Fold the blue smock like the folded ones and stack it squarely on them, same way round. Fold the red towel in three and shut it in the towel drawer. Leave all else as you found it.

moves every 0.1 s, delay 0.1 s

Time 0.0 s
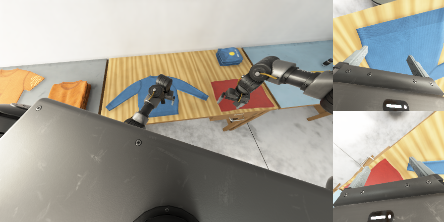C564 R596652341500600500404500529110e625556295 L495674356500600500404500529110e457631289

hold
B501500505
B504500519
R499500501 L499500500 B508500537
B511501554
R497501504 L497502503 B512501563
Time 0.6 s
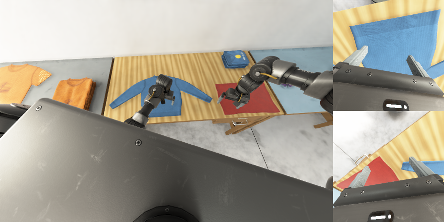C563 R596652341500600500404500529110e624556295 L494674357500600500404500529110e456631290

L497501502 B513501565
B513501561
B511501551
R501499498 B507500536
R501499498 L502499499 B504500517
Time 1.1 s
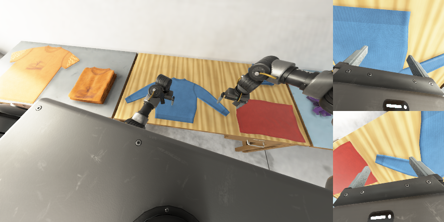C564 R596652341500600500404500529110e625556292 L494674356500600500404500529110e458631289

B508500508
R502499497 L502499499 B521500511
B537501521
R501503506 B550501529
B555502531
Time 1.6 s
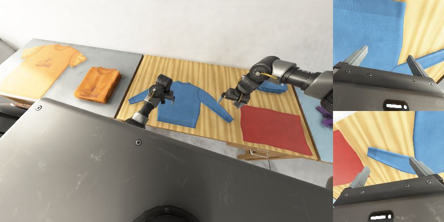C563 R596651342500600501404500529110e625556294 L494673358500600501404500529110e457632290

B555502531
B547501527
B534501518
B518500510
hold
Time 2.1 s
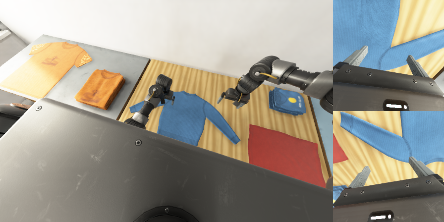C564 R596652340500600499404500529110e624556293 L494674356500600499404500529110e457631288

hold
hold
hold
hold
R505503493500503500460 L489501501500497500460
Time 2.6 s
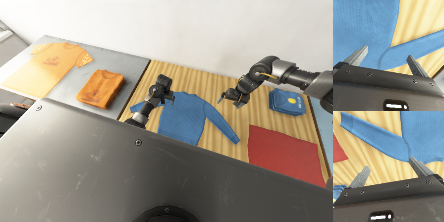C564 R596652341500600500404500529110e625556294 L494674356500600500404500529110e457631289

R509505481500506500460 L477500499500494500460
R513508471500509500460 L466499497500491500460
R514510469500510500460 L463500497500490500460
R516514468500511500460 L459502498500489500460
R517518467500512500466 L457503499500488500464
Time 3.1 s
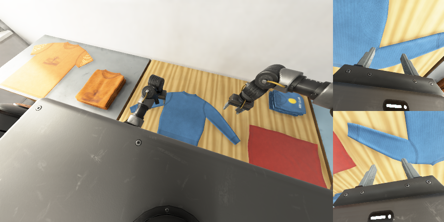C563 R602656329500600500409500542066e633559286 L480674356500600500401500515066e451634285

R518521466500513500500 L456503499500487500500
R517523464500514500500 L455504497500486501500
R517524465500514500500 L455505496500485501500
R516526466500514500500e513512474 L456506496500485501500
R515527469500514500500 L457507496500486500500
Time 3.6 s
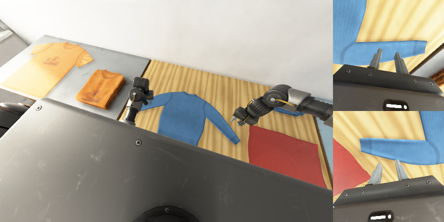C563 R610666314500600500420500560037e641565274 L460676354500600500400500494035e444635280

R513528470500514500500 L459508496500486500500
R511528473500513500500 L462510496500486500500
R511529475500512500500 L465513495500487501500
R509529478500511500500 L469519495500489501500
R508529481500511500500 L473524496500490501500
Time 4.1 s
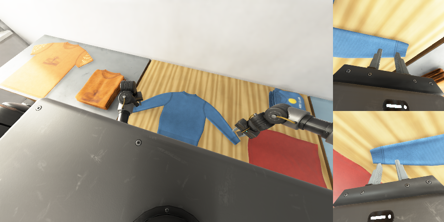C564 R616680301500600500435501576037e645572263 L442681352500600500404500472035e439637275

R506526485500509500500 L478524496500491500500
R505523489500508500500 L482521497500492500500
R503514494 L489513497
R501506497
hold
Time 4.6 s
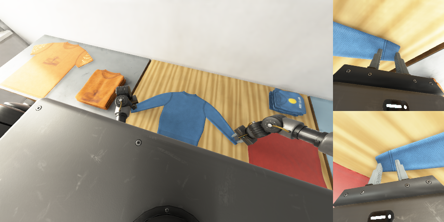C564 R619690295500600499445500583037e644579258 L433690350500600499408500460035e438637273

hold
hold
R500502500 L500503500
R500507500 L500508500
R500510500 L500511500
R500508500 L500508500
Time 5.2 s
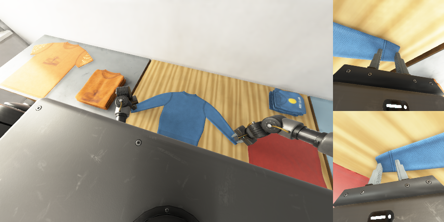C564 R619691295500600499445500583037e644579258 L433692350500600500408500460035e438637272

R499504500 L500504500
R499502500 L500503500
R500502500 L500503500
R500503500 L500503500
R500503500
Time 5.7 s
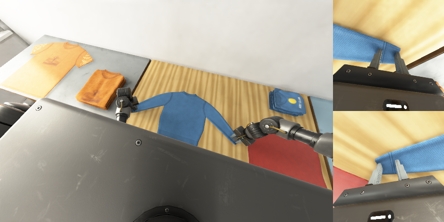C563 R619694295500600500444500583037e643581259 L433694350500600500408500460035e438637273

L500503500
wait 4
R500502500500500500490 L500503500500499500490
R500502500500500500490 L500503500500499500490
R500502500500500500490 L500503500500500500490
R500502500500500500490 L500502500500500500490
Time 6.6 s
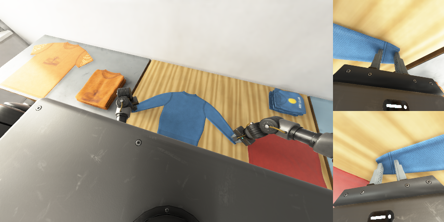C563 R619694295500600500444500583027e643581259 L433694350500600500409500460026e438637273

R500503500500500500490 L500503500500500500490
R500502500500500501490 L500503500499500500490
R500502499500500501491 L500503500499500500490
R500503499500500500494 L501503500500500500492
L501502500500500499494
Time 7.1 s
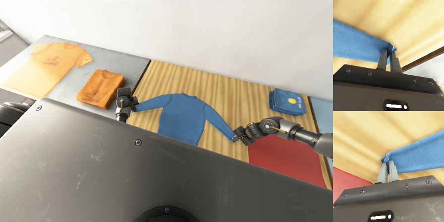C563 R619694295500600500445500583005e643581259 L433694350499600500409499460007e438637273

R500502500
L500503500
R500503500
hold
L501503500500500500490
R500502500
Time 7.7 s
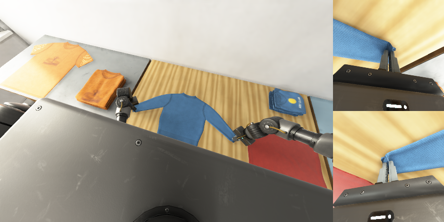C563 R619694296500600500445500583005e643581259 L433694350500600500408500460005e438637273

hold
R500503500
hold
hold
hold
R500502500
hold
R500503500
hold
hold
hold
R500502500
hold
R500503500
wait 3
R500502500
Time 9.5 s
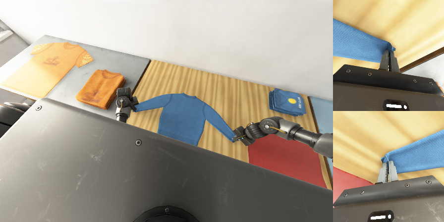C563 R619694296500600500445500583005e644581259 L433694350500600500408500460004e438637273

hold
R500503500
hold
hold
hold
hold
R500502500
hold
R500503500
hold
hold
hold
hold
R500502500
hold
R500503500
hold
hold
hold
hold
R500502500
hold
R500503500
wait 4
R500502500
hold
hold
L500503499
hold
hold
L503496499501502500500
R500501500 L506490498502504500500
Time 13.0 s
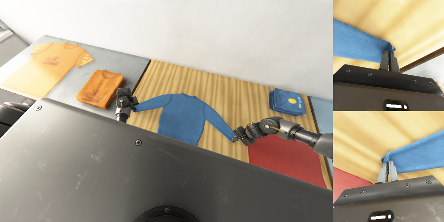C563 R619694295500600500445500583005e643581258 L433694350500600500408500460004e438637273

L509484497503506499500
L510481496503506499500
L512481496504507499500
L513482496504507499500
L514483496505508499500
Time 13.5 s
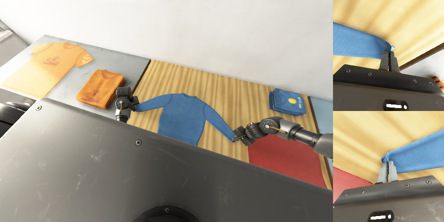C564 R619694295500600500445500583005e643581258 L437687349501600505405503468004e439637268

L515483496505509499500
L517483495506510500500
L519483494506510500500
L520483493507510500500
L522484493507511499500
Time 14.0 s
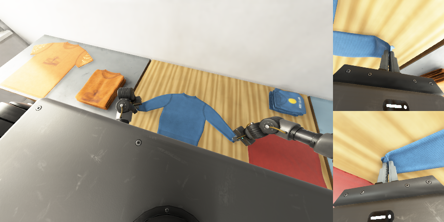C564 R619694295500600500445500583005e643581258 L446678346503599515401506484004e442638261

L523486492507512499500
L525487492506512500500
L526488490506512501500
L528489489506512502500
L530489488506513502500
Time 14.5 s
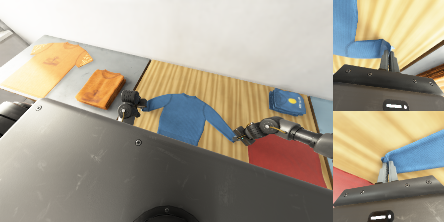C564 R619694295500600500445500583005e643581258 L456671343506597524400506502004e441638255

L532489488506513502500
L533490488505514502500
L534492488505514502500
L535493487505514502500
L534495487505514502500
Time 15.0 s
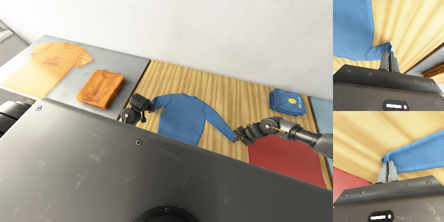C564 R619694295500600500445500583005e644581258 L471666337508595531403500524004e430637255

L533499486503514502500
L533503486501514503500
L533506485499513504500
L533509486498513505500
L532512485497513506500
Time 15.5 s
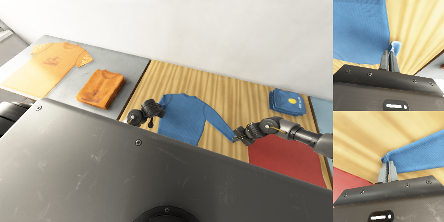C564 R619694295500600500445500583005e644581258 L487666331510594534411494545004e424636265

L531513486498514505500
L530514486498514505500
L529515487498513505500
L528515487498512505500
L526515488498511504500
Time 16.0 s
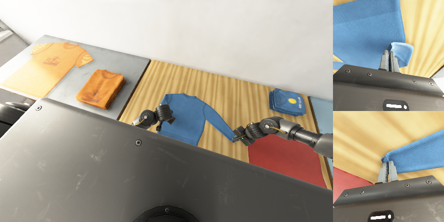C564 R619694295500600500445500583005e644581258 L502673324508596528424488564004e432637272

L525515488497511503500
L524515488497510503500
L523516489497509503500
L521516490497508503500
L520517491497507502500
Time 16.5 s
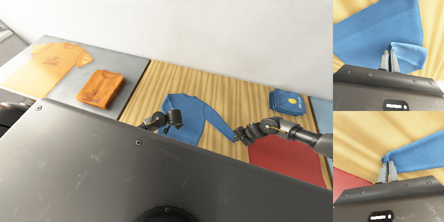C564 R619694295500600500445500583005e643581258 L514680319507597523437486576004e440636276

L519516491497507502500
L517516492498507502500
L515515492498507502500
L513514494498506501500
L512512494498505501500
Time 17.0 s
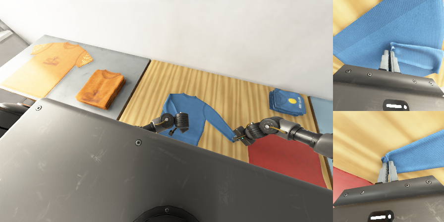C564 R619694295500600500445500583005e643581258 L523688315505598518447487584004e448635279

L508508496
hold
hold
hold
L500500500499500500536
hold
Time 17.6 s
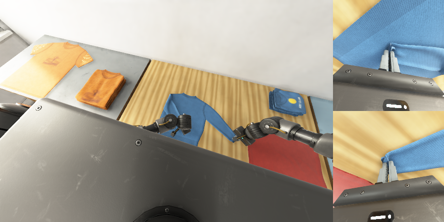C564 R619694295500600500445500583005e644581258 L526691313505598517450488586004e451635280

hold
hold
hold
hold
hold
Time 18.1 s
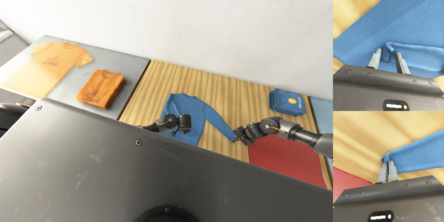C564 R619694295500600500445500583005e643581258 L526691313505599516450489586040e451635279

hold
L501500499
hold
L501499498
L501499498
L502498496
L503498494
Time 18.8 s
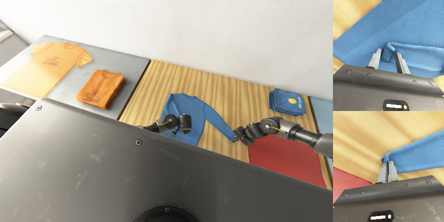C564 R619694295500600500445500583005e643581258 L527691313505599516450489586040e451635279

L503496493501500500500
L503495493501499500500
L503492494502498499500
L504489495502497498500
L501485499502496498500
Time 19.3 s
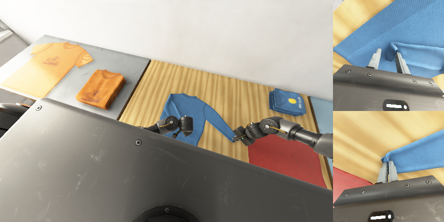C564 R619694295500600500445500583005e643581258 L528689309505598518449487585040e451635279

L497484505501493498500
L491482515501490498500
L484480526501488497500
L478479536501487497500
L475481541501487497500
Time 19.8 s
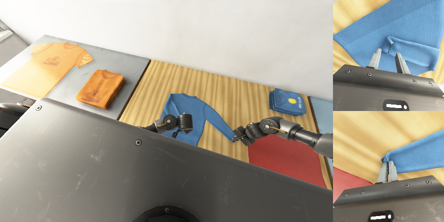C564 R619694295500600500445500583005e643581258 L526681314507598521439488578040e449635278

L475485543500487497500
L477491542500488498500
L479496540499488498500
L481499538498488499500
L481500538497487499500
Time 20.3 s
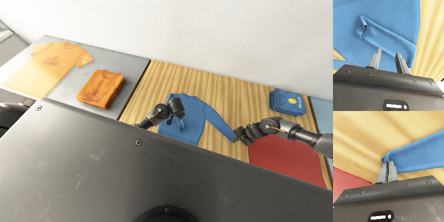C564 R619694295500600500445500583005e644581258 L514675333507597522423491563040e448636278

L482500538497488499500
L483501538497488499500
L484501537497489499500
L485501537497489499500
L486501535498490499500
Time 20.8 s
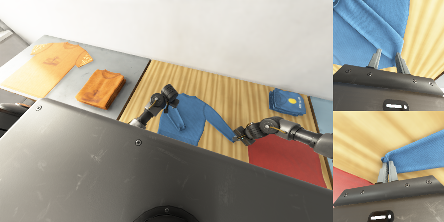C564 R619694295500600500445500583005e644581258 L505675351505598517412496547040e453634284

L487501534498491499500
L488501532498492500500
L489502529498492500500
L490502526498493500500
L492501520499495499500
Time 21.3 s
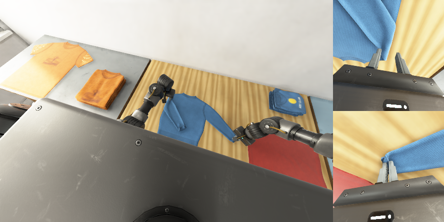C564 R619694295500600500445500583005e643581258 L498676368504599513405500532040e457629296

L496500511
L499500503500499500500
hold
hold
R498495500500498500500
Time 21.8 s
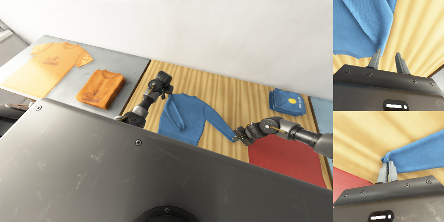C564 R619694295500600500445500583005e644581258 L496676372504599512404500529040e457628298

R495488501501497500500
R492483502502495500500
R491482502502495499500
R489482503502494499500
R487482503502493499500
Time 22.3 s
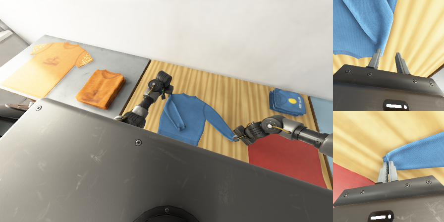C564 R616689296500600502440499580005e645579257 L496676372504599512404500529040e457628298

R485481504502491499500
R484481504502490499500
R482481505502490499500
R479482505502489498500e497493513
R477482507502489498500e496493516
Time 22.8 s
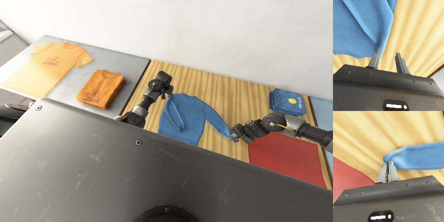C564 R609680297502600506429497571005e646575259 L496676372504599512404500529040e457628297

R475484506502488498500e494495517
R474485506502488499500
R473487506502487498500
R471487507501487498500
R468488507500487498500
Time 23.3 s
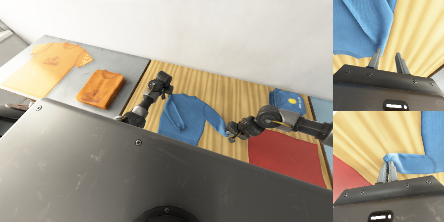C564 R597672300503599510416497555005e643573267 L496676372504599513404500529040e457628297

R466488508500487498500
R466489508500487498500
R465491508501486498500e476499533
R465493507501486498500
R464495507500486498500
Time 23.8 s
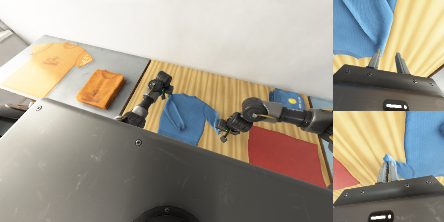C564 R581666303504599512406499535005e633574280 L496676372504599512404500529040e457628297

R465496507499486498500
R465500507499486499500
R466503507499486499500
R466507507498486499500
R466508506498486499500
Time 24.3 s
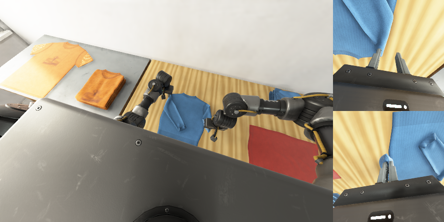C564 R564665306504599512401502512005e618575294 L496676372504599512404500529040e457628297

R467510506498487500500e468507517
R468511506498487499500
R469513507498487499500
R470513506498487499500
R472513505498488500500
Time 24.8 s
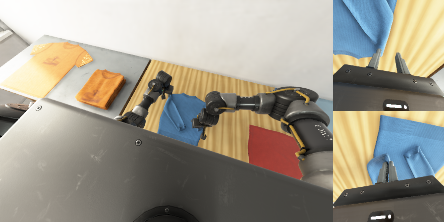C564 R548670309503600509401504489005e603579302 L496676372504599513404500529040e457628297

R473513505498488500500
R475514505498490500500
R475515505498491501500
R477516504498492501500
R479516505498492501500
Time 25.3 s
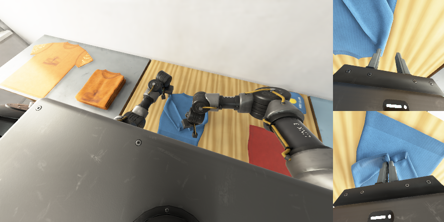C564 R534678312501600505405503470005e588585304 L496676372504599513404500529040e457628297

R481516504497493501500e478506503
R482516504497493501500
R483515504498493500500
R484515503499494500500
R486514502499495501500
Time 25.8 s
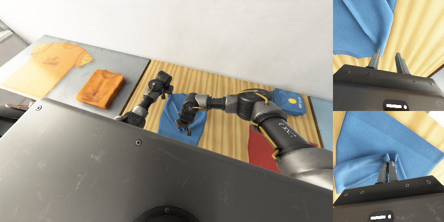C564 R525686314501600501409501459005e577589305 L496676372504599512404500529040e457628297

R488513502498496501500
R493508502499497500500
hold
hold
hold
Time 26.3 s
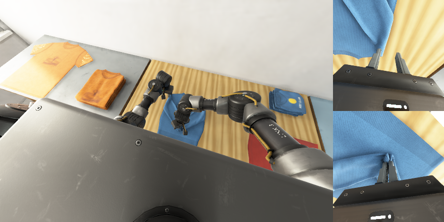C564 R521690314500600500411500454005e573590304 L496676372504599513404500529040e457628297

hold
R500500500500500501517
hold
R500500500500500500500
hold
hold
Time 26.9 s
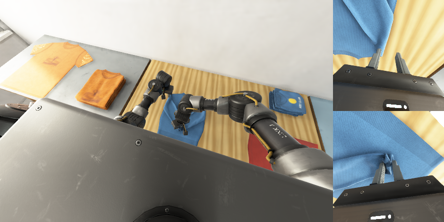C564 R521690314500600500411500454022e573590304 L496676372504599512404500529040e457628297

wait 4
R499500499
R498500499
R495500497
R493500496
R491500495
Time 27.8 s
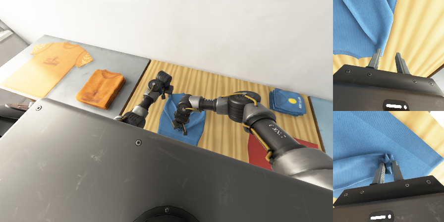C564 R520690314500600500411500454022e572591304 L496676372504599512404500529040e457628297

R490500495
R490500495
R490501494
R490500494
R489500494
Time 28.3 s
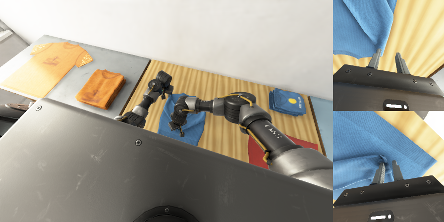C564 R516690311500600500411500454022e569592304 L496676372504599512404500529040e457628297

R489499495
R490500495
R492499495500501500500
R493498495500502500500
R494496496500503500500
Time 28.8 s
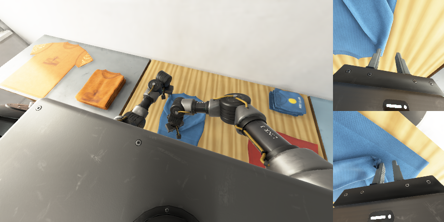C564 R511690309500600500411500454022e565593303 L496676372504599512404500529040e457628297

R494493497500504500500
R495490498500504500500
R496488498500504500500e499493504
R497488498500504500500
R498488499500504500500
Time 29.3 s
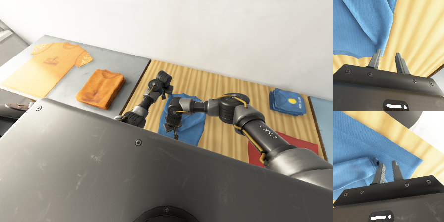C564 R509687307500600500409500460022e564592304 L496676372504599513404500529040e457628297

R498491499500503500500
hold
hold
hold
B500500498
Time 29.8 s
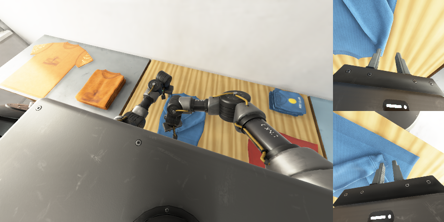C564 R508683307500600500407500463022e564591305 L496676372504599512404500529040e457628297

B500500491
B500500478
B500500462
L502500499 B500500449
L503500499 B500500438
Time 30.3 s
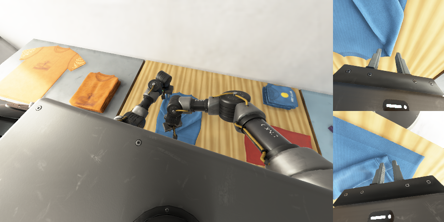C564 R508683307500600500407500463022e564591305 L496676372504599512404501529040e457628297

R502500499 B500500431
B500500425
B500500424
B500500425
B499500430
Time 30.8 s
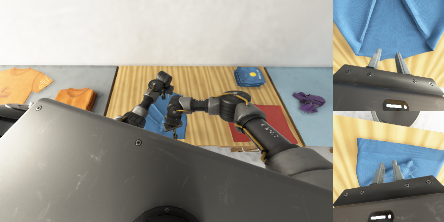C564 R508683307500600500407500463022e564591305 L496676372504599512404500529040e457628297

B499500438
B500500450
B500500463
R498500501 B500500479
L498500501
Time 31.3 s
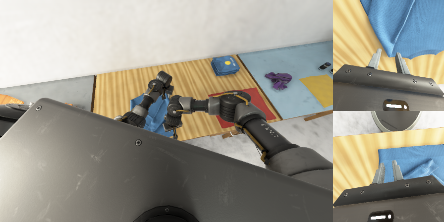C564 R508683307500600500407500463022e563591305 L496676372504599512404500529040e456628297

L497500500
hold
hold
hold
hold
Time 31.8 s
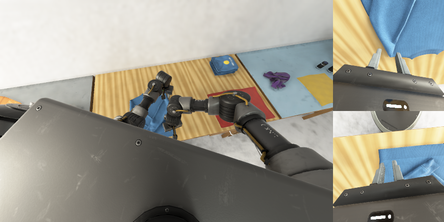C564 R508683307500600500407500463022e564591305 L496676372504599513404500529040e457628297

hold
hold
Le500498505
hold
Le501495511
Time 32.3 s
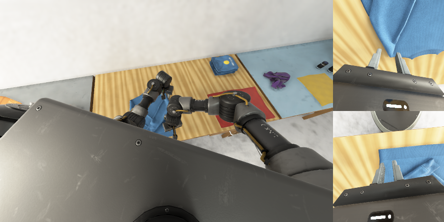C564 R508683307500600500407500463022e564591305 L496676372504599513404500529040e457628299

Le501494512
Le501492515
Le500492515
Le500491517
Le499490518
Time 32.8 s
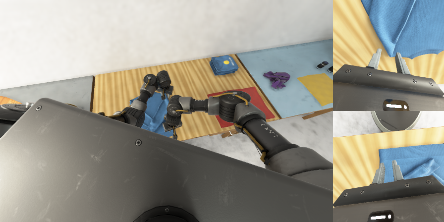C564 R508683307500600500407500463022e564591305 L496676372504599513404500529040e456625305

Le497489520
Le494488522
Le491486524
Le488485525
Le489487521
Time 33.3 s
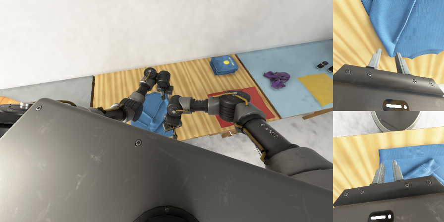C564 R508683307500600500407500463022e564591305 L496676372504599513404500529040e454620313

hold
hold
hold
R501500502500502500508 L501500501499496500494
R503500504500504500500 L501500502498492500500
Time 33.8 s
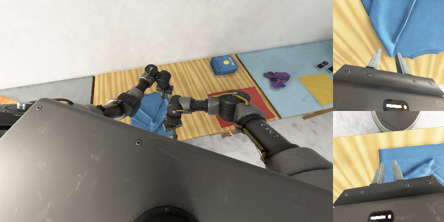C564 R508683307500600500407500463022e564591305 L496676372504599513404500528040e451617318

R504501506500506501500 L501501503497489501500e510500498
R505501507500507501500 L502502504497487501500
R505502508500508501500 L502505503497485501500e511503493
R505503508500508501500 L501506504497484501500e508503494
R504504508499509501500 L501508503496483501500e507502495
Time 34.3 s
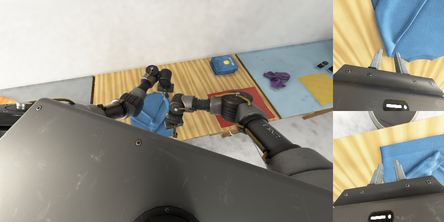C564 R510684310499600500403499474030e566591304 L496677374501600508400500508034e455617318

R503505507499509501500 L501509504497483501500
R503506507500509501500 L501511504497483502500
R504507506500509501500 L501513504497483501500
R503508505500508501500 L502513504497484501500
R502509505500507501500 L501514503497486501500
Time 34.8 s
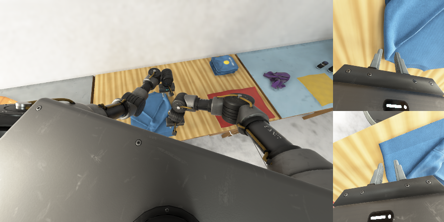C564 R512687314497600499401497489030e568593303 L497683376497600501402498479034e457616318

R501511504500506500500 L502517502498488500500
R501512503500505500500 L501520502500490500500
R500509501500503500500 L500515501501493500500
hold
hold
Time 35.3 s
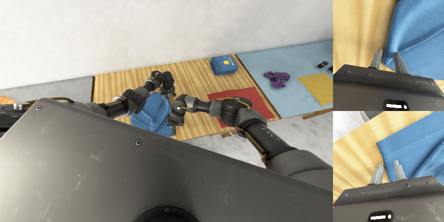C564 R512692315497600499400497497030e568596301 L497690377497600499407496463034e458614321

L500500500
hold
hold
hold
R500503500 L500503500
R500507500 L500508500
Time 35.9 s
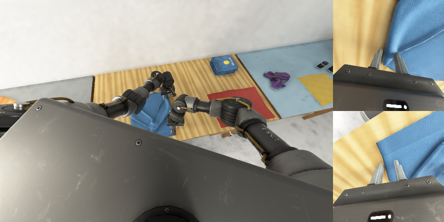C564 R512692315497600499400497497030e567596301 L497691377497600499407497463034e458614321

R500508499 L500510500
R500506500 L500508500
R500504500 L500505500
R500503500 L500504499
hold
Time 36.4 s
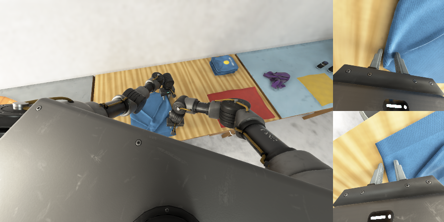C563 R512694315496600499400496497030e567597301 L497694377497600499407497463034e458613322

R500503500
hold
hold
R500502500
hold
hold
R500502500500500500471 L499503500500500500466
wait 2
L501503499
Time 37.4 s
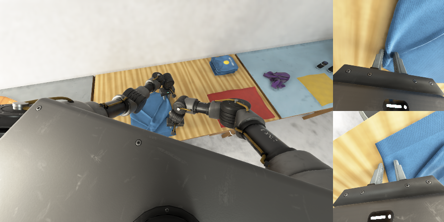C563 R512694316496600500400496497018e567597301 L497694377496600499407496463013e458613322

L501503499
R502503500
hold
hold
R502502500
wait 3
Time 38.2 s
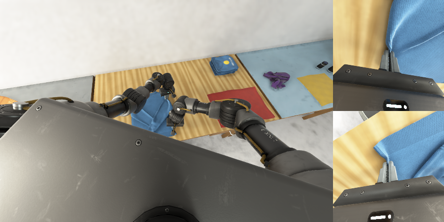C563 R512694315496600500400496497004e567597301 L497694377496600499407496463004e458613322

R501499500 L500500499500501498500
R500496499499499499500 L498496500500501497500
R498492499499498499500 L497493500500502496500
R496489499500497499500 L496491500500502495500
R495489498500496500500 L495491499501503494500
R495490497500496500500 L494491499501503494500
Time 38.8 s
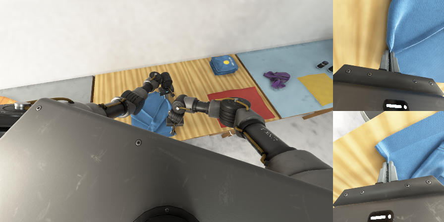C564 R511692315497600499400497494004e566596301 L496691377501600500406501465003e455615319

R493491497500495500500 L493491499501503494500
R492491498500495500500 L492491500501503494500
R490492498500494501500 L491492500502504494500
R489492497500494501500 L490493499502504494500
R488493496500493501500 L490494498502504494500
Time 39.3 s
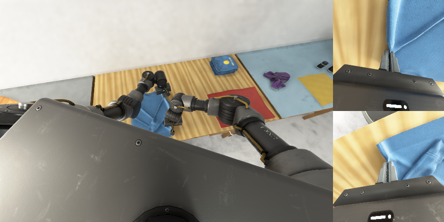C564 R508687313497600499401497486004e564594303 L493687377511599502405511470003e451619316

R488495496500493501500 L490495498502504493500
R489497497500493501500 L490497498502504493500
R489499497500494502500 L490499498502504493500
R489501498500494502500 L490501497502504494500
R489503497499494503500 L489502498503504494500
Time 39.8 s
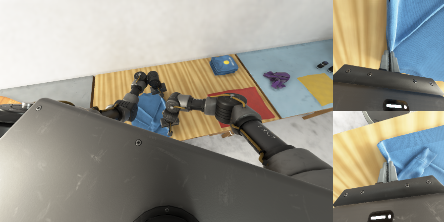C564 R502685312495600498403494475004e560593303 L488685376523597505405524478003e446623311

R489505498500494503500 L490503498503504494500
R489505497500495503500 L491504498503504494500
R490506498500495502500 L492504498502504494500
R491506498500495502500 L492505498502503494500
R493507498500495503500 L493507498502503494500
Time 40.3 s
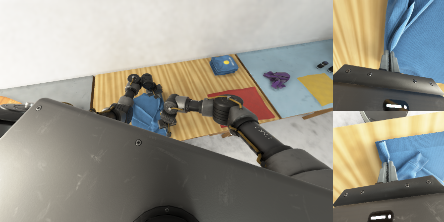C564 R496687311491600497406490466004e557594302 L483687375533594507407533486003e440625308

R493508498500496503500 L494508498502503495500
R495509498500497502500 L494508499502502496500
R495508499500498502500 L496507499502501497500
R497505499 L498505499501501498500
R498502500500499501500
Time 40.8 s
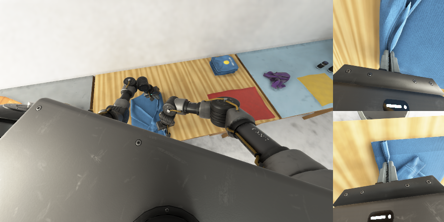C564 R494691310488599496409487461004e556596301 L480690374539592509409540490003e436626306

L500500500
hold
hold
R499499499 L498499500500499501500
R499499498500501501500 L495498500499499503500
R497499498500501502500 L493498499499499505500
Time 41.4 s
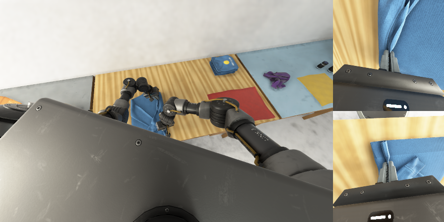C564 R493691310487599496409487461004e556596301 L480690374539592509409540490003e436626306

R497499498500502503500e504499501 L493498500499498506500
R497499498 L494499499499498505500
R499499498499501502500 L494499499498498504500
L496499500499499503500
hold
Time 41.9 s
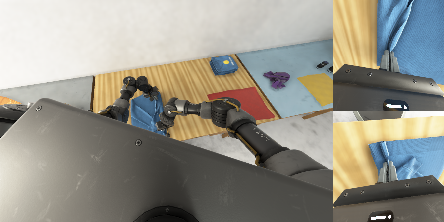C564 R492691309483599496409483463004e558596301 L476690373531595508406532486003e436625307

L500500500
hold
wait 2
R499500500
R499500500500500500514 L500500500500500500514
L500500500499500502500
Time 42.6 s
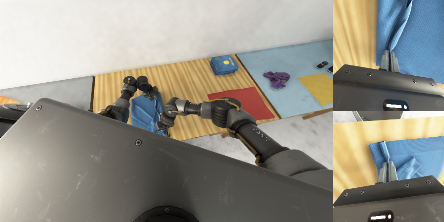C564 R492691309483598496409483463004e558596301 L476690373530595508406531486003e436625307

L500500499499500503500
R500501500501500500500 L500500499499501504500
R499501499 L499501498499501504500
R498501499500501501500 L499501499499500505500
R497501499499501502500 L497501499498499506500
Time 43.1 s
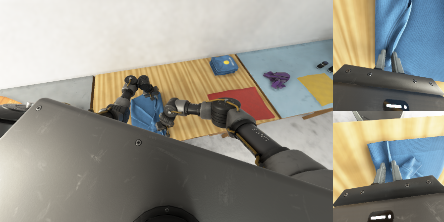C564 R491691309483599496409483463018e557597300 L476690373525597506404526486017e437625308

R495501498499502504500 L495501499498499508500
R493501497499503505500 L492501499498499509500
R491500496498503506500 L490501498498498510500
R491500495498503506500 L488500497498497509500
R490499495498503506500 L488500496498497508500
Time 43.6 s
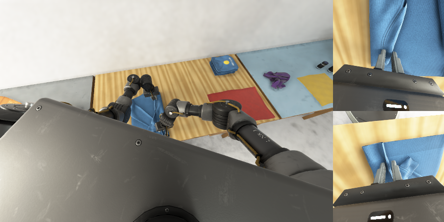C564 R489692307477597495409477467018e559599299 L473691373513599503402514484017e438624310

R491499495498503506500 L487500497498497507500
R491499495498502505500 L487500497498497506500
R492499495498502505500 L488499498499497504500
R493497497498502504500 L490499497499498503500
R496495498499502503500 L491496498499498503500
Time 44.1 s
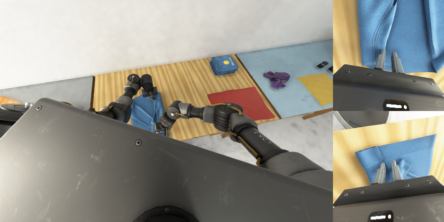C564 R484691305468595493410468472018e562601297 L467691371503600500402503478017e439624310

R497491499499502502500 L493492497e509504494
R499487499499503501500 L494487498e516505491
R499483500 L496484496500500500500e522506488
R500481499499502500500 L496482498e526504490
R500482500499502500500 L497483497
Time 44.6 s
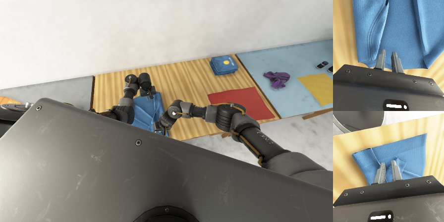C564 R483686304465593492410464476018e564601298 L464686370500600500403500477017e445625307

R500486500 L497487498
L499493499
hold
R500500500
hold
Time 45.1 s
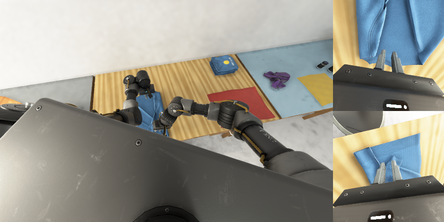C564 R483681305465593492409464478018e565599300 L463681369500600500403500477017e453626305

hold
B500500504
B500500512
B500500524
L498500500 B500500534
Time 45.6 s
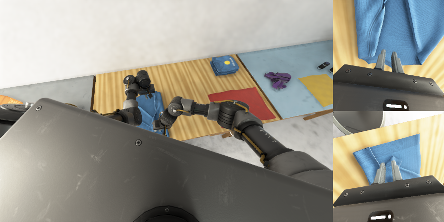C564 R483681305465593492409464478018e565599300 L463681369500600500403500477017e452626305

R498500500 B500500544
B500500552
L499499499 B500500560
B500500567
R499500499 B500500573
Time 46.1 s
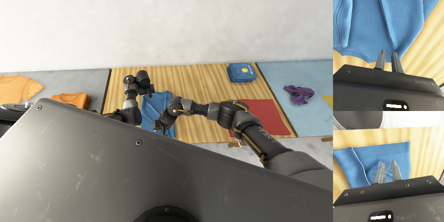C564 R483681305465593492409464478018e563598301 L462681369500600500403500477017e451626303

B500500578
B500500582
L499500500 B500500584
B500500585
B500500584
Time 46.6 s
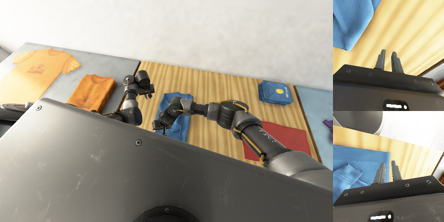C564 R483681304465593492409464478018e565599299 L462681369500600500403500477017e453626304

L500500499 B500500582
B500500581
B500500576
B500500571
B500500563
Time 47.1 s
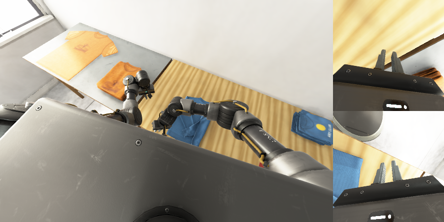C564 R483681304465593492409464478018e565599299 L462681369500600500403500477017e453626304

B500500556
L502499500 B500500547
B500500539
R501500500 B500500530
L501500500 B500500519
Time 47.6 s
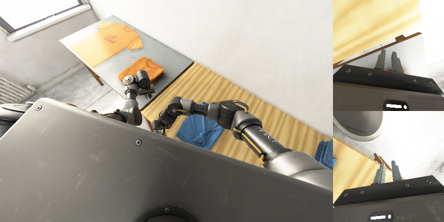C564 R483681304465593492409464478018e565599300 L462681369500600500403500477017e453626304

R502500500
L502500500
hold
hold
hold
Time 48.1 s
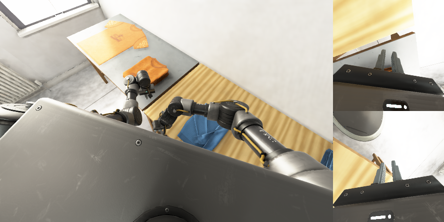C564 R483681304465593492409464478018e565599300 L463681369500600500403500477017e453626305

hold
R509499501501503499516
R520498502501505497500
R530498503502508496500
R533498504502509496500
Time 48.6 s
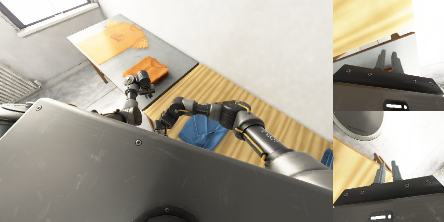C564 R486681305466594494408466480022e569599299 L463681369500600500403500477017e453626305

R537498504502510495500
R539498505502511495500e528495498
R541498506502511494500
R544498507502512494500
R547498508503513493500
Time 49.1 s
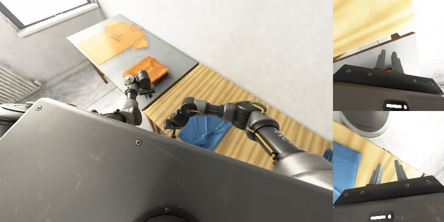C564 R504680308473596503404474495034e581597298 L463681369500600500403500477017e453626305

R549498508503514493500
R550498509503514493500
R552498511503514493500e528489496
R551499512503514492500
R553499512503514492500
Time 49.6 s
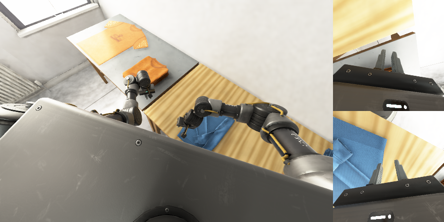C564 R527679312486598512403484516034e596595296 L463681369500600500403500477017e452626305

R551500512501514494500
R551500513500513496500
R550500512498512498500
R549500512497512500500e529488488
R548500513497511501500e527487488
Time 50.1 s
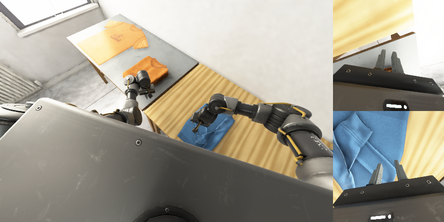C564 R554678320498599515408492540034e612589291 L463681369500600500403500477017e453626305

R546501514497511501500
R545501514497510500500
R543501514497510500500
R540500514497510500500
R537501513497509501500
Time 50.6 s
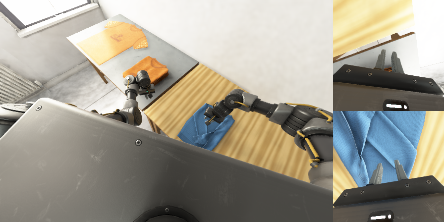C564 R574679326500599510416494554034e620585287 L463681369500600500403500477017e452626305

R534501513498508501500
R532501511498508500500
R528501510498507500500
R524501509498506500500e501494503
R514501506
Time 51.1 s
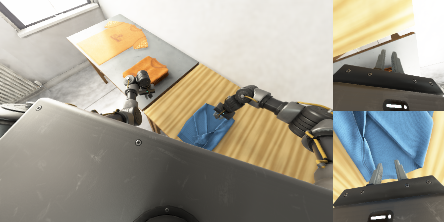C564 R590679332500600506425496566034e623583285 L463681369500600500403500477017e452626305

hold
R500500500
hold
hold
L501500500
L504499501
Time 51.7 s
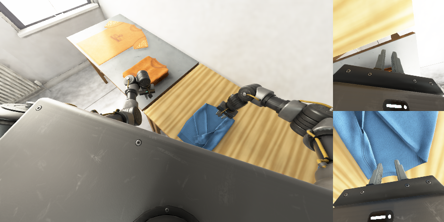C564 R594680334500600505426496568034e624582286 L463681369500600500403500477017e452626305

L510497503502499500500
L517494505503499499500
L525491505504499498500
L533488506505499498500e510497504
L542486506506498497500e511496505
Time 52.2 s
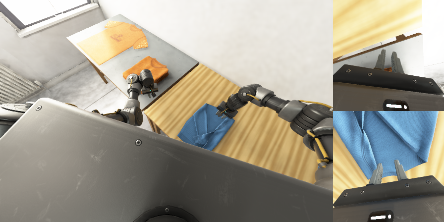C564 R594680334500600505426496568034e624582286 L470679371502600504403502475017e454625305

L549484506507498496500e512495505
L556482503507498495500e513495504
L563479499508498494500e515494504
L568478493507498493500e516493504
L573478486507498492500e517493503
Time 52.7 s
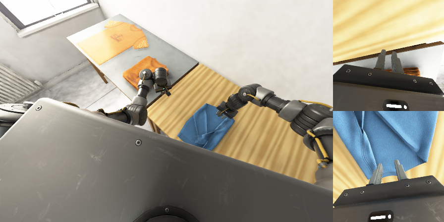C564 R594680334500600505426496568034e624581286 L496670373508598516405512473017e460623307

L576477480506498491500e518492503
L578477471505499489500e519492502
L577478463503500489500e519491502
L574480455502502489500e518491503
L569482450501505490500e517490505
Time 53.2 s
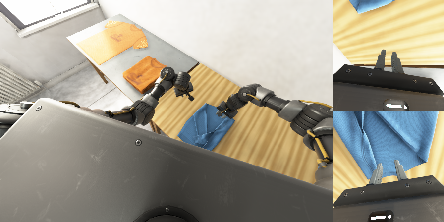C564 R594680334500600505426496568034e624582286 L533659361522594525408528473017e469619309

L561485447501509491500e514489507
L551489447500513493500e511487511
L539495448500517496500e507486515
L526502450501521499500e504484518
L513510454501523502500e501484520
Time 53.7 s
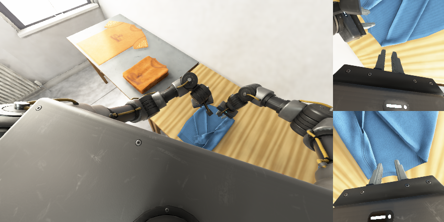C564 R594680334500600505426496568034e624582286 L560654335537591521408539494017e475612314

L501516459500524505500e499483522
L490521464500523507500e498482522
L480525468499522509500e497482521
L472528473498520511500e496483519
L466528479498517512500e496484518
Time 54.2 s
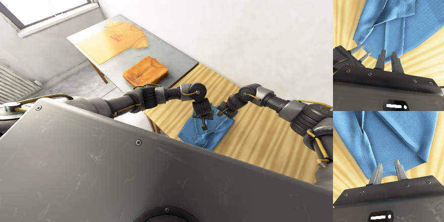C564 R594679334500600505426496568034e624581286 L557663318532594509408529525017e475605322

L463527485498515512500e496484516
L460526490498513512500e495485515
L461523493497511512500e496486513
L463519496498508511500e497488511
L466516498498507510500e498490509
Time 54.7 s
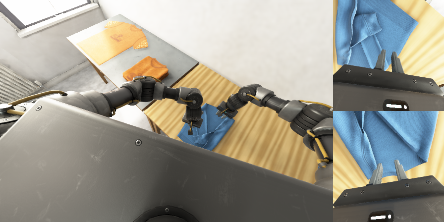C564 R594680334500600505426496568034e624582286 L539676312515599500412513545017e472599329

L471512500498505508500e498492508
L477509501499504507500e499494506
L484506501499502505500e499496504
L491503500e500497502
hold
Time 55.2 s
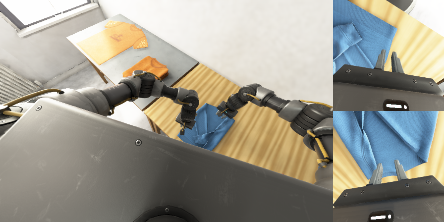C564 R594679334500600505426496568034e624581286 L528681311503600498414504551017e471595333

hold
hold
R493500507499501500500 L500502500500501500512
R486500514 L501505499
R479500522498501500500 L501508498
R477501524498502499500 L501509498
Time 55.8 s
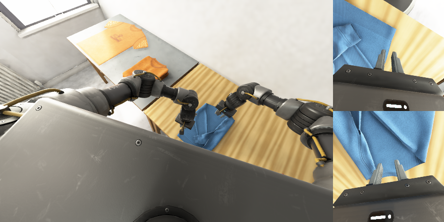C564 R590680337500600504427497568034e618582290 L527682311503600498414504551027e471595333

R475502527497502499500 L501510498
R474503527497502499500 L502511498
R474504528497502499500 L502511498
R475506527498503499500 L501511498
R477510525498503499500 L501510498
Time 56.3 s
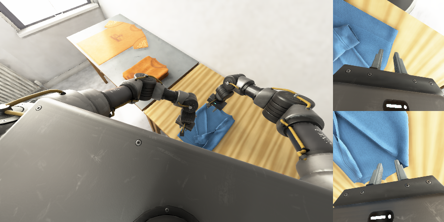C564 R580681348501600500429501571034e601583300 L528687310503600497414504551029e472597331

R481515521499502498500 L501510499
R487517513 L501508499
R494519505500501499500e447510504 L500506499
R499516502e457510500 L501504499
Re473507499
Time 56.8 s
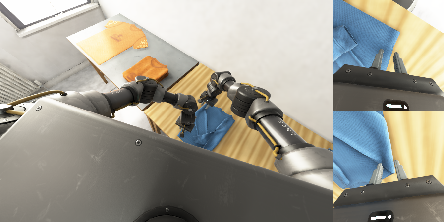C564 R572688356502600497432504573034e573586307 L529691310503600497414504551029e473599328

R501502502
L500500500
hold
hold
hold
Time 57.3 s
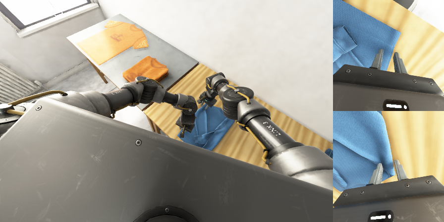C564 R571690357502600497432504573034e566588306 L529691310503600498414504551029e473600328

R500504500 L500502500
R500511500 L500507500
R500512499500499500500 L500508499
R500509499 L500506499
R500504500 L500503500
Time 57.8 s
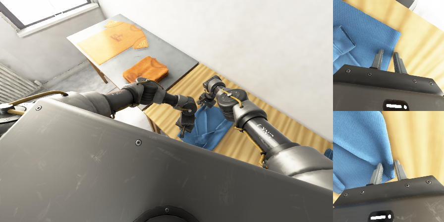C564 R571693357502600497431504573034e564590305 L529694310503600498414504551029e473601328

R500504500 L500503500
L500503500
L500503500500500501500
hold
hold
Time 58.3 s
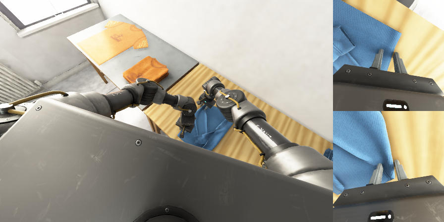C563 R572694357503600497431504573034e564591305 L529694310503600498414503551029e473601328

hold
R500502500500500500466 L500502500500500500471
hold
hold
hold
hold
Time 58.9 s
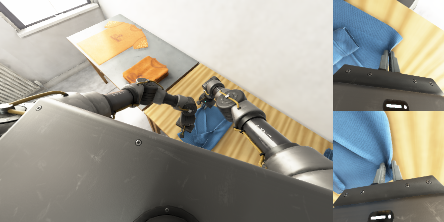C563 R572693357503600497431504573012e564591305 L529694310503600498414504551002e473601328

hold
R500503500
hold
hold
L499503501
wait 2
R501502498501500501500e513495502 L499500500
R501499498502500503500 L499497499500501501500
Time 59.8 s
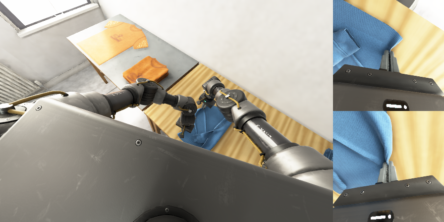C563 R572693357503600497431504573004e564591305 L529694310503600498414504551002e473601328

R501496497502500504500 L501494498500502501500
R502492498503499504500e544493498 L503491497500503501500
R504489498503498504500 L503490496500503500500
R505487498504499504500 L503490496500503500500
R505488497504498504500 L503491495500504500500
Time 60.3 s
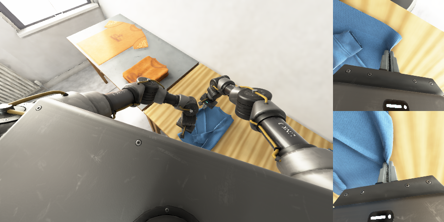C564 R572691356498600501431498572004e581587305 L530691308502600498416503554002e474600327

R506488496505498504500e544498486 L505491494500505500500
R508488494504498505500e541501482 L506491493500505500500
R511488492505498505500e541503479 L507492493500505500500
R512488491505498505500e538501479 L508492491500506500500
R512490489505498505500 L508493490500506500500
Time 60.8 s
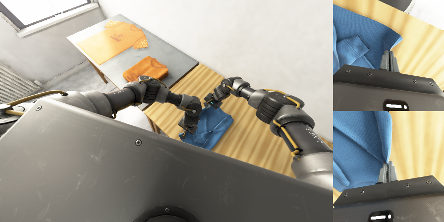C564 R576685354491599508429488569004e601585299 L532687306502600498420503560002e477598328

R511494489505498505500 L508495491500506500500
R512497489504498505500 L508497491500506500500
R513500489504498504500 L509499491500506500500
R513502489504498504500 L509501491500506499500
R512504488504497504500 L509502491500506499500
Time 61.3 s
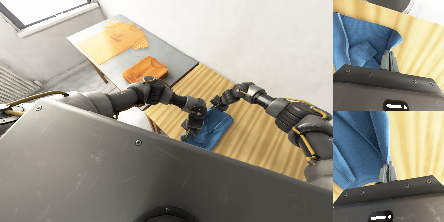C564 R582682349484597515428478566004e616586289 L536685302502600497427503568002e482597326

R512505488504497503500 L508503491500506499500
R511505490504498503500 L507504492499506499500
R510507490504498503500 L507505493499505499500
R509507492503498503500 L506505493499504499500
R508508493503499502500 L506505493500503499500
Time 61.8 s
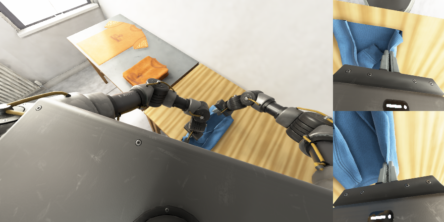C564 R588685344478595520427470561004e625588281 L540686298503600496434505575002e486597323

R507509494502499501500 L505507494500503499500
R506509494502499501500 L505508495500503499500
R505508496 L504508495
R504508496501499501500 L503507496499501499500
R502505498
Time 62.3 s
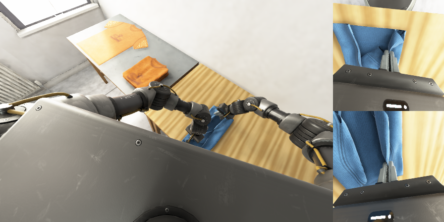C564 R591689341475594523426466559004e627590276 L543690295504600496437506578002e488599320

R501502499
L499500500500501500500
hold
hold
hold
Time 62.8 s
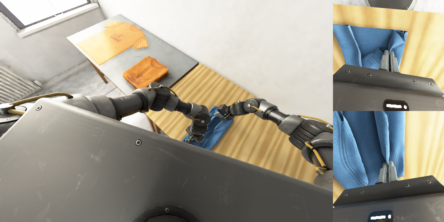C564 R592690340474594523426465558004e627591275 L544691294505600495438507578002e488599319

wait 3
R500500500
hold
hold
R501499499499501499500 L501500499
R502499498497501497500 L501499498499499499500
R503498497496501496500 L502499496498499498500
R503499497496501496500 L501499497498499497500
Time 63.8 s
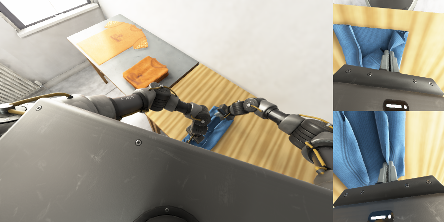C564 R592690340477595521426468559004e627590276 L544691294505600495437508578002e488599319

R502499498e500494505 L501499498
Re500496504
hold
hold
R500500499
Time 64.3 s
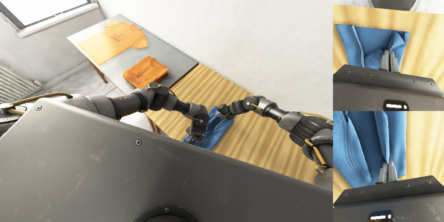C564 R593690339479596519426472561004e626589278 L544690293508599493437510577002e486600320

R500500499499500499515 L499500500500500500516
L499501500
R499500500498500498500
R500501499498500498500 L500501499
R500501499498500498500 L501501498499499500500
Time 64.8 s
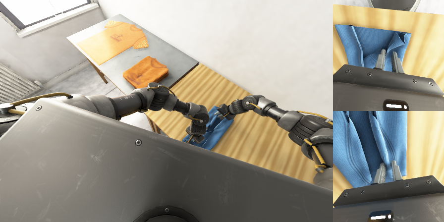C564 R593690339481597517425475561019e626588279 L544691293508599493437510577018e486600320

R502501498497500497500 L500501498
R502501497496501496500 L500501497498499499500
R503501496496501495500 L500501495498498498500
R505501495495501495500 L500501493497497497500
R507500494494501495500 L500501490496497496500
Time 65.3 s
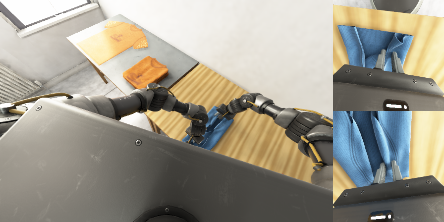C564 R594691337487598512425483563019e623588281 L545691291509599491436513575018e485601320

R508500493494501494500 L500501489496497496500e491504503
R507500492495501494500 L501501487495497496500
R507500492495502495500 L502500487495497496500
R507499493496502496500 L502501485495498496500
R506498494496502496500 L502500487496498496500
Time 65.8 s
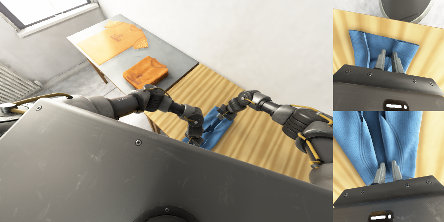C564 R598691334496600504425495566019e621587285 L545691286516597484433523571018e481603320

R506497495497502497500 L502499491496498496500
R505495495497501497500 L501497495496498497500
R505492496 L500492498498497499500
R504488496 L501486499499497500500
R505484497 L501481501
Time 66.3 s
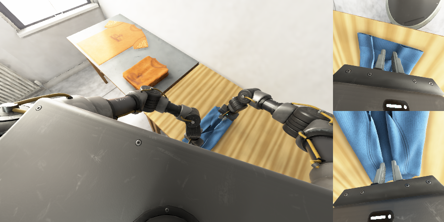C564 R601688332501600500426501568019e621586285 L546690282521596480431529567018e477606320

R504483497 L501480501499498500500
R503483498 L500481501
R502486498 L500485501500498501500
hold
hold
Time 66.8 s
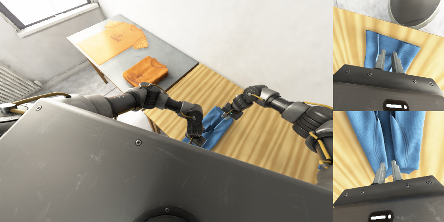C564 R603681331501600500426501568019e625582284 L546681283522596480429529564018e477603323

hold
hold
hold
B500500493
L500499500 B501500480
R501500499 B502500463
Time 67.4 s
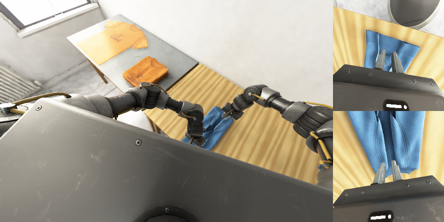C564 R603681331501600500426501567019e626582284 L546681283521596480429529564018e478603323

L502500499 B502500449
R503500499500501501500 L502500499500501500500 B502500437
R502500498 L501500498 B502500429
B503500426
B503500427
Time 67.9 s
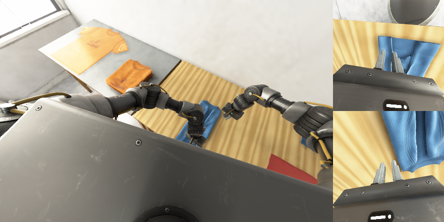C564 R603681330500600499427501568019e626581283 L546681283521596480430529565018e477603323

B503500432
B502500440
B502500453
B501500466
R498499501 B501500483
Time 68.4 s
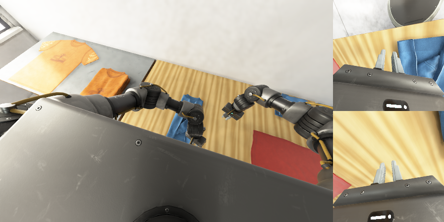C564 R603681330500600499427500568019e626582283 L546681283521596480430529565018e477603323

B507500496
R497499502 L498500502 B520500504
L499500503499499500500 B535500506
L501502505499499500500 B543500507
L502502505 B540500506
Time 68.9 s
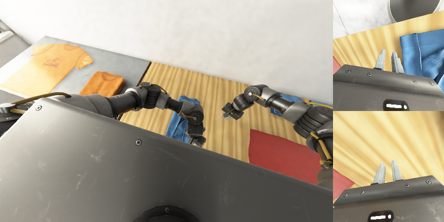C563 R603680332500600500427500568019e627582286 L547681284521596481430529565018e478603326

B529500505
hold
hold
hold
hold
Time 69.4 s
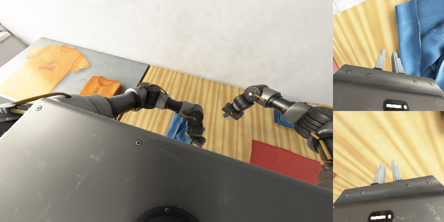C564 R602681328500600498427501568019e625581278 L545681280521596479429530564018e476603318

hold
hold
hold
hold
hold
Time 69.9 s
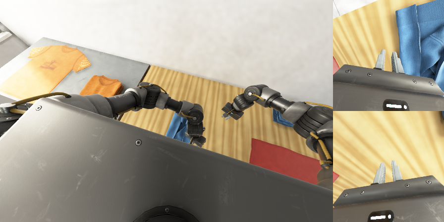C564 R602681330500600499427501568019e625581282 L546681282521596480429529564018e477603322

hold
hold
R498501503500497500516 L498500508501502500516
R497501505500493500500 L495500514501504500500
R494499505500490500500 L493499517502505500500
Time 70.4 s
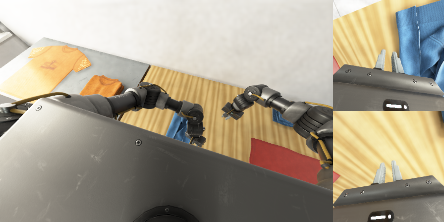C563 R602680331500600500426500567019e626582284 L546681284521596480430529565018e477603324

R493497504500489501500 L491498516502506499500
R492497504501489501500 L491498517503507499500
R493498505501488501500 L490499520503507500500
R492499506501487500500 L491499522503507500500
R492499507501486500500 L491499524504507500500
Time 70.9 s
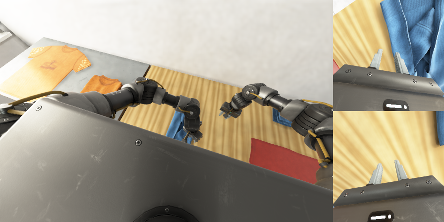C563 R599680333499600500415499553035e624581286 L542680292520596482437527573034e474600329

R490499506501485500500 L490499525504508499500
R489498506501484501500 L489499525504509499500
R489499506500483501500 L489499526504509499500
R489499507500483501500 L490499526504509500500
R489500508501483500500 L491499527504509500500e494487512
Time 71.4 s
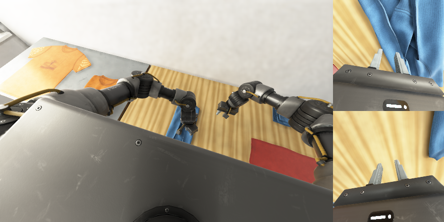C564 R594679336498600501404498527035e620580290 L536680305519597486449522583034e468595335

R489499508501483500500 L491499528504510500500e494486512
R488499507501482501500 L491500528505510499500e493487511
R487499507501481501500 L492500527505510499500
R487499507501481501500 L492500528505510499500
R486500508501481501500e489494511 L493499528504511500500
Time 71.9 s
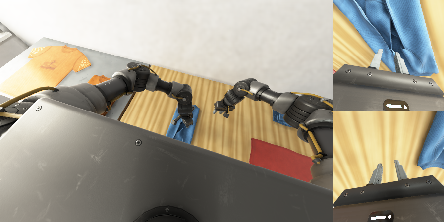C564 R588679340497600502400497497035e616578294 L532680318517598491464515592034e464589339

R486500508501481501500 L494499529505511500500
R486500508501481500500 L494500529505511499500
R486500507501481500500 L494501528504511500500
R485499508501480501500 L495500528503511500500
R484500508501480501500 L497499528502511501500
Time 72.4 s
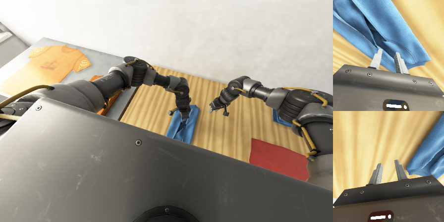C564 R582679343495600502405496468035e611577298 L529680330516598494480509597034e462585342

R485501509501481501500 L496500528501511501500
R484501509501482501500 L497500529501511501500
R484501508502482501500 L496502528501511501500
R484501508502482501500 L497502527502511500500
R484501508501482501500 L498501526502511500500
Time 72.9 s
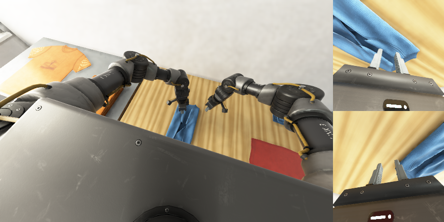C564 R574680347493600502420495440035e605576302 L527680344514599493498507600034e464581343

R485502508501482501500 L498501525502511501500
R485502507501483501500 L499502523501510501500
R487503506501484501500 L499503521501510501500
R487503506501484501500 L500503519501510501500
R488503506501484501500 L501503516501510501500
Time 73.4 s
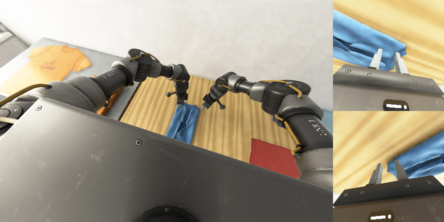C564 R567681350491600501441495419035e597576305 L526681356511599493516505599034e470578343

R488503505502485500500 L501503514501508501500
R489503504501486500500 L501503511501507501500
R491504503501487500500e487499505 L502505508501506500500
R491506503501490501500e487500505 L502509506501504500500
R493509503501493501500 L502513505
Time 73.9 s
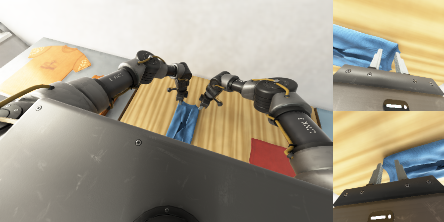C564 R562682353490599500463496407035e590576308 L526683362509599493530504595034e477578340

R493516502500496500500 L501516504
R495520501500498500500 L501517503
R496515501 L500511502
R499507500
hold
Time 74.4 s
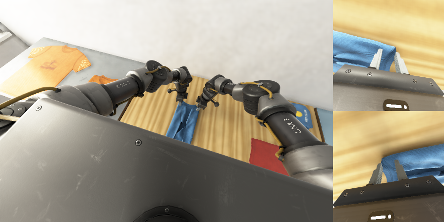C564 R559689353489599500470496405035e582581308 L526689364509599493531504595034e484584333

hold
hold
R501501500500500500506 L500502501500500500506
R502503501 L500503502
R502505501 L500505502
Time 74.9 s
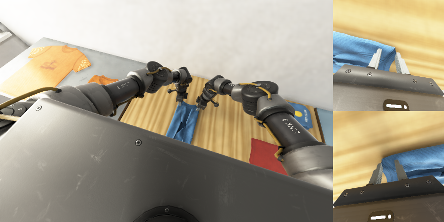C564 R559690354489599500470497405035e582581308 L527690365509599493531503595040e484585333

R501505501 L499505502
R501505501 L499506501e506505493
R501504501 L499504502501499500500e505505494
Le503504495
R500501500 L500501501e502502498
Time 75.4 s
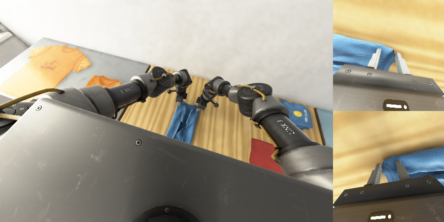C564 R560692354489599500470496405041e579584307 L526692366509599494530503595040e488588328

Le501500500
hold
hold
R500501500 L500501499
R500504500 L500504499
R499505500 L500505499
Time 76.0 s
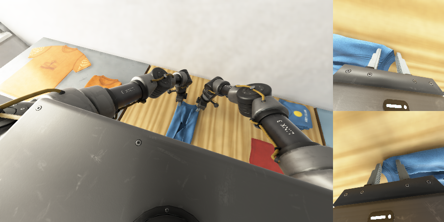C564 R560692354489599500470497405041e579584307 L526692366509599494530503595040e488588328

R499505500 L501505500
hold
hold
hold
hold
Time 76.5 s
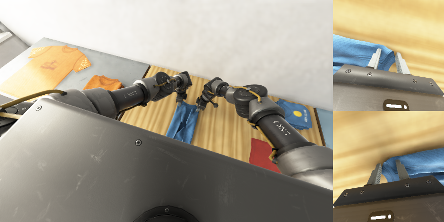C563 R560694355489599500470496405041e577585307 L527694366509599494530503595040e490590326

R500503500500500500460 L500503500500500500460
hold
R500502500
L500503501
hold
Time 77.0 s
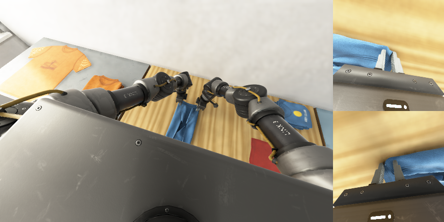C563 R560693355489599499470496405018e577585308 L527693366509599494530503595010e490590326

hold
R500503501 L500503501
hold
hold
hold
R500502501
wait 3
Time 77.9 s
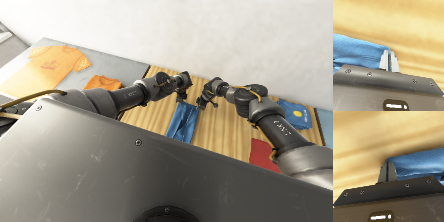C563 R560693355489599500470496405003e577585307 L527693366509599494530503595005e490590326

R500498499501500500500 L496501498e488495513
R499493498502500500500 L497494497501500499500
R499488497 L497488496
R498485495502500501500 L499483496501500498500
R498483493502500501500 L497482494501500498500
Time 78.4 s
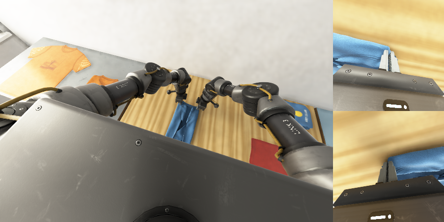C564 R559689353489599502470498405003e585580307 L526690364510599495530502595004e480585335

R498483491503501501500 L497482492501500498500
R497483491503501500500 L497482491502500498500
R497483491503500500500 L496483491502500498500
R496482490503500500500 L495482490502500497500
R495481489503500500500 L495480489502500497500
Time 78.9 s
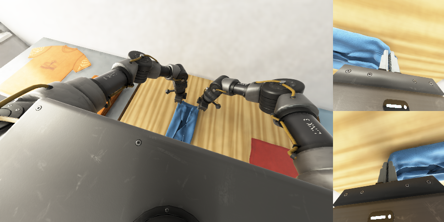C564 R558682349488599507469503405003e595576306 L524682361513599498530498595004e468580342

R495480486504501500500 L494480486503499497500
R495480485504501501500 L495480485503499498500
R495481484504501501500 L494481484503499498500
R494482483504500500500 L494481484503500498500
R494484483504500500500e513489496 L493484483503500497500
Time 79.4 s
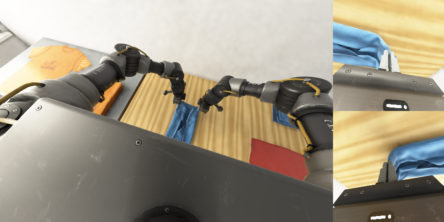C564 R556673342488598513468509406003e605570304 L522673354517598504529491595004e457576347

R492485482504500500500 L492486482503500497500
R492486479503501500500 L491486480502499497500
R491486477503501500500 L492486477502499498500
R492487476504501500500 L491487476503499498500
R492488476504501500500 L491488475503499498500
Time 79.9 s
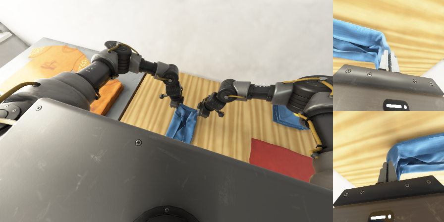C564 R552665332488597520467515407003e612567301 L518665343522597509528485595004e447574349

R491489474504500500500 L490489474503499498500
R490490474504500500500e502499499 L490490474503500497500e495499501
R489493473504501500500e499501501 L489493473503500497500
R490495473504501500500e497504501 L489494473503499497500
R490498473503501500500e494506502 L490497473503499498500
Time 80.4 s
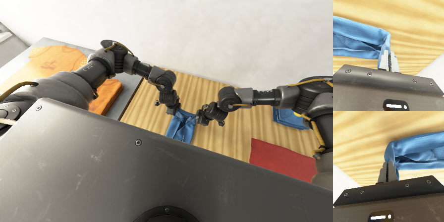C564 R548661320488596527466521408003e613566301 L514661331526596514526480594004e444574350

R490500473503501500500 L491500474503499499500
R490503473503501499500 L491504474503499499500
R490506473503500498500 L490506473503499499500e514508495
R490509474503500498500 L490508473504499499500e519509494
R490511474504501498500 L490509474504500499500e519511493
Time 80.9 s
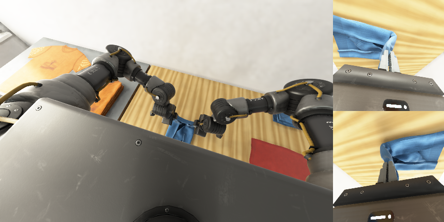C564 R543662307489594532465526410003e608571302 L509662318528594519524474594004e447578348

R491512474504501499500 L490512474503500500500
R492512475503501499500 L491513475503499500500
R492512477503501499500 L492512477503499499500
R492513478503501498500 L492513477503499499500e526513487
R492513480 L492513479503499499500e530508487
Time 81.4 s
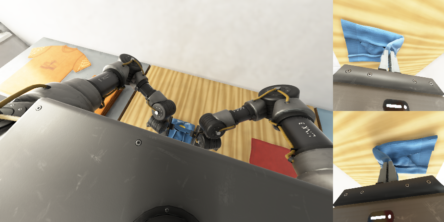C564 R539667295491592537465532412003e596580304 L505667306529593524523469592004e456585344

R492514481502501499500e461514505 L492514480e530508486
R493515482502501499500e461511505 L493515482502500500500e525511485
R493516483e463514501 L493516483502500500500e520515484
R494517484501500499500e473518495 L493517484e513518484
R494518485501500499500e480522491 L494518484501499500500e506520484
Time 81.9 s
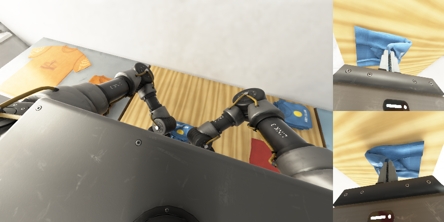C564 R536675285492591540464535413003e576590304 L502675296530591528522465591004e469592336

R495517486502500499500e486523490 L495517486502499500500e503520486
R496517488e494523485 L496516488e500517488
R496516489e501520486 L496516489e497513492
R497516491e507516488 L497516490e493510496
R497515492e509511491 L496515491e491507498
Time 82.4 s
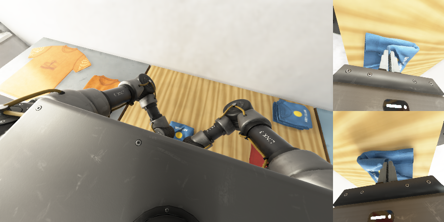C564 R533684280493591542465537414003e574600298 L500683290529591530521464591004e469600330

R497515492e507506494 L497515492e494504500
R497513493e501501499 L497513493e500500500
R498511494e496498503 L498511495e505497500
R499507497e496497503 L499507497e505497501
Re498498502 Le503498501
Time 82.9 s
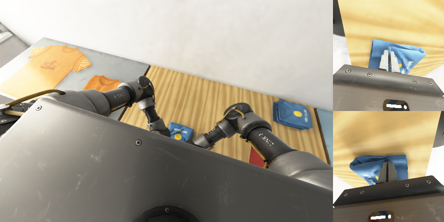C564 R533690277494591542464537414003e575601297 L499689288529591530521463591004e468601330

L500500499500500500500
L499500499
hold
hold
hold
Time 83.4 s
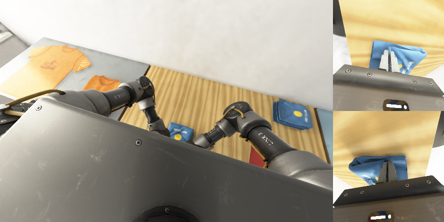C564 R533690277493591542465537414003e574600298 L499689287530591530521463591004e469601329

hold
R500499500500500501540 L500499500499500500540e500496504
R500497500499500501540e505496502 L500498501498500500540e499494506
R500496500498500501540e508495503 L500497501498500500540e498492507
R501497501498500501540e508494504 L501497501498501500538e498492507
R500496502498500502533e501487509 L502496501498501499500e499490508
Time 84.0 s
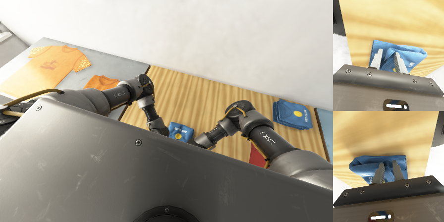C564 R533689277492591540464535413031e576599298 L499689287530591528521465591040e468599331

R500497501498499502500e501486510 L502497502497501500500e500489509
R499498501496499502500e515488505 L502499502495501500500e503485510
R498500502494499503500e530491499 L503500502494501501500
R497500505493498505500e533489499 L506500501492502501500e498482512
R494500507492497506500e527487500 L509500500490503501500e488487513
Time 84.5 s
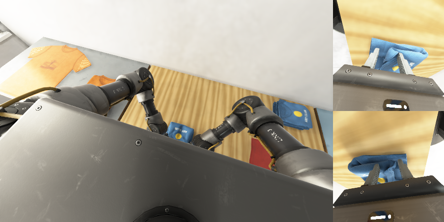C564 R533688277489593534464528411057e582594301 L500688288530593521523472593056e469593335

R492500508491497507500e524490499 L510501501489503501500e479491513
R489500508491497507500e524494496 L509501501488503501500e476496511
R491501505491497506500e522497494 L506502500489502501500e478498508
R495501501492497505500e518499493 L504501498490502501500e481499505
R497501496493498504500e513502492 L501502494493502501500e485503502
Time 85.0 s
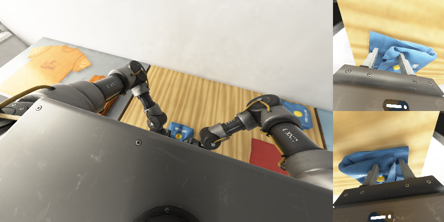C564 R529688280478596519467511406057e594590299 L504689288529596503527489596056e461590340

R497502491495499503500e509507492 L499502492495502501500e488507499
R496503488496499502500e506510491 L496503488496502501500e489510497
R495502486497499501500e505511490 L495502486496501501500e490511496
R495502486497499501500e504512489 L494502485e490512494
R495502484e503514488 L494502484498500500500e490513493
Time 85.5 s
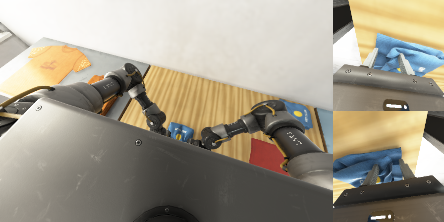C564 R527689276474596512468503405057e598593296 L503690284527596494530497595056e455593339

R494502483e504517485 L494502483e487516491
R493501480e505521480 L494502481499501500500e484520488
R494502480499500500500e506522477 L492502480e482522486
R494501480e506521477 L492501480e482522485
R494501482e504518479 L493501482499500500500e484519486
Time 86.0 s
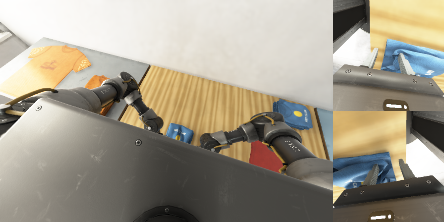C564 R524690267474596510469501405057e600602288 L500691275527596492531499595056e448601335

R496501484e503515483 L493501486e487515488
R497501489e503511486 L495501490e490511491
R499500493499500500500e502508489 L496500494500500501500e493509492
R501498497499500498500e497504497 L497498498501500502500
R503496500500500496500 L498496501502500503500
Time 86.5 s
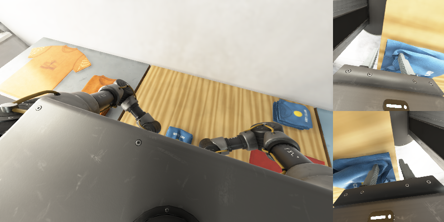C564 R523691261474596509469500405057e602608280 L497691270526596492531500595056e442607330

R504493502500500495500 L499492504503499504500
R505490503500500496500 L499490506503499504500
R505488505500500496500 L499488506502500504500
R506488505500500496500 L499488508502500503500
R505489506500500496500 L499488508502500503500
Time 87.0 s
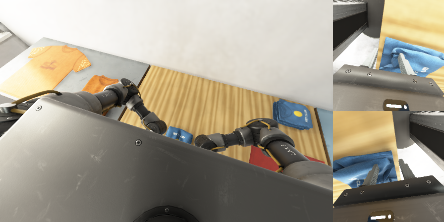C564 R525686263481598509469503405057e597607284 L496686272521598495530498595056e448606330

R504490506500501496500 L499490508502499503500
R502494504 L500494505
L500497502501500501500
R501500500
hold
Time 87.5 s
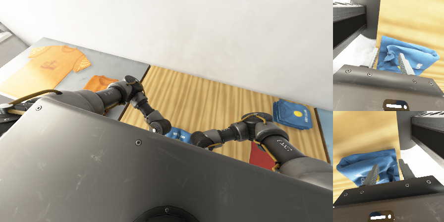C564 R526683264484598509468504405057e592605289 L496683274518598498530497595056e455603332

hold
R498501498499499500500 L503500501
R496502496499499501500 L506500503499500500500
R495503494 L508500504
R495504494 L508501504499500499500
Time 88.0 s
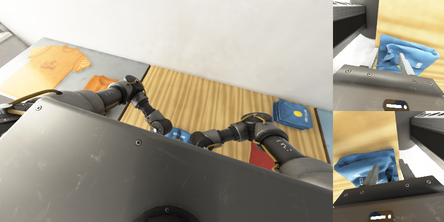C564 R526683263484598508469503405057e592605289 L498683275518598497530497595056e455603332

R495504494499500501500 L508501504
R495505495499499501500 L506501504499500499500
R496506496499499501500 L505502502
R496507497499499502500 L503505501498500500500
R497509498499500502500 L503508500
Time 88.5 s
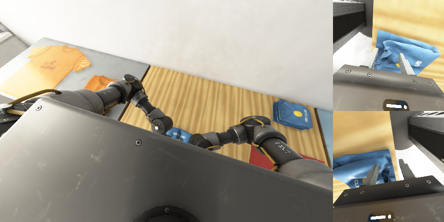C564 R523686261483598507470501405057e592608286 L501684277519598496530498595056e454602332

R498510498 L501511500499500499500
R498508498 L500510498499501499500
R499506499 L498508498
R499505500499500500500 L496505496500500501500
R500504499499500499500 L492505493
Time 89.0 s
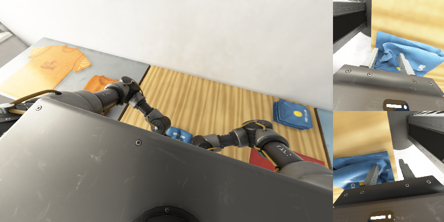C564 R523690260481598506470500405057e594610283 L501688276519598494531500595056e451605331

R500503499499500499500 L490504490500500502500
R500502499499500498500 L488504490500500502500
R501502499 L487503490501500502500
R502501499499500498500 L488503491
R504501497499500498500 L489503492501500502500
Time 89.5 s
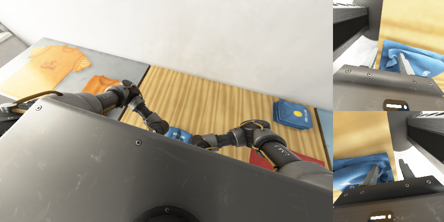C564 R523691260483598505470499405057e592610283 L496690272516599495531500595056e450607329

R504501497500500498500 L490503493
R504501496500500498500 L490502493501500502500
R505500496 L490501493
R504500496499500498500 L490501491500500502500e504503496
R504500497 L490501491500500502500e504503496
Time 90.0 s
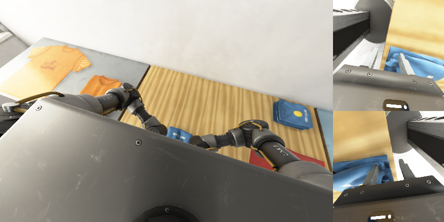C564 R525691258486599504470500405057e591611283 L491691268514599496530500595056e450610326

R503500497 L492501491e505504495
R503499497499500499500 L494501493501500501500e504504495
R502498498500500499500 L497499496
R500496500501500499500 L499497499501500500500
R500494500 L500494501501500500500
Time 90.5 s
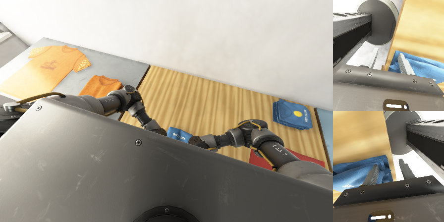C564 R526691257488599504470500405057e590611284 L488691265512599497530500595056e451612325

R500492501501500499500 L501492502502500500500
R500490501501500499500 L502490503
R499489501 L503489503
R499489500501500500500e486493513 L503489504501500500500e515493503
R499491501e485491514 L503490504e518491503
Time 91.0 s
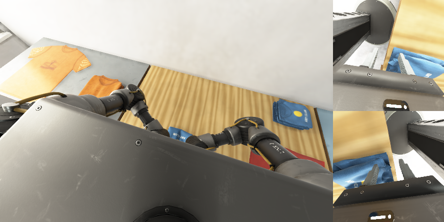C564 R526686258489599505470502405057e586609287 L489686266512599499530498595056e457610325

R500494501501500499500e489493510 L502494503501500500500e514493502
Re494497504 Le507496501
R500500500
hold
hold
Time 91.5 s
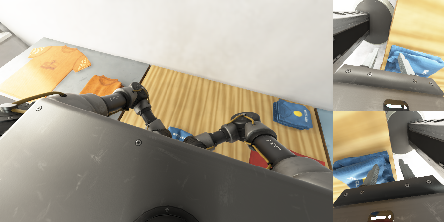C564 R526685258490599506470503405057e582607290 L489685267512599499530497595056e460608326

R502501505500500501492 L507500506500500499492
R505503510500501502500 L513501511499500499500
R506506511499501502500 L515504514498500499500
R504509509499500502500 L512507512497500499500
R502513505499500502500 L507512508
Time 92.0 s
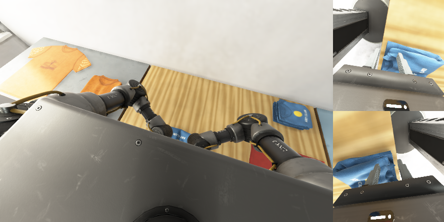C564 R527686261488599506469502405049e588607289 L493686271513599498531498595048e458606328

R500514502499500501500 L502515504498500500500
R500510500 L500512501
hold
L500501500
hold
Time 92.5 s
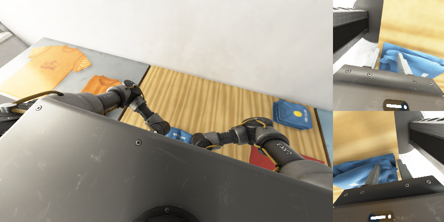C564 R527691262487599505469500405049e594608285 L495690273513599496530500595048e452607329

hold
R499501500 L500501499
R499504500 L501504499
L501506500
L501505500
R500499500
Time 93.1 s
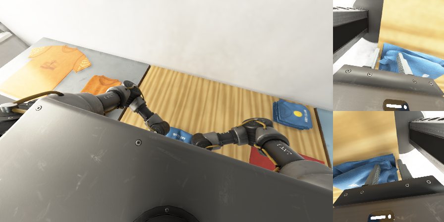C564 R527692262487599505469500405049e594608285 L495692273513599496530500595048e451608328

R500500500
hold
R500501500 L500501500
R500501500
hold
hold
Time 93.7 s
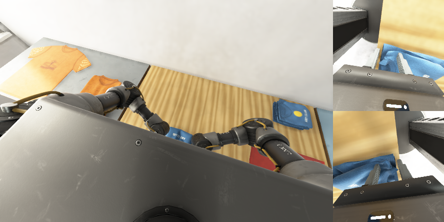C564 R527692262487599505469500405049e594609284 L495693273513599496530500595048e451608328

hold
R499500498 L500501498
R498500496 L499501496
R498501494 L498501494501500500500
R498501494 L498501493
R498501493501500500500 L497501492
R497501492 L497501492501500500500
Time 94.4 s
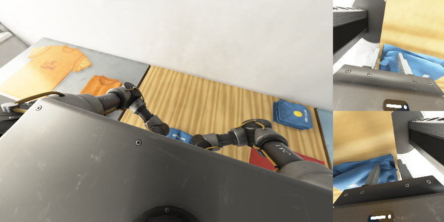C564 R527692260487599505469501405049e593610283 L494693271514599497530499595048e452610326

R497502492504500499500 L497502492504500498500
R497502493507501498500 L498502492507499497500
R498502494510502498500 L498503493508498496500
R498502495511502498500 L498503494509498495500
R499503497511502498500 L498503496510498495500
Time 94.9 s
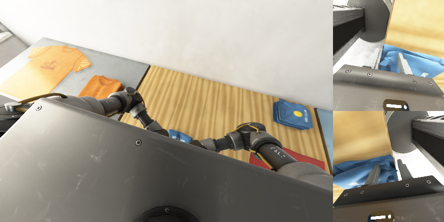C564 R525693257489598514468509406049e590614280 L494693267517598505529490595048e453613322

R498503498511502497500 L499503497510499495500
R499503500510502497500 L500503499510498496500e500514482
R499502499510501497500 L500503500509498496500
R500502500509501498500 L500502499508498497500
R500502499507501498500 L500502500507499497500
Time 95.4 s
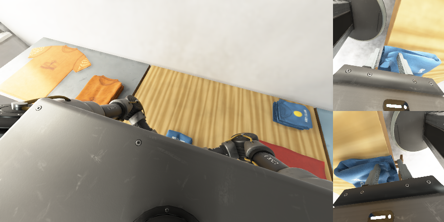C564 R525694257493595531466527410049e586622271 L493694267524595521525473593049e453619315

R500501501504501499500
hold
hold
hold
hold
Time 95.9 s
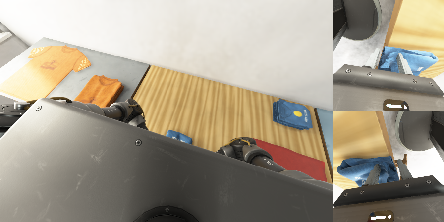C564 R525694256495593537466533412049e585624268 L493695267526592528523466591048e452621312

R499499498500500500484 L499500498500500500483
R499499496 L498499496
R499499495 L498499495
R498499495 L498499494
R498499496500500500497
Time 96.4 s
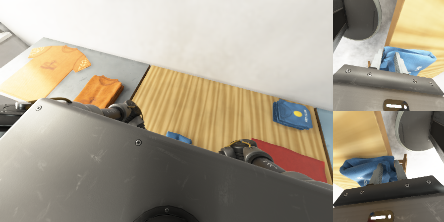C564 R525694255495593538466534412033e586625266 L493694265527592528523466591032e450623310

hold
R500500499
hold
hold
hold
hold
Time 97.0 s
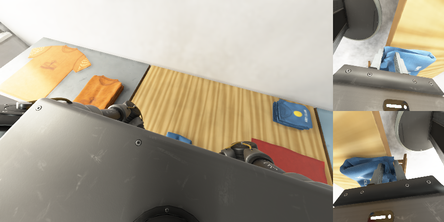C564 R525693255495592538466534412031e586626264 L493694265527592528523466591032e449623309

R500500498499500500490 L499500498499500501490
R499499497499500500490 L498499497499500501490
R499499496500500500490 L498499497500500500490
R499498496500500500494 L498499497500500500494
R499499498
hold
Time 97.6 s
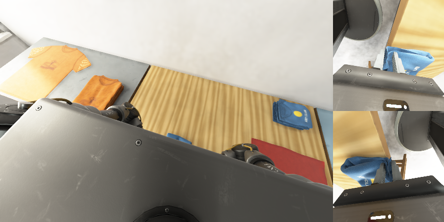C564 R524693253495593538466534412018e587627261 L492694264526592528523466591018e447624308

hold
hold
hold
hold
R500500501500500501491 L500500500500500500491
R501499501500500501491 L500499501500500500491
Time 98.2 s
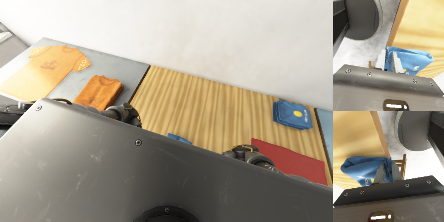C564 R524693253495593537466534412018e587627261 L492693264526592528523466591017e446625308

R501499501500500500493 L500499501500500500491
R500501500499500500495
R500501500500500500495
R500501500500500500495
hold
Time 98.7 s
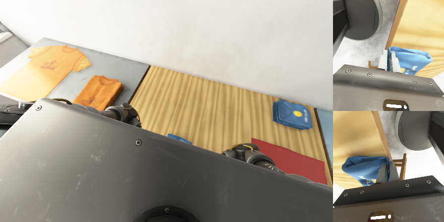C564 R524692254494592538466534412009e587626262 L492693264526592528523466591009e445625308

hold
hold
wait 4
R501495503500499499500 L502495503e487504495
R503489507500498499500 L503489507500501500500e475506492
R505484511501498499500e521503477 L504483512501502500500e466507489
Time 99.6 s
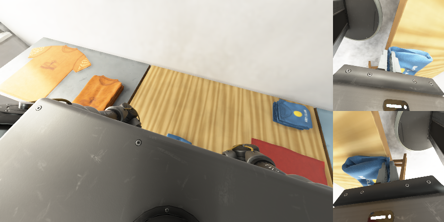C564 R524692254494592538466534412009e588627260 L492692264526592528523466591008e444625307

R505481514502497499500 L505480514502503500500e465505488
R506478517502497498500 L506478517503504500500e465504486
R506477519503497498500 L506477519503503500500
R508477521504498499500 L507476521504502499500
R508476523505498500500 L508475522505501498500
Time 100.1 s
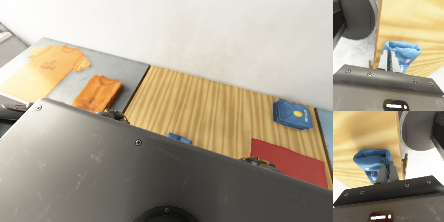C564 R527683261495592539471536411008e598628246 L495683271527592529528464589008e427628300

R508476524506499499500 L509475524505501497500
R508477524506499499500 L509477525505500498500
R508478525506500499500 L509478525505500498500
R509480524505500500500 L508479523505500498500
R508482523505500500500 L508480523505500498500
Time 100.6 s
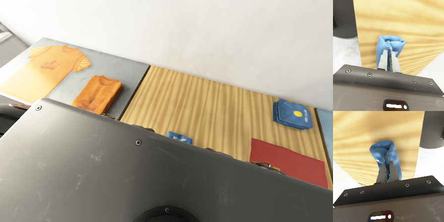C564 R530672272495589546473543414008e603627241 L498672283529589535528457586008e418629295

R507484522504499500500 L508483522504500498500
R506486520504499499500 L507487520503500499500
R506489516 L506489517503500499500
R503492509 L503493509
R501496504501500500500
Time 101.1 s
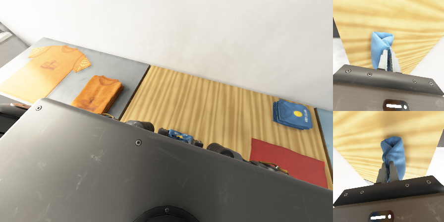C564 R534665282495586551474549417008e607626241 L501665293531586540527452583008e416628294

R500499500 L500499500
hold
hold
hold
hold
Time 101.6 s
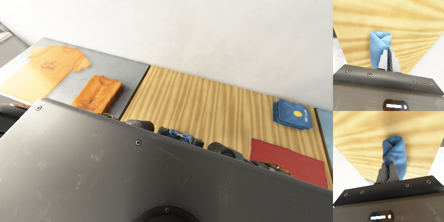C564 R534664283495585552474549417008e607625241 L502664294531586541527451583008e417628295

hold
R501496504501500500500 L501497504501500500500
R503493509502501500500 L503494509
R504491513502502501500 L504492513502501501500
R504490514502502501500 L504491514
R504489514503501501500 L504490514502502501500
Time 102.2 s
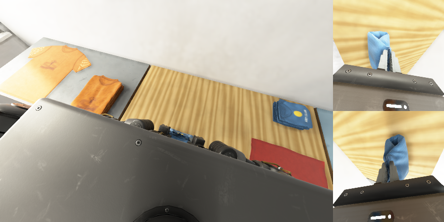C564 R535661287495584553472550418008e608625241 L503662297531585542528449582008e416628294

R505488514503501501500 L505490515502502500500
R505488516503502501500 L505489517503502500500
R505488517503502501500 L506488518503502501500
R505487517503502501500 L506488519502502501500
R505486518503502501500 L506488519502502501500
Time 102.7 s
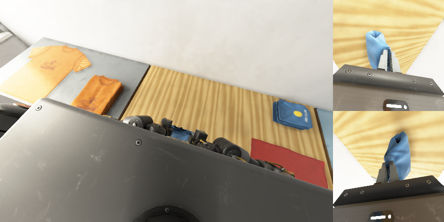C564 R537656294495582557469553421008e609625241 L505657305531584544531447579008e416629291

R505487518503503501500 L506487521503502500500
R505486519504503501500 L506487521504502501500
R505486520504503501500 L507487523503502501500
R505486520504502501500 L507488523503502501500
R505487520503503502500 L508487524503502501500
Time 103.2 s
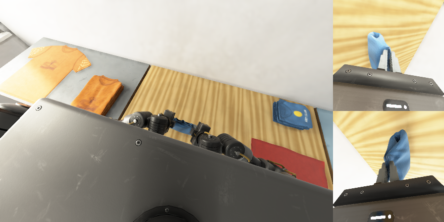C564 R539650303496579561464556425008e609625241 L508651315531583546535445576008e418631288

R504487519503504503500 L507487525504503501500
R503487519501505505500 L508487525503504502500
R504486520500506506500 L508488526502505503500
R504488519499507507500 L508488526501506504500
R503486520500508507500 L508488526501507505500
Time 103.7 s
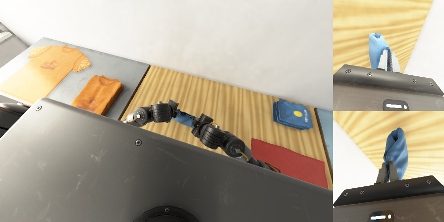C564 R541644313495579562453553429008e602629237 L512645329531583546543444571008e429634282

R503487521499508507500 L508488527500507505500
R502488521499508507500 L508489529500507505500
R502489521499508508500 L508489530500507505500
R501488521499508508500 L508489530501508505500
R500489519498508508500 L509489529501508505500
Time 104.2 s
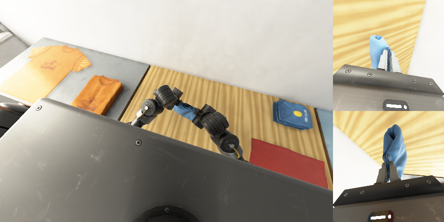C564 R542639322493579561440545434008e590633236 L515640341530585542555448566008e444636279

R500490518498508507500 L509489528501507505500
R500491518499508507500 L508490527500507505500
R499492518499508508500 L508491527500507505500
R499493517499509508500 L508492526500508505500
R499493516499509507500 L508492525501508505500
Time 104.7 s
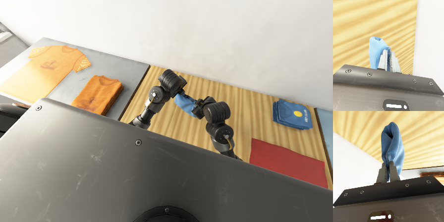C564 R541634332490580559425533442008e574635243 L519635356528588538568454557008e462631287

R499494516500508506500 L507493523501508505500
R499494516500508507500 L507493522500508506500
R498494515500509507500 L507494521500508507500
R497494514501509506500 L507494520500508507500
R498494514501508506500 L506495520501508507500
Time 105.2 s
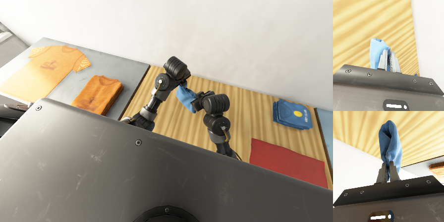C564 R540632339490580560416525452008e570634248 L522632366524591535579461548008e469626295

R498495513501508506500 L507494520501508507500
R497495512500508506500 L507495518500508507500
R497496512500508506500 L506495517500508507500
R497496512500508506500 L506496516500508506500
R498496511501508505500 L506495515501507506500
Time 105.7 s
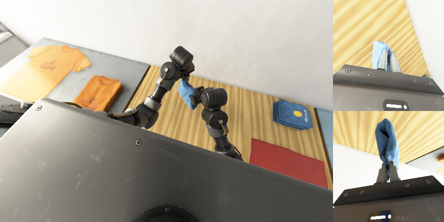C564 R539630345490578561408516464008e570632254 L525630375518593532588471536008e474619305

R497496510501507505500 L506496515500507506500
R497497510501506505500 L505496514500507506500
R496497509500506505500 L505497513500507505500
R496498508500507505500 L504497512501507505500
R497498507500506505500 L504497511501506505500
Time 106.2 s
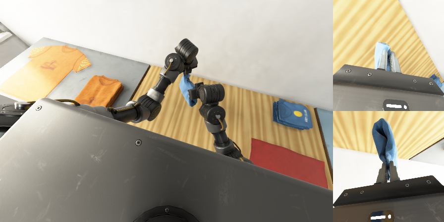C564 R537628350491577563404509475008e570631258 L528629382513595530595480525008e477613312

R497498508501506504500 L504497510500506505500
R497498507501505504500 L505498509500505504500
R498498506501505504500 L505498509500505504500
R497499505500505504500 L504499508501505504500
R497499504500504503500 L503498507501504503500
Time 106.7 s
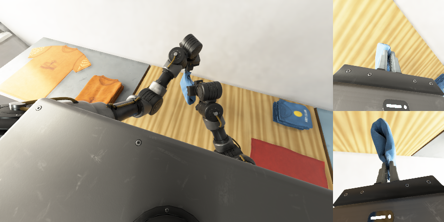C564 R536628354491576564401502484008e569629261 L530628387508596529598487516008e479607318

L501500504
R499499501500501501500 L500499502500501501500
hold
hold
R501500499
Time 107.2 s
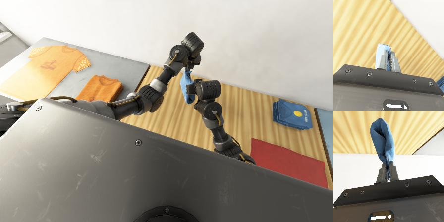C564 R535627355491576564401500486008e569629263 L530627388506596529599490513008e479605320

hold
hold
hold
hold
hold
L500500500
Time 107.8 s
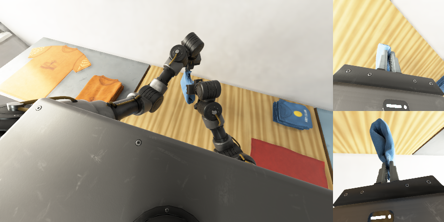C564 R535628355491576564401500486008e569629263 L530627388506596529599490513008e479605320

hold
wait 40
B500500499
B500500494
B500500487
B500500479
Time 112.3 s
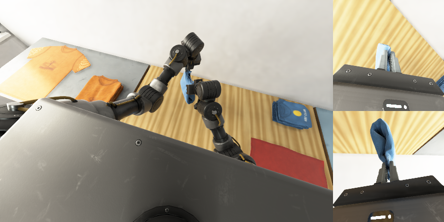C564 R535628355491576564401500486008e569629263 L530627388506596529599490513008e479605320

L502500499 B500500473
B500500466
R501500499 B500500459
B500500453
B500500448
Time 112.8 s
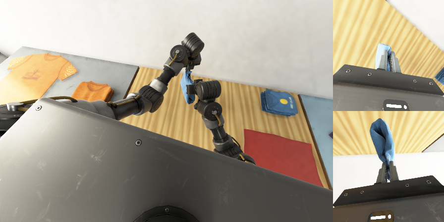C564 R535628355491576564401500486008e569629263 L531628388506596529599490513008e480605320

R501499499 L501499500 B500500442
B500500437
R501499499500501500500 B500500431
L501500499 B500500427
B500500423
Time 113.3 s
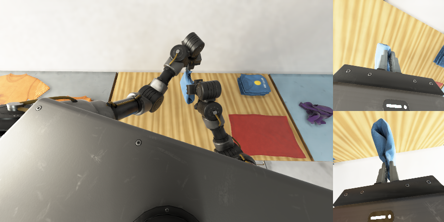C564 R535628354492576564401500487008e569629264 L531627388506596529599490513008e477605319

B500500420
B500500417
B500500414
B499500414
R501500499 B499500413
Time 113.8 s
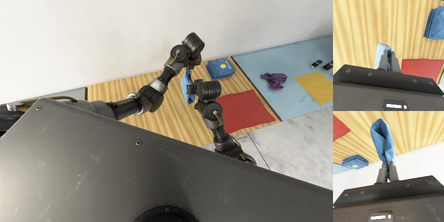C564 R535628354492576564401500487008e569629265 L531628388506596529599490513008e477605319

L500499499 B500500411
B500500410
B500500411
B500500412
B500500413
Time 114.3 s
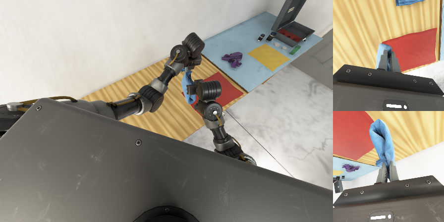C564 R536628354492576564401500487008e569629265 L531628388506596529599490513008e476605319

B500500416
B500500419
B500500422
R499499500 B499500425
B499500430
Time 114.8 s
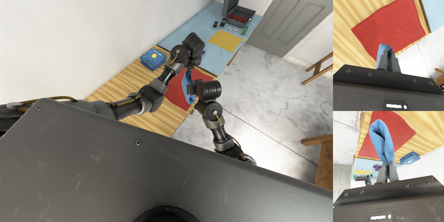C564 R536628354492576564401500487008e569629265 L531628388506596529599490513008e477605319

B500500435
B500500440
L499500500 B500500445
B500500451
L498500500 B500500457
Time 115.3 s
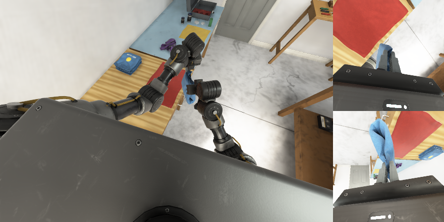C564 R535628354492576564401500487008e569629264 L531628388506596529599490513008e478605319

B500500464
B500500470
R498500500 B500500477
L499499501 B500500484
L498499501 B500500491
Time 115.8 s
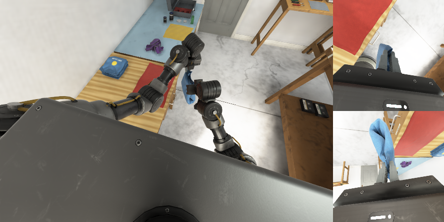C564 R535628355492576564401500487008e569629263 L531628388506596529599490513008e479605320

R499499500 B502500497
B508500500
B517500501
B528500501
B538500502
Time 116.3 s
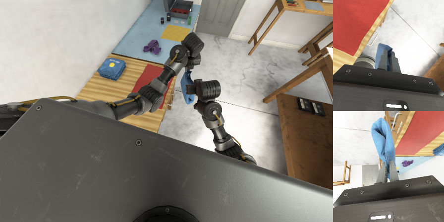C563 R535627355492576564401500487008e570629263 L531627389506595529599489513008e480605320

B547500502
B554500501
L500501501 B560500501
R500500500 B566500501
B569500500
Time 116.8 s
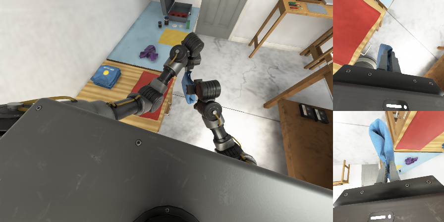C563 R535627355492576564401500487008e569628260 L530627389506596529599490513008e479605317

B571500500
B572500500
B571500500
R500499499500500500500 B569500500
B564500500
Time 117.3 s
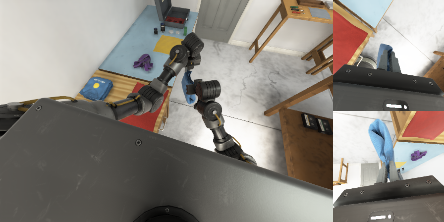C564 R535628354492576564401500487008e569628259 L530628388506596529599490513008e478605316

B559500500
B551500500
B543500500
B535500500
B525500500
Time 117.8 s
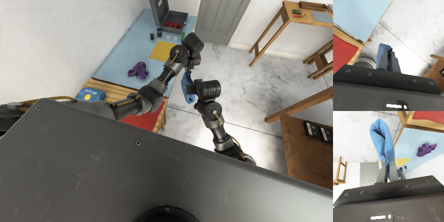C564 R535628354491577564401500487008e569628262 L530628388506596528599490513008e479605319

B515500500
hold
hold
hold
hold
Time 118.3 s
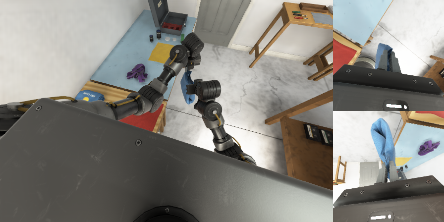C564 R535627355492577564401500487008e570629263 L530627388506596529599490513008e479605320

hold
hold
hold
hold
hold
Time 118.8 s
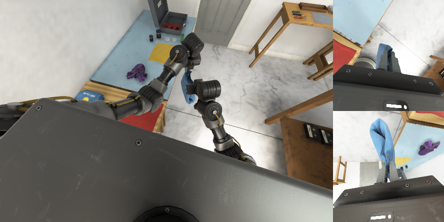C564 R535628355492577564401500487008e570629263 L530628388506596529599490513008e479605319

hold
R500500500
hold
hold
hold
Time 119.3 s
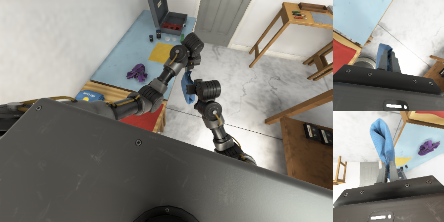C564 R535628355492577564401500487008e570629263 L530628388506596529599490513008e479605320

hold
hold
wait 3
B502500500
B507500500
B510500500
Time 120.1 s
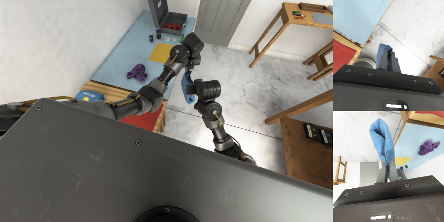C564 R535627355492576564401500487008e570629263 L530627388506596529599490513008e479605320

B508500500
B504500504
B503500511
B506500520
B509500528
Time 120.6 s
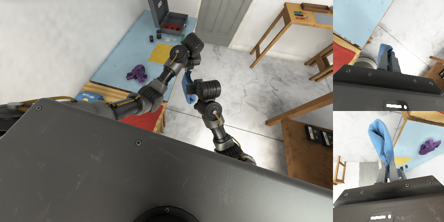C564 R535628354491577564401500487008e569629262 L530628388506596529599490513008e479605319

R499501503 B512500537
L499503504 B514501545
B517501552
B519501559
L498498499 B521501565
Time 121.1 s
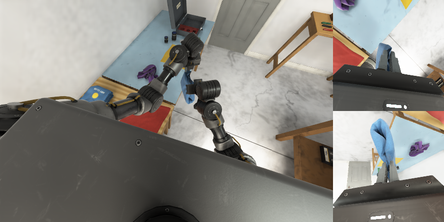C564 R535628355491577564401500487008e569628263 L530628388506596529599490514008e479605319

B522502570
R499500500 L499500501 B524502575
B525502579
B527502582
R498499500500499500500 B527502584
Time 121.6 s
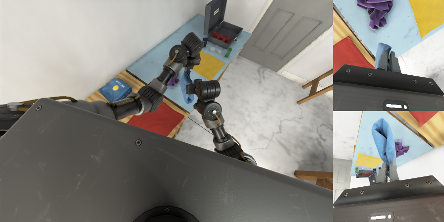C564 R535628355492576564401500487008e570628263 L530628389506596529599490513008e479605320

B528502586
B528502587
B528503587
R500500500 L499500500 B527503585
B527502582
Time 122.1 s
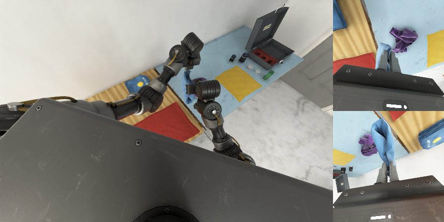C564 R534628355491577564401500486007e569629263 L530628388506596529599490513008e479605320

B526502577
B525502576
B523502572
B521502565
R500499499 L500499499 B519502560
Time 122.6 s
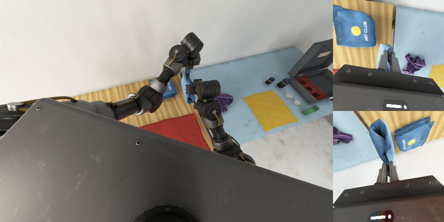C564 R534628355491577564401500486007e568629266 L530628388506596529599490513008e477605320

B517501552
R501499498 B515501546
B512501538
L501499499 B509501531
L501499499 B507501521
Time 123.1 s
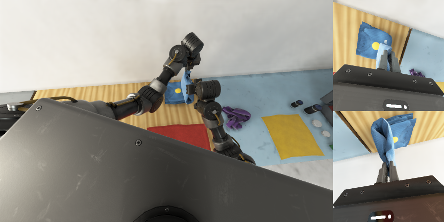C564 R535628355491577564401500486007e569629263 L530628388506596529599490513008e479605319

R501499498 B504501513
L502499498
hold
hold
hold
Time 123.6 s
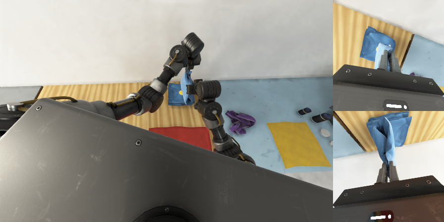C564 R535628355491577564401500486007e569629263 L530628388506596529599490513008e479605320

hold
hold
hold
hold
B500500500
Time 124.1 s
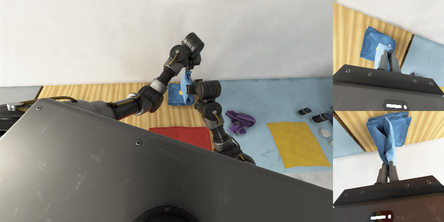C564 R535628355491577564401500486007e569629263 L530628388506596529599490513008e479605319

hold
hold
hold
hold
hold
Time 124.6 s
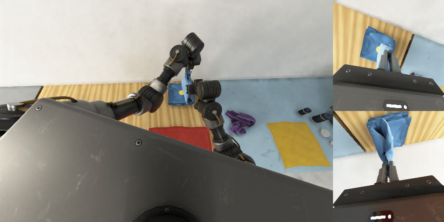C564 R535628355491577564401500486007e569629263 L530628388506596529599490513008e479605320

hold
hold
hold
hold
hold
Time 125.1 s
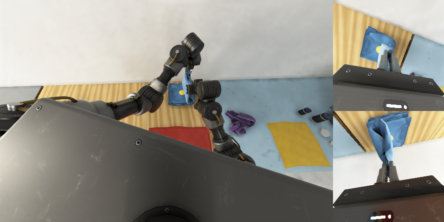C564 R535628355491577564401500486007e569629263 L530628388506596529599490513008e479605320

hold
hold
hold
hold
hold
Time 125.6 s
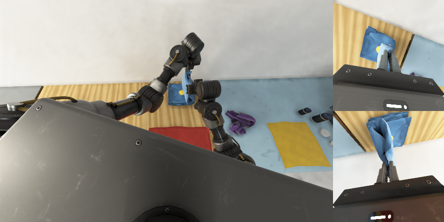C564 R535628355491577564401500486007e569629263 L530627388506596529599490513008e479605320

hold
hold
hold
hold
hold
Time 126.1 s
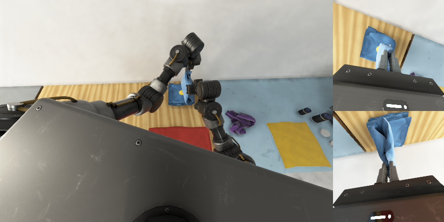C564 R535628355491577564401500486007e569629263 L530627388506596529599490513008e479605320

hold
R504500504500501499500 L506500504500501499500
R509500509499501499500 L511500508500501497500
R514500513498502499500 L517499512500502496500
R515501513498502499500 L519500514500503496500
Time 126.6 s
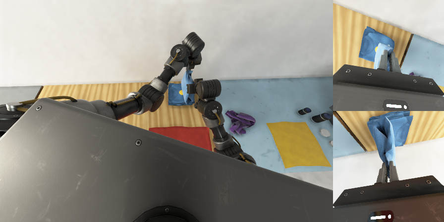C564 R537628356493577564401501487007e569628264 L532628390508595529599488513008e480604321

R516500514498503498500 L520500514500503495500
R517500514498504498500 L520500513500503494500
R517500513498504498500 L520500512500503494500
R517501511498504498500 L520500512500504494500
R516501508498503497500 L519502510500504493500
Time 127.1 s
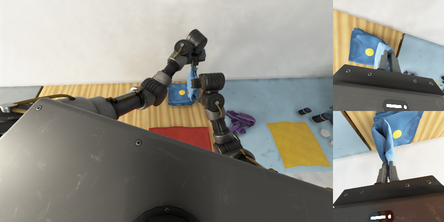C564 R544628363497579561400502493007e568626269 L541628396517595528598480508008e484596324

R515503506498503498500 L518502508500504493500
R513510504498502498500 L516508505500503493500
R511516503498502499500 L514514503499502494500
R506520501 L508520501499501495500
R502519501499501500500 L503520501499501496500
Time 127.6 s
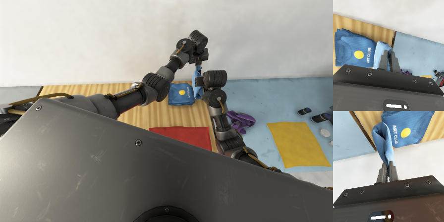C564 R551632366503582558400505497007e570625271 L550631400528592526595470503008e487592326

R496518500499500500500 L497519501
R494516499 L494517501500500498500
R492513499 L491515500
R492511499499500500500 L491512499
R494507500 L494507499
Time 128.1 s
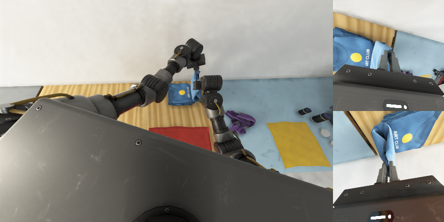C564 R550640366503582557400505497007e569626268 L549640401532591525594466502008e485594326

hold
hold
hold
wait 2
R497502499 L497502500
R495504499 L495505500500500499500
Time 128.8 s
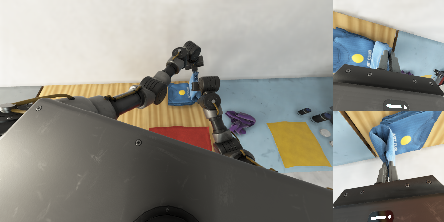C564 R548642367503583556400505497007e568626268 L547642400532591525594466502008e484596325

R492507499 L492507500
R491508499 L491508499
R490509499 L490509499500500499500
R490509499 L489510500
R489510499 L489510500
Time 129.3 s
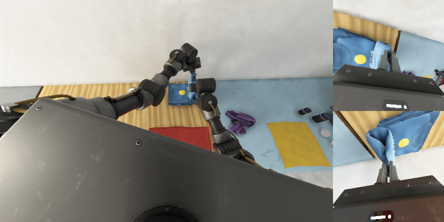C564 R545645366503583556400505498007e568626267 L544645400533591525594465502008e481599324

R488510500500500501500 L488511499499500499500
R487511500 L488511499
R487512499 L487512500
R486512499 L486513499500501499500e494510494
R486512499 L486513500e494510493
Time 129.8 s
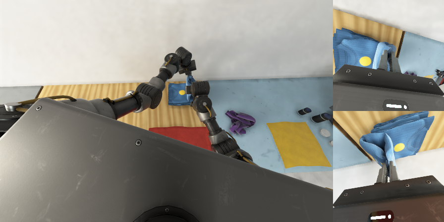C564 R539651366502583556400504498007e566627267 L538651400535591524593464503008e478603322

R486513499500500501500 L486513499500500498500e493511494
R486513499 L486513500
R486513499500500502500 L486514499499500499500
R486513499 L486514499499500499500
R486514499500500502500 L486514500499500498500
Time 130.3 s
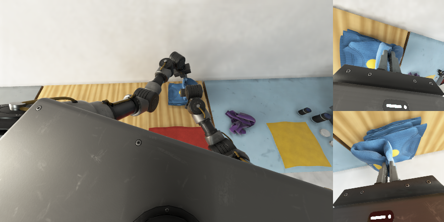C564 R532657366501583556400503498007e562627266 L532657400537590524592462502008e474608320

R486514499500500502500 L486514500
R486513499500500502500 L486514499500501499500
R486513499500500502500e496500499 L486514499500500499500
R486512500501500502500e501500501 L486512500500500498500
R487513500500500502500e503499502 L487512500
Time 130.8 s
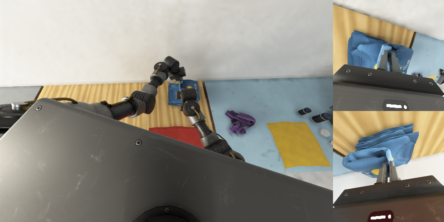C564 R525664365498583556400500498007e558628265 L525664399539589523591460502008e470611319

R487512500e502499502 L487512500
R488511499500500502500e501499502 L488511499500501499500
R488510499e500499501 L487510499
R488509499500500502500e499499501 L488509499
R488508499500499503500e498499501 L489509500
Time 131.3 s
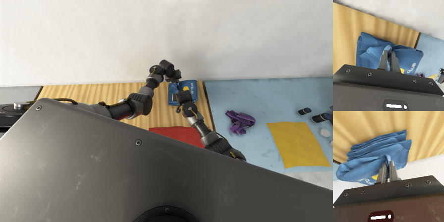C564 R520669365496583556400497498007e559627266 L519669399541588522591458501008e466614317

R489509499e498500501 L490509500
R491509499e498499501 L491507500
R491508499500500502500e498499502 L491507499
R493506499e499500501
hold
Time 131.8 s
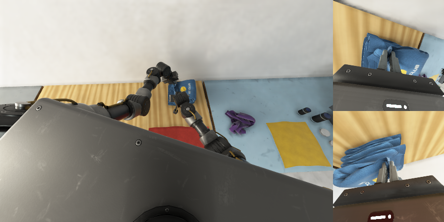C563 R515672365494582557400494498007e558627268 L514673399541588523590457501009e463615317

R497506500 L498503501499499500495
L498503501499499501495
L498503501499500501495
L498503501
hold
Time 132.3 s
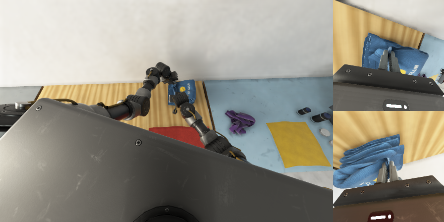C563 R514672365494582557400493498007e558626268 L514673399542588522590457502006e463615318

hold
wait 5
R497505500 L497503501
R497503500 L496502501
R497501501 L495501501
R497500501 L494500501
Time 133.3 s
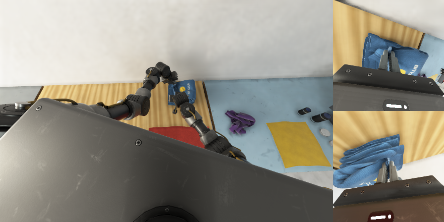C563 R514672365494582557400493498007e558626268 L513672399542588522590457502006e463615317

R497498501 L494499501
R498498501 L496499500
hold
R499500500 L499500500
hold
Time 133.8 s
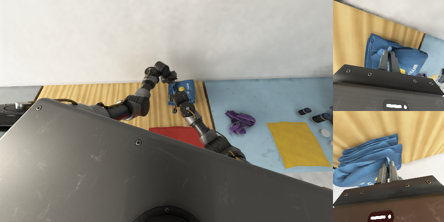C564 R514671365493582556400493498007e558626268 L512672399541589522591458502006e463616317

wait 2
R500500500499500500527 L499500501500500501528
R499500501 L499500500500500502500
R498500501499500501500 L498500500500500503500
R498500501e501500501 L497500500500500503500
R497500500500499502500e503500501 L497499501501500504500
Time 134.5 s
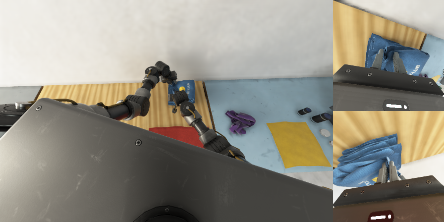C564 R513671365493583555400493498007e557626268 L511672398539590522592460502034e463615317

R496499500500499502500e503499501 L496498500501500505500
R495500500500500503500e500499500 L495499499500500507500
R494499500 L493499499500500507500
R493499499500500502500 L494499500500500506500
R493499499500500502500 L494500500500500505500
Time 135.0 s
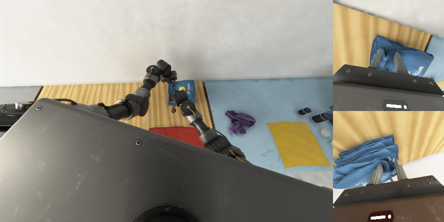C564 R511671365490583555401489498034e558626269 L509671399530593522595469502034e462615317

L496500500
Re502499502
hold
hold
hold
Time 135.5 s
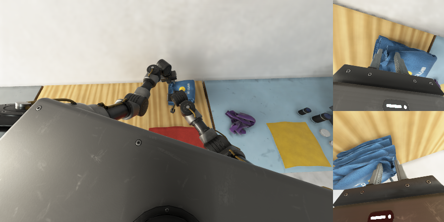C564 R510670365489583555401488498034e558626269 L508671398527594522596472502034e461615318

hold
Re503499502
Re509497506
R500500500e514495510
Re516493512
R499500500e513494510 L499499500500500501500
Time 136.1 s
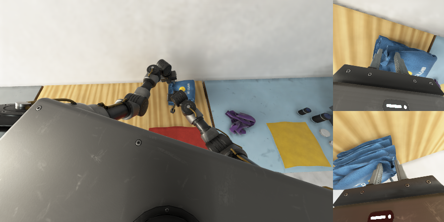C564 R510670365489582555401488498034e561625271 L508671398527594522596472502034e461615318

R498499500500500501500e506497506 L498499500500500503500
R495498500500500502500 L496498499500500504500
R493498499500499503500 L494498499500500505500
R492498499500499503500 L493498499500500506500
R492498499500500503500 L492499499499500508500
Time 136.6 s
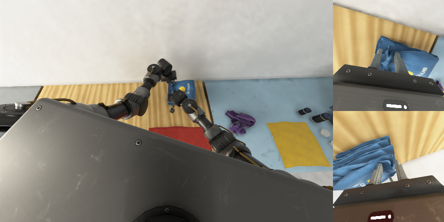C564 R508670365487582555401486498034e563623273 L506671398522595522597477502034e461615318

R490499500500500504500 L492499500499500507500
R489500500500500504500 L490500499500500506500
R488501499500500504500 L489501499500500505500
R486500499500500505500 L487501499500500505500
R487500498500500505500 L487500500500500505500
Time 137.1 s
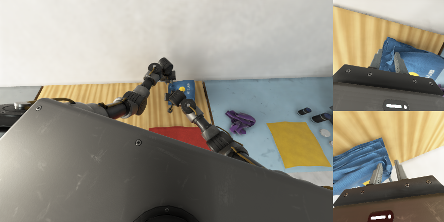C564 R503670364482581555402480497034e560624272 L502670398512597521599487502034e459614319

R491499499500500504500 L488499499500500504500
R495498498500500503500 L490498497500500504500
R497494495 L492494495
R499490491 L493489494500500502500
R500485488500500501500 L493485492
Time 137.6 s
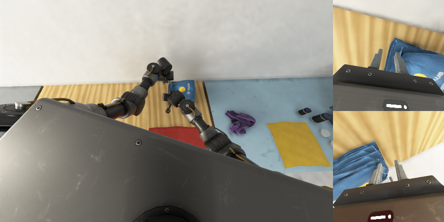C564 R499669363477580555403474497034e558624271 L497670397505598521600494502034e456616319

R500483486 L493483490500500502500
R500482485500500501500 L495482488
R500483485 L496482489
R500484487 L497484490499500501500
R500487491 L497487493
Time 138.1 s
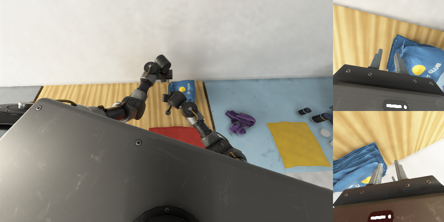C564 R499661357476580555404473497034e559627266 L494662392504598521600496502034e457619314

R500494495
hold
R500500500
hold
R500499499 L500500499
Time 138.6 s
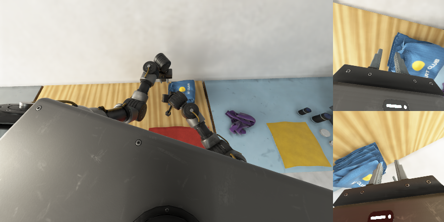C564 R499658354476580555404473498034e559628264 L493658390503598520600497502034e459619313

R497500492500499499500 L495500494500499500500
R494502482499498498500 L490500487500498500500
R491503473499496497500 L485500480500496500500
R489503468498495497500 L482500477499496501500
R488504464498495496500 L480502474499495501500
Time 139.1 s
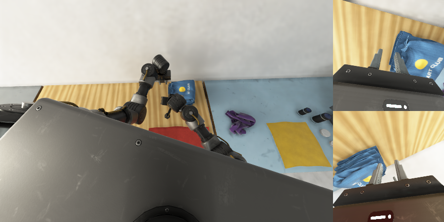C564 R498658349476581554403475495034e560629262 L490658386502598521600496505034e458622308

R488506462497495495500 L479503472499495501500e493516472
R488508460497494495500 L479505470498495500500e492516469
R488509457497494495500 L479505469498495500500e492514469
R488509455497494495500 L480506467498494501500e494513469
R489510454497494494500 L480506467499493501500
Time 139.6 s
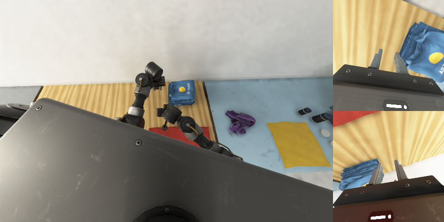C564 R492661330478585548402482487034e564632256 L481660372501598518599497513034e456630294

R490511454497493494500 L482508466499494501500
R491512455497493494500 L482510467499494501500
R492513456497493495500 L484513467498494501500
R492515456496494495500 L484516468498494500500
R493515458497494495500 L486518469498494500500
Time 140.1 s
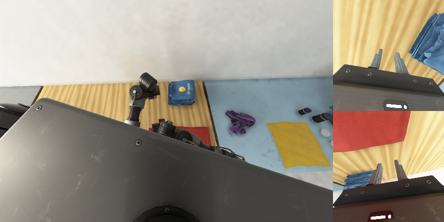C564 R488667306482589542403491476034e569632254 L471665355497599516597499524034e451636276

R493515460497494495500 L488519471499495501500
R495515463497495495500 L490519473499495501500
R496515466497495496500 L491519476499496500500
R497514471498496496500 L493517478499496500500
R498512475498496497500 L494515482499497500500
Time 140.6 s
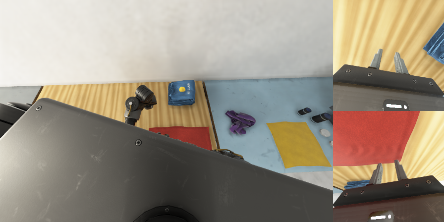C564 R486674288485592537405498468034e570632254 L466674341496599514595499532034e444638263

R499507484 L497510488499498500500
hold
hold
hold
hold
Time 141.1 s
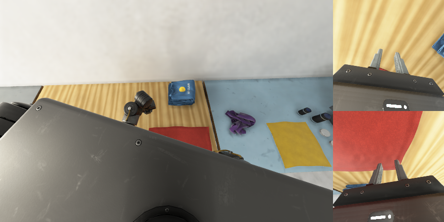C564 R485677282486592535406499465034e570632254 L465677337495599513594500535034e442638260

hold
B499500494
B496500481
B492500465
B489500452
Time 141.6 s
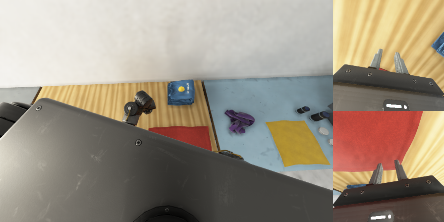C564 R486677282486593535406499465034e570632251 L465677337495599513594500535034e443638260

L501499499 B487501441
B485501432
L501500500 B484501426
B484501424
R500500500 B484501424
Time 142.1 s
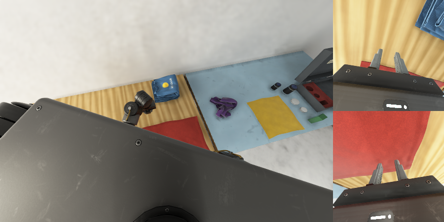C564 R485677282486593535406499465034e570632253 L465677337495599513594500535034e442638260

B484501428
B485501435
B488501444
B491501457
L499500501 B494500471
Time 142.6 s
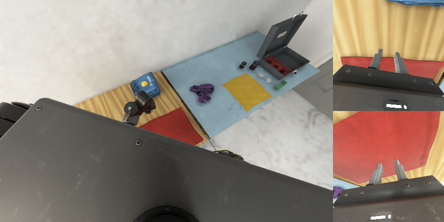C563 R485677283486592535406499465034e570632254 L466677338495599513594500535034e442638261

B496500487
L498500500 B492500505
R499500500 B479500524
B463499542
L497498495 B452498556
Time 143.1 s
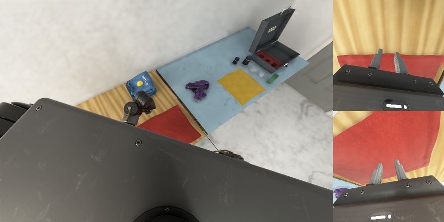C564 R485677281486593535406499465034e569632251 L465677336495599512594500535034e441638258

R497499494501499499500 B446497563
B447497560
R501500501 B456498548
B470499532
B487500514
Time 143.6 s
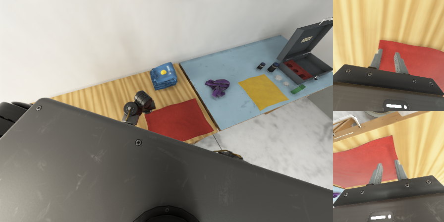C563 R486677283487592536406500465034e571632255 L466677338496599514594499535034e443638262

R503501504 L503501504
R502501504499501500500
hold
hold
hold
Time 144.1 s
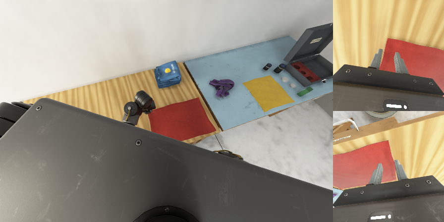C564 R485677282487593535406500466034e569632252 L465677337495599513594500535034e442638259

hold
hold
R501501501 L501502501
R500506500499500499500 L500506501
R500512500498500498500 L500512500500500499500
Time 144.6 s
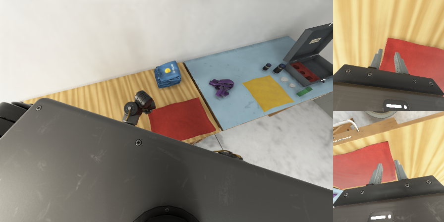C564 R485677282487593535406500466034e569632253 L465677337495599513594500535034e442638260

R500518500496500497500 L500518501499500498500
R500521501496500497500 L501522502499500497500
R500523501495500497500 L501523503
R500522502496500497500 L501523502499500498500
R501520500496500497500 L501520502499500498500
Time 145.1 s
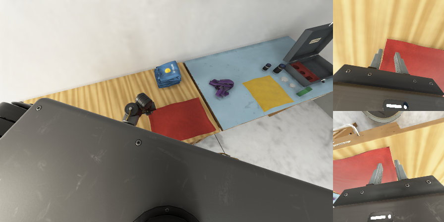C564 R485685283491595530406502465034e566634249 L466686338498599512594498535034e439638261

R501516501497500497500 L501517501
R500510500 L500510501500500499500
hold
hold
hold
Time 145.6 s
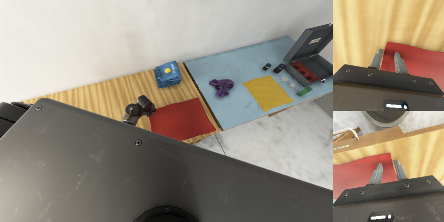C564 R486692283495597526406504465034e563635247 L466693339500599511594496535034e437638262

hold
hold
R500503501 L500503500
R500504501 L500506501
L500506501
hold
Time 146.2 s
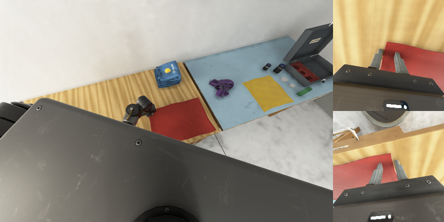C564 R486693283495596526406504465034e563634248 L466694339500599511594496535034e437638263

L500503500
R500502501
hold
hold
hold
R500501500500500500466 L500502500500500500490
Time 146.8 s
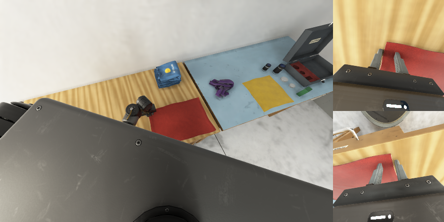C563 R486693284495596526406504465034e562634248 L466694339501599511594496535034e436638263

L500502500500500500490
L500503500500500500490
L500503499500500501490
R500502500 L499502499500500501490
L499502499499500501490
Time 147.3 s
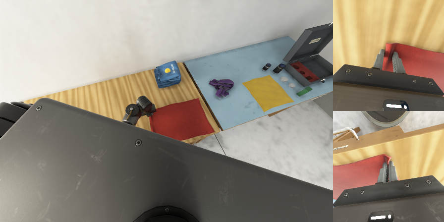C563 R485693284495596526406505465004e562634248 L466694339501599512594495535024e436638263

L499503500499500500491
L499503500499500500493
L499503500500500500493
hold
R500503500 L498502499
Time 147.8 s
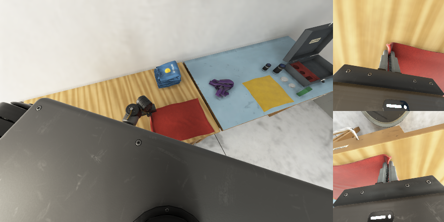C563 R485693284495596526406505465004e562634248 L466694339501599511594495535006e437638263

hold
R500502500 L499503500
L499503500
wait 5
R500503500 L499502500
hold
hold
R500502500 L499503500
hold
hold
hold
hold
R500503500 L499502500
hold
hold
R500502500 L499503500
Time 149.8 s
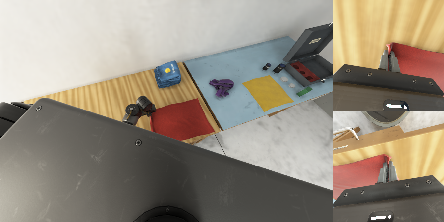C563 R486693284495596526406505465004e562634248 L466694339501599512594495535006e437638263

hold
hold
hold
R500503500
hold
L499502500
hold
R500502500 L499503500
hold
hold
hold
R500503500
L499502500
hold
R500502500 L499503500
hold
hold
hold
R500503500
L499502500
hold
L499503500
R500502500
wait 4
Re499499505
hold
R501501501e500498507 L500501500
R504496501500500501500e504499502 L503497501500500501500
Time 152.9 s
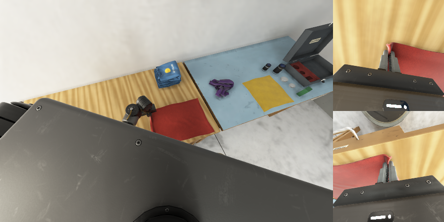C563 R485693284495596526406505465004e562634250 L466694339501599512594495535006e437638263

R507492503501500501500 L506492502
R510488503502500502500 L509487503500500502500
R511485503503500502500 L511484503
R513483503503500502500 L513483503500500502500
R514483504503500502500 L514483504
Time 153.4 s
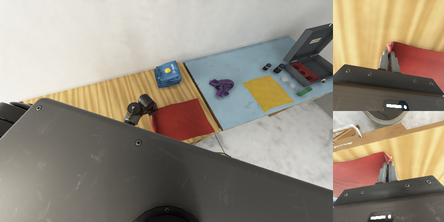C564 R489689285493596529406503465004e567634250 L469689340499599511594497535006e439638264

R515483505503500503500 L515482505500500501500
R516482506504500503500 L516482505500500502500
R518481506504500503500 L518481506
R520480506504500503500 L520480506501500502500
R522480506504500503500 L521479507501500502500
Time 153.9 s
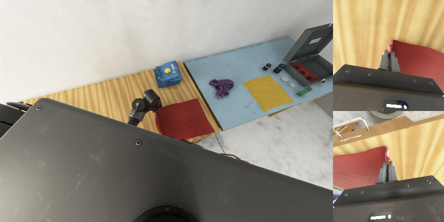C564 R496680287489593534406501465004e576634248 L477681342497599512594499535006e444637269

R522480506504500502500 L522479507
R523480507504500502500 L523480507501500502500
R523483507503500503500 L524483507
R524489507502500503500 L524489507501500502500
R523496508501500503500 L525495508500500502500
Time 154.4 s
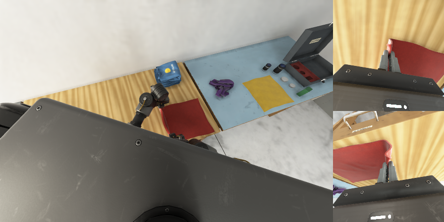C564 R507671291484591539406499465004e586633242 L487671346493599513594502535006e450636277

R523502509499500502500 L525503508
R524508510496500502500 L525509508499500501500
R525513509495500501500 L525515507499500501500
R525517507495500501500 L524517507500500501500
R524516508496500500500 L522518507500500501500
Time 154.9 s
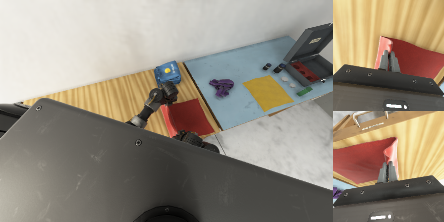C564 R518673294480592535407493465004e575637217 L499673350491599513594505535006e455633287

R523518507495500501500 L521518507500500501500
R522517507495500501500 L520517507499500501500
R518516505495500501500 L519516505
R516515504495500500500 L517516504499500500500
R514515504495500500500 L515516504
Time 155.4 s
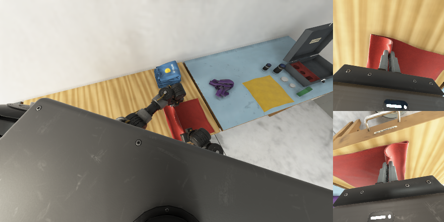C564 R530682298479594527407489465004e550636210 L510682354488599512593507535005e460628297

R513515504496500501500 L514515504499500500500
R511515503496500501500 L512514504
R510513503497500501500 L511513503
R508510502 L508510502
R504505501499500500500 L504506501
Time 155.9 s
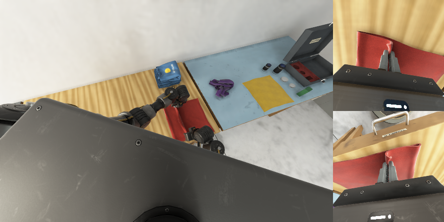C564 R535688300478595522407486466004e546636214 L516689355488599510593508535005e463625301

R502502500499500500500 L501502500
R500500500
hold
hold
hold
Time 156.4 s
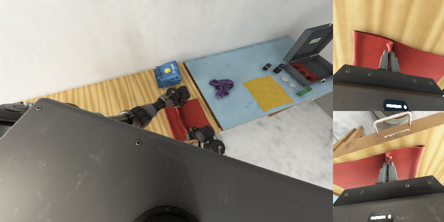C564 R536689300478595521407486466004e546636216 L517690356488599511593507535005e464624302

Re503501503
Re508502506
Re513503509
Re514503511
Re517503512
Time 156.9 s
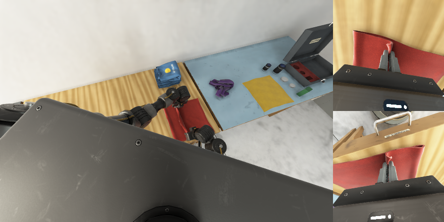C564 R537689300478595521407486466004e551637218 L517690356488599511593507535005e464624302

Re521502512
Re525502512
Re530502513
Re535501514
Re539499515
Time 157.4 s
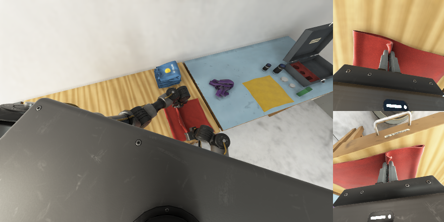C564 R537689300478595521407487466004e565638224 L517690356488599511593507535005e464624303

Re541497516
Re542495517
Re543492519
Re543490521
Re542488523
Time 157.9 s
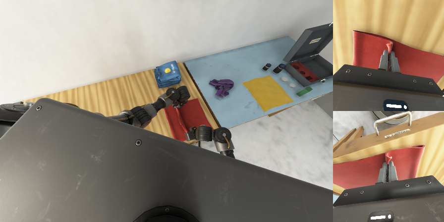C564 R536689300478595521407486466004e581636231 L517690356488599511593507535005e464624302

Re539486525
R499500500500500501514e536484525 L500500500499500500512
Re525487519
R500500500
hold
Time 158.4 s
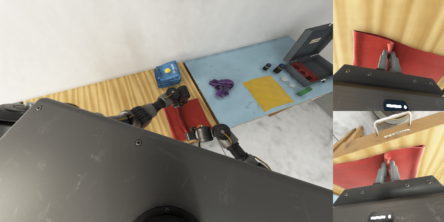C564 R536690300478595521407486466018e598630242 L517690356488599510593508535017e464624302

hold
L500500500
R500501500
R501501500 L501501501
R502501500 L502501501
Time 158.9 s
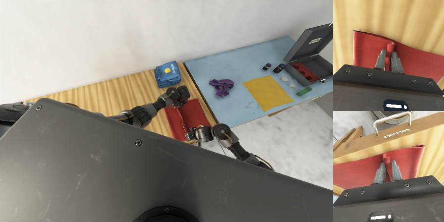C564 R536690300478595521407486466018e599629242 L517690356488599510593508535018e465624303

R505501502 L505501501
R509501503 L509500502
R514501505 L514500504
R516501505 L516500505
R516500505 L516500505
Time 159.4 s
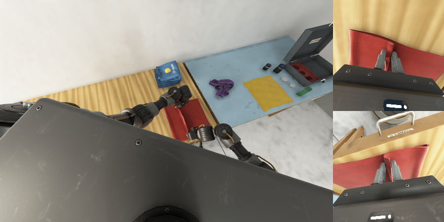C564 R540690301478595521407486466018e601628242 L520691357488599510593508535018e468622305

R514500504 L514500504
R513499504 L513499504
R511499504 L511499504
R510499503 L510498503
R508499502 L509499502
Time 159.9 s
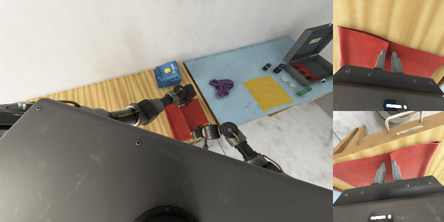C564 R547690304478595521407486466018e605626242 L527691359488599510593508535017e475616309

R505499501 L505499502
hold
R500500500
hold
hold
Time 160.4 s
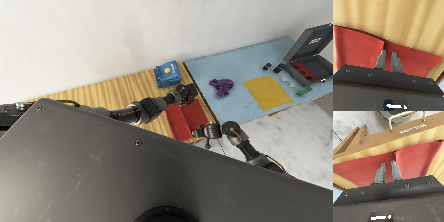C564 R549690305478595521407486466018e606626242 L529690360488599510593508535017e477615310

R502490500 L502491500
R503481501500499500500e509492514 L503482501500499500500
R506477504501495498500e516486521 L502478501501496499500
R508482505502491496500e519482523 L498481500500492499500
R509487507503489496500e519481522 L493485500500489499500
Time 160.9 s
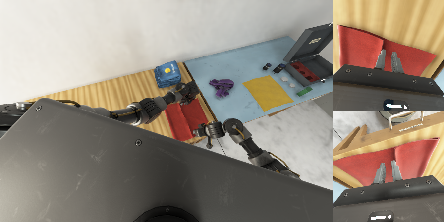C564 R550684305478595521408487464018e609623247 L530685361489599510593507537017e476615309

R510490509503488496500e518481521 L490487500500488498500
R510493510502489496500e514483518 L487492499500489498500
R509495509502491496500e510486514 L487495499500490499500
R505498506501494498500 L491498500
hold
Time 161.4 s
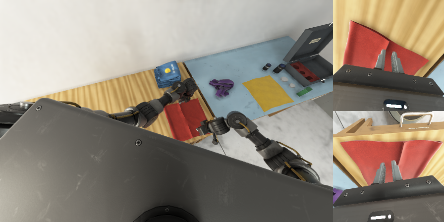C564 R554680309481596522415495447018e616615256 L525680360490599508585504553017e472619305

hold
hold
L500500499
hold
hold
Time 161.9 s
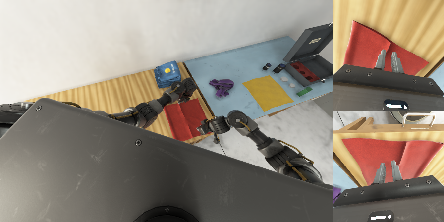C564 R555680310481596522416495445018e617614257 L524680360489599508584505554017e472620305

B503500495
B513500481
R501500500 L501500501 B527499462
L503501503500500500500 B537498446
B542498439
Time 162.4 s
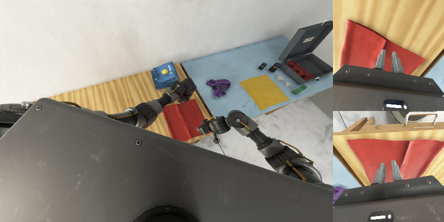C563 R556679311481596522416496445018e618614258 L525679361490599509584504554017e473620307

B539498444
B531498456
B517499475
hold
L496498497
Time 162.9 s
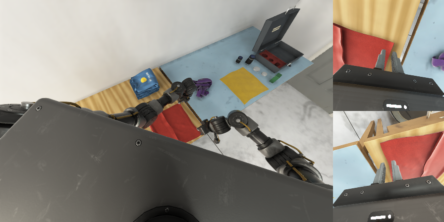C564 R554680309480596521416495445018e616614255 L524680359489599508584505554017e471620304

hold
hold
hold
R501501501
hold
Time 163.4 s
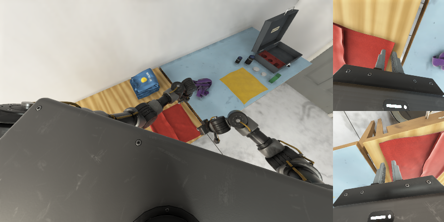C564 R555680310481596522416495445018e617614256 L524680360490599508584504554017e472620305

hold
hold
hold
R501505500500500500516 L501505500500500500516
R501510498 L501511499
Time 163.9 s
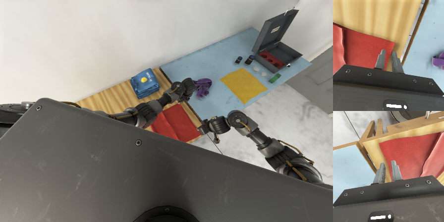C564 R555680310481596522416496445018e617614257 L524680360490599508584504554017e472620305

R501515497499500499500 L501516498499500500500
R501517497 L501518498
R501519498499501499500 L502519498499500499500
R502519497 L502519498499500499500
R501517497499501500500 L502517497
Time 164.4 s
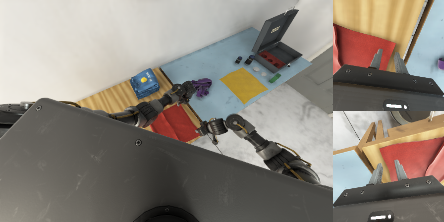C564 R556688309482596520416496446034e615617253 L525688359490599507584505554033e473619306

R501513498499500499500 L501514498
R500508498 L500508499
hold
L500500500
hold
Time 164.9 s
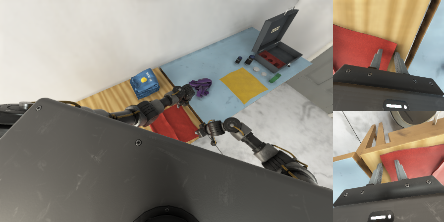C564 R556692308483597519416496446034e614618252 L525692359490599507584505554033e474618307

hold
R500501500 L499501500
R499503501 L499504500
R499503501 L499506500
L500505500
L500504500
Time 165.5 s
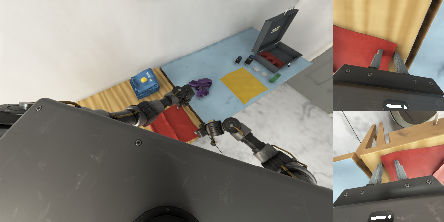C564 R556693308483597519416496446034e614618252 L525694359490599507584505554034e474618307

R500501500
R500502501
L499502500
hold
hold
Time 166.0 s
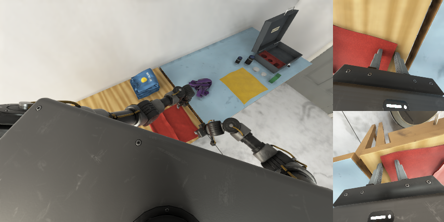C563 R556694308483597519416496446034e614618252 L525694359490599507584505554034e474618308

hold
R500501501500500500490 L500503500500500500490
R500501501500500500490 L500503500500500500490
R500502501500500500490 L500503500500500500490
R500502501500500500490 L500503501500500499490
R500502501500500500490 L500503501500500499490
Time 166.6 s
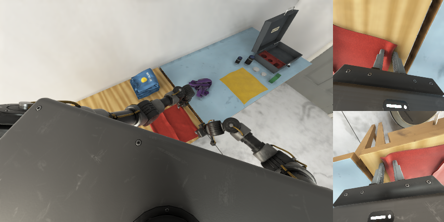C563 R556694309483597519416496446024e614618253 L525694359490599507584505554024e475617308

R501502501500500500490 L500503501500500500490
R501502501500500500490 L500503500500500500490
R501502501500500500493 L500503500500500500493
R501502501500500500495 L500503500500500499493
L500503501
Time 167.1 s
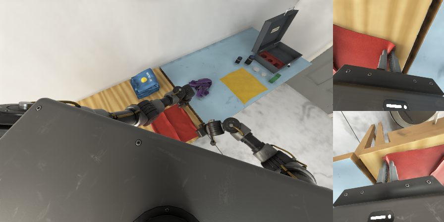C563 R556693309482597519416495446007e614618253 L526694359490599506584505554006e475617308

L500503501500500500500
hold
hold
R501502500500500499490
hold
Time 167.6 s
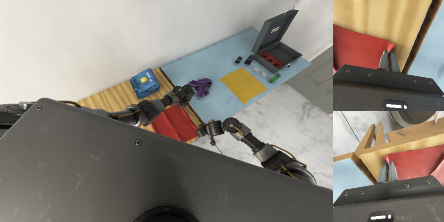C563 R556693309482596519416495446005e614618253 L525694359490599506584505554006e475617308

hold
R501503500500500500500
hold
R501502500
hold
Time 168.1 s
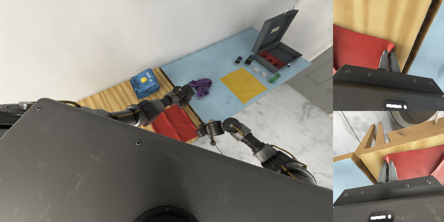C563 R556693309482596519416495446004e614618252 L525694359490599506584505554006e475617308

hold
hold
hold
R501503501
hold
R501502500
hold
hold
hold
hold
R501503500
hold
hold
hold
hold
R501502500
hold
hold
R501503500
hold
hold
hold
hold
R501502500
hold
hold
R501503500
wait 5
R501502500
hold
hold
hold
hold
R498498499501500500500 L497499499
R495493497502500500500 L494494497
R491488495503500501500 L490488496501500499500
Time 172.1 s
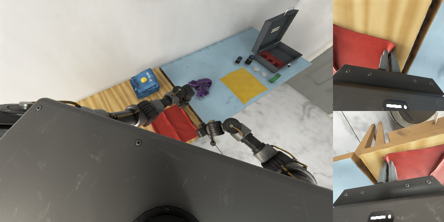C564 R555693308482596520416496446004e614618252 L525693358490599506584505554006e474618307

R489484494503500501500 L489484495
R488483494504500501500 L487483493501500499500
R488482494504500501500 L487483493501500500500
R487482493504500501500 L486482493501500500500
R485482492504500501500 L486481493501500500500
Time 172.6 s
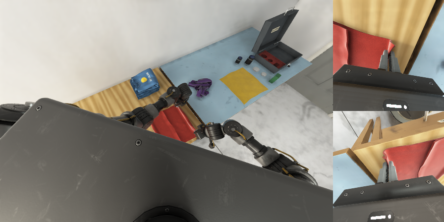C564 R550685305480595526416497446004e615619249 L520686356492599508584503554006e467624301

R483481491505500502500 L483481491501500499500
R482480490505500502500 L482480490
R481479489504500501500 L480479489501500500500
R479478489504500501500 L480478489502500500500
R478477490504500501500e492501514 L478478489
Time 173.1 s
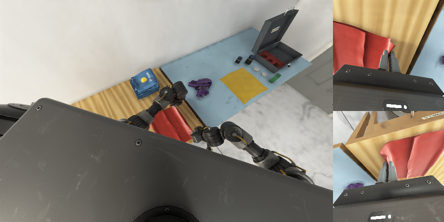C563 R542675300478592533416499446004e614620247 L511676351493599510584501554006e462629293

R477478489504500502500e494495524 L477478488501500499500
R477481488504500502500e494492528 L476481487501500499500
R477486487503499501500e490494530 L476486487
R476494486501499500500e481495535 L476493488501500500500
R475500486499500499500e472493543 L476500487501500500500
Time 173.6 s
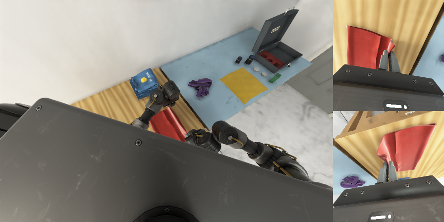C564 R531666294475589539416500446004e610619257 L500666345495599512584498554006e457634282

R475508487498500498500e468486552 L475508487501500499500
R475513488497500497500e464480557 L475513487
R477518488496500496500e463482550 L475517487501500499500
R477518488495500496500e462487538 L476519487501500499500
R478518487496500497500e464492525 L477519488
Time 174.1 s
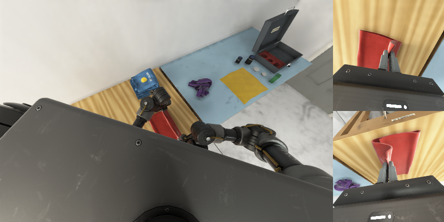C564 R519671288479591536416501446004e594613279 L489671338496599514584496554006e450637271

R479518488497500497500e467495519 L478518488500500499500
R481518489497500497500e469497514 L481517489
R482517490496500497500e471497512 L482517490500500499500
R484516491497500498500e476500506 L484517492500500499500
R485516492497500498500e481504500 L485517492
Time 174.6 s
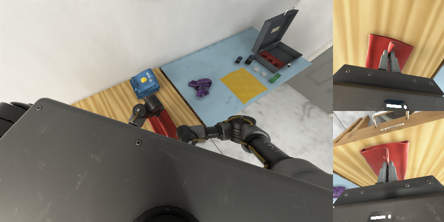C564 R509680282484594531416503447004e578610288 L479680333498599514584494554006e440638262

R487515492497500498500 L487516493500500499500
R488514493498500498500 L488515493
R490513494498499498500 L489514494500500499500
R492512495e493508491 L490512495
R495507497499500499500e497507492 L494508497
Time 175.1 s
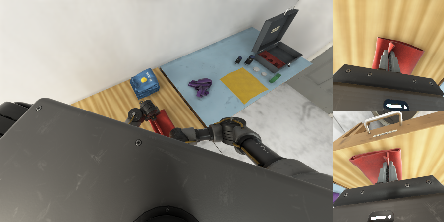C564 R504687279487595527416504446004e570613287 L473688329499599514584493554006e434638257

hold
R500500500
hold
hold
R500500500500500500514 L500500500500500500512
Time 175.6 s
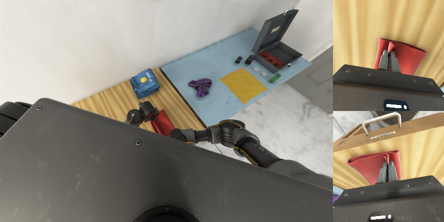C564 R503688278487596526416504447004e570615285 L472689329499599514584493554006e432637256

hold
hold
hold
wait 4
R499501500
R499501499 L499500499
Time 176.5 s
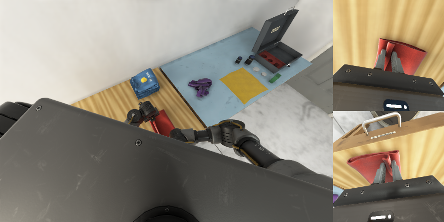C564 R503688278487596526416504447018e570615285 L472689329499599514584493554018e432637256

R496500497 L496500498
R492499495 L492500495
R488499493 L488500493
R485500492 L485500491
R485500491 L484499491
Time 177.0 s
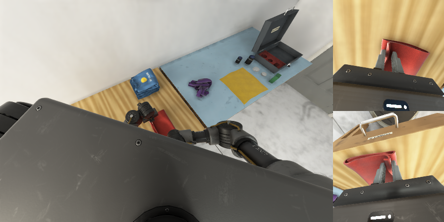C564 R500688277487596526416503446018e567616283 L469689327499599514584493553018e431637254

R486499492 L486499491
R488498493 L488498493
R489498494 L489498494
R490498494 L490498495
R492499495 L491498495
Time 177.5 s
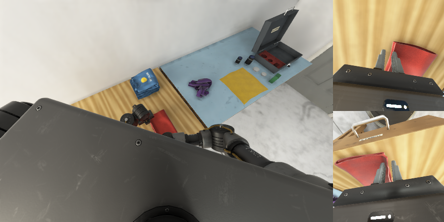C564 R494688273487596526416504446018e559618280 L463688323499599514584493554018e431636247

R494499496 L494499496
R497499498
hold
hold
hold
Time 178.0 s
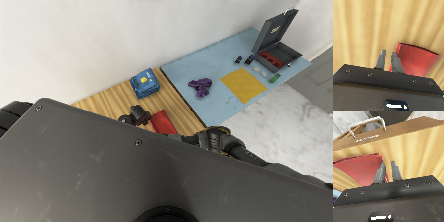C564 R491687272487596526416504447018e556619279 L460688322499599514584493554018e431636244

B500500503
B499500511
B499500523
L499500500 B499500535
R499500500 B498500547
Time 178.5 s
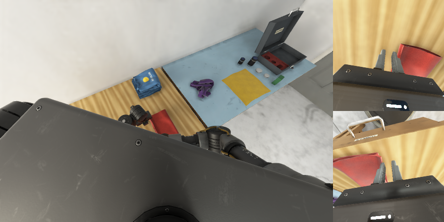C564 R491687272487596526416504447018e555619280 L460688322499599514584493554018e431636243

R499500500500499500500 L499500500 B497500557
B497500565
L499499499 B498500572
B498500578
B497500580
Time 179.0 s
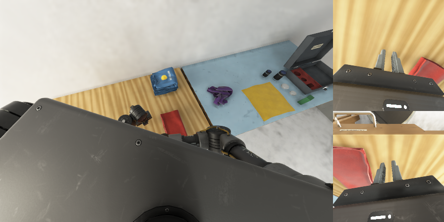C564 R491687272487596526416504446018e556619279 L460688322499599514584493554018e432636244

B497500581
L499500499 B498500580
B498499577
B498499571
L501500500 B498499565
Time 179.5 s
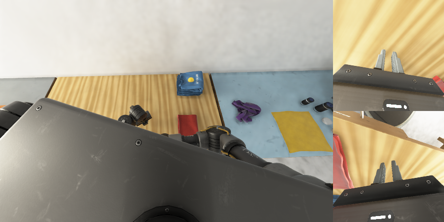C564 R491687272487596526416504446018e556619279 L460688322499599514584493554018e432636244

B499499555
B499499546
B500499534
L501500501 B500499522
B499499509
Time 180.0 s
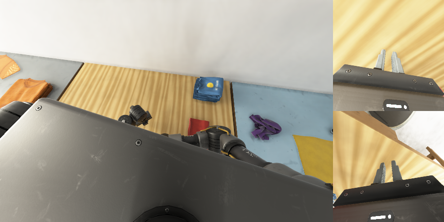C564 R491687272487596526416504446018e556619279 L460688322499599514584493554018e432636244

R501500500 L502500500 B492499494
B479500475
L500499498 B463501454
R500499496501501500500 L500497496 B450503437
R500499495e497499502 L501497496 B443504429
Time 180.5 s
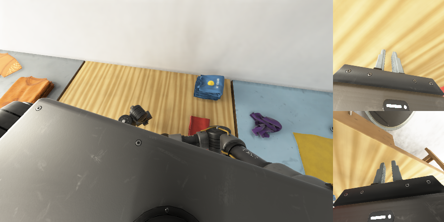C564 R491687271487596526416503446018e557619273 L460688321499599513584494554018e431636241

Re497499502 B442505428
B445504433
B454504445
B468503460
L500501502 B483502478
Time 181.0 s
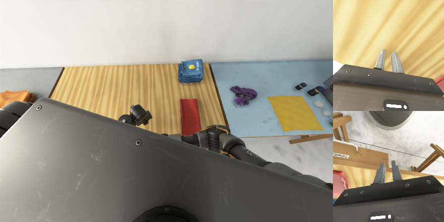C563 R491687272487595527416504447018e556618281 L461687322499599514584493554018e432636246

L500501502
hold
hold
hold
hold
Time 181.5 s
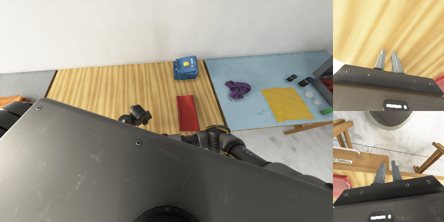C564 R491687271487596526416503447018e556618278 L460688321499599514584493554018e431636243

hold
hold
hold
R510502501501497500522 B500500500
R521503501502494501500
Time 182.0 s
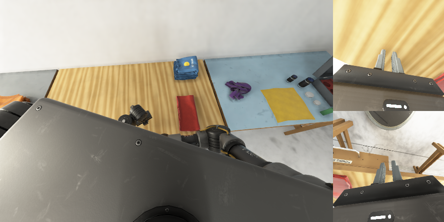C564 R491687271487596527416504447018e556618279 L460688322499599514584493554018e432636244

R531505501503492501500
R533505502503491502500e542480521
R535506503503489502500e539470528
R536506503504488502500e538465530
R535507502504487502500e534465526
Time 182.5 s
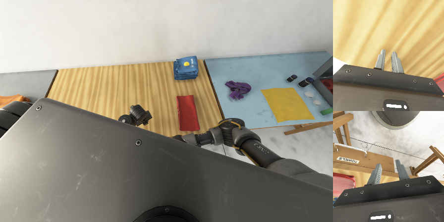C564 R504690273482594529423505436040e572612287 L460688322499599514584493554018e431636244

R535508502504487502500e531469520
R531508502504486502500e537484503
R528509503505486501500e547501482
R524509504508487499500e544513470
R521510505510488495500e533517467
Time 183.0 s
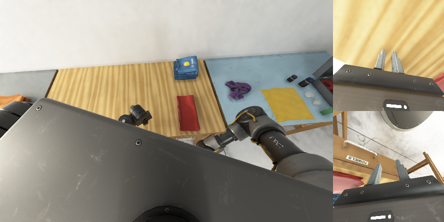C564 R520693274474592530439509422040e591602292 L461688322499599514584493554018e432636244

R519512504512489493500e523521465
R518513505512489492500e518522463
R518513505513489492500e512522464
R517513505513489492500e507520467
R515513504513489491500e502520470
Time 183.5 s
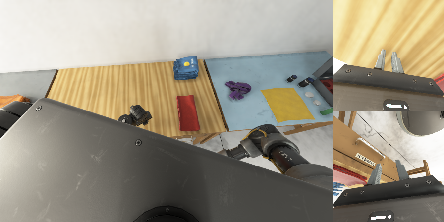C564 R530699277476588542456529415040e603611276 L461688322499599514584493554018e432636244

R513513505513489491500e499518473
R510513505513489491500e496517476
R508512504513489492500e494515478
R505511503512489492500e492514480
R503510503512490492500e492514479
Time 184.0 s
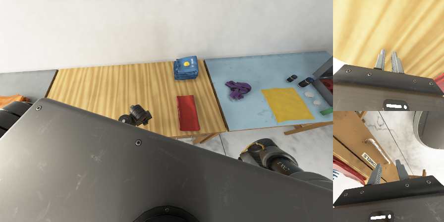C564 R536706279479580557480553418040e603620262 L460688322499599514584493554018e432636244

R501509504513493492500e488517475
R501508504514496492500e485519470
R500506504514499493500e482519467
R500506504514499493500e481517467
R500505504513500493500e481515469
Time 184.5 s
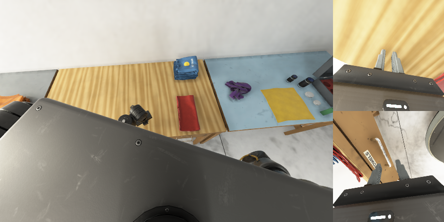C564 R537709281482570569494570429040e598627251 L460688322499599514584493554018e432636244

R501505504512500493500e482514471
R500503504511500494500e483512473
R500503504510499495500e484509475
R500502503510499495500e484507478
R501503502508500496500
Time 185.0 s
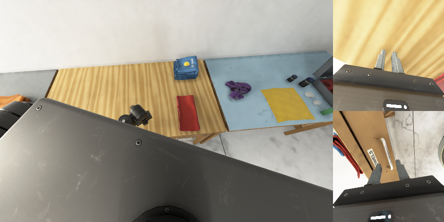C564 R537711283488556582503583444040e590633237 L460688322499599514584493554018e432636244

R500502501505500497500
hold
hold
hold
R500503504e499500497
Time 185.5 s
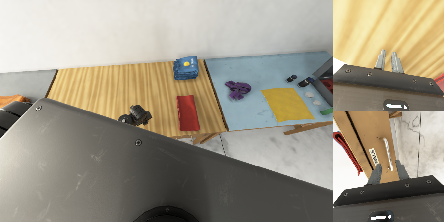C564 R537712284489550586507587450040e586635233 L460688322499599514584493554018e432636244

R499506508e497501496
R499509511e495502496
R498510513e494502496
R498511515e492502497
R499511516
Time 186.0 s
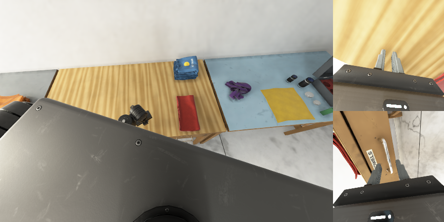C564 R536715287489550586506587450040e584635232 L460688322499599514584493554018e432636244

R499511516
R499510516
R498508514
R499506511
R499503507
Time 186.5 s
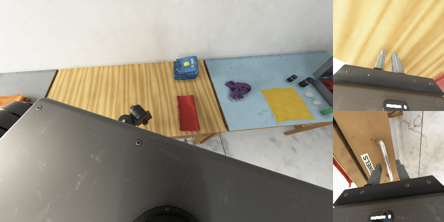C564 R536720295489550586506587450040e579636233 L460688322499599514584493554018e432636244

hold
hold
hold
R500500499500500500460
hold
hold
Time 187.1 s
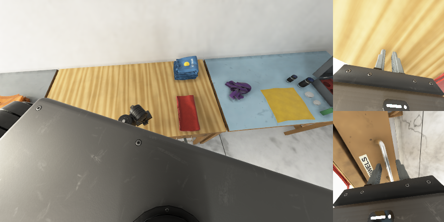C564 R535721297489550586506587450040e578636234 L460688322499599514584493554018e432636244

R500500500
hold
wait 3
R501502497
R501502492
R502501485
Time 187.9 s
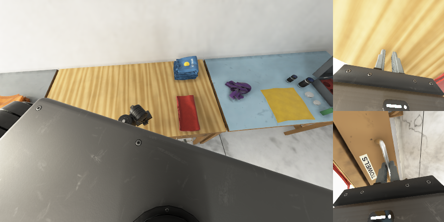C564 R535721297489550586506587451010e578636233 L460688322499599514584493554018e432636244

R502501480
R503501477
R503501477
R503501474
R503501473
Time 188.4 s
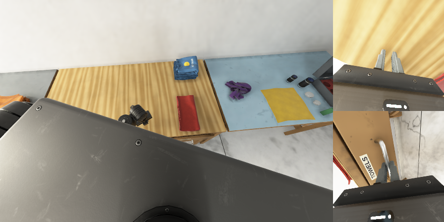C564 R536721289489550586506587451010e579636229 L460688322499599514584493554018e432636244

R503501471
R504501470
R504501470
R504500470
R504500470
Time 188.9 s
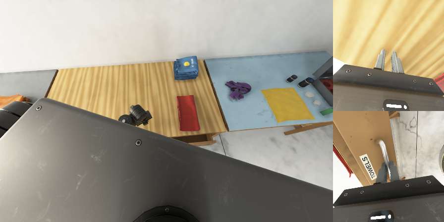C564 R538721277489550586506587451010e579637221 L461688322499599514584493554018e432636244

R504500470
R504500470
R504500471
R504500472
R504500474
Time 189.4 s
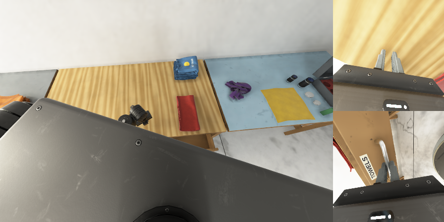C564 R539721264489550586507587451010e579636212 L461688322499599514584493554018e432636244

R504500475
R503499477
R503499479
R503499481
R503499486
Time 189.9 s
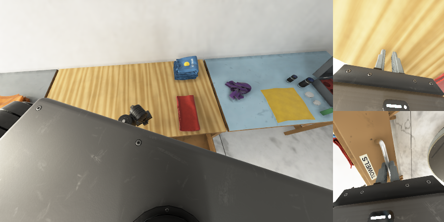C564 R540721253489550586507587450010e577635205 L460688322499599514584493554018e432636244

R502499492
hold
hold
hold
R502499496
R502499493
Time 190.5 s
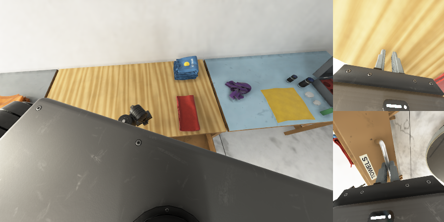C564 R541721250489550586507587450010e576635203 L460688322499599514584493554018e432636244

R502499491
R502499491
R502499492
R502499492e500498491
R502499492e500497490
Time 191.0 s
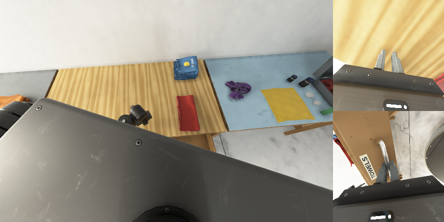C564 R541721247489550586507587450010e576634201 L460688322499599514584493554018e432636244

R502499491
R502499491
R502499491
R502499491
R502499491
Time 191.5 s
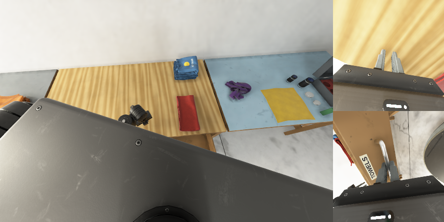C564 R542721244489550586507587450010e575634197 L460688322499599514584493554018e432636244

R502499491
R502499491
R502499492
R502499492
R502499492e500497491
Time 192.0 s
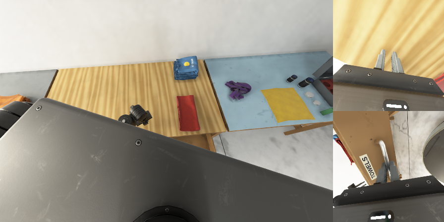C564 R542721241489550586507587450010e574633195 L460688322499599514584493554018e432636244

R502499491
R502499491
R502499491
R502499492
R502499492
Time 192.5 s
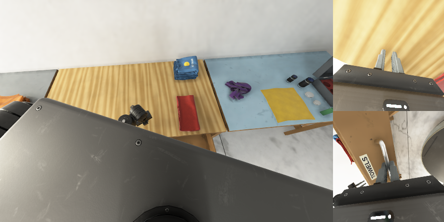C564 R542721237489550586507587450010e572632192 L460688322499599514584493554018e432636244

R502499491
R502499491
R502499491
R502499491
R502499492
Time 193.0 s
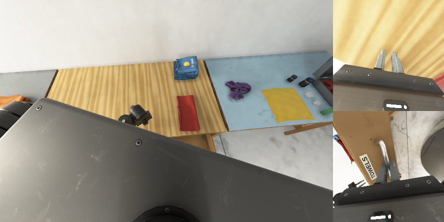C564 R543721234489550586507587450010e571632190 L460688322499599514584493554018e432636244

R502499492
R502499492e499496491
R502499491e498496491
R502499491
R502499491
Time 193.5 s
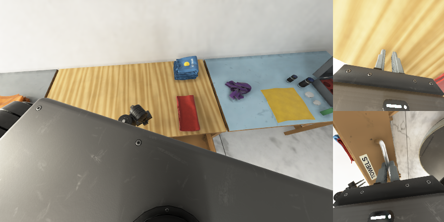C564 R543721231489550586507587450010e569631187 L460688322499599514584493554018e432636244

R502498491
R502498491
R502498491
R501498492
R501499491
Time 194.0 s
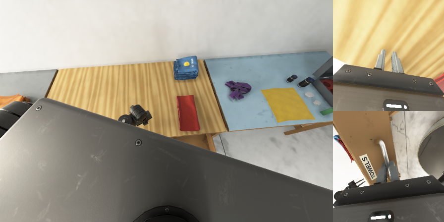C564 R543721228489550586507586450010e567630185 L460688322499599514584493554018e432636244

R501499492
R502499491e496496492
R501499492e500496492
Re500497494
R501499496
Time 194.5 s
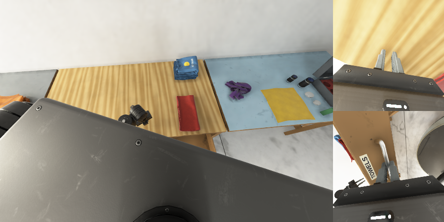C564 R544720225489550586507587450010e564629183 L460688322499599514584493554018e432636244

hold
hold
R501498498500501500530
R501498497
hold
R501498496
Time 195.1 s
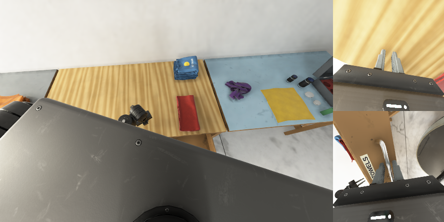C564 R544720224489550586506586450030e564629182 L460688322499599514584493554018e432636244

R501496491e504495491
R501493483e506492485
R501489481e512490482
R502486485499500501500e523489483
R503481491497500502500e542487484
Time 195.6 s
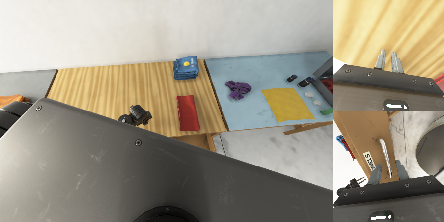C564 R545717218490550586506586450040e567626177 L461688322499599514584493554018e432636244

R502476497495500502500e554484486
R502469500493501503500e558480486
R502464503492501503500e554477488
R502462505491501504500
R501462507491501504500
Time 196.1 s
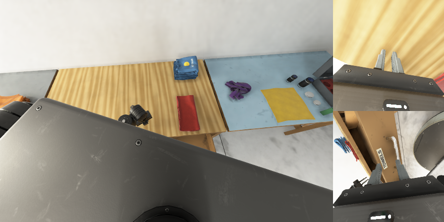C564 R546704217489559580502581441040e590618171 L460688322499599514584493554018e432636244

R501465511492501504500
R501469516492502504500
R501472524492503504500
R500474531491503504500
R499478535491503504500
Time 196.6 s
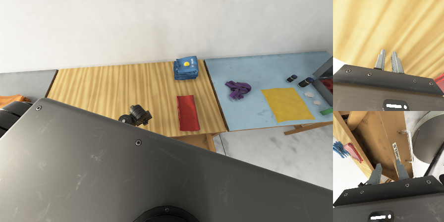C564 R546687226487571569495569428040e609610173 L460688322499599514584493554018e432636244

R499482537491503504500
R499487535492503503500e506509518
R500491536494503503500
R499494534495503503500
R500495533495504502500
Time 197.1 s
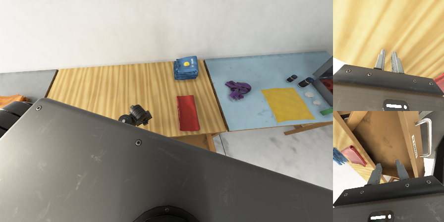C564 R546681242487578561489560420040e611613179 L460688322499599514584493554018e432636244

R499495531495503502500
R499496531495503502500
R499497530496503502500
R499498528496503501500
R499499525496502501500
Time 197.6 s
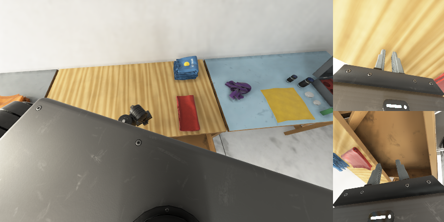C564 R545679257487583555482553417040e609619188 L460688322499599514584493554018e432636244

R499499521497501501500
R500500513498501501500
hold
R500500501
hold
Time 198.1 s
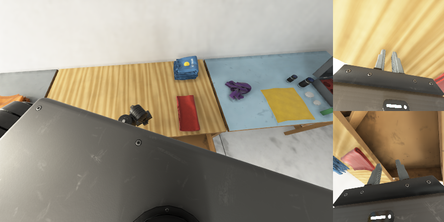C564 R545679264488585552480549415040e608622194 L460688322499599514584493554018e432636244

hold
R498500508500503501516e498504509 L506498505500501500538
R496501517499507503500e494508515 L513495510499503500500
R495501525498510505500e490511518 L519493515499504499500
R495501528497511505500e487512518 L521493516499505499500
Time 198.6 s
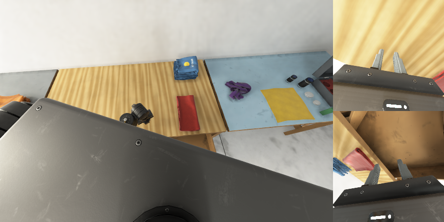C563 R543679268488585552474548416056e607624197 L464687324500599513585493552035e433637247

R494500530497512506500e485513521 L523492518499506499500
R493500531498513506500e484513523 L525492519499506499500
R492500532498515507500 L528492520499506499500
R492501534497516507500 L530492521499507499500
R492501535497516508500 L531493522499507499500
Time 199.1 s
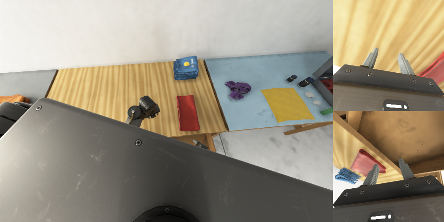C564 R540680283491586551451541423056e599630207 L475683333502599512590493543056e444638257

R492501535497516508500 L533494523499507498500
R492500534497517508500 L533496523499507499500
R491500533497517508500 L534497522499508499500
R491500531497517508500 L535499522499507499500
R492501530496518507500 L536499522499507498500
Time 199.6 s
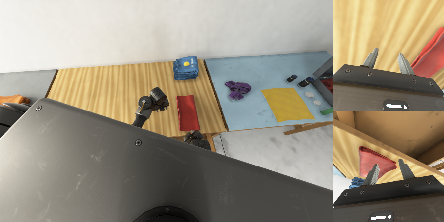C564 R535680301494588548425527440056e585635218 L493681346506599509595492531056e454635275

R493501528495518505500 L535500522499506499500
R494501527494517504500 L534500521499506499500
R494502525494517503500 L533500521499505499500
R494501523494517502500 L533500520499505498500
R494501521494516502500 L532500518499505499500
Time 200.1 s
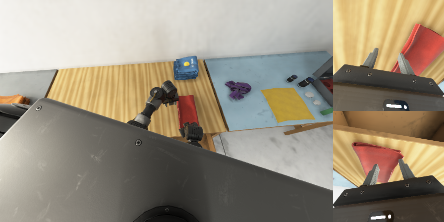C564 R531681313501592540409517463056e574636236 L509681356508599506597491522056e462630290

R495500518494514502500 L530500516499505499500
R495501515494513502500 L528500515499505499500
R495500514495512502500 L525500514499505499500
R496501512496511502500 L523500512499504499500
R496500510497510501500 L519500510499503499500
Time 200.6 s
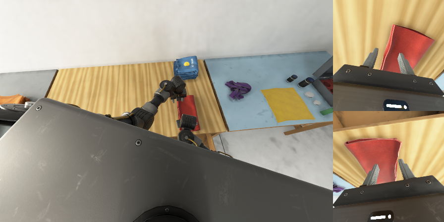C564 R529681320505595532403512481056e568634247 L521681363509600504598490514056e468624301

R498500506498506501500 L512500506
hold
hold
hold
hold
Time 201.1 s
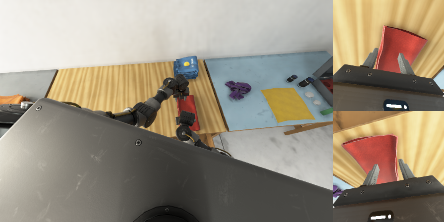C564 R528681322506596529401510488056e565633251 L525681366510599503599490513056e471620306

R500504500499500499500 L499504500
R499508500498500498500 L499509500500500499500
R498512500497500497500 L499513500500500498500
R498513500497500497500 L499514500500501497500
R498514500496501497500 L499514499
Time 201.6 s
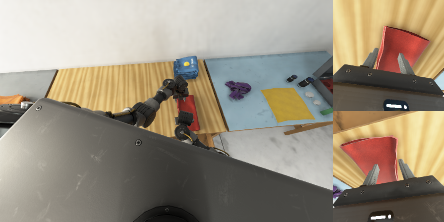C564 R528685322509596526402513487056e563633251 L525685366512599503598488513056e470620306

R498514500496501498500 L499514499500500498500
R499512500497501498500 L499513500500500498500
R499510499498500498500 L499511500500500498500
R499506499 L499506500
hold
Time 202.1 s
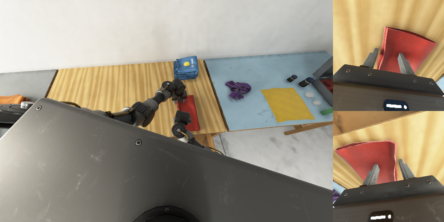C564 R527691322513597521402516487056e557633251 L524691365515599502598485512056e469620307

hold
L500500500
hold
R500502500 L500502500
R501504501 L501505500
R501505501 L501507500
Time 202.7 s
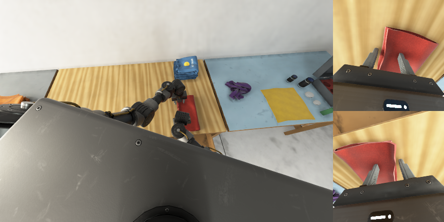C564 R527691322513597521402516487056e556633251 L524692365515599503598485512056e468620307

R501504501 L501506500
R500502500
hold
R501501501
R501502501
hold
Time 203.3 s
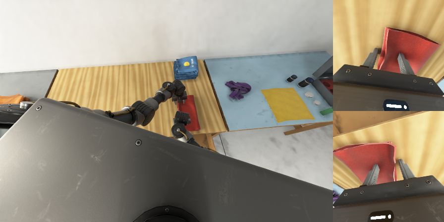C563 R527693323513597521402516487056e555633250 L524693366515599503598485512056e469619308

hold
R501502501499500500460 L501503500500500499460
R501502501499500500460 L501503500500500499460
R501502501500500500460 L500503500500500500460
L500502499500500500490
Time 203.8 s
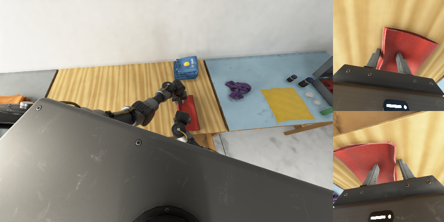C563 R527693323513597521402516487048e555633250 L525693366516599503598484512038e469619308

R500501500500500500490 L499503499499500501490
R499502500499500500490 L499503499499500500490
R500502500500500500490 L499503499499500500490
R500502500500500501490 L499503499500500501490
R500502499500500501490 L499504499500500501490
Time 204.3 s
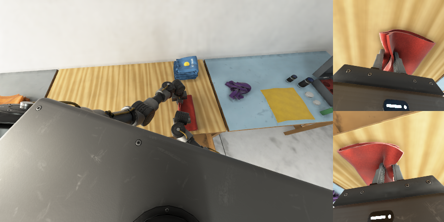C563 R528692323514597522402517487018e555633251 L525693366516599502598484512026e469619308

R500503500499500500490 L499504499500500501490
R500502499499500500490 L498504499499500501491
L498504499499500501491
R500503499500500501493 L498504499499500501493
R500503500500500501493 L498504499500500501493
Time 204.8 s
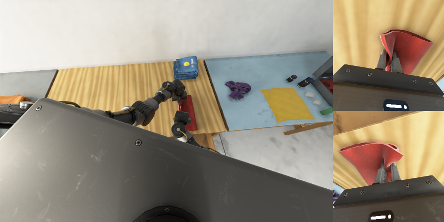C563 R527692323514597521402516487014e555633251 L525692366516599503598484512012e469619308

R500503499499500500493 L498504499500500501494
R500503499499500500495 L498505499499500500494
R500503499499500500495 L498504500499500500494
R500503499500500501495
hold
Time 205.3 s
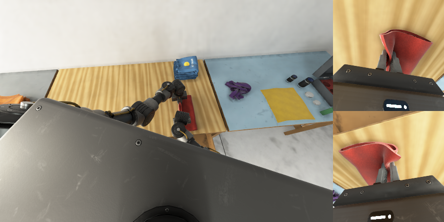C563 R528692323514597521402516487010e555633251 L525692366516599503598483512012e469620308

hold
R500503499499500500500
hold
hold
hold
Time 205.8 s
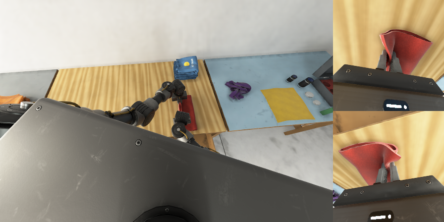C563 R528692323513597522402516487010e555633250 L525692366516599503598484512012e469620308

Le497496507
Le494492515
Le493489520
Le494488521
L499504499e496487521
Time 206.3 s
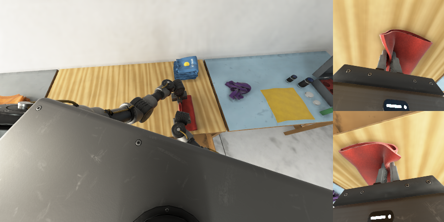C563 R528693323513597522402516487010e555633250 L525693366516599503598484512012e466617314

Le497485522
Le499484521
Le500483520
Le502483518
Le503483517
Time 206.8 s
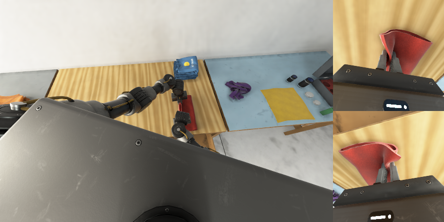C563 R528692323513597522402516487010e555633250 L525692366516599503598484512011e465609323

Le504483515
Le505483514
Le507483512
Le507484511
Le507485510
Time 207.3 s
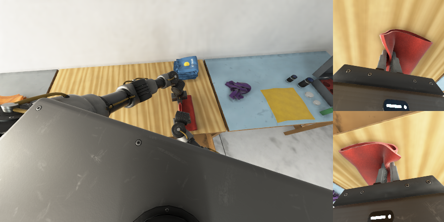C563 R528693323513597522402516487010e555633250 L525693366516599503598484512011e466603329

Le507486509
Le508487507
Le508487507
Le507488506
Le507488506
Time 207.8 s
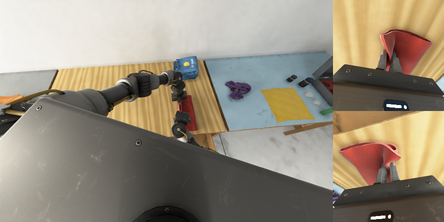C563 R528692323513597522402516487010e555633250 L525692366516599503598484512011e469595335

R501499500500502500500 L499501498499502501500
R502494501502506500500 L501495498498506501500
R504488502504506500500 L502490497497507500500
R505483501506503500500 L505484498
R506480500507500499500 L506481497498501499500
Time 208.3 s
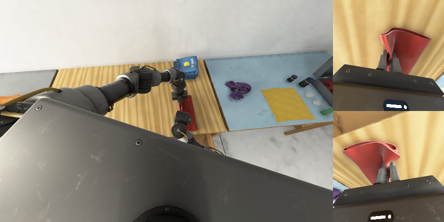C564 R529688323514596525402517493010e559633252 L526689365516599500599484506010e469590336

R506479499508499499500e535496512 L506479496e494488510
R506479499508498499500e539493516 L504479496499499499500
R506479498507498499500e541489520 L504478496498499498500
R506479498506497499500e539485523 L504479496498499498500
R506480496505496499500e537483523 L502479495498498498500
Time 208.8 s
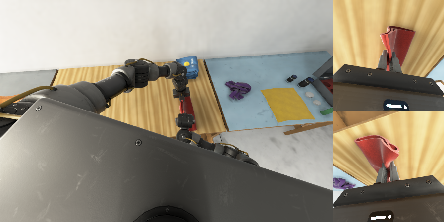C564 R532678323515591538402519492010e577629261 L528679364518598498598482508010e465585341

R506481495505494498500e535482523 L500481493499496498500
R507481493505493498500 L498481492499494497500
R508482493505492498500 L497482490499493497500
R508484492504490498500 L496484489499492497500
R509486492503490497500 L496485489499491497500e480498505
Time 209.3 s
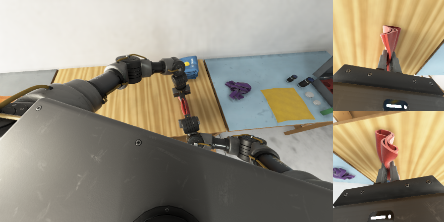C564 R535669320512587547404522483010e593619271 L528669360523597499596478518010e456584344

R509487492502490497500 L496487488499491497500
R508489493502491497500 L496489489500491497500
R506491493501491498500 L496492490500492497500
R504493495501493498500 L497494493500494498500
L498497496
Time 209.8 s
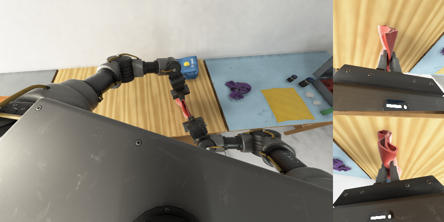C564 R539664316508586551409527470010e602613275 L526665355527596502592474531010e448585345

R501499499
L500500500
hold
R500500500500499500500 L500499500500499499500
hold
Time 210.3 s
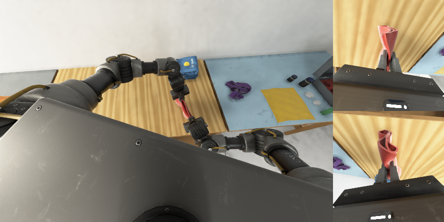C564 R539664316508585551409527469010e602612275 L525664354527596502591474531010e448585345

hold
L500500500
hold
hold
hold
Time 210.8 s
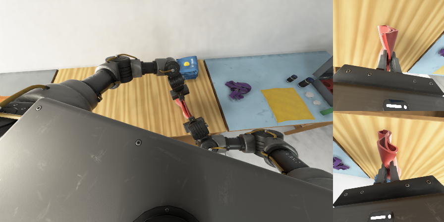C564 R539664316508585551409527469010e602613274 L526664354528596502591473532010e447585345

hold
hold
hold
hold
hold
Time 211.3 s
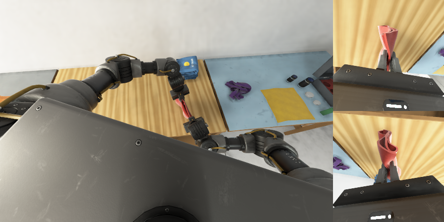C564 R539664316508585551409527469010e602613274 L526664354528596502591473532010e447585345

hold
hold
hold
hold
hold
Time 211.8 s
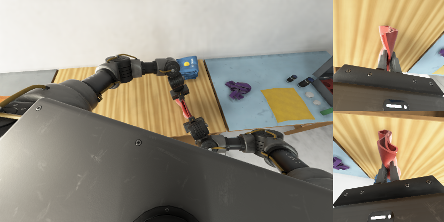C564 R539664316508585551409527469010e602613274 L526664354528596502591473532010e447585345

hold
hold
hold
hold
hold
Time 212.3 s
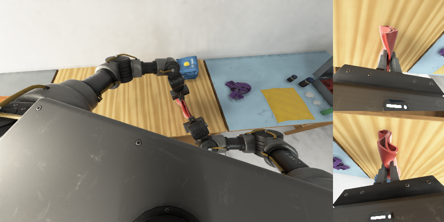C564 R539664316508585551409527469010e602613274 L526664354528596502591473532010e447585345

hold
hold
hold
hold
hold
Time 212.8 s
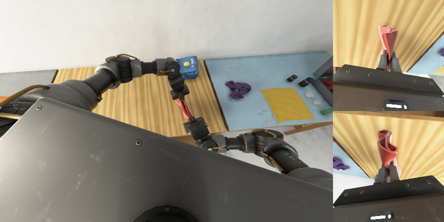C564 R539664316508585551409527469010e602613274 L526664354528596502591473532010e447585345

hold
hold
hold
hold
hold
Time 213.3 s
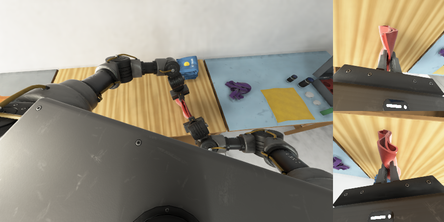C564 R539664316508585551409527469010e602613274 L526664354528596502591473532010e447585345

hold
R500500498501497499500 L498500497500497499500
R501500496502494498500 L496499493500495497500
R502500494502492498500 L493499490500493496500
R502499493501491498500 L492499489500493496500
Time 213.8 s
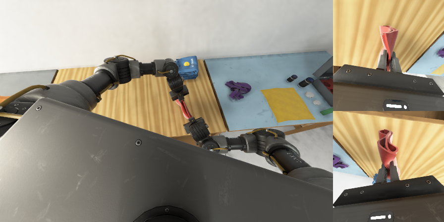C564 R539664315506584553411529465010e603612275 L525664353530595504589471535010e445586344

R502499492501491497500 L492500488499492497500
R503499493502491497500 L493499488499491497500
R504500493502490497500 L492500487500491496500
R504500492501489497500 L492500486500490496500
R504500491501489497500 L491500483500490496500
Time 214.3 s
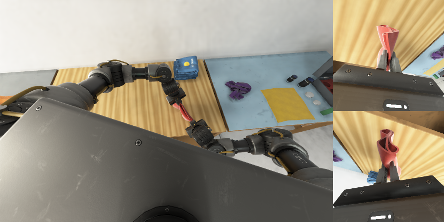C564 R541664312501583556420534451010e609609273 L520664346535593508580466549010e435591341

R503499491502489497500 L492499482500490496500
R504499491503488497500 L491500481500489496500
R505499492503488497500 L492500481500489496500
R505500490502487497500e513497490 L492500480500489495500
R506500490502487497500e516501480 L493499479501488495500
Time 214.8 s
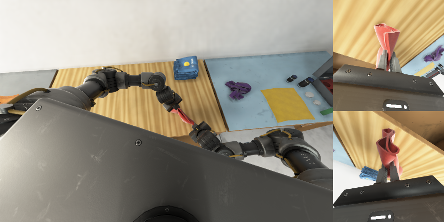C564 R543664308495581559430539440009e614606273 L517664338539591514569461561010e429596338

R505499490502487497500e520499477 L493499477501488496500
R506499490503486497500e522492481 L494500476501488496500
R506499490503486498500e522488486 L494500476501488496500
R506500489503485498500e522488484 L495501476501487496500
R506500490502486498500e522488481 L496500474501487495500
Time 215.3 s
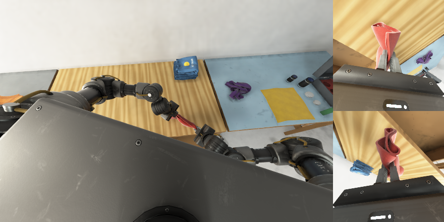C564 R546664303484578560449546427009e625603264 L514663326541588525551455573010e425604331

R506500489502485498500 L497500473501487495500
R507501488503484499500e522484483 L498500470501487495500
R508501488503483499500e520485481 L499501468502486495500
R508502487503483498500e520485482 L500503466502485495500
R507502487503483498500 L500503465502485495500
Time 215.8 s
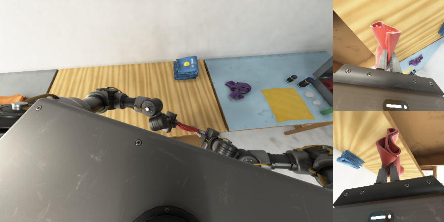C564 R549664299473576558468550420009e634597256 L513664313541584535532450581010e426612324

R506504486503483498500e516484487 L501503465502486495500e520518480
R506504487503483499500e514487484 L501503466502486495500e522518479
R506505488502484499500e512488486 L502505467502487496500e522519476
R506505489502486499500e510488491 L502506469502487497500
R505506490502488499500 L503506473502489497500
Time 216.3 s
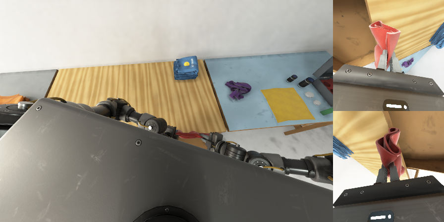C564 R553666293459575553491554416009e641591249 L514666297538579547509446584010e434621314

R504507491502490499500 L503507477501490497500
R503507493501492498500 L503507482501493498500
R502508494500494498500 L503508486500494500500
R502511495499496497500 L502511489500495501500
R502515496499498496500 L501515490499495502500
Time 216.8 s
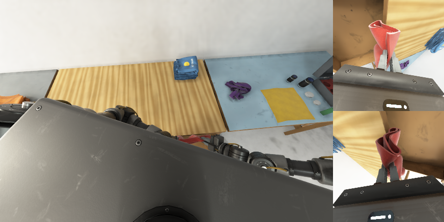C564 R554670289454575548504556417009e644588248 L516670287532578554495445583009e444627304

R503519496499500494500 L501518491498494503500
R503522496498501494500 L501521492497494504500
R504524497497501493500e490516497 L501524493496494505500
R503525498497502492500e489517498 L501526494496494505500
R503527498497502491500e488517502 L501527495496494505500
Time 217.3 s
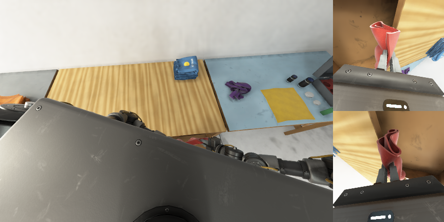C564 R556681287463581546509552415009e640595247 L517681283522582552491448585009e448629299

R503526498497503491500e486516507 L500527496496495505500
R503525499497503492500e487514508 L500525497495496506500
R503524499497503492500e486514508 L500524498495496506500
R503523499497503493500e487513507 L499522498496496505500
R503520499497503493500e488511506 L500519498496497504500
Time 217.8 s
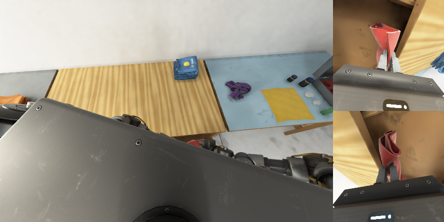C564 R557692287475586544511548413009e634601249 L517692282511587548490453587009e451630295

R502513500e492507505 L500512499497498503500
L500505500
hold
hold
hold
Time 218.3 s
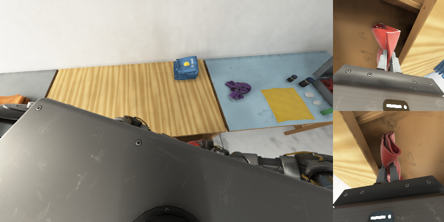C564 R558697287480588543511546412009e631604251 L517696282507589546489455589009e453631294

hold
hold
hold
hold
hold
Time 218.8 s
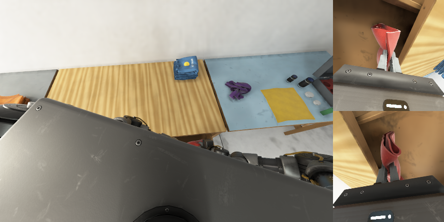C564 R558697287480588543511546412009e631604251 L517696282507589546489455589009e453631294

hold
hold
hold
hold
hold
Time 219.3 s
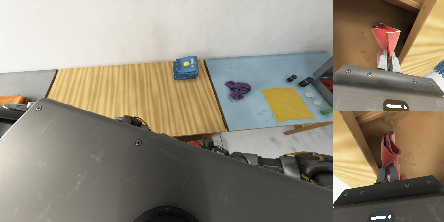C564 R558697287480588543511546412009e631604251 L517696282507589546489455589009e453631294

hold
hold
hold
hold
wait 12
R501504500498501499500 L498505501499500501500
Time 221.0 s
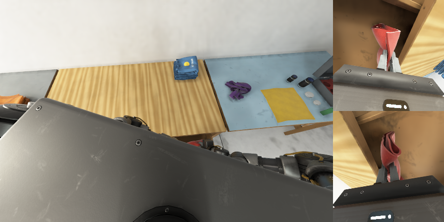C564 R558697287480588543511546412009e631604251 L517696282507589546489455589009e453631294

R502508500497502498500 L497510502498500501500
R502512501497502498500 L498513502497500501500
R501513499496501498500 L499514501496499501500
R501514497495500498500 L500514497495499501500
R501514494495500498500 L500514494495499500500
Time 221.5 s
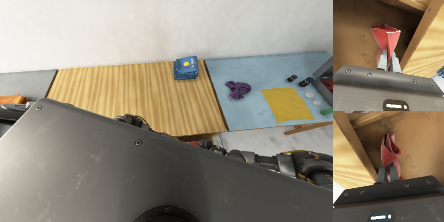C564 R559701287483590540510542410009e629605252 L516701282505590543489458590009e454630295

R501515490494500498500 L500514489494500500500
R501515486493500498500 L501514486493500500500
R502514483493500499500 L501515482493500500500
R502514481493500499500 L502515481493500500500
R502515481493500499500e496504500 L501515481493500500500
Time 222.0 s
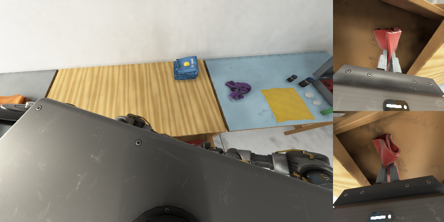C564 R560708281486594531511533406009e627607253 L517708276505594534489467594009e457629295

R502515482493500499500e495504501 L502514482493500500500
R502515483493500499500e495504501 L501515483493500500500
R502515483493500499500e495505499 L501515484493500500500
R501515484494500499500e494506499 L501515484493500500500
R502514485494500499500e495505499 L501514485494500500500
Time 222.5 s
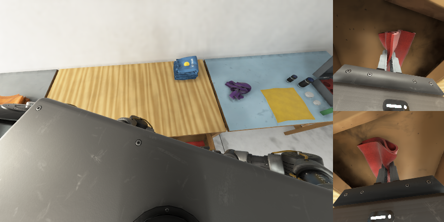C564 R561716273487597521511522403009e625610252 L518716268505597524489477597009e460630293

R502513485495500499500e495505499 L501513485495500500500
R502512486495500499500e495505499 L501512486495500500500
R501511487495500500500e495504499 L501511487495500500500
R501510489496500500500e496504499 L501510488495500500500
R501509489496500500500e496504499 L501509489
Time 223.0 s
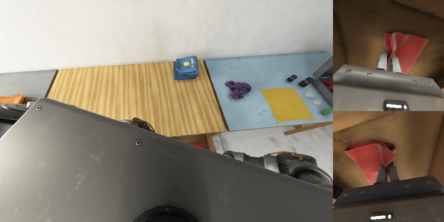C564 R562722266488598514511515402009e622612252 L519722261505599516489484598009e462630290

R501508490e496504499 L500508491497500500500
R501505494498500500500 L500506493
L499506496
hold
L499505499498500499500
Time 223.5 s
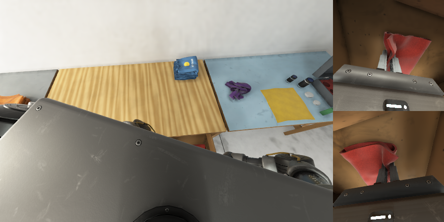C563 R562724263488599511511512401009e621613251 L519723259505599514489486598010e464630288

hold
hold
R501497497498500499500 L499500497497499499500
R501492495 L499495494496499499500
R501493496498500499500 L499496495
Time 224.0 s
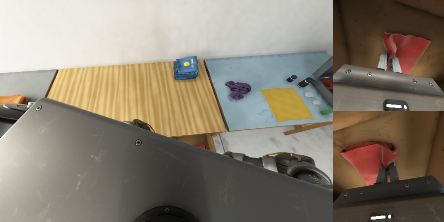C564 R562723263489599510511511401009e621613251 L519723258506599512488488599009e463630288

L499498498
R500499500 L499500500499500500500
hold
hold
R500500500500500500529 L500499500500501500528
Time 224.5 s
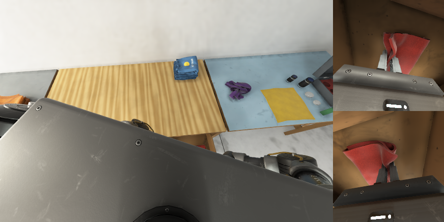C564 R562722262489599509511510401009e622612251 L519722257506599510488491599009e462631288

R500500500499500501500
R500499499 L500499499
R500499499498500500500 L501499499499500500500
R499498496 L501498496498500500500
R500498494497500500500 L501497494497500500500
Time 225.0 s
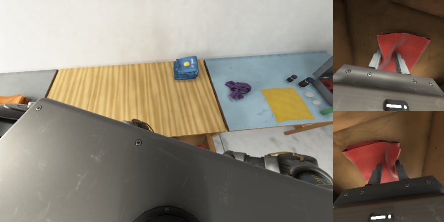C564 R562721262489599507511509401038e622612251 L519721257506599509489491599037e462631288

R501497490497500500500 L500497490497500500500
R501497488496500499500 L501497488496500500500
R501496486497500499500 L501497487
R501496487497500500500 L502496488497500499500
R502495489 L501495489
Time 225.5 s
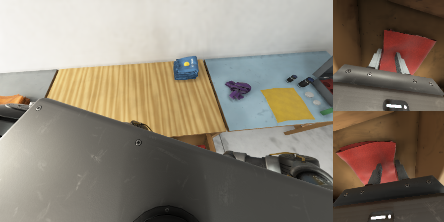C564 R563720257489599502512504401038e623612251 L520720252506600504489496599037e461631286

R501494492498500500500 L501494491498500500500
R500492494 L500491494499500500500
R500489496499500501500 L501489496500500499500
R500487497 L500487498
R500485499500500502500 L500485499500500498500
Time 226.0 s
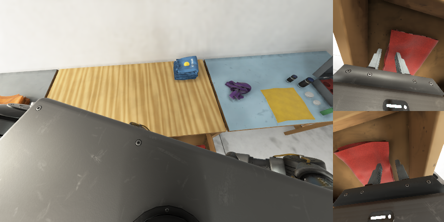C564 R563716253489599500511501401038e625610249 L520716248508600502489499599037e460632285

R500484501501500502500 L499484501501500498500
R500482503503500502500 L499483503503500498500
R499481505505500502500e511490497 L500481504505500499500
R499480507506500502500 L499480506507500499500
R500479509508500502500 L499479509509500499500
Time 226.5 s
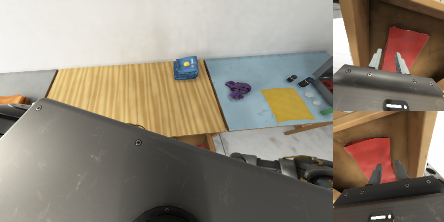C564 R563706254485599505511507401038e632605247 L520706249511599508489493599037e455633283

R499478511510500503500 L499478511510500498500
R498477512511500503500 L499477513511500498500
R498477513511500503500 L498477513512500498500
R499484509508500502500 L499484510509500499500
R500493504
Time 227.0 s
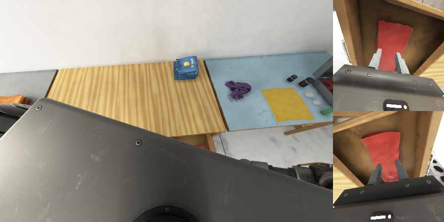C564 R562696260481596521511523403038e637601241 L519696255513596524489477597037e452635281

hold
hold
hold
R498497495502500501500 L496498500
R497495489504501501500 L492495500501499499500
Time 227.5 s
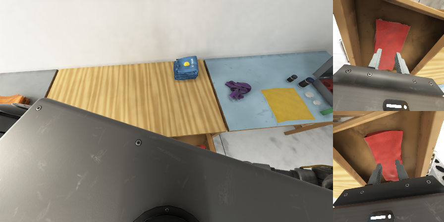C564 R562695260480595522511525404038e638601239 L519695255513596525489476596037e452635281

R497493484506502501500 L489494500501498498500
R497493482507502501500 L488493500502498497500
R496492481508502501500 L487492501502498497500
R495493480509503502500 L485491502502497498500
R495494478510503502500e490511464 L484491501502497498500e486501499
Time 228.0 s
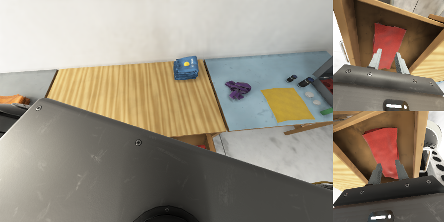C564 R560692251479592533507535407038e637603224 L513692256516595528484474595037e446635282

R495495476511503501500e487512465 L482492501502497497500e486500501
R495497474511503500500 L482492501502497496500e487499506
R494499472511503499500 L481492503503497497500e486499508
R493501471511502499500 L480493502502497498500
R492502469511502498500 L479493502502499499500
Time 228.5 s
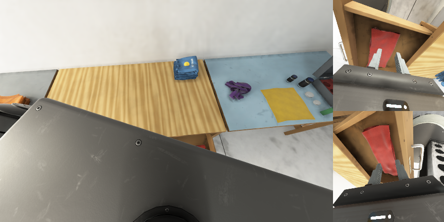C564 R558691240479586547503549413038e632608211 L505688256519593533479471594037e441635284

R491504468511502498500e476509461 L479494501
R490505469511502498500e474508460 L479494501
R490506472511502499500e473506462 L478494501501500499500
R490507475511502499500e472506465 L477494502
R489509479511501498500e470506468 L478494502
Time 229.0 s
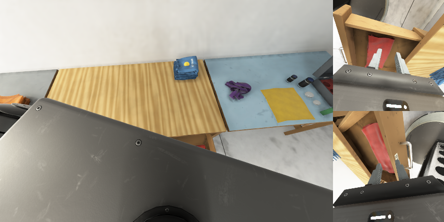C563 R554693225483575564501565424038e618613189 L494685257520592534478470593037e431633287

R489512483511501498500e467507470 L478495502501501500500
R488516486512501498500e463507471 L478496502
R488521488512501498500e458508472 L478496503
R489525491511501498500e453510477 L479497502501500500500
R490526493510501497500e450510482 L480497501
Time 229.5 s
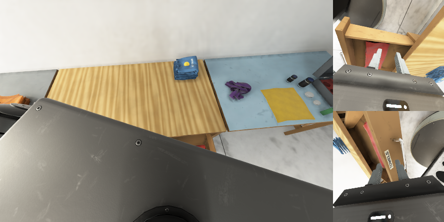C564 R549700218485562577502578437038e605616178 L484682257521591535479469593037e425632289

R491525496508501497500e451510487 L481497501501500500500
R492523498507501498500e453509492 L482498502
R494521501505501498500e457508497 L483499502501500500500
R496519502504500498500e461509502 L485499502
R497518504503500498500 L487499502
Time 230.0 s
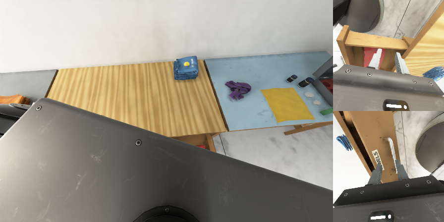C564 R545713217488552585505586449038e578621171 L475681258521591536479468592037e419630292

R497516505502500498500 L489499501
R498510504 L493500501
hold
L500500500500501500500
hold
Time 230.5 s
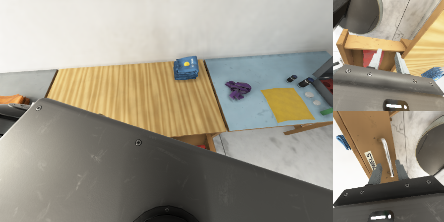C564 R545717218489550586506587450038e569624174 L472681258521591537479468592037e417629293

hold
R499502503
R499504505
R499506508
R500507508
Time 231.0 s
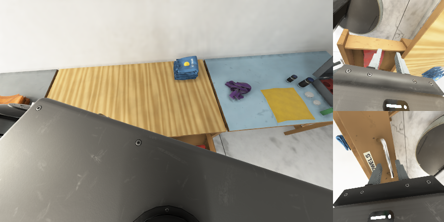C564 R544718219489550586506586450038e569624174 L472681258521591536480468592037e417629293

R500508508
R500507507
hold
R500501502
hold
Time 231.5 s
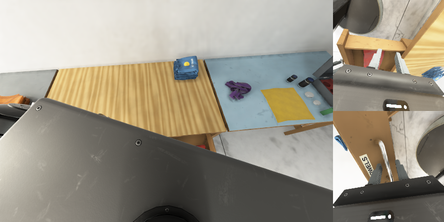C564 R544721222489550586506587450038e566626177 L472681258521591536480468592037e417629293

hold
hold
R500500500501500500462
hold
hold
hold
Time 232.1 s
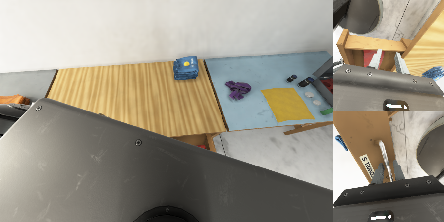C564 R544721223489550586506587451020e564626178 L472681258521591536480468592037e417629293

R500502499499500500500
L500500500
hold
hold
R500502501
R499502506
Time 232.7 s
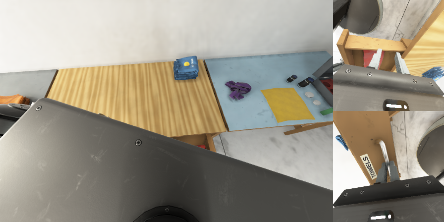C564 R544720223489549586506587451010e565626178 L472681258521591536480468592037e417629293

R499502512
R498502517
R498502520
R498502522
R498502524
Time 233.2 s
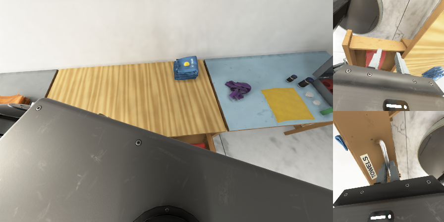C563 R544720227489550586507587451010e568627179 L471681258521591537480468592037e417629294

R498502524
R497502526
R497502526
R497502528
R497502529
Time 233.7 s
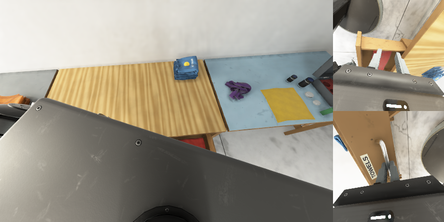C563 R542720238489550586507587451010e573629184 L472681258521591537480468592037e417629294

R497502529
R497502529 L500500500
R497502530
R497502531
R497502531
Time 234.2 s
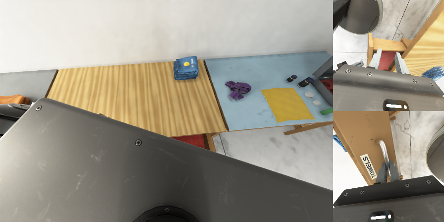C563 R541720252490550586506587451010e577631191 L472681258521591537480468592037e417629294

R497502531
R497502531
R497502531
R497502530
R498502529500500500500
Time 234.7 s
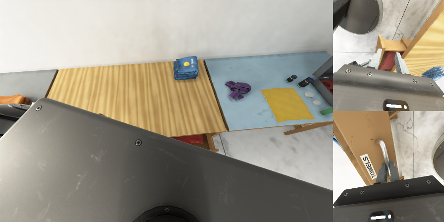C563 R539720264489550586506587451010e578633197 L472681258521591537480468592037e417629294

R498502528
R498502528
R498502528
R498502527
R498502525
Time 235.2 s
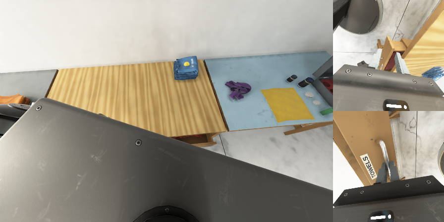C563 R538720278489549586506587451010e577635205 L472681258521591537480468592037e417629294

R498502524
R498502522
R498502521
R499502519
R499502517
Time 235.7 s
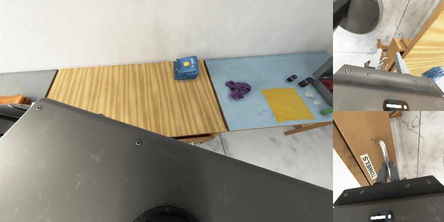C563 R537720287489549586506587451010e576636210 L472681258521591537480468592037e417629294

R499502513
hold
hold
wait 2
R500502503
R500502504
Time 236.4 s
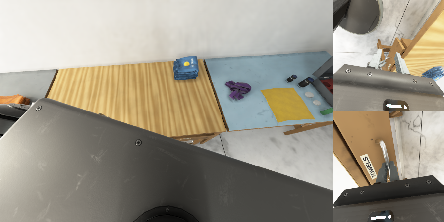C563 R536720291489549586506587451010e576636213 L472681258521591537480468592037e417629294

R500502506
R500501506500500500500
R500501507
R500501508
R500501509
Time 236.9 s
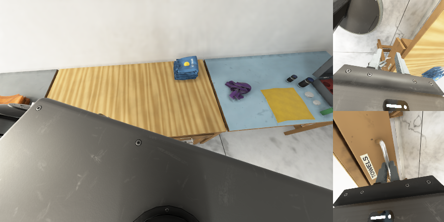C563 R536720292489549586506587451010e575637213 L472681258521591537480468592037e417629294

R500501509
R500501508
R500501508
R500501508
R500501509
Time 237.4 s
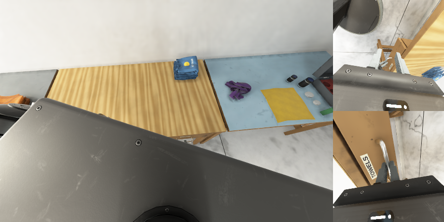C563 R536720296489549586506587451010e575637216 L472681258521591537480468592037e417629294

R500500508
R500500507
R500500509
R500500501
hold
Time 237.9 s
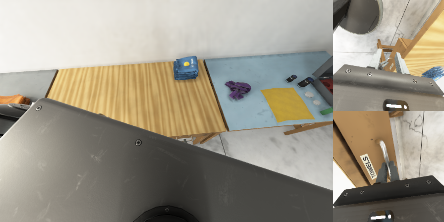C563 R535720297489550586507587451010e575637216 L471681258521591537480467592037e417629294

hold
hold
hold
hold
R500501501500500500532
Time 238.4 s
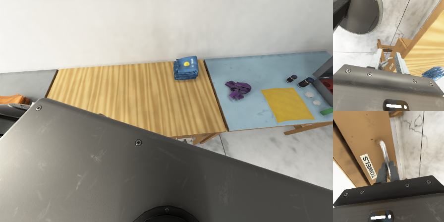C563 R535720296489549586506587451010e575637216 L472681258521591536480468592037e417629294

hold
hold
R500500500
hold
hold
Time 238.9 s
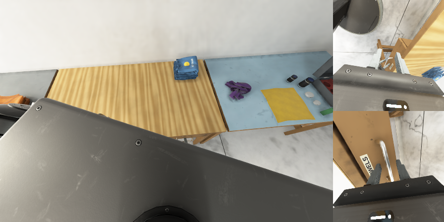C564 R535720296489549586506587451042e574637216 L472681258521591536480468592037e417629293

R500500499
hold
R501498497
R501495491
R502492484
R502489480
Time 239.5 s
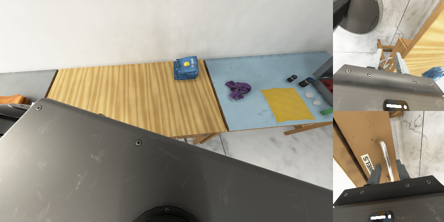C564 R536720295490549586507587451042e576637214 L472681258521591536480468592037e417629293

R503487478
R502485475500500501500
R503484474499500501500
R505483473498500502500
R506482473497500502500
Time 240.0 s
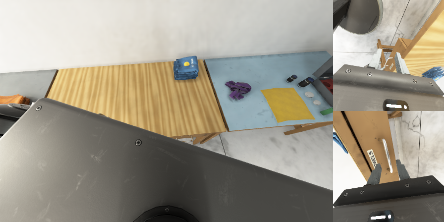C564 R537713284489550586506586450042e583634205 L472681258521591536480468592037e417629293

R508482474496500502500
R509482476496500502500
R510483478497500502500
R509484480497500501500
R508486484498500501500
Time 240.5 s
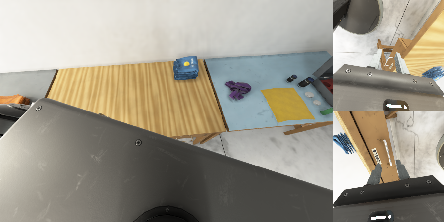C564 R541705272488555582503583445042e595629196 L472681258521591536480468592037e417629293

R506489487498500501500
hold
R501497498
hold
hold
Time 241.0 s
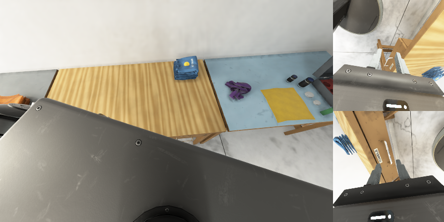C564 R544700267487557581502582442042e600625192 L471681258521591536480468592037e417629294

hold
hold
hold
hold
hold
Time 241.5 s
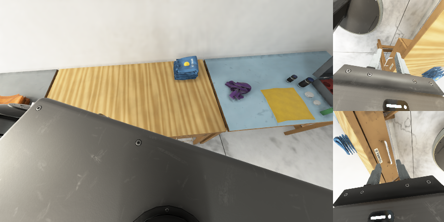C564 R544700267487557581502582443042e600625192 L471681258521591536480468592037e417629293

hold
hold
hold
hold
hold
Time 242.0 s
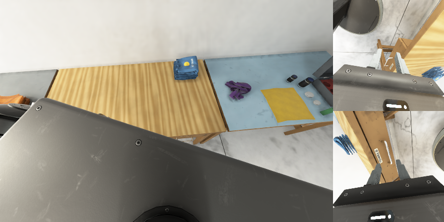C564 R544700267487557581502582443042e600625192 L471681258521591536480468592037e417629293

done
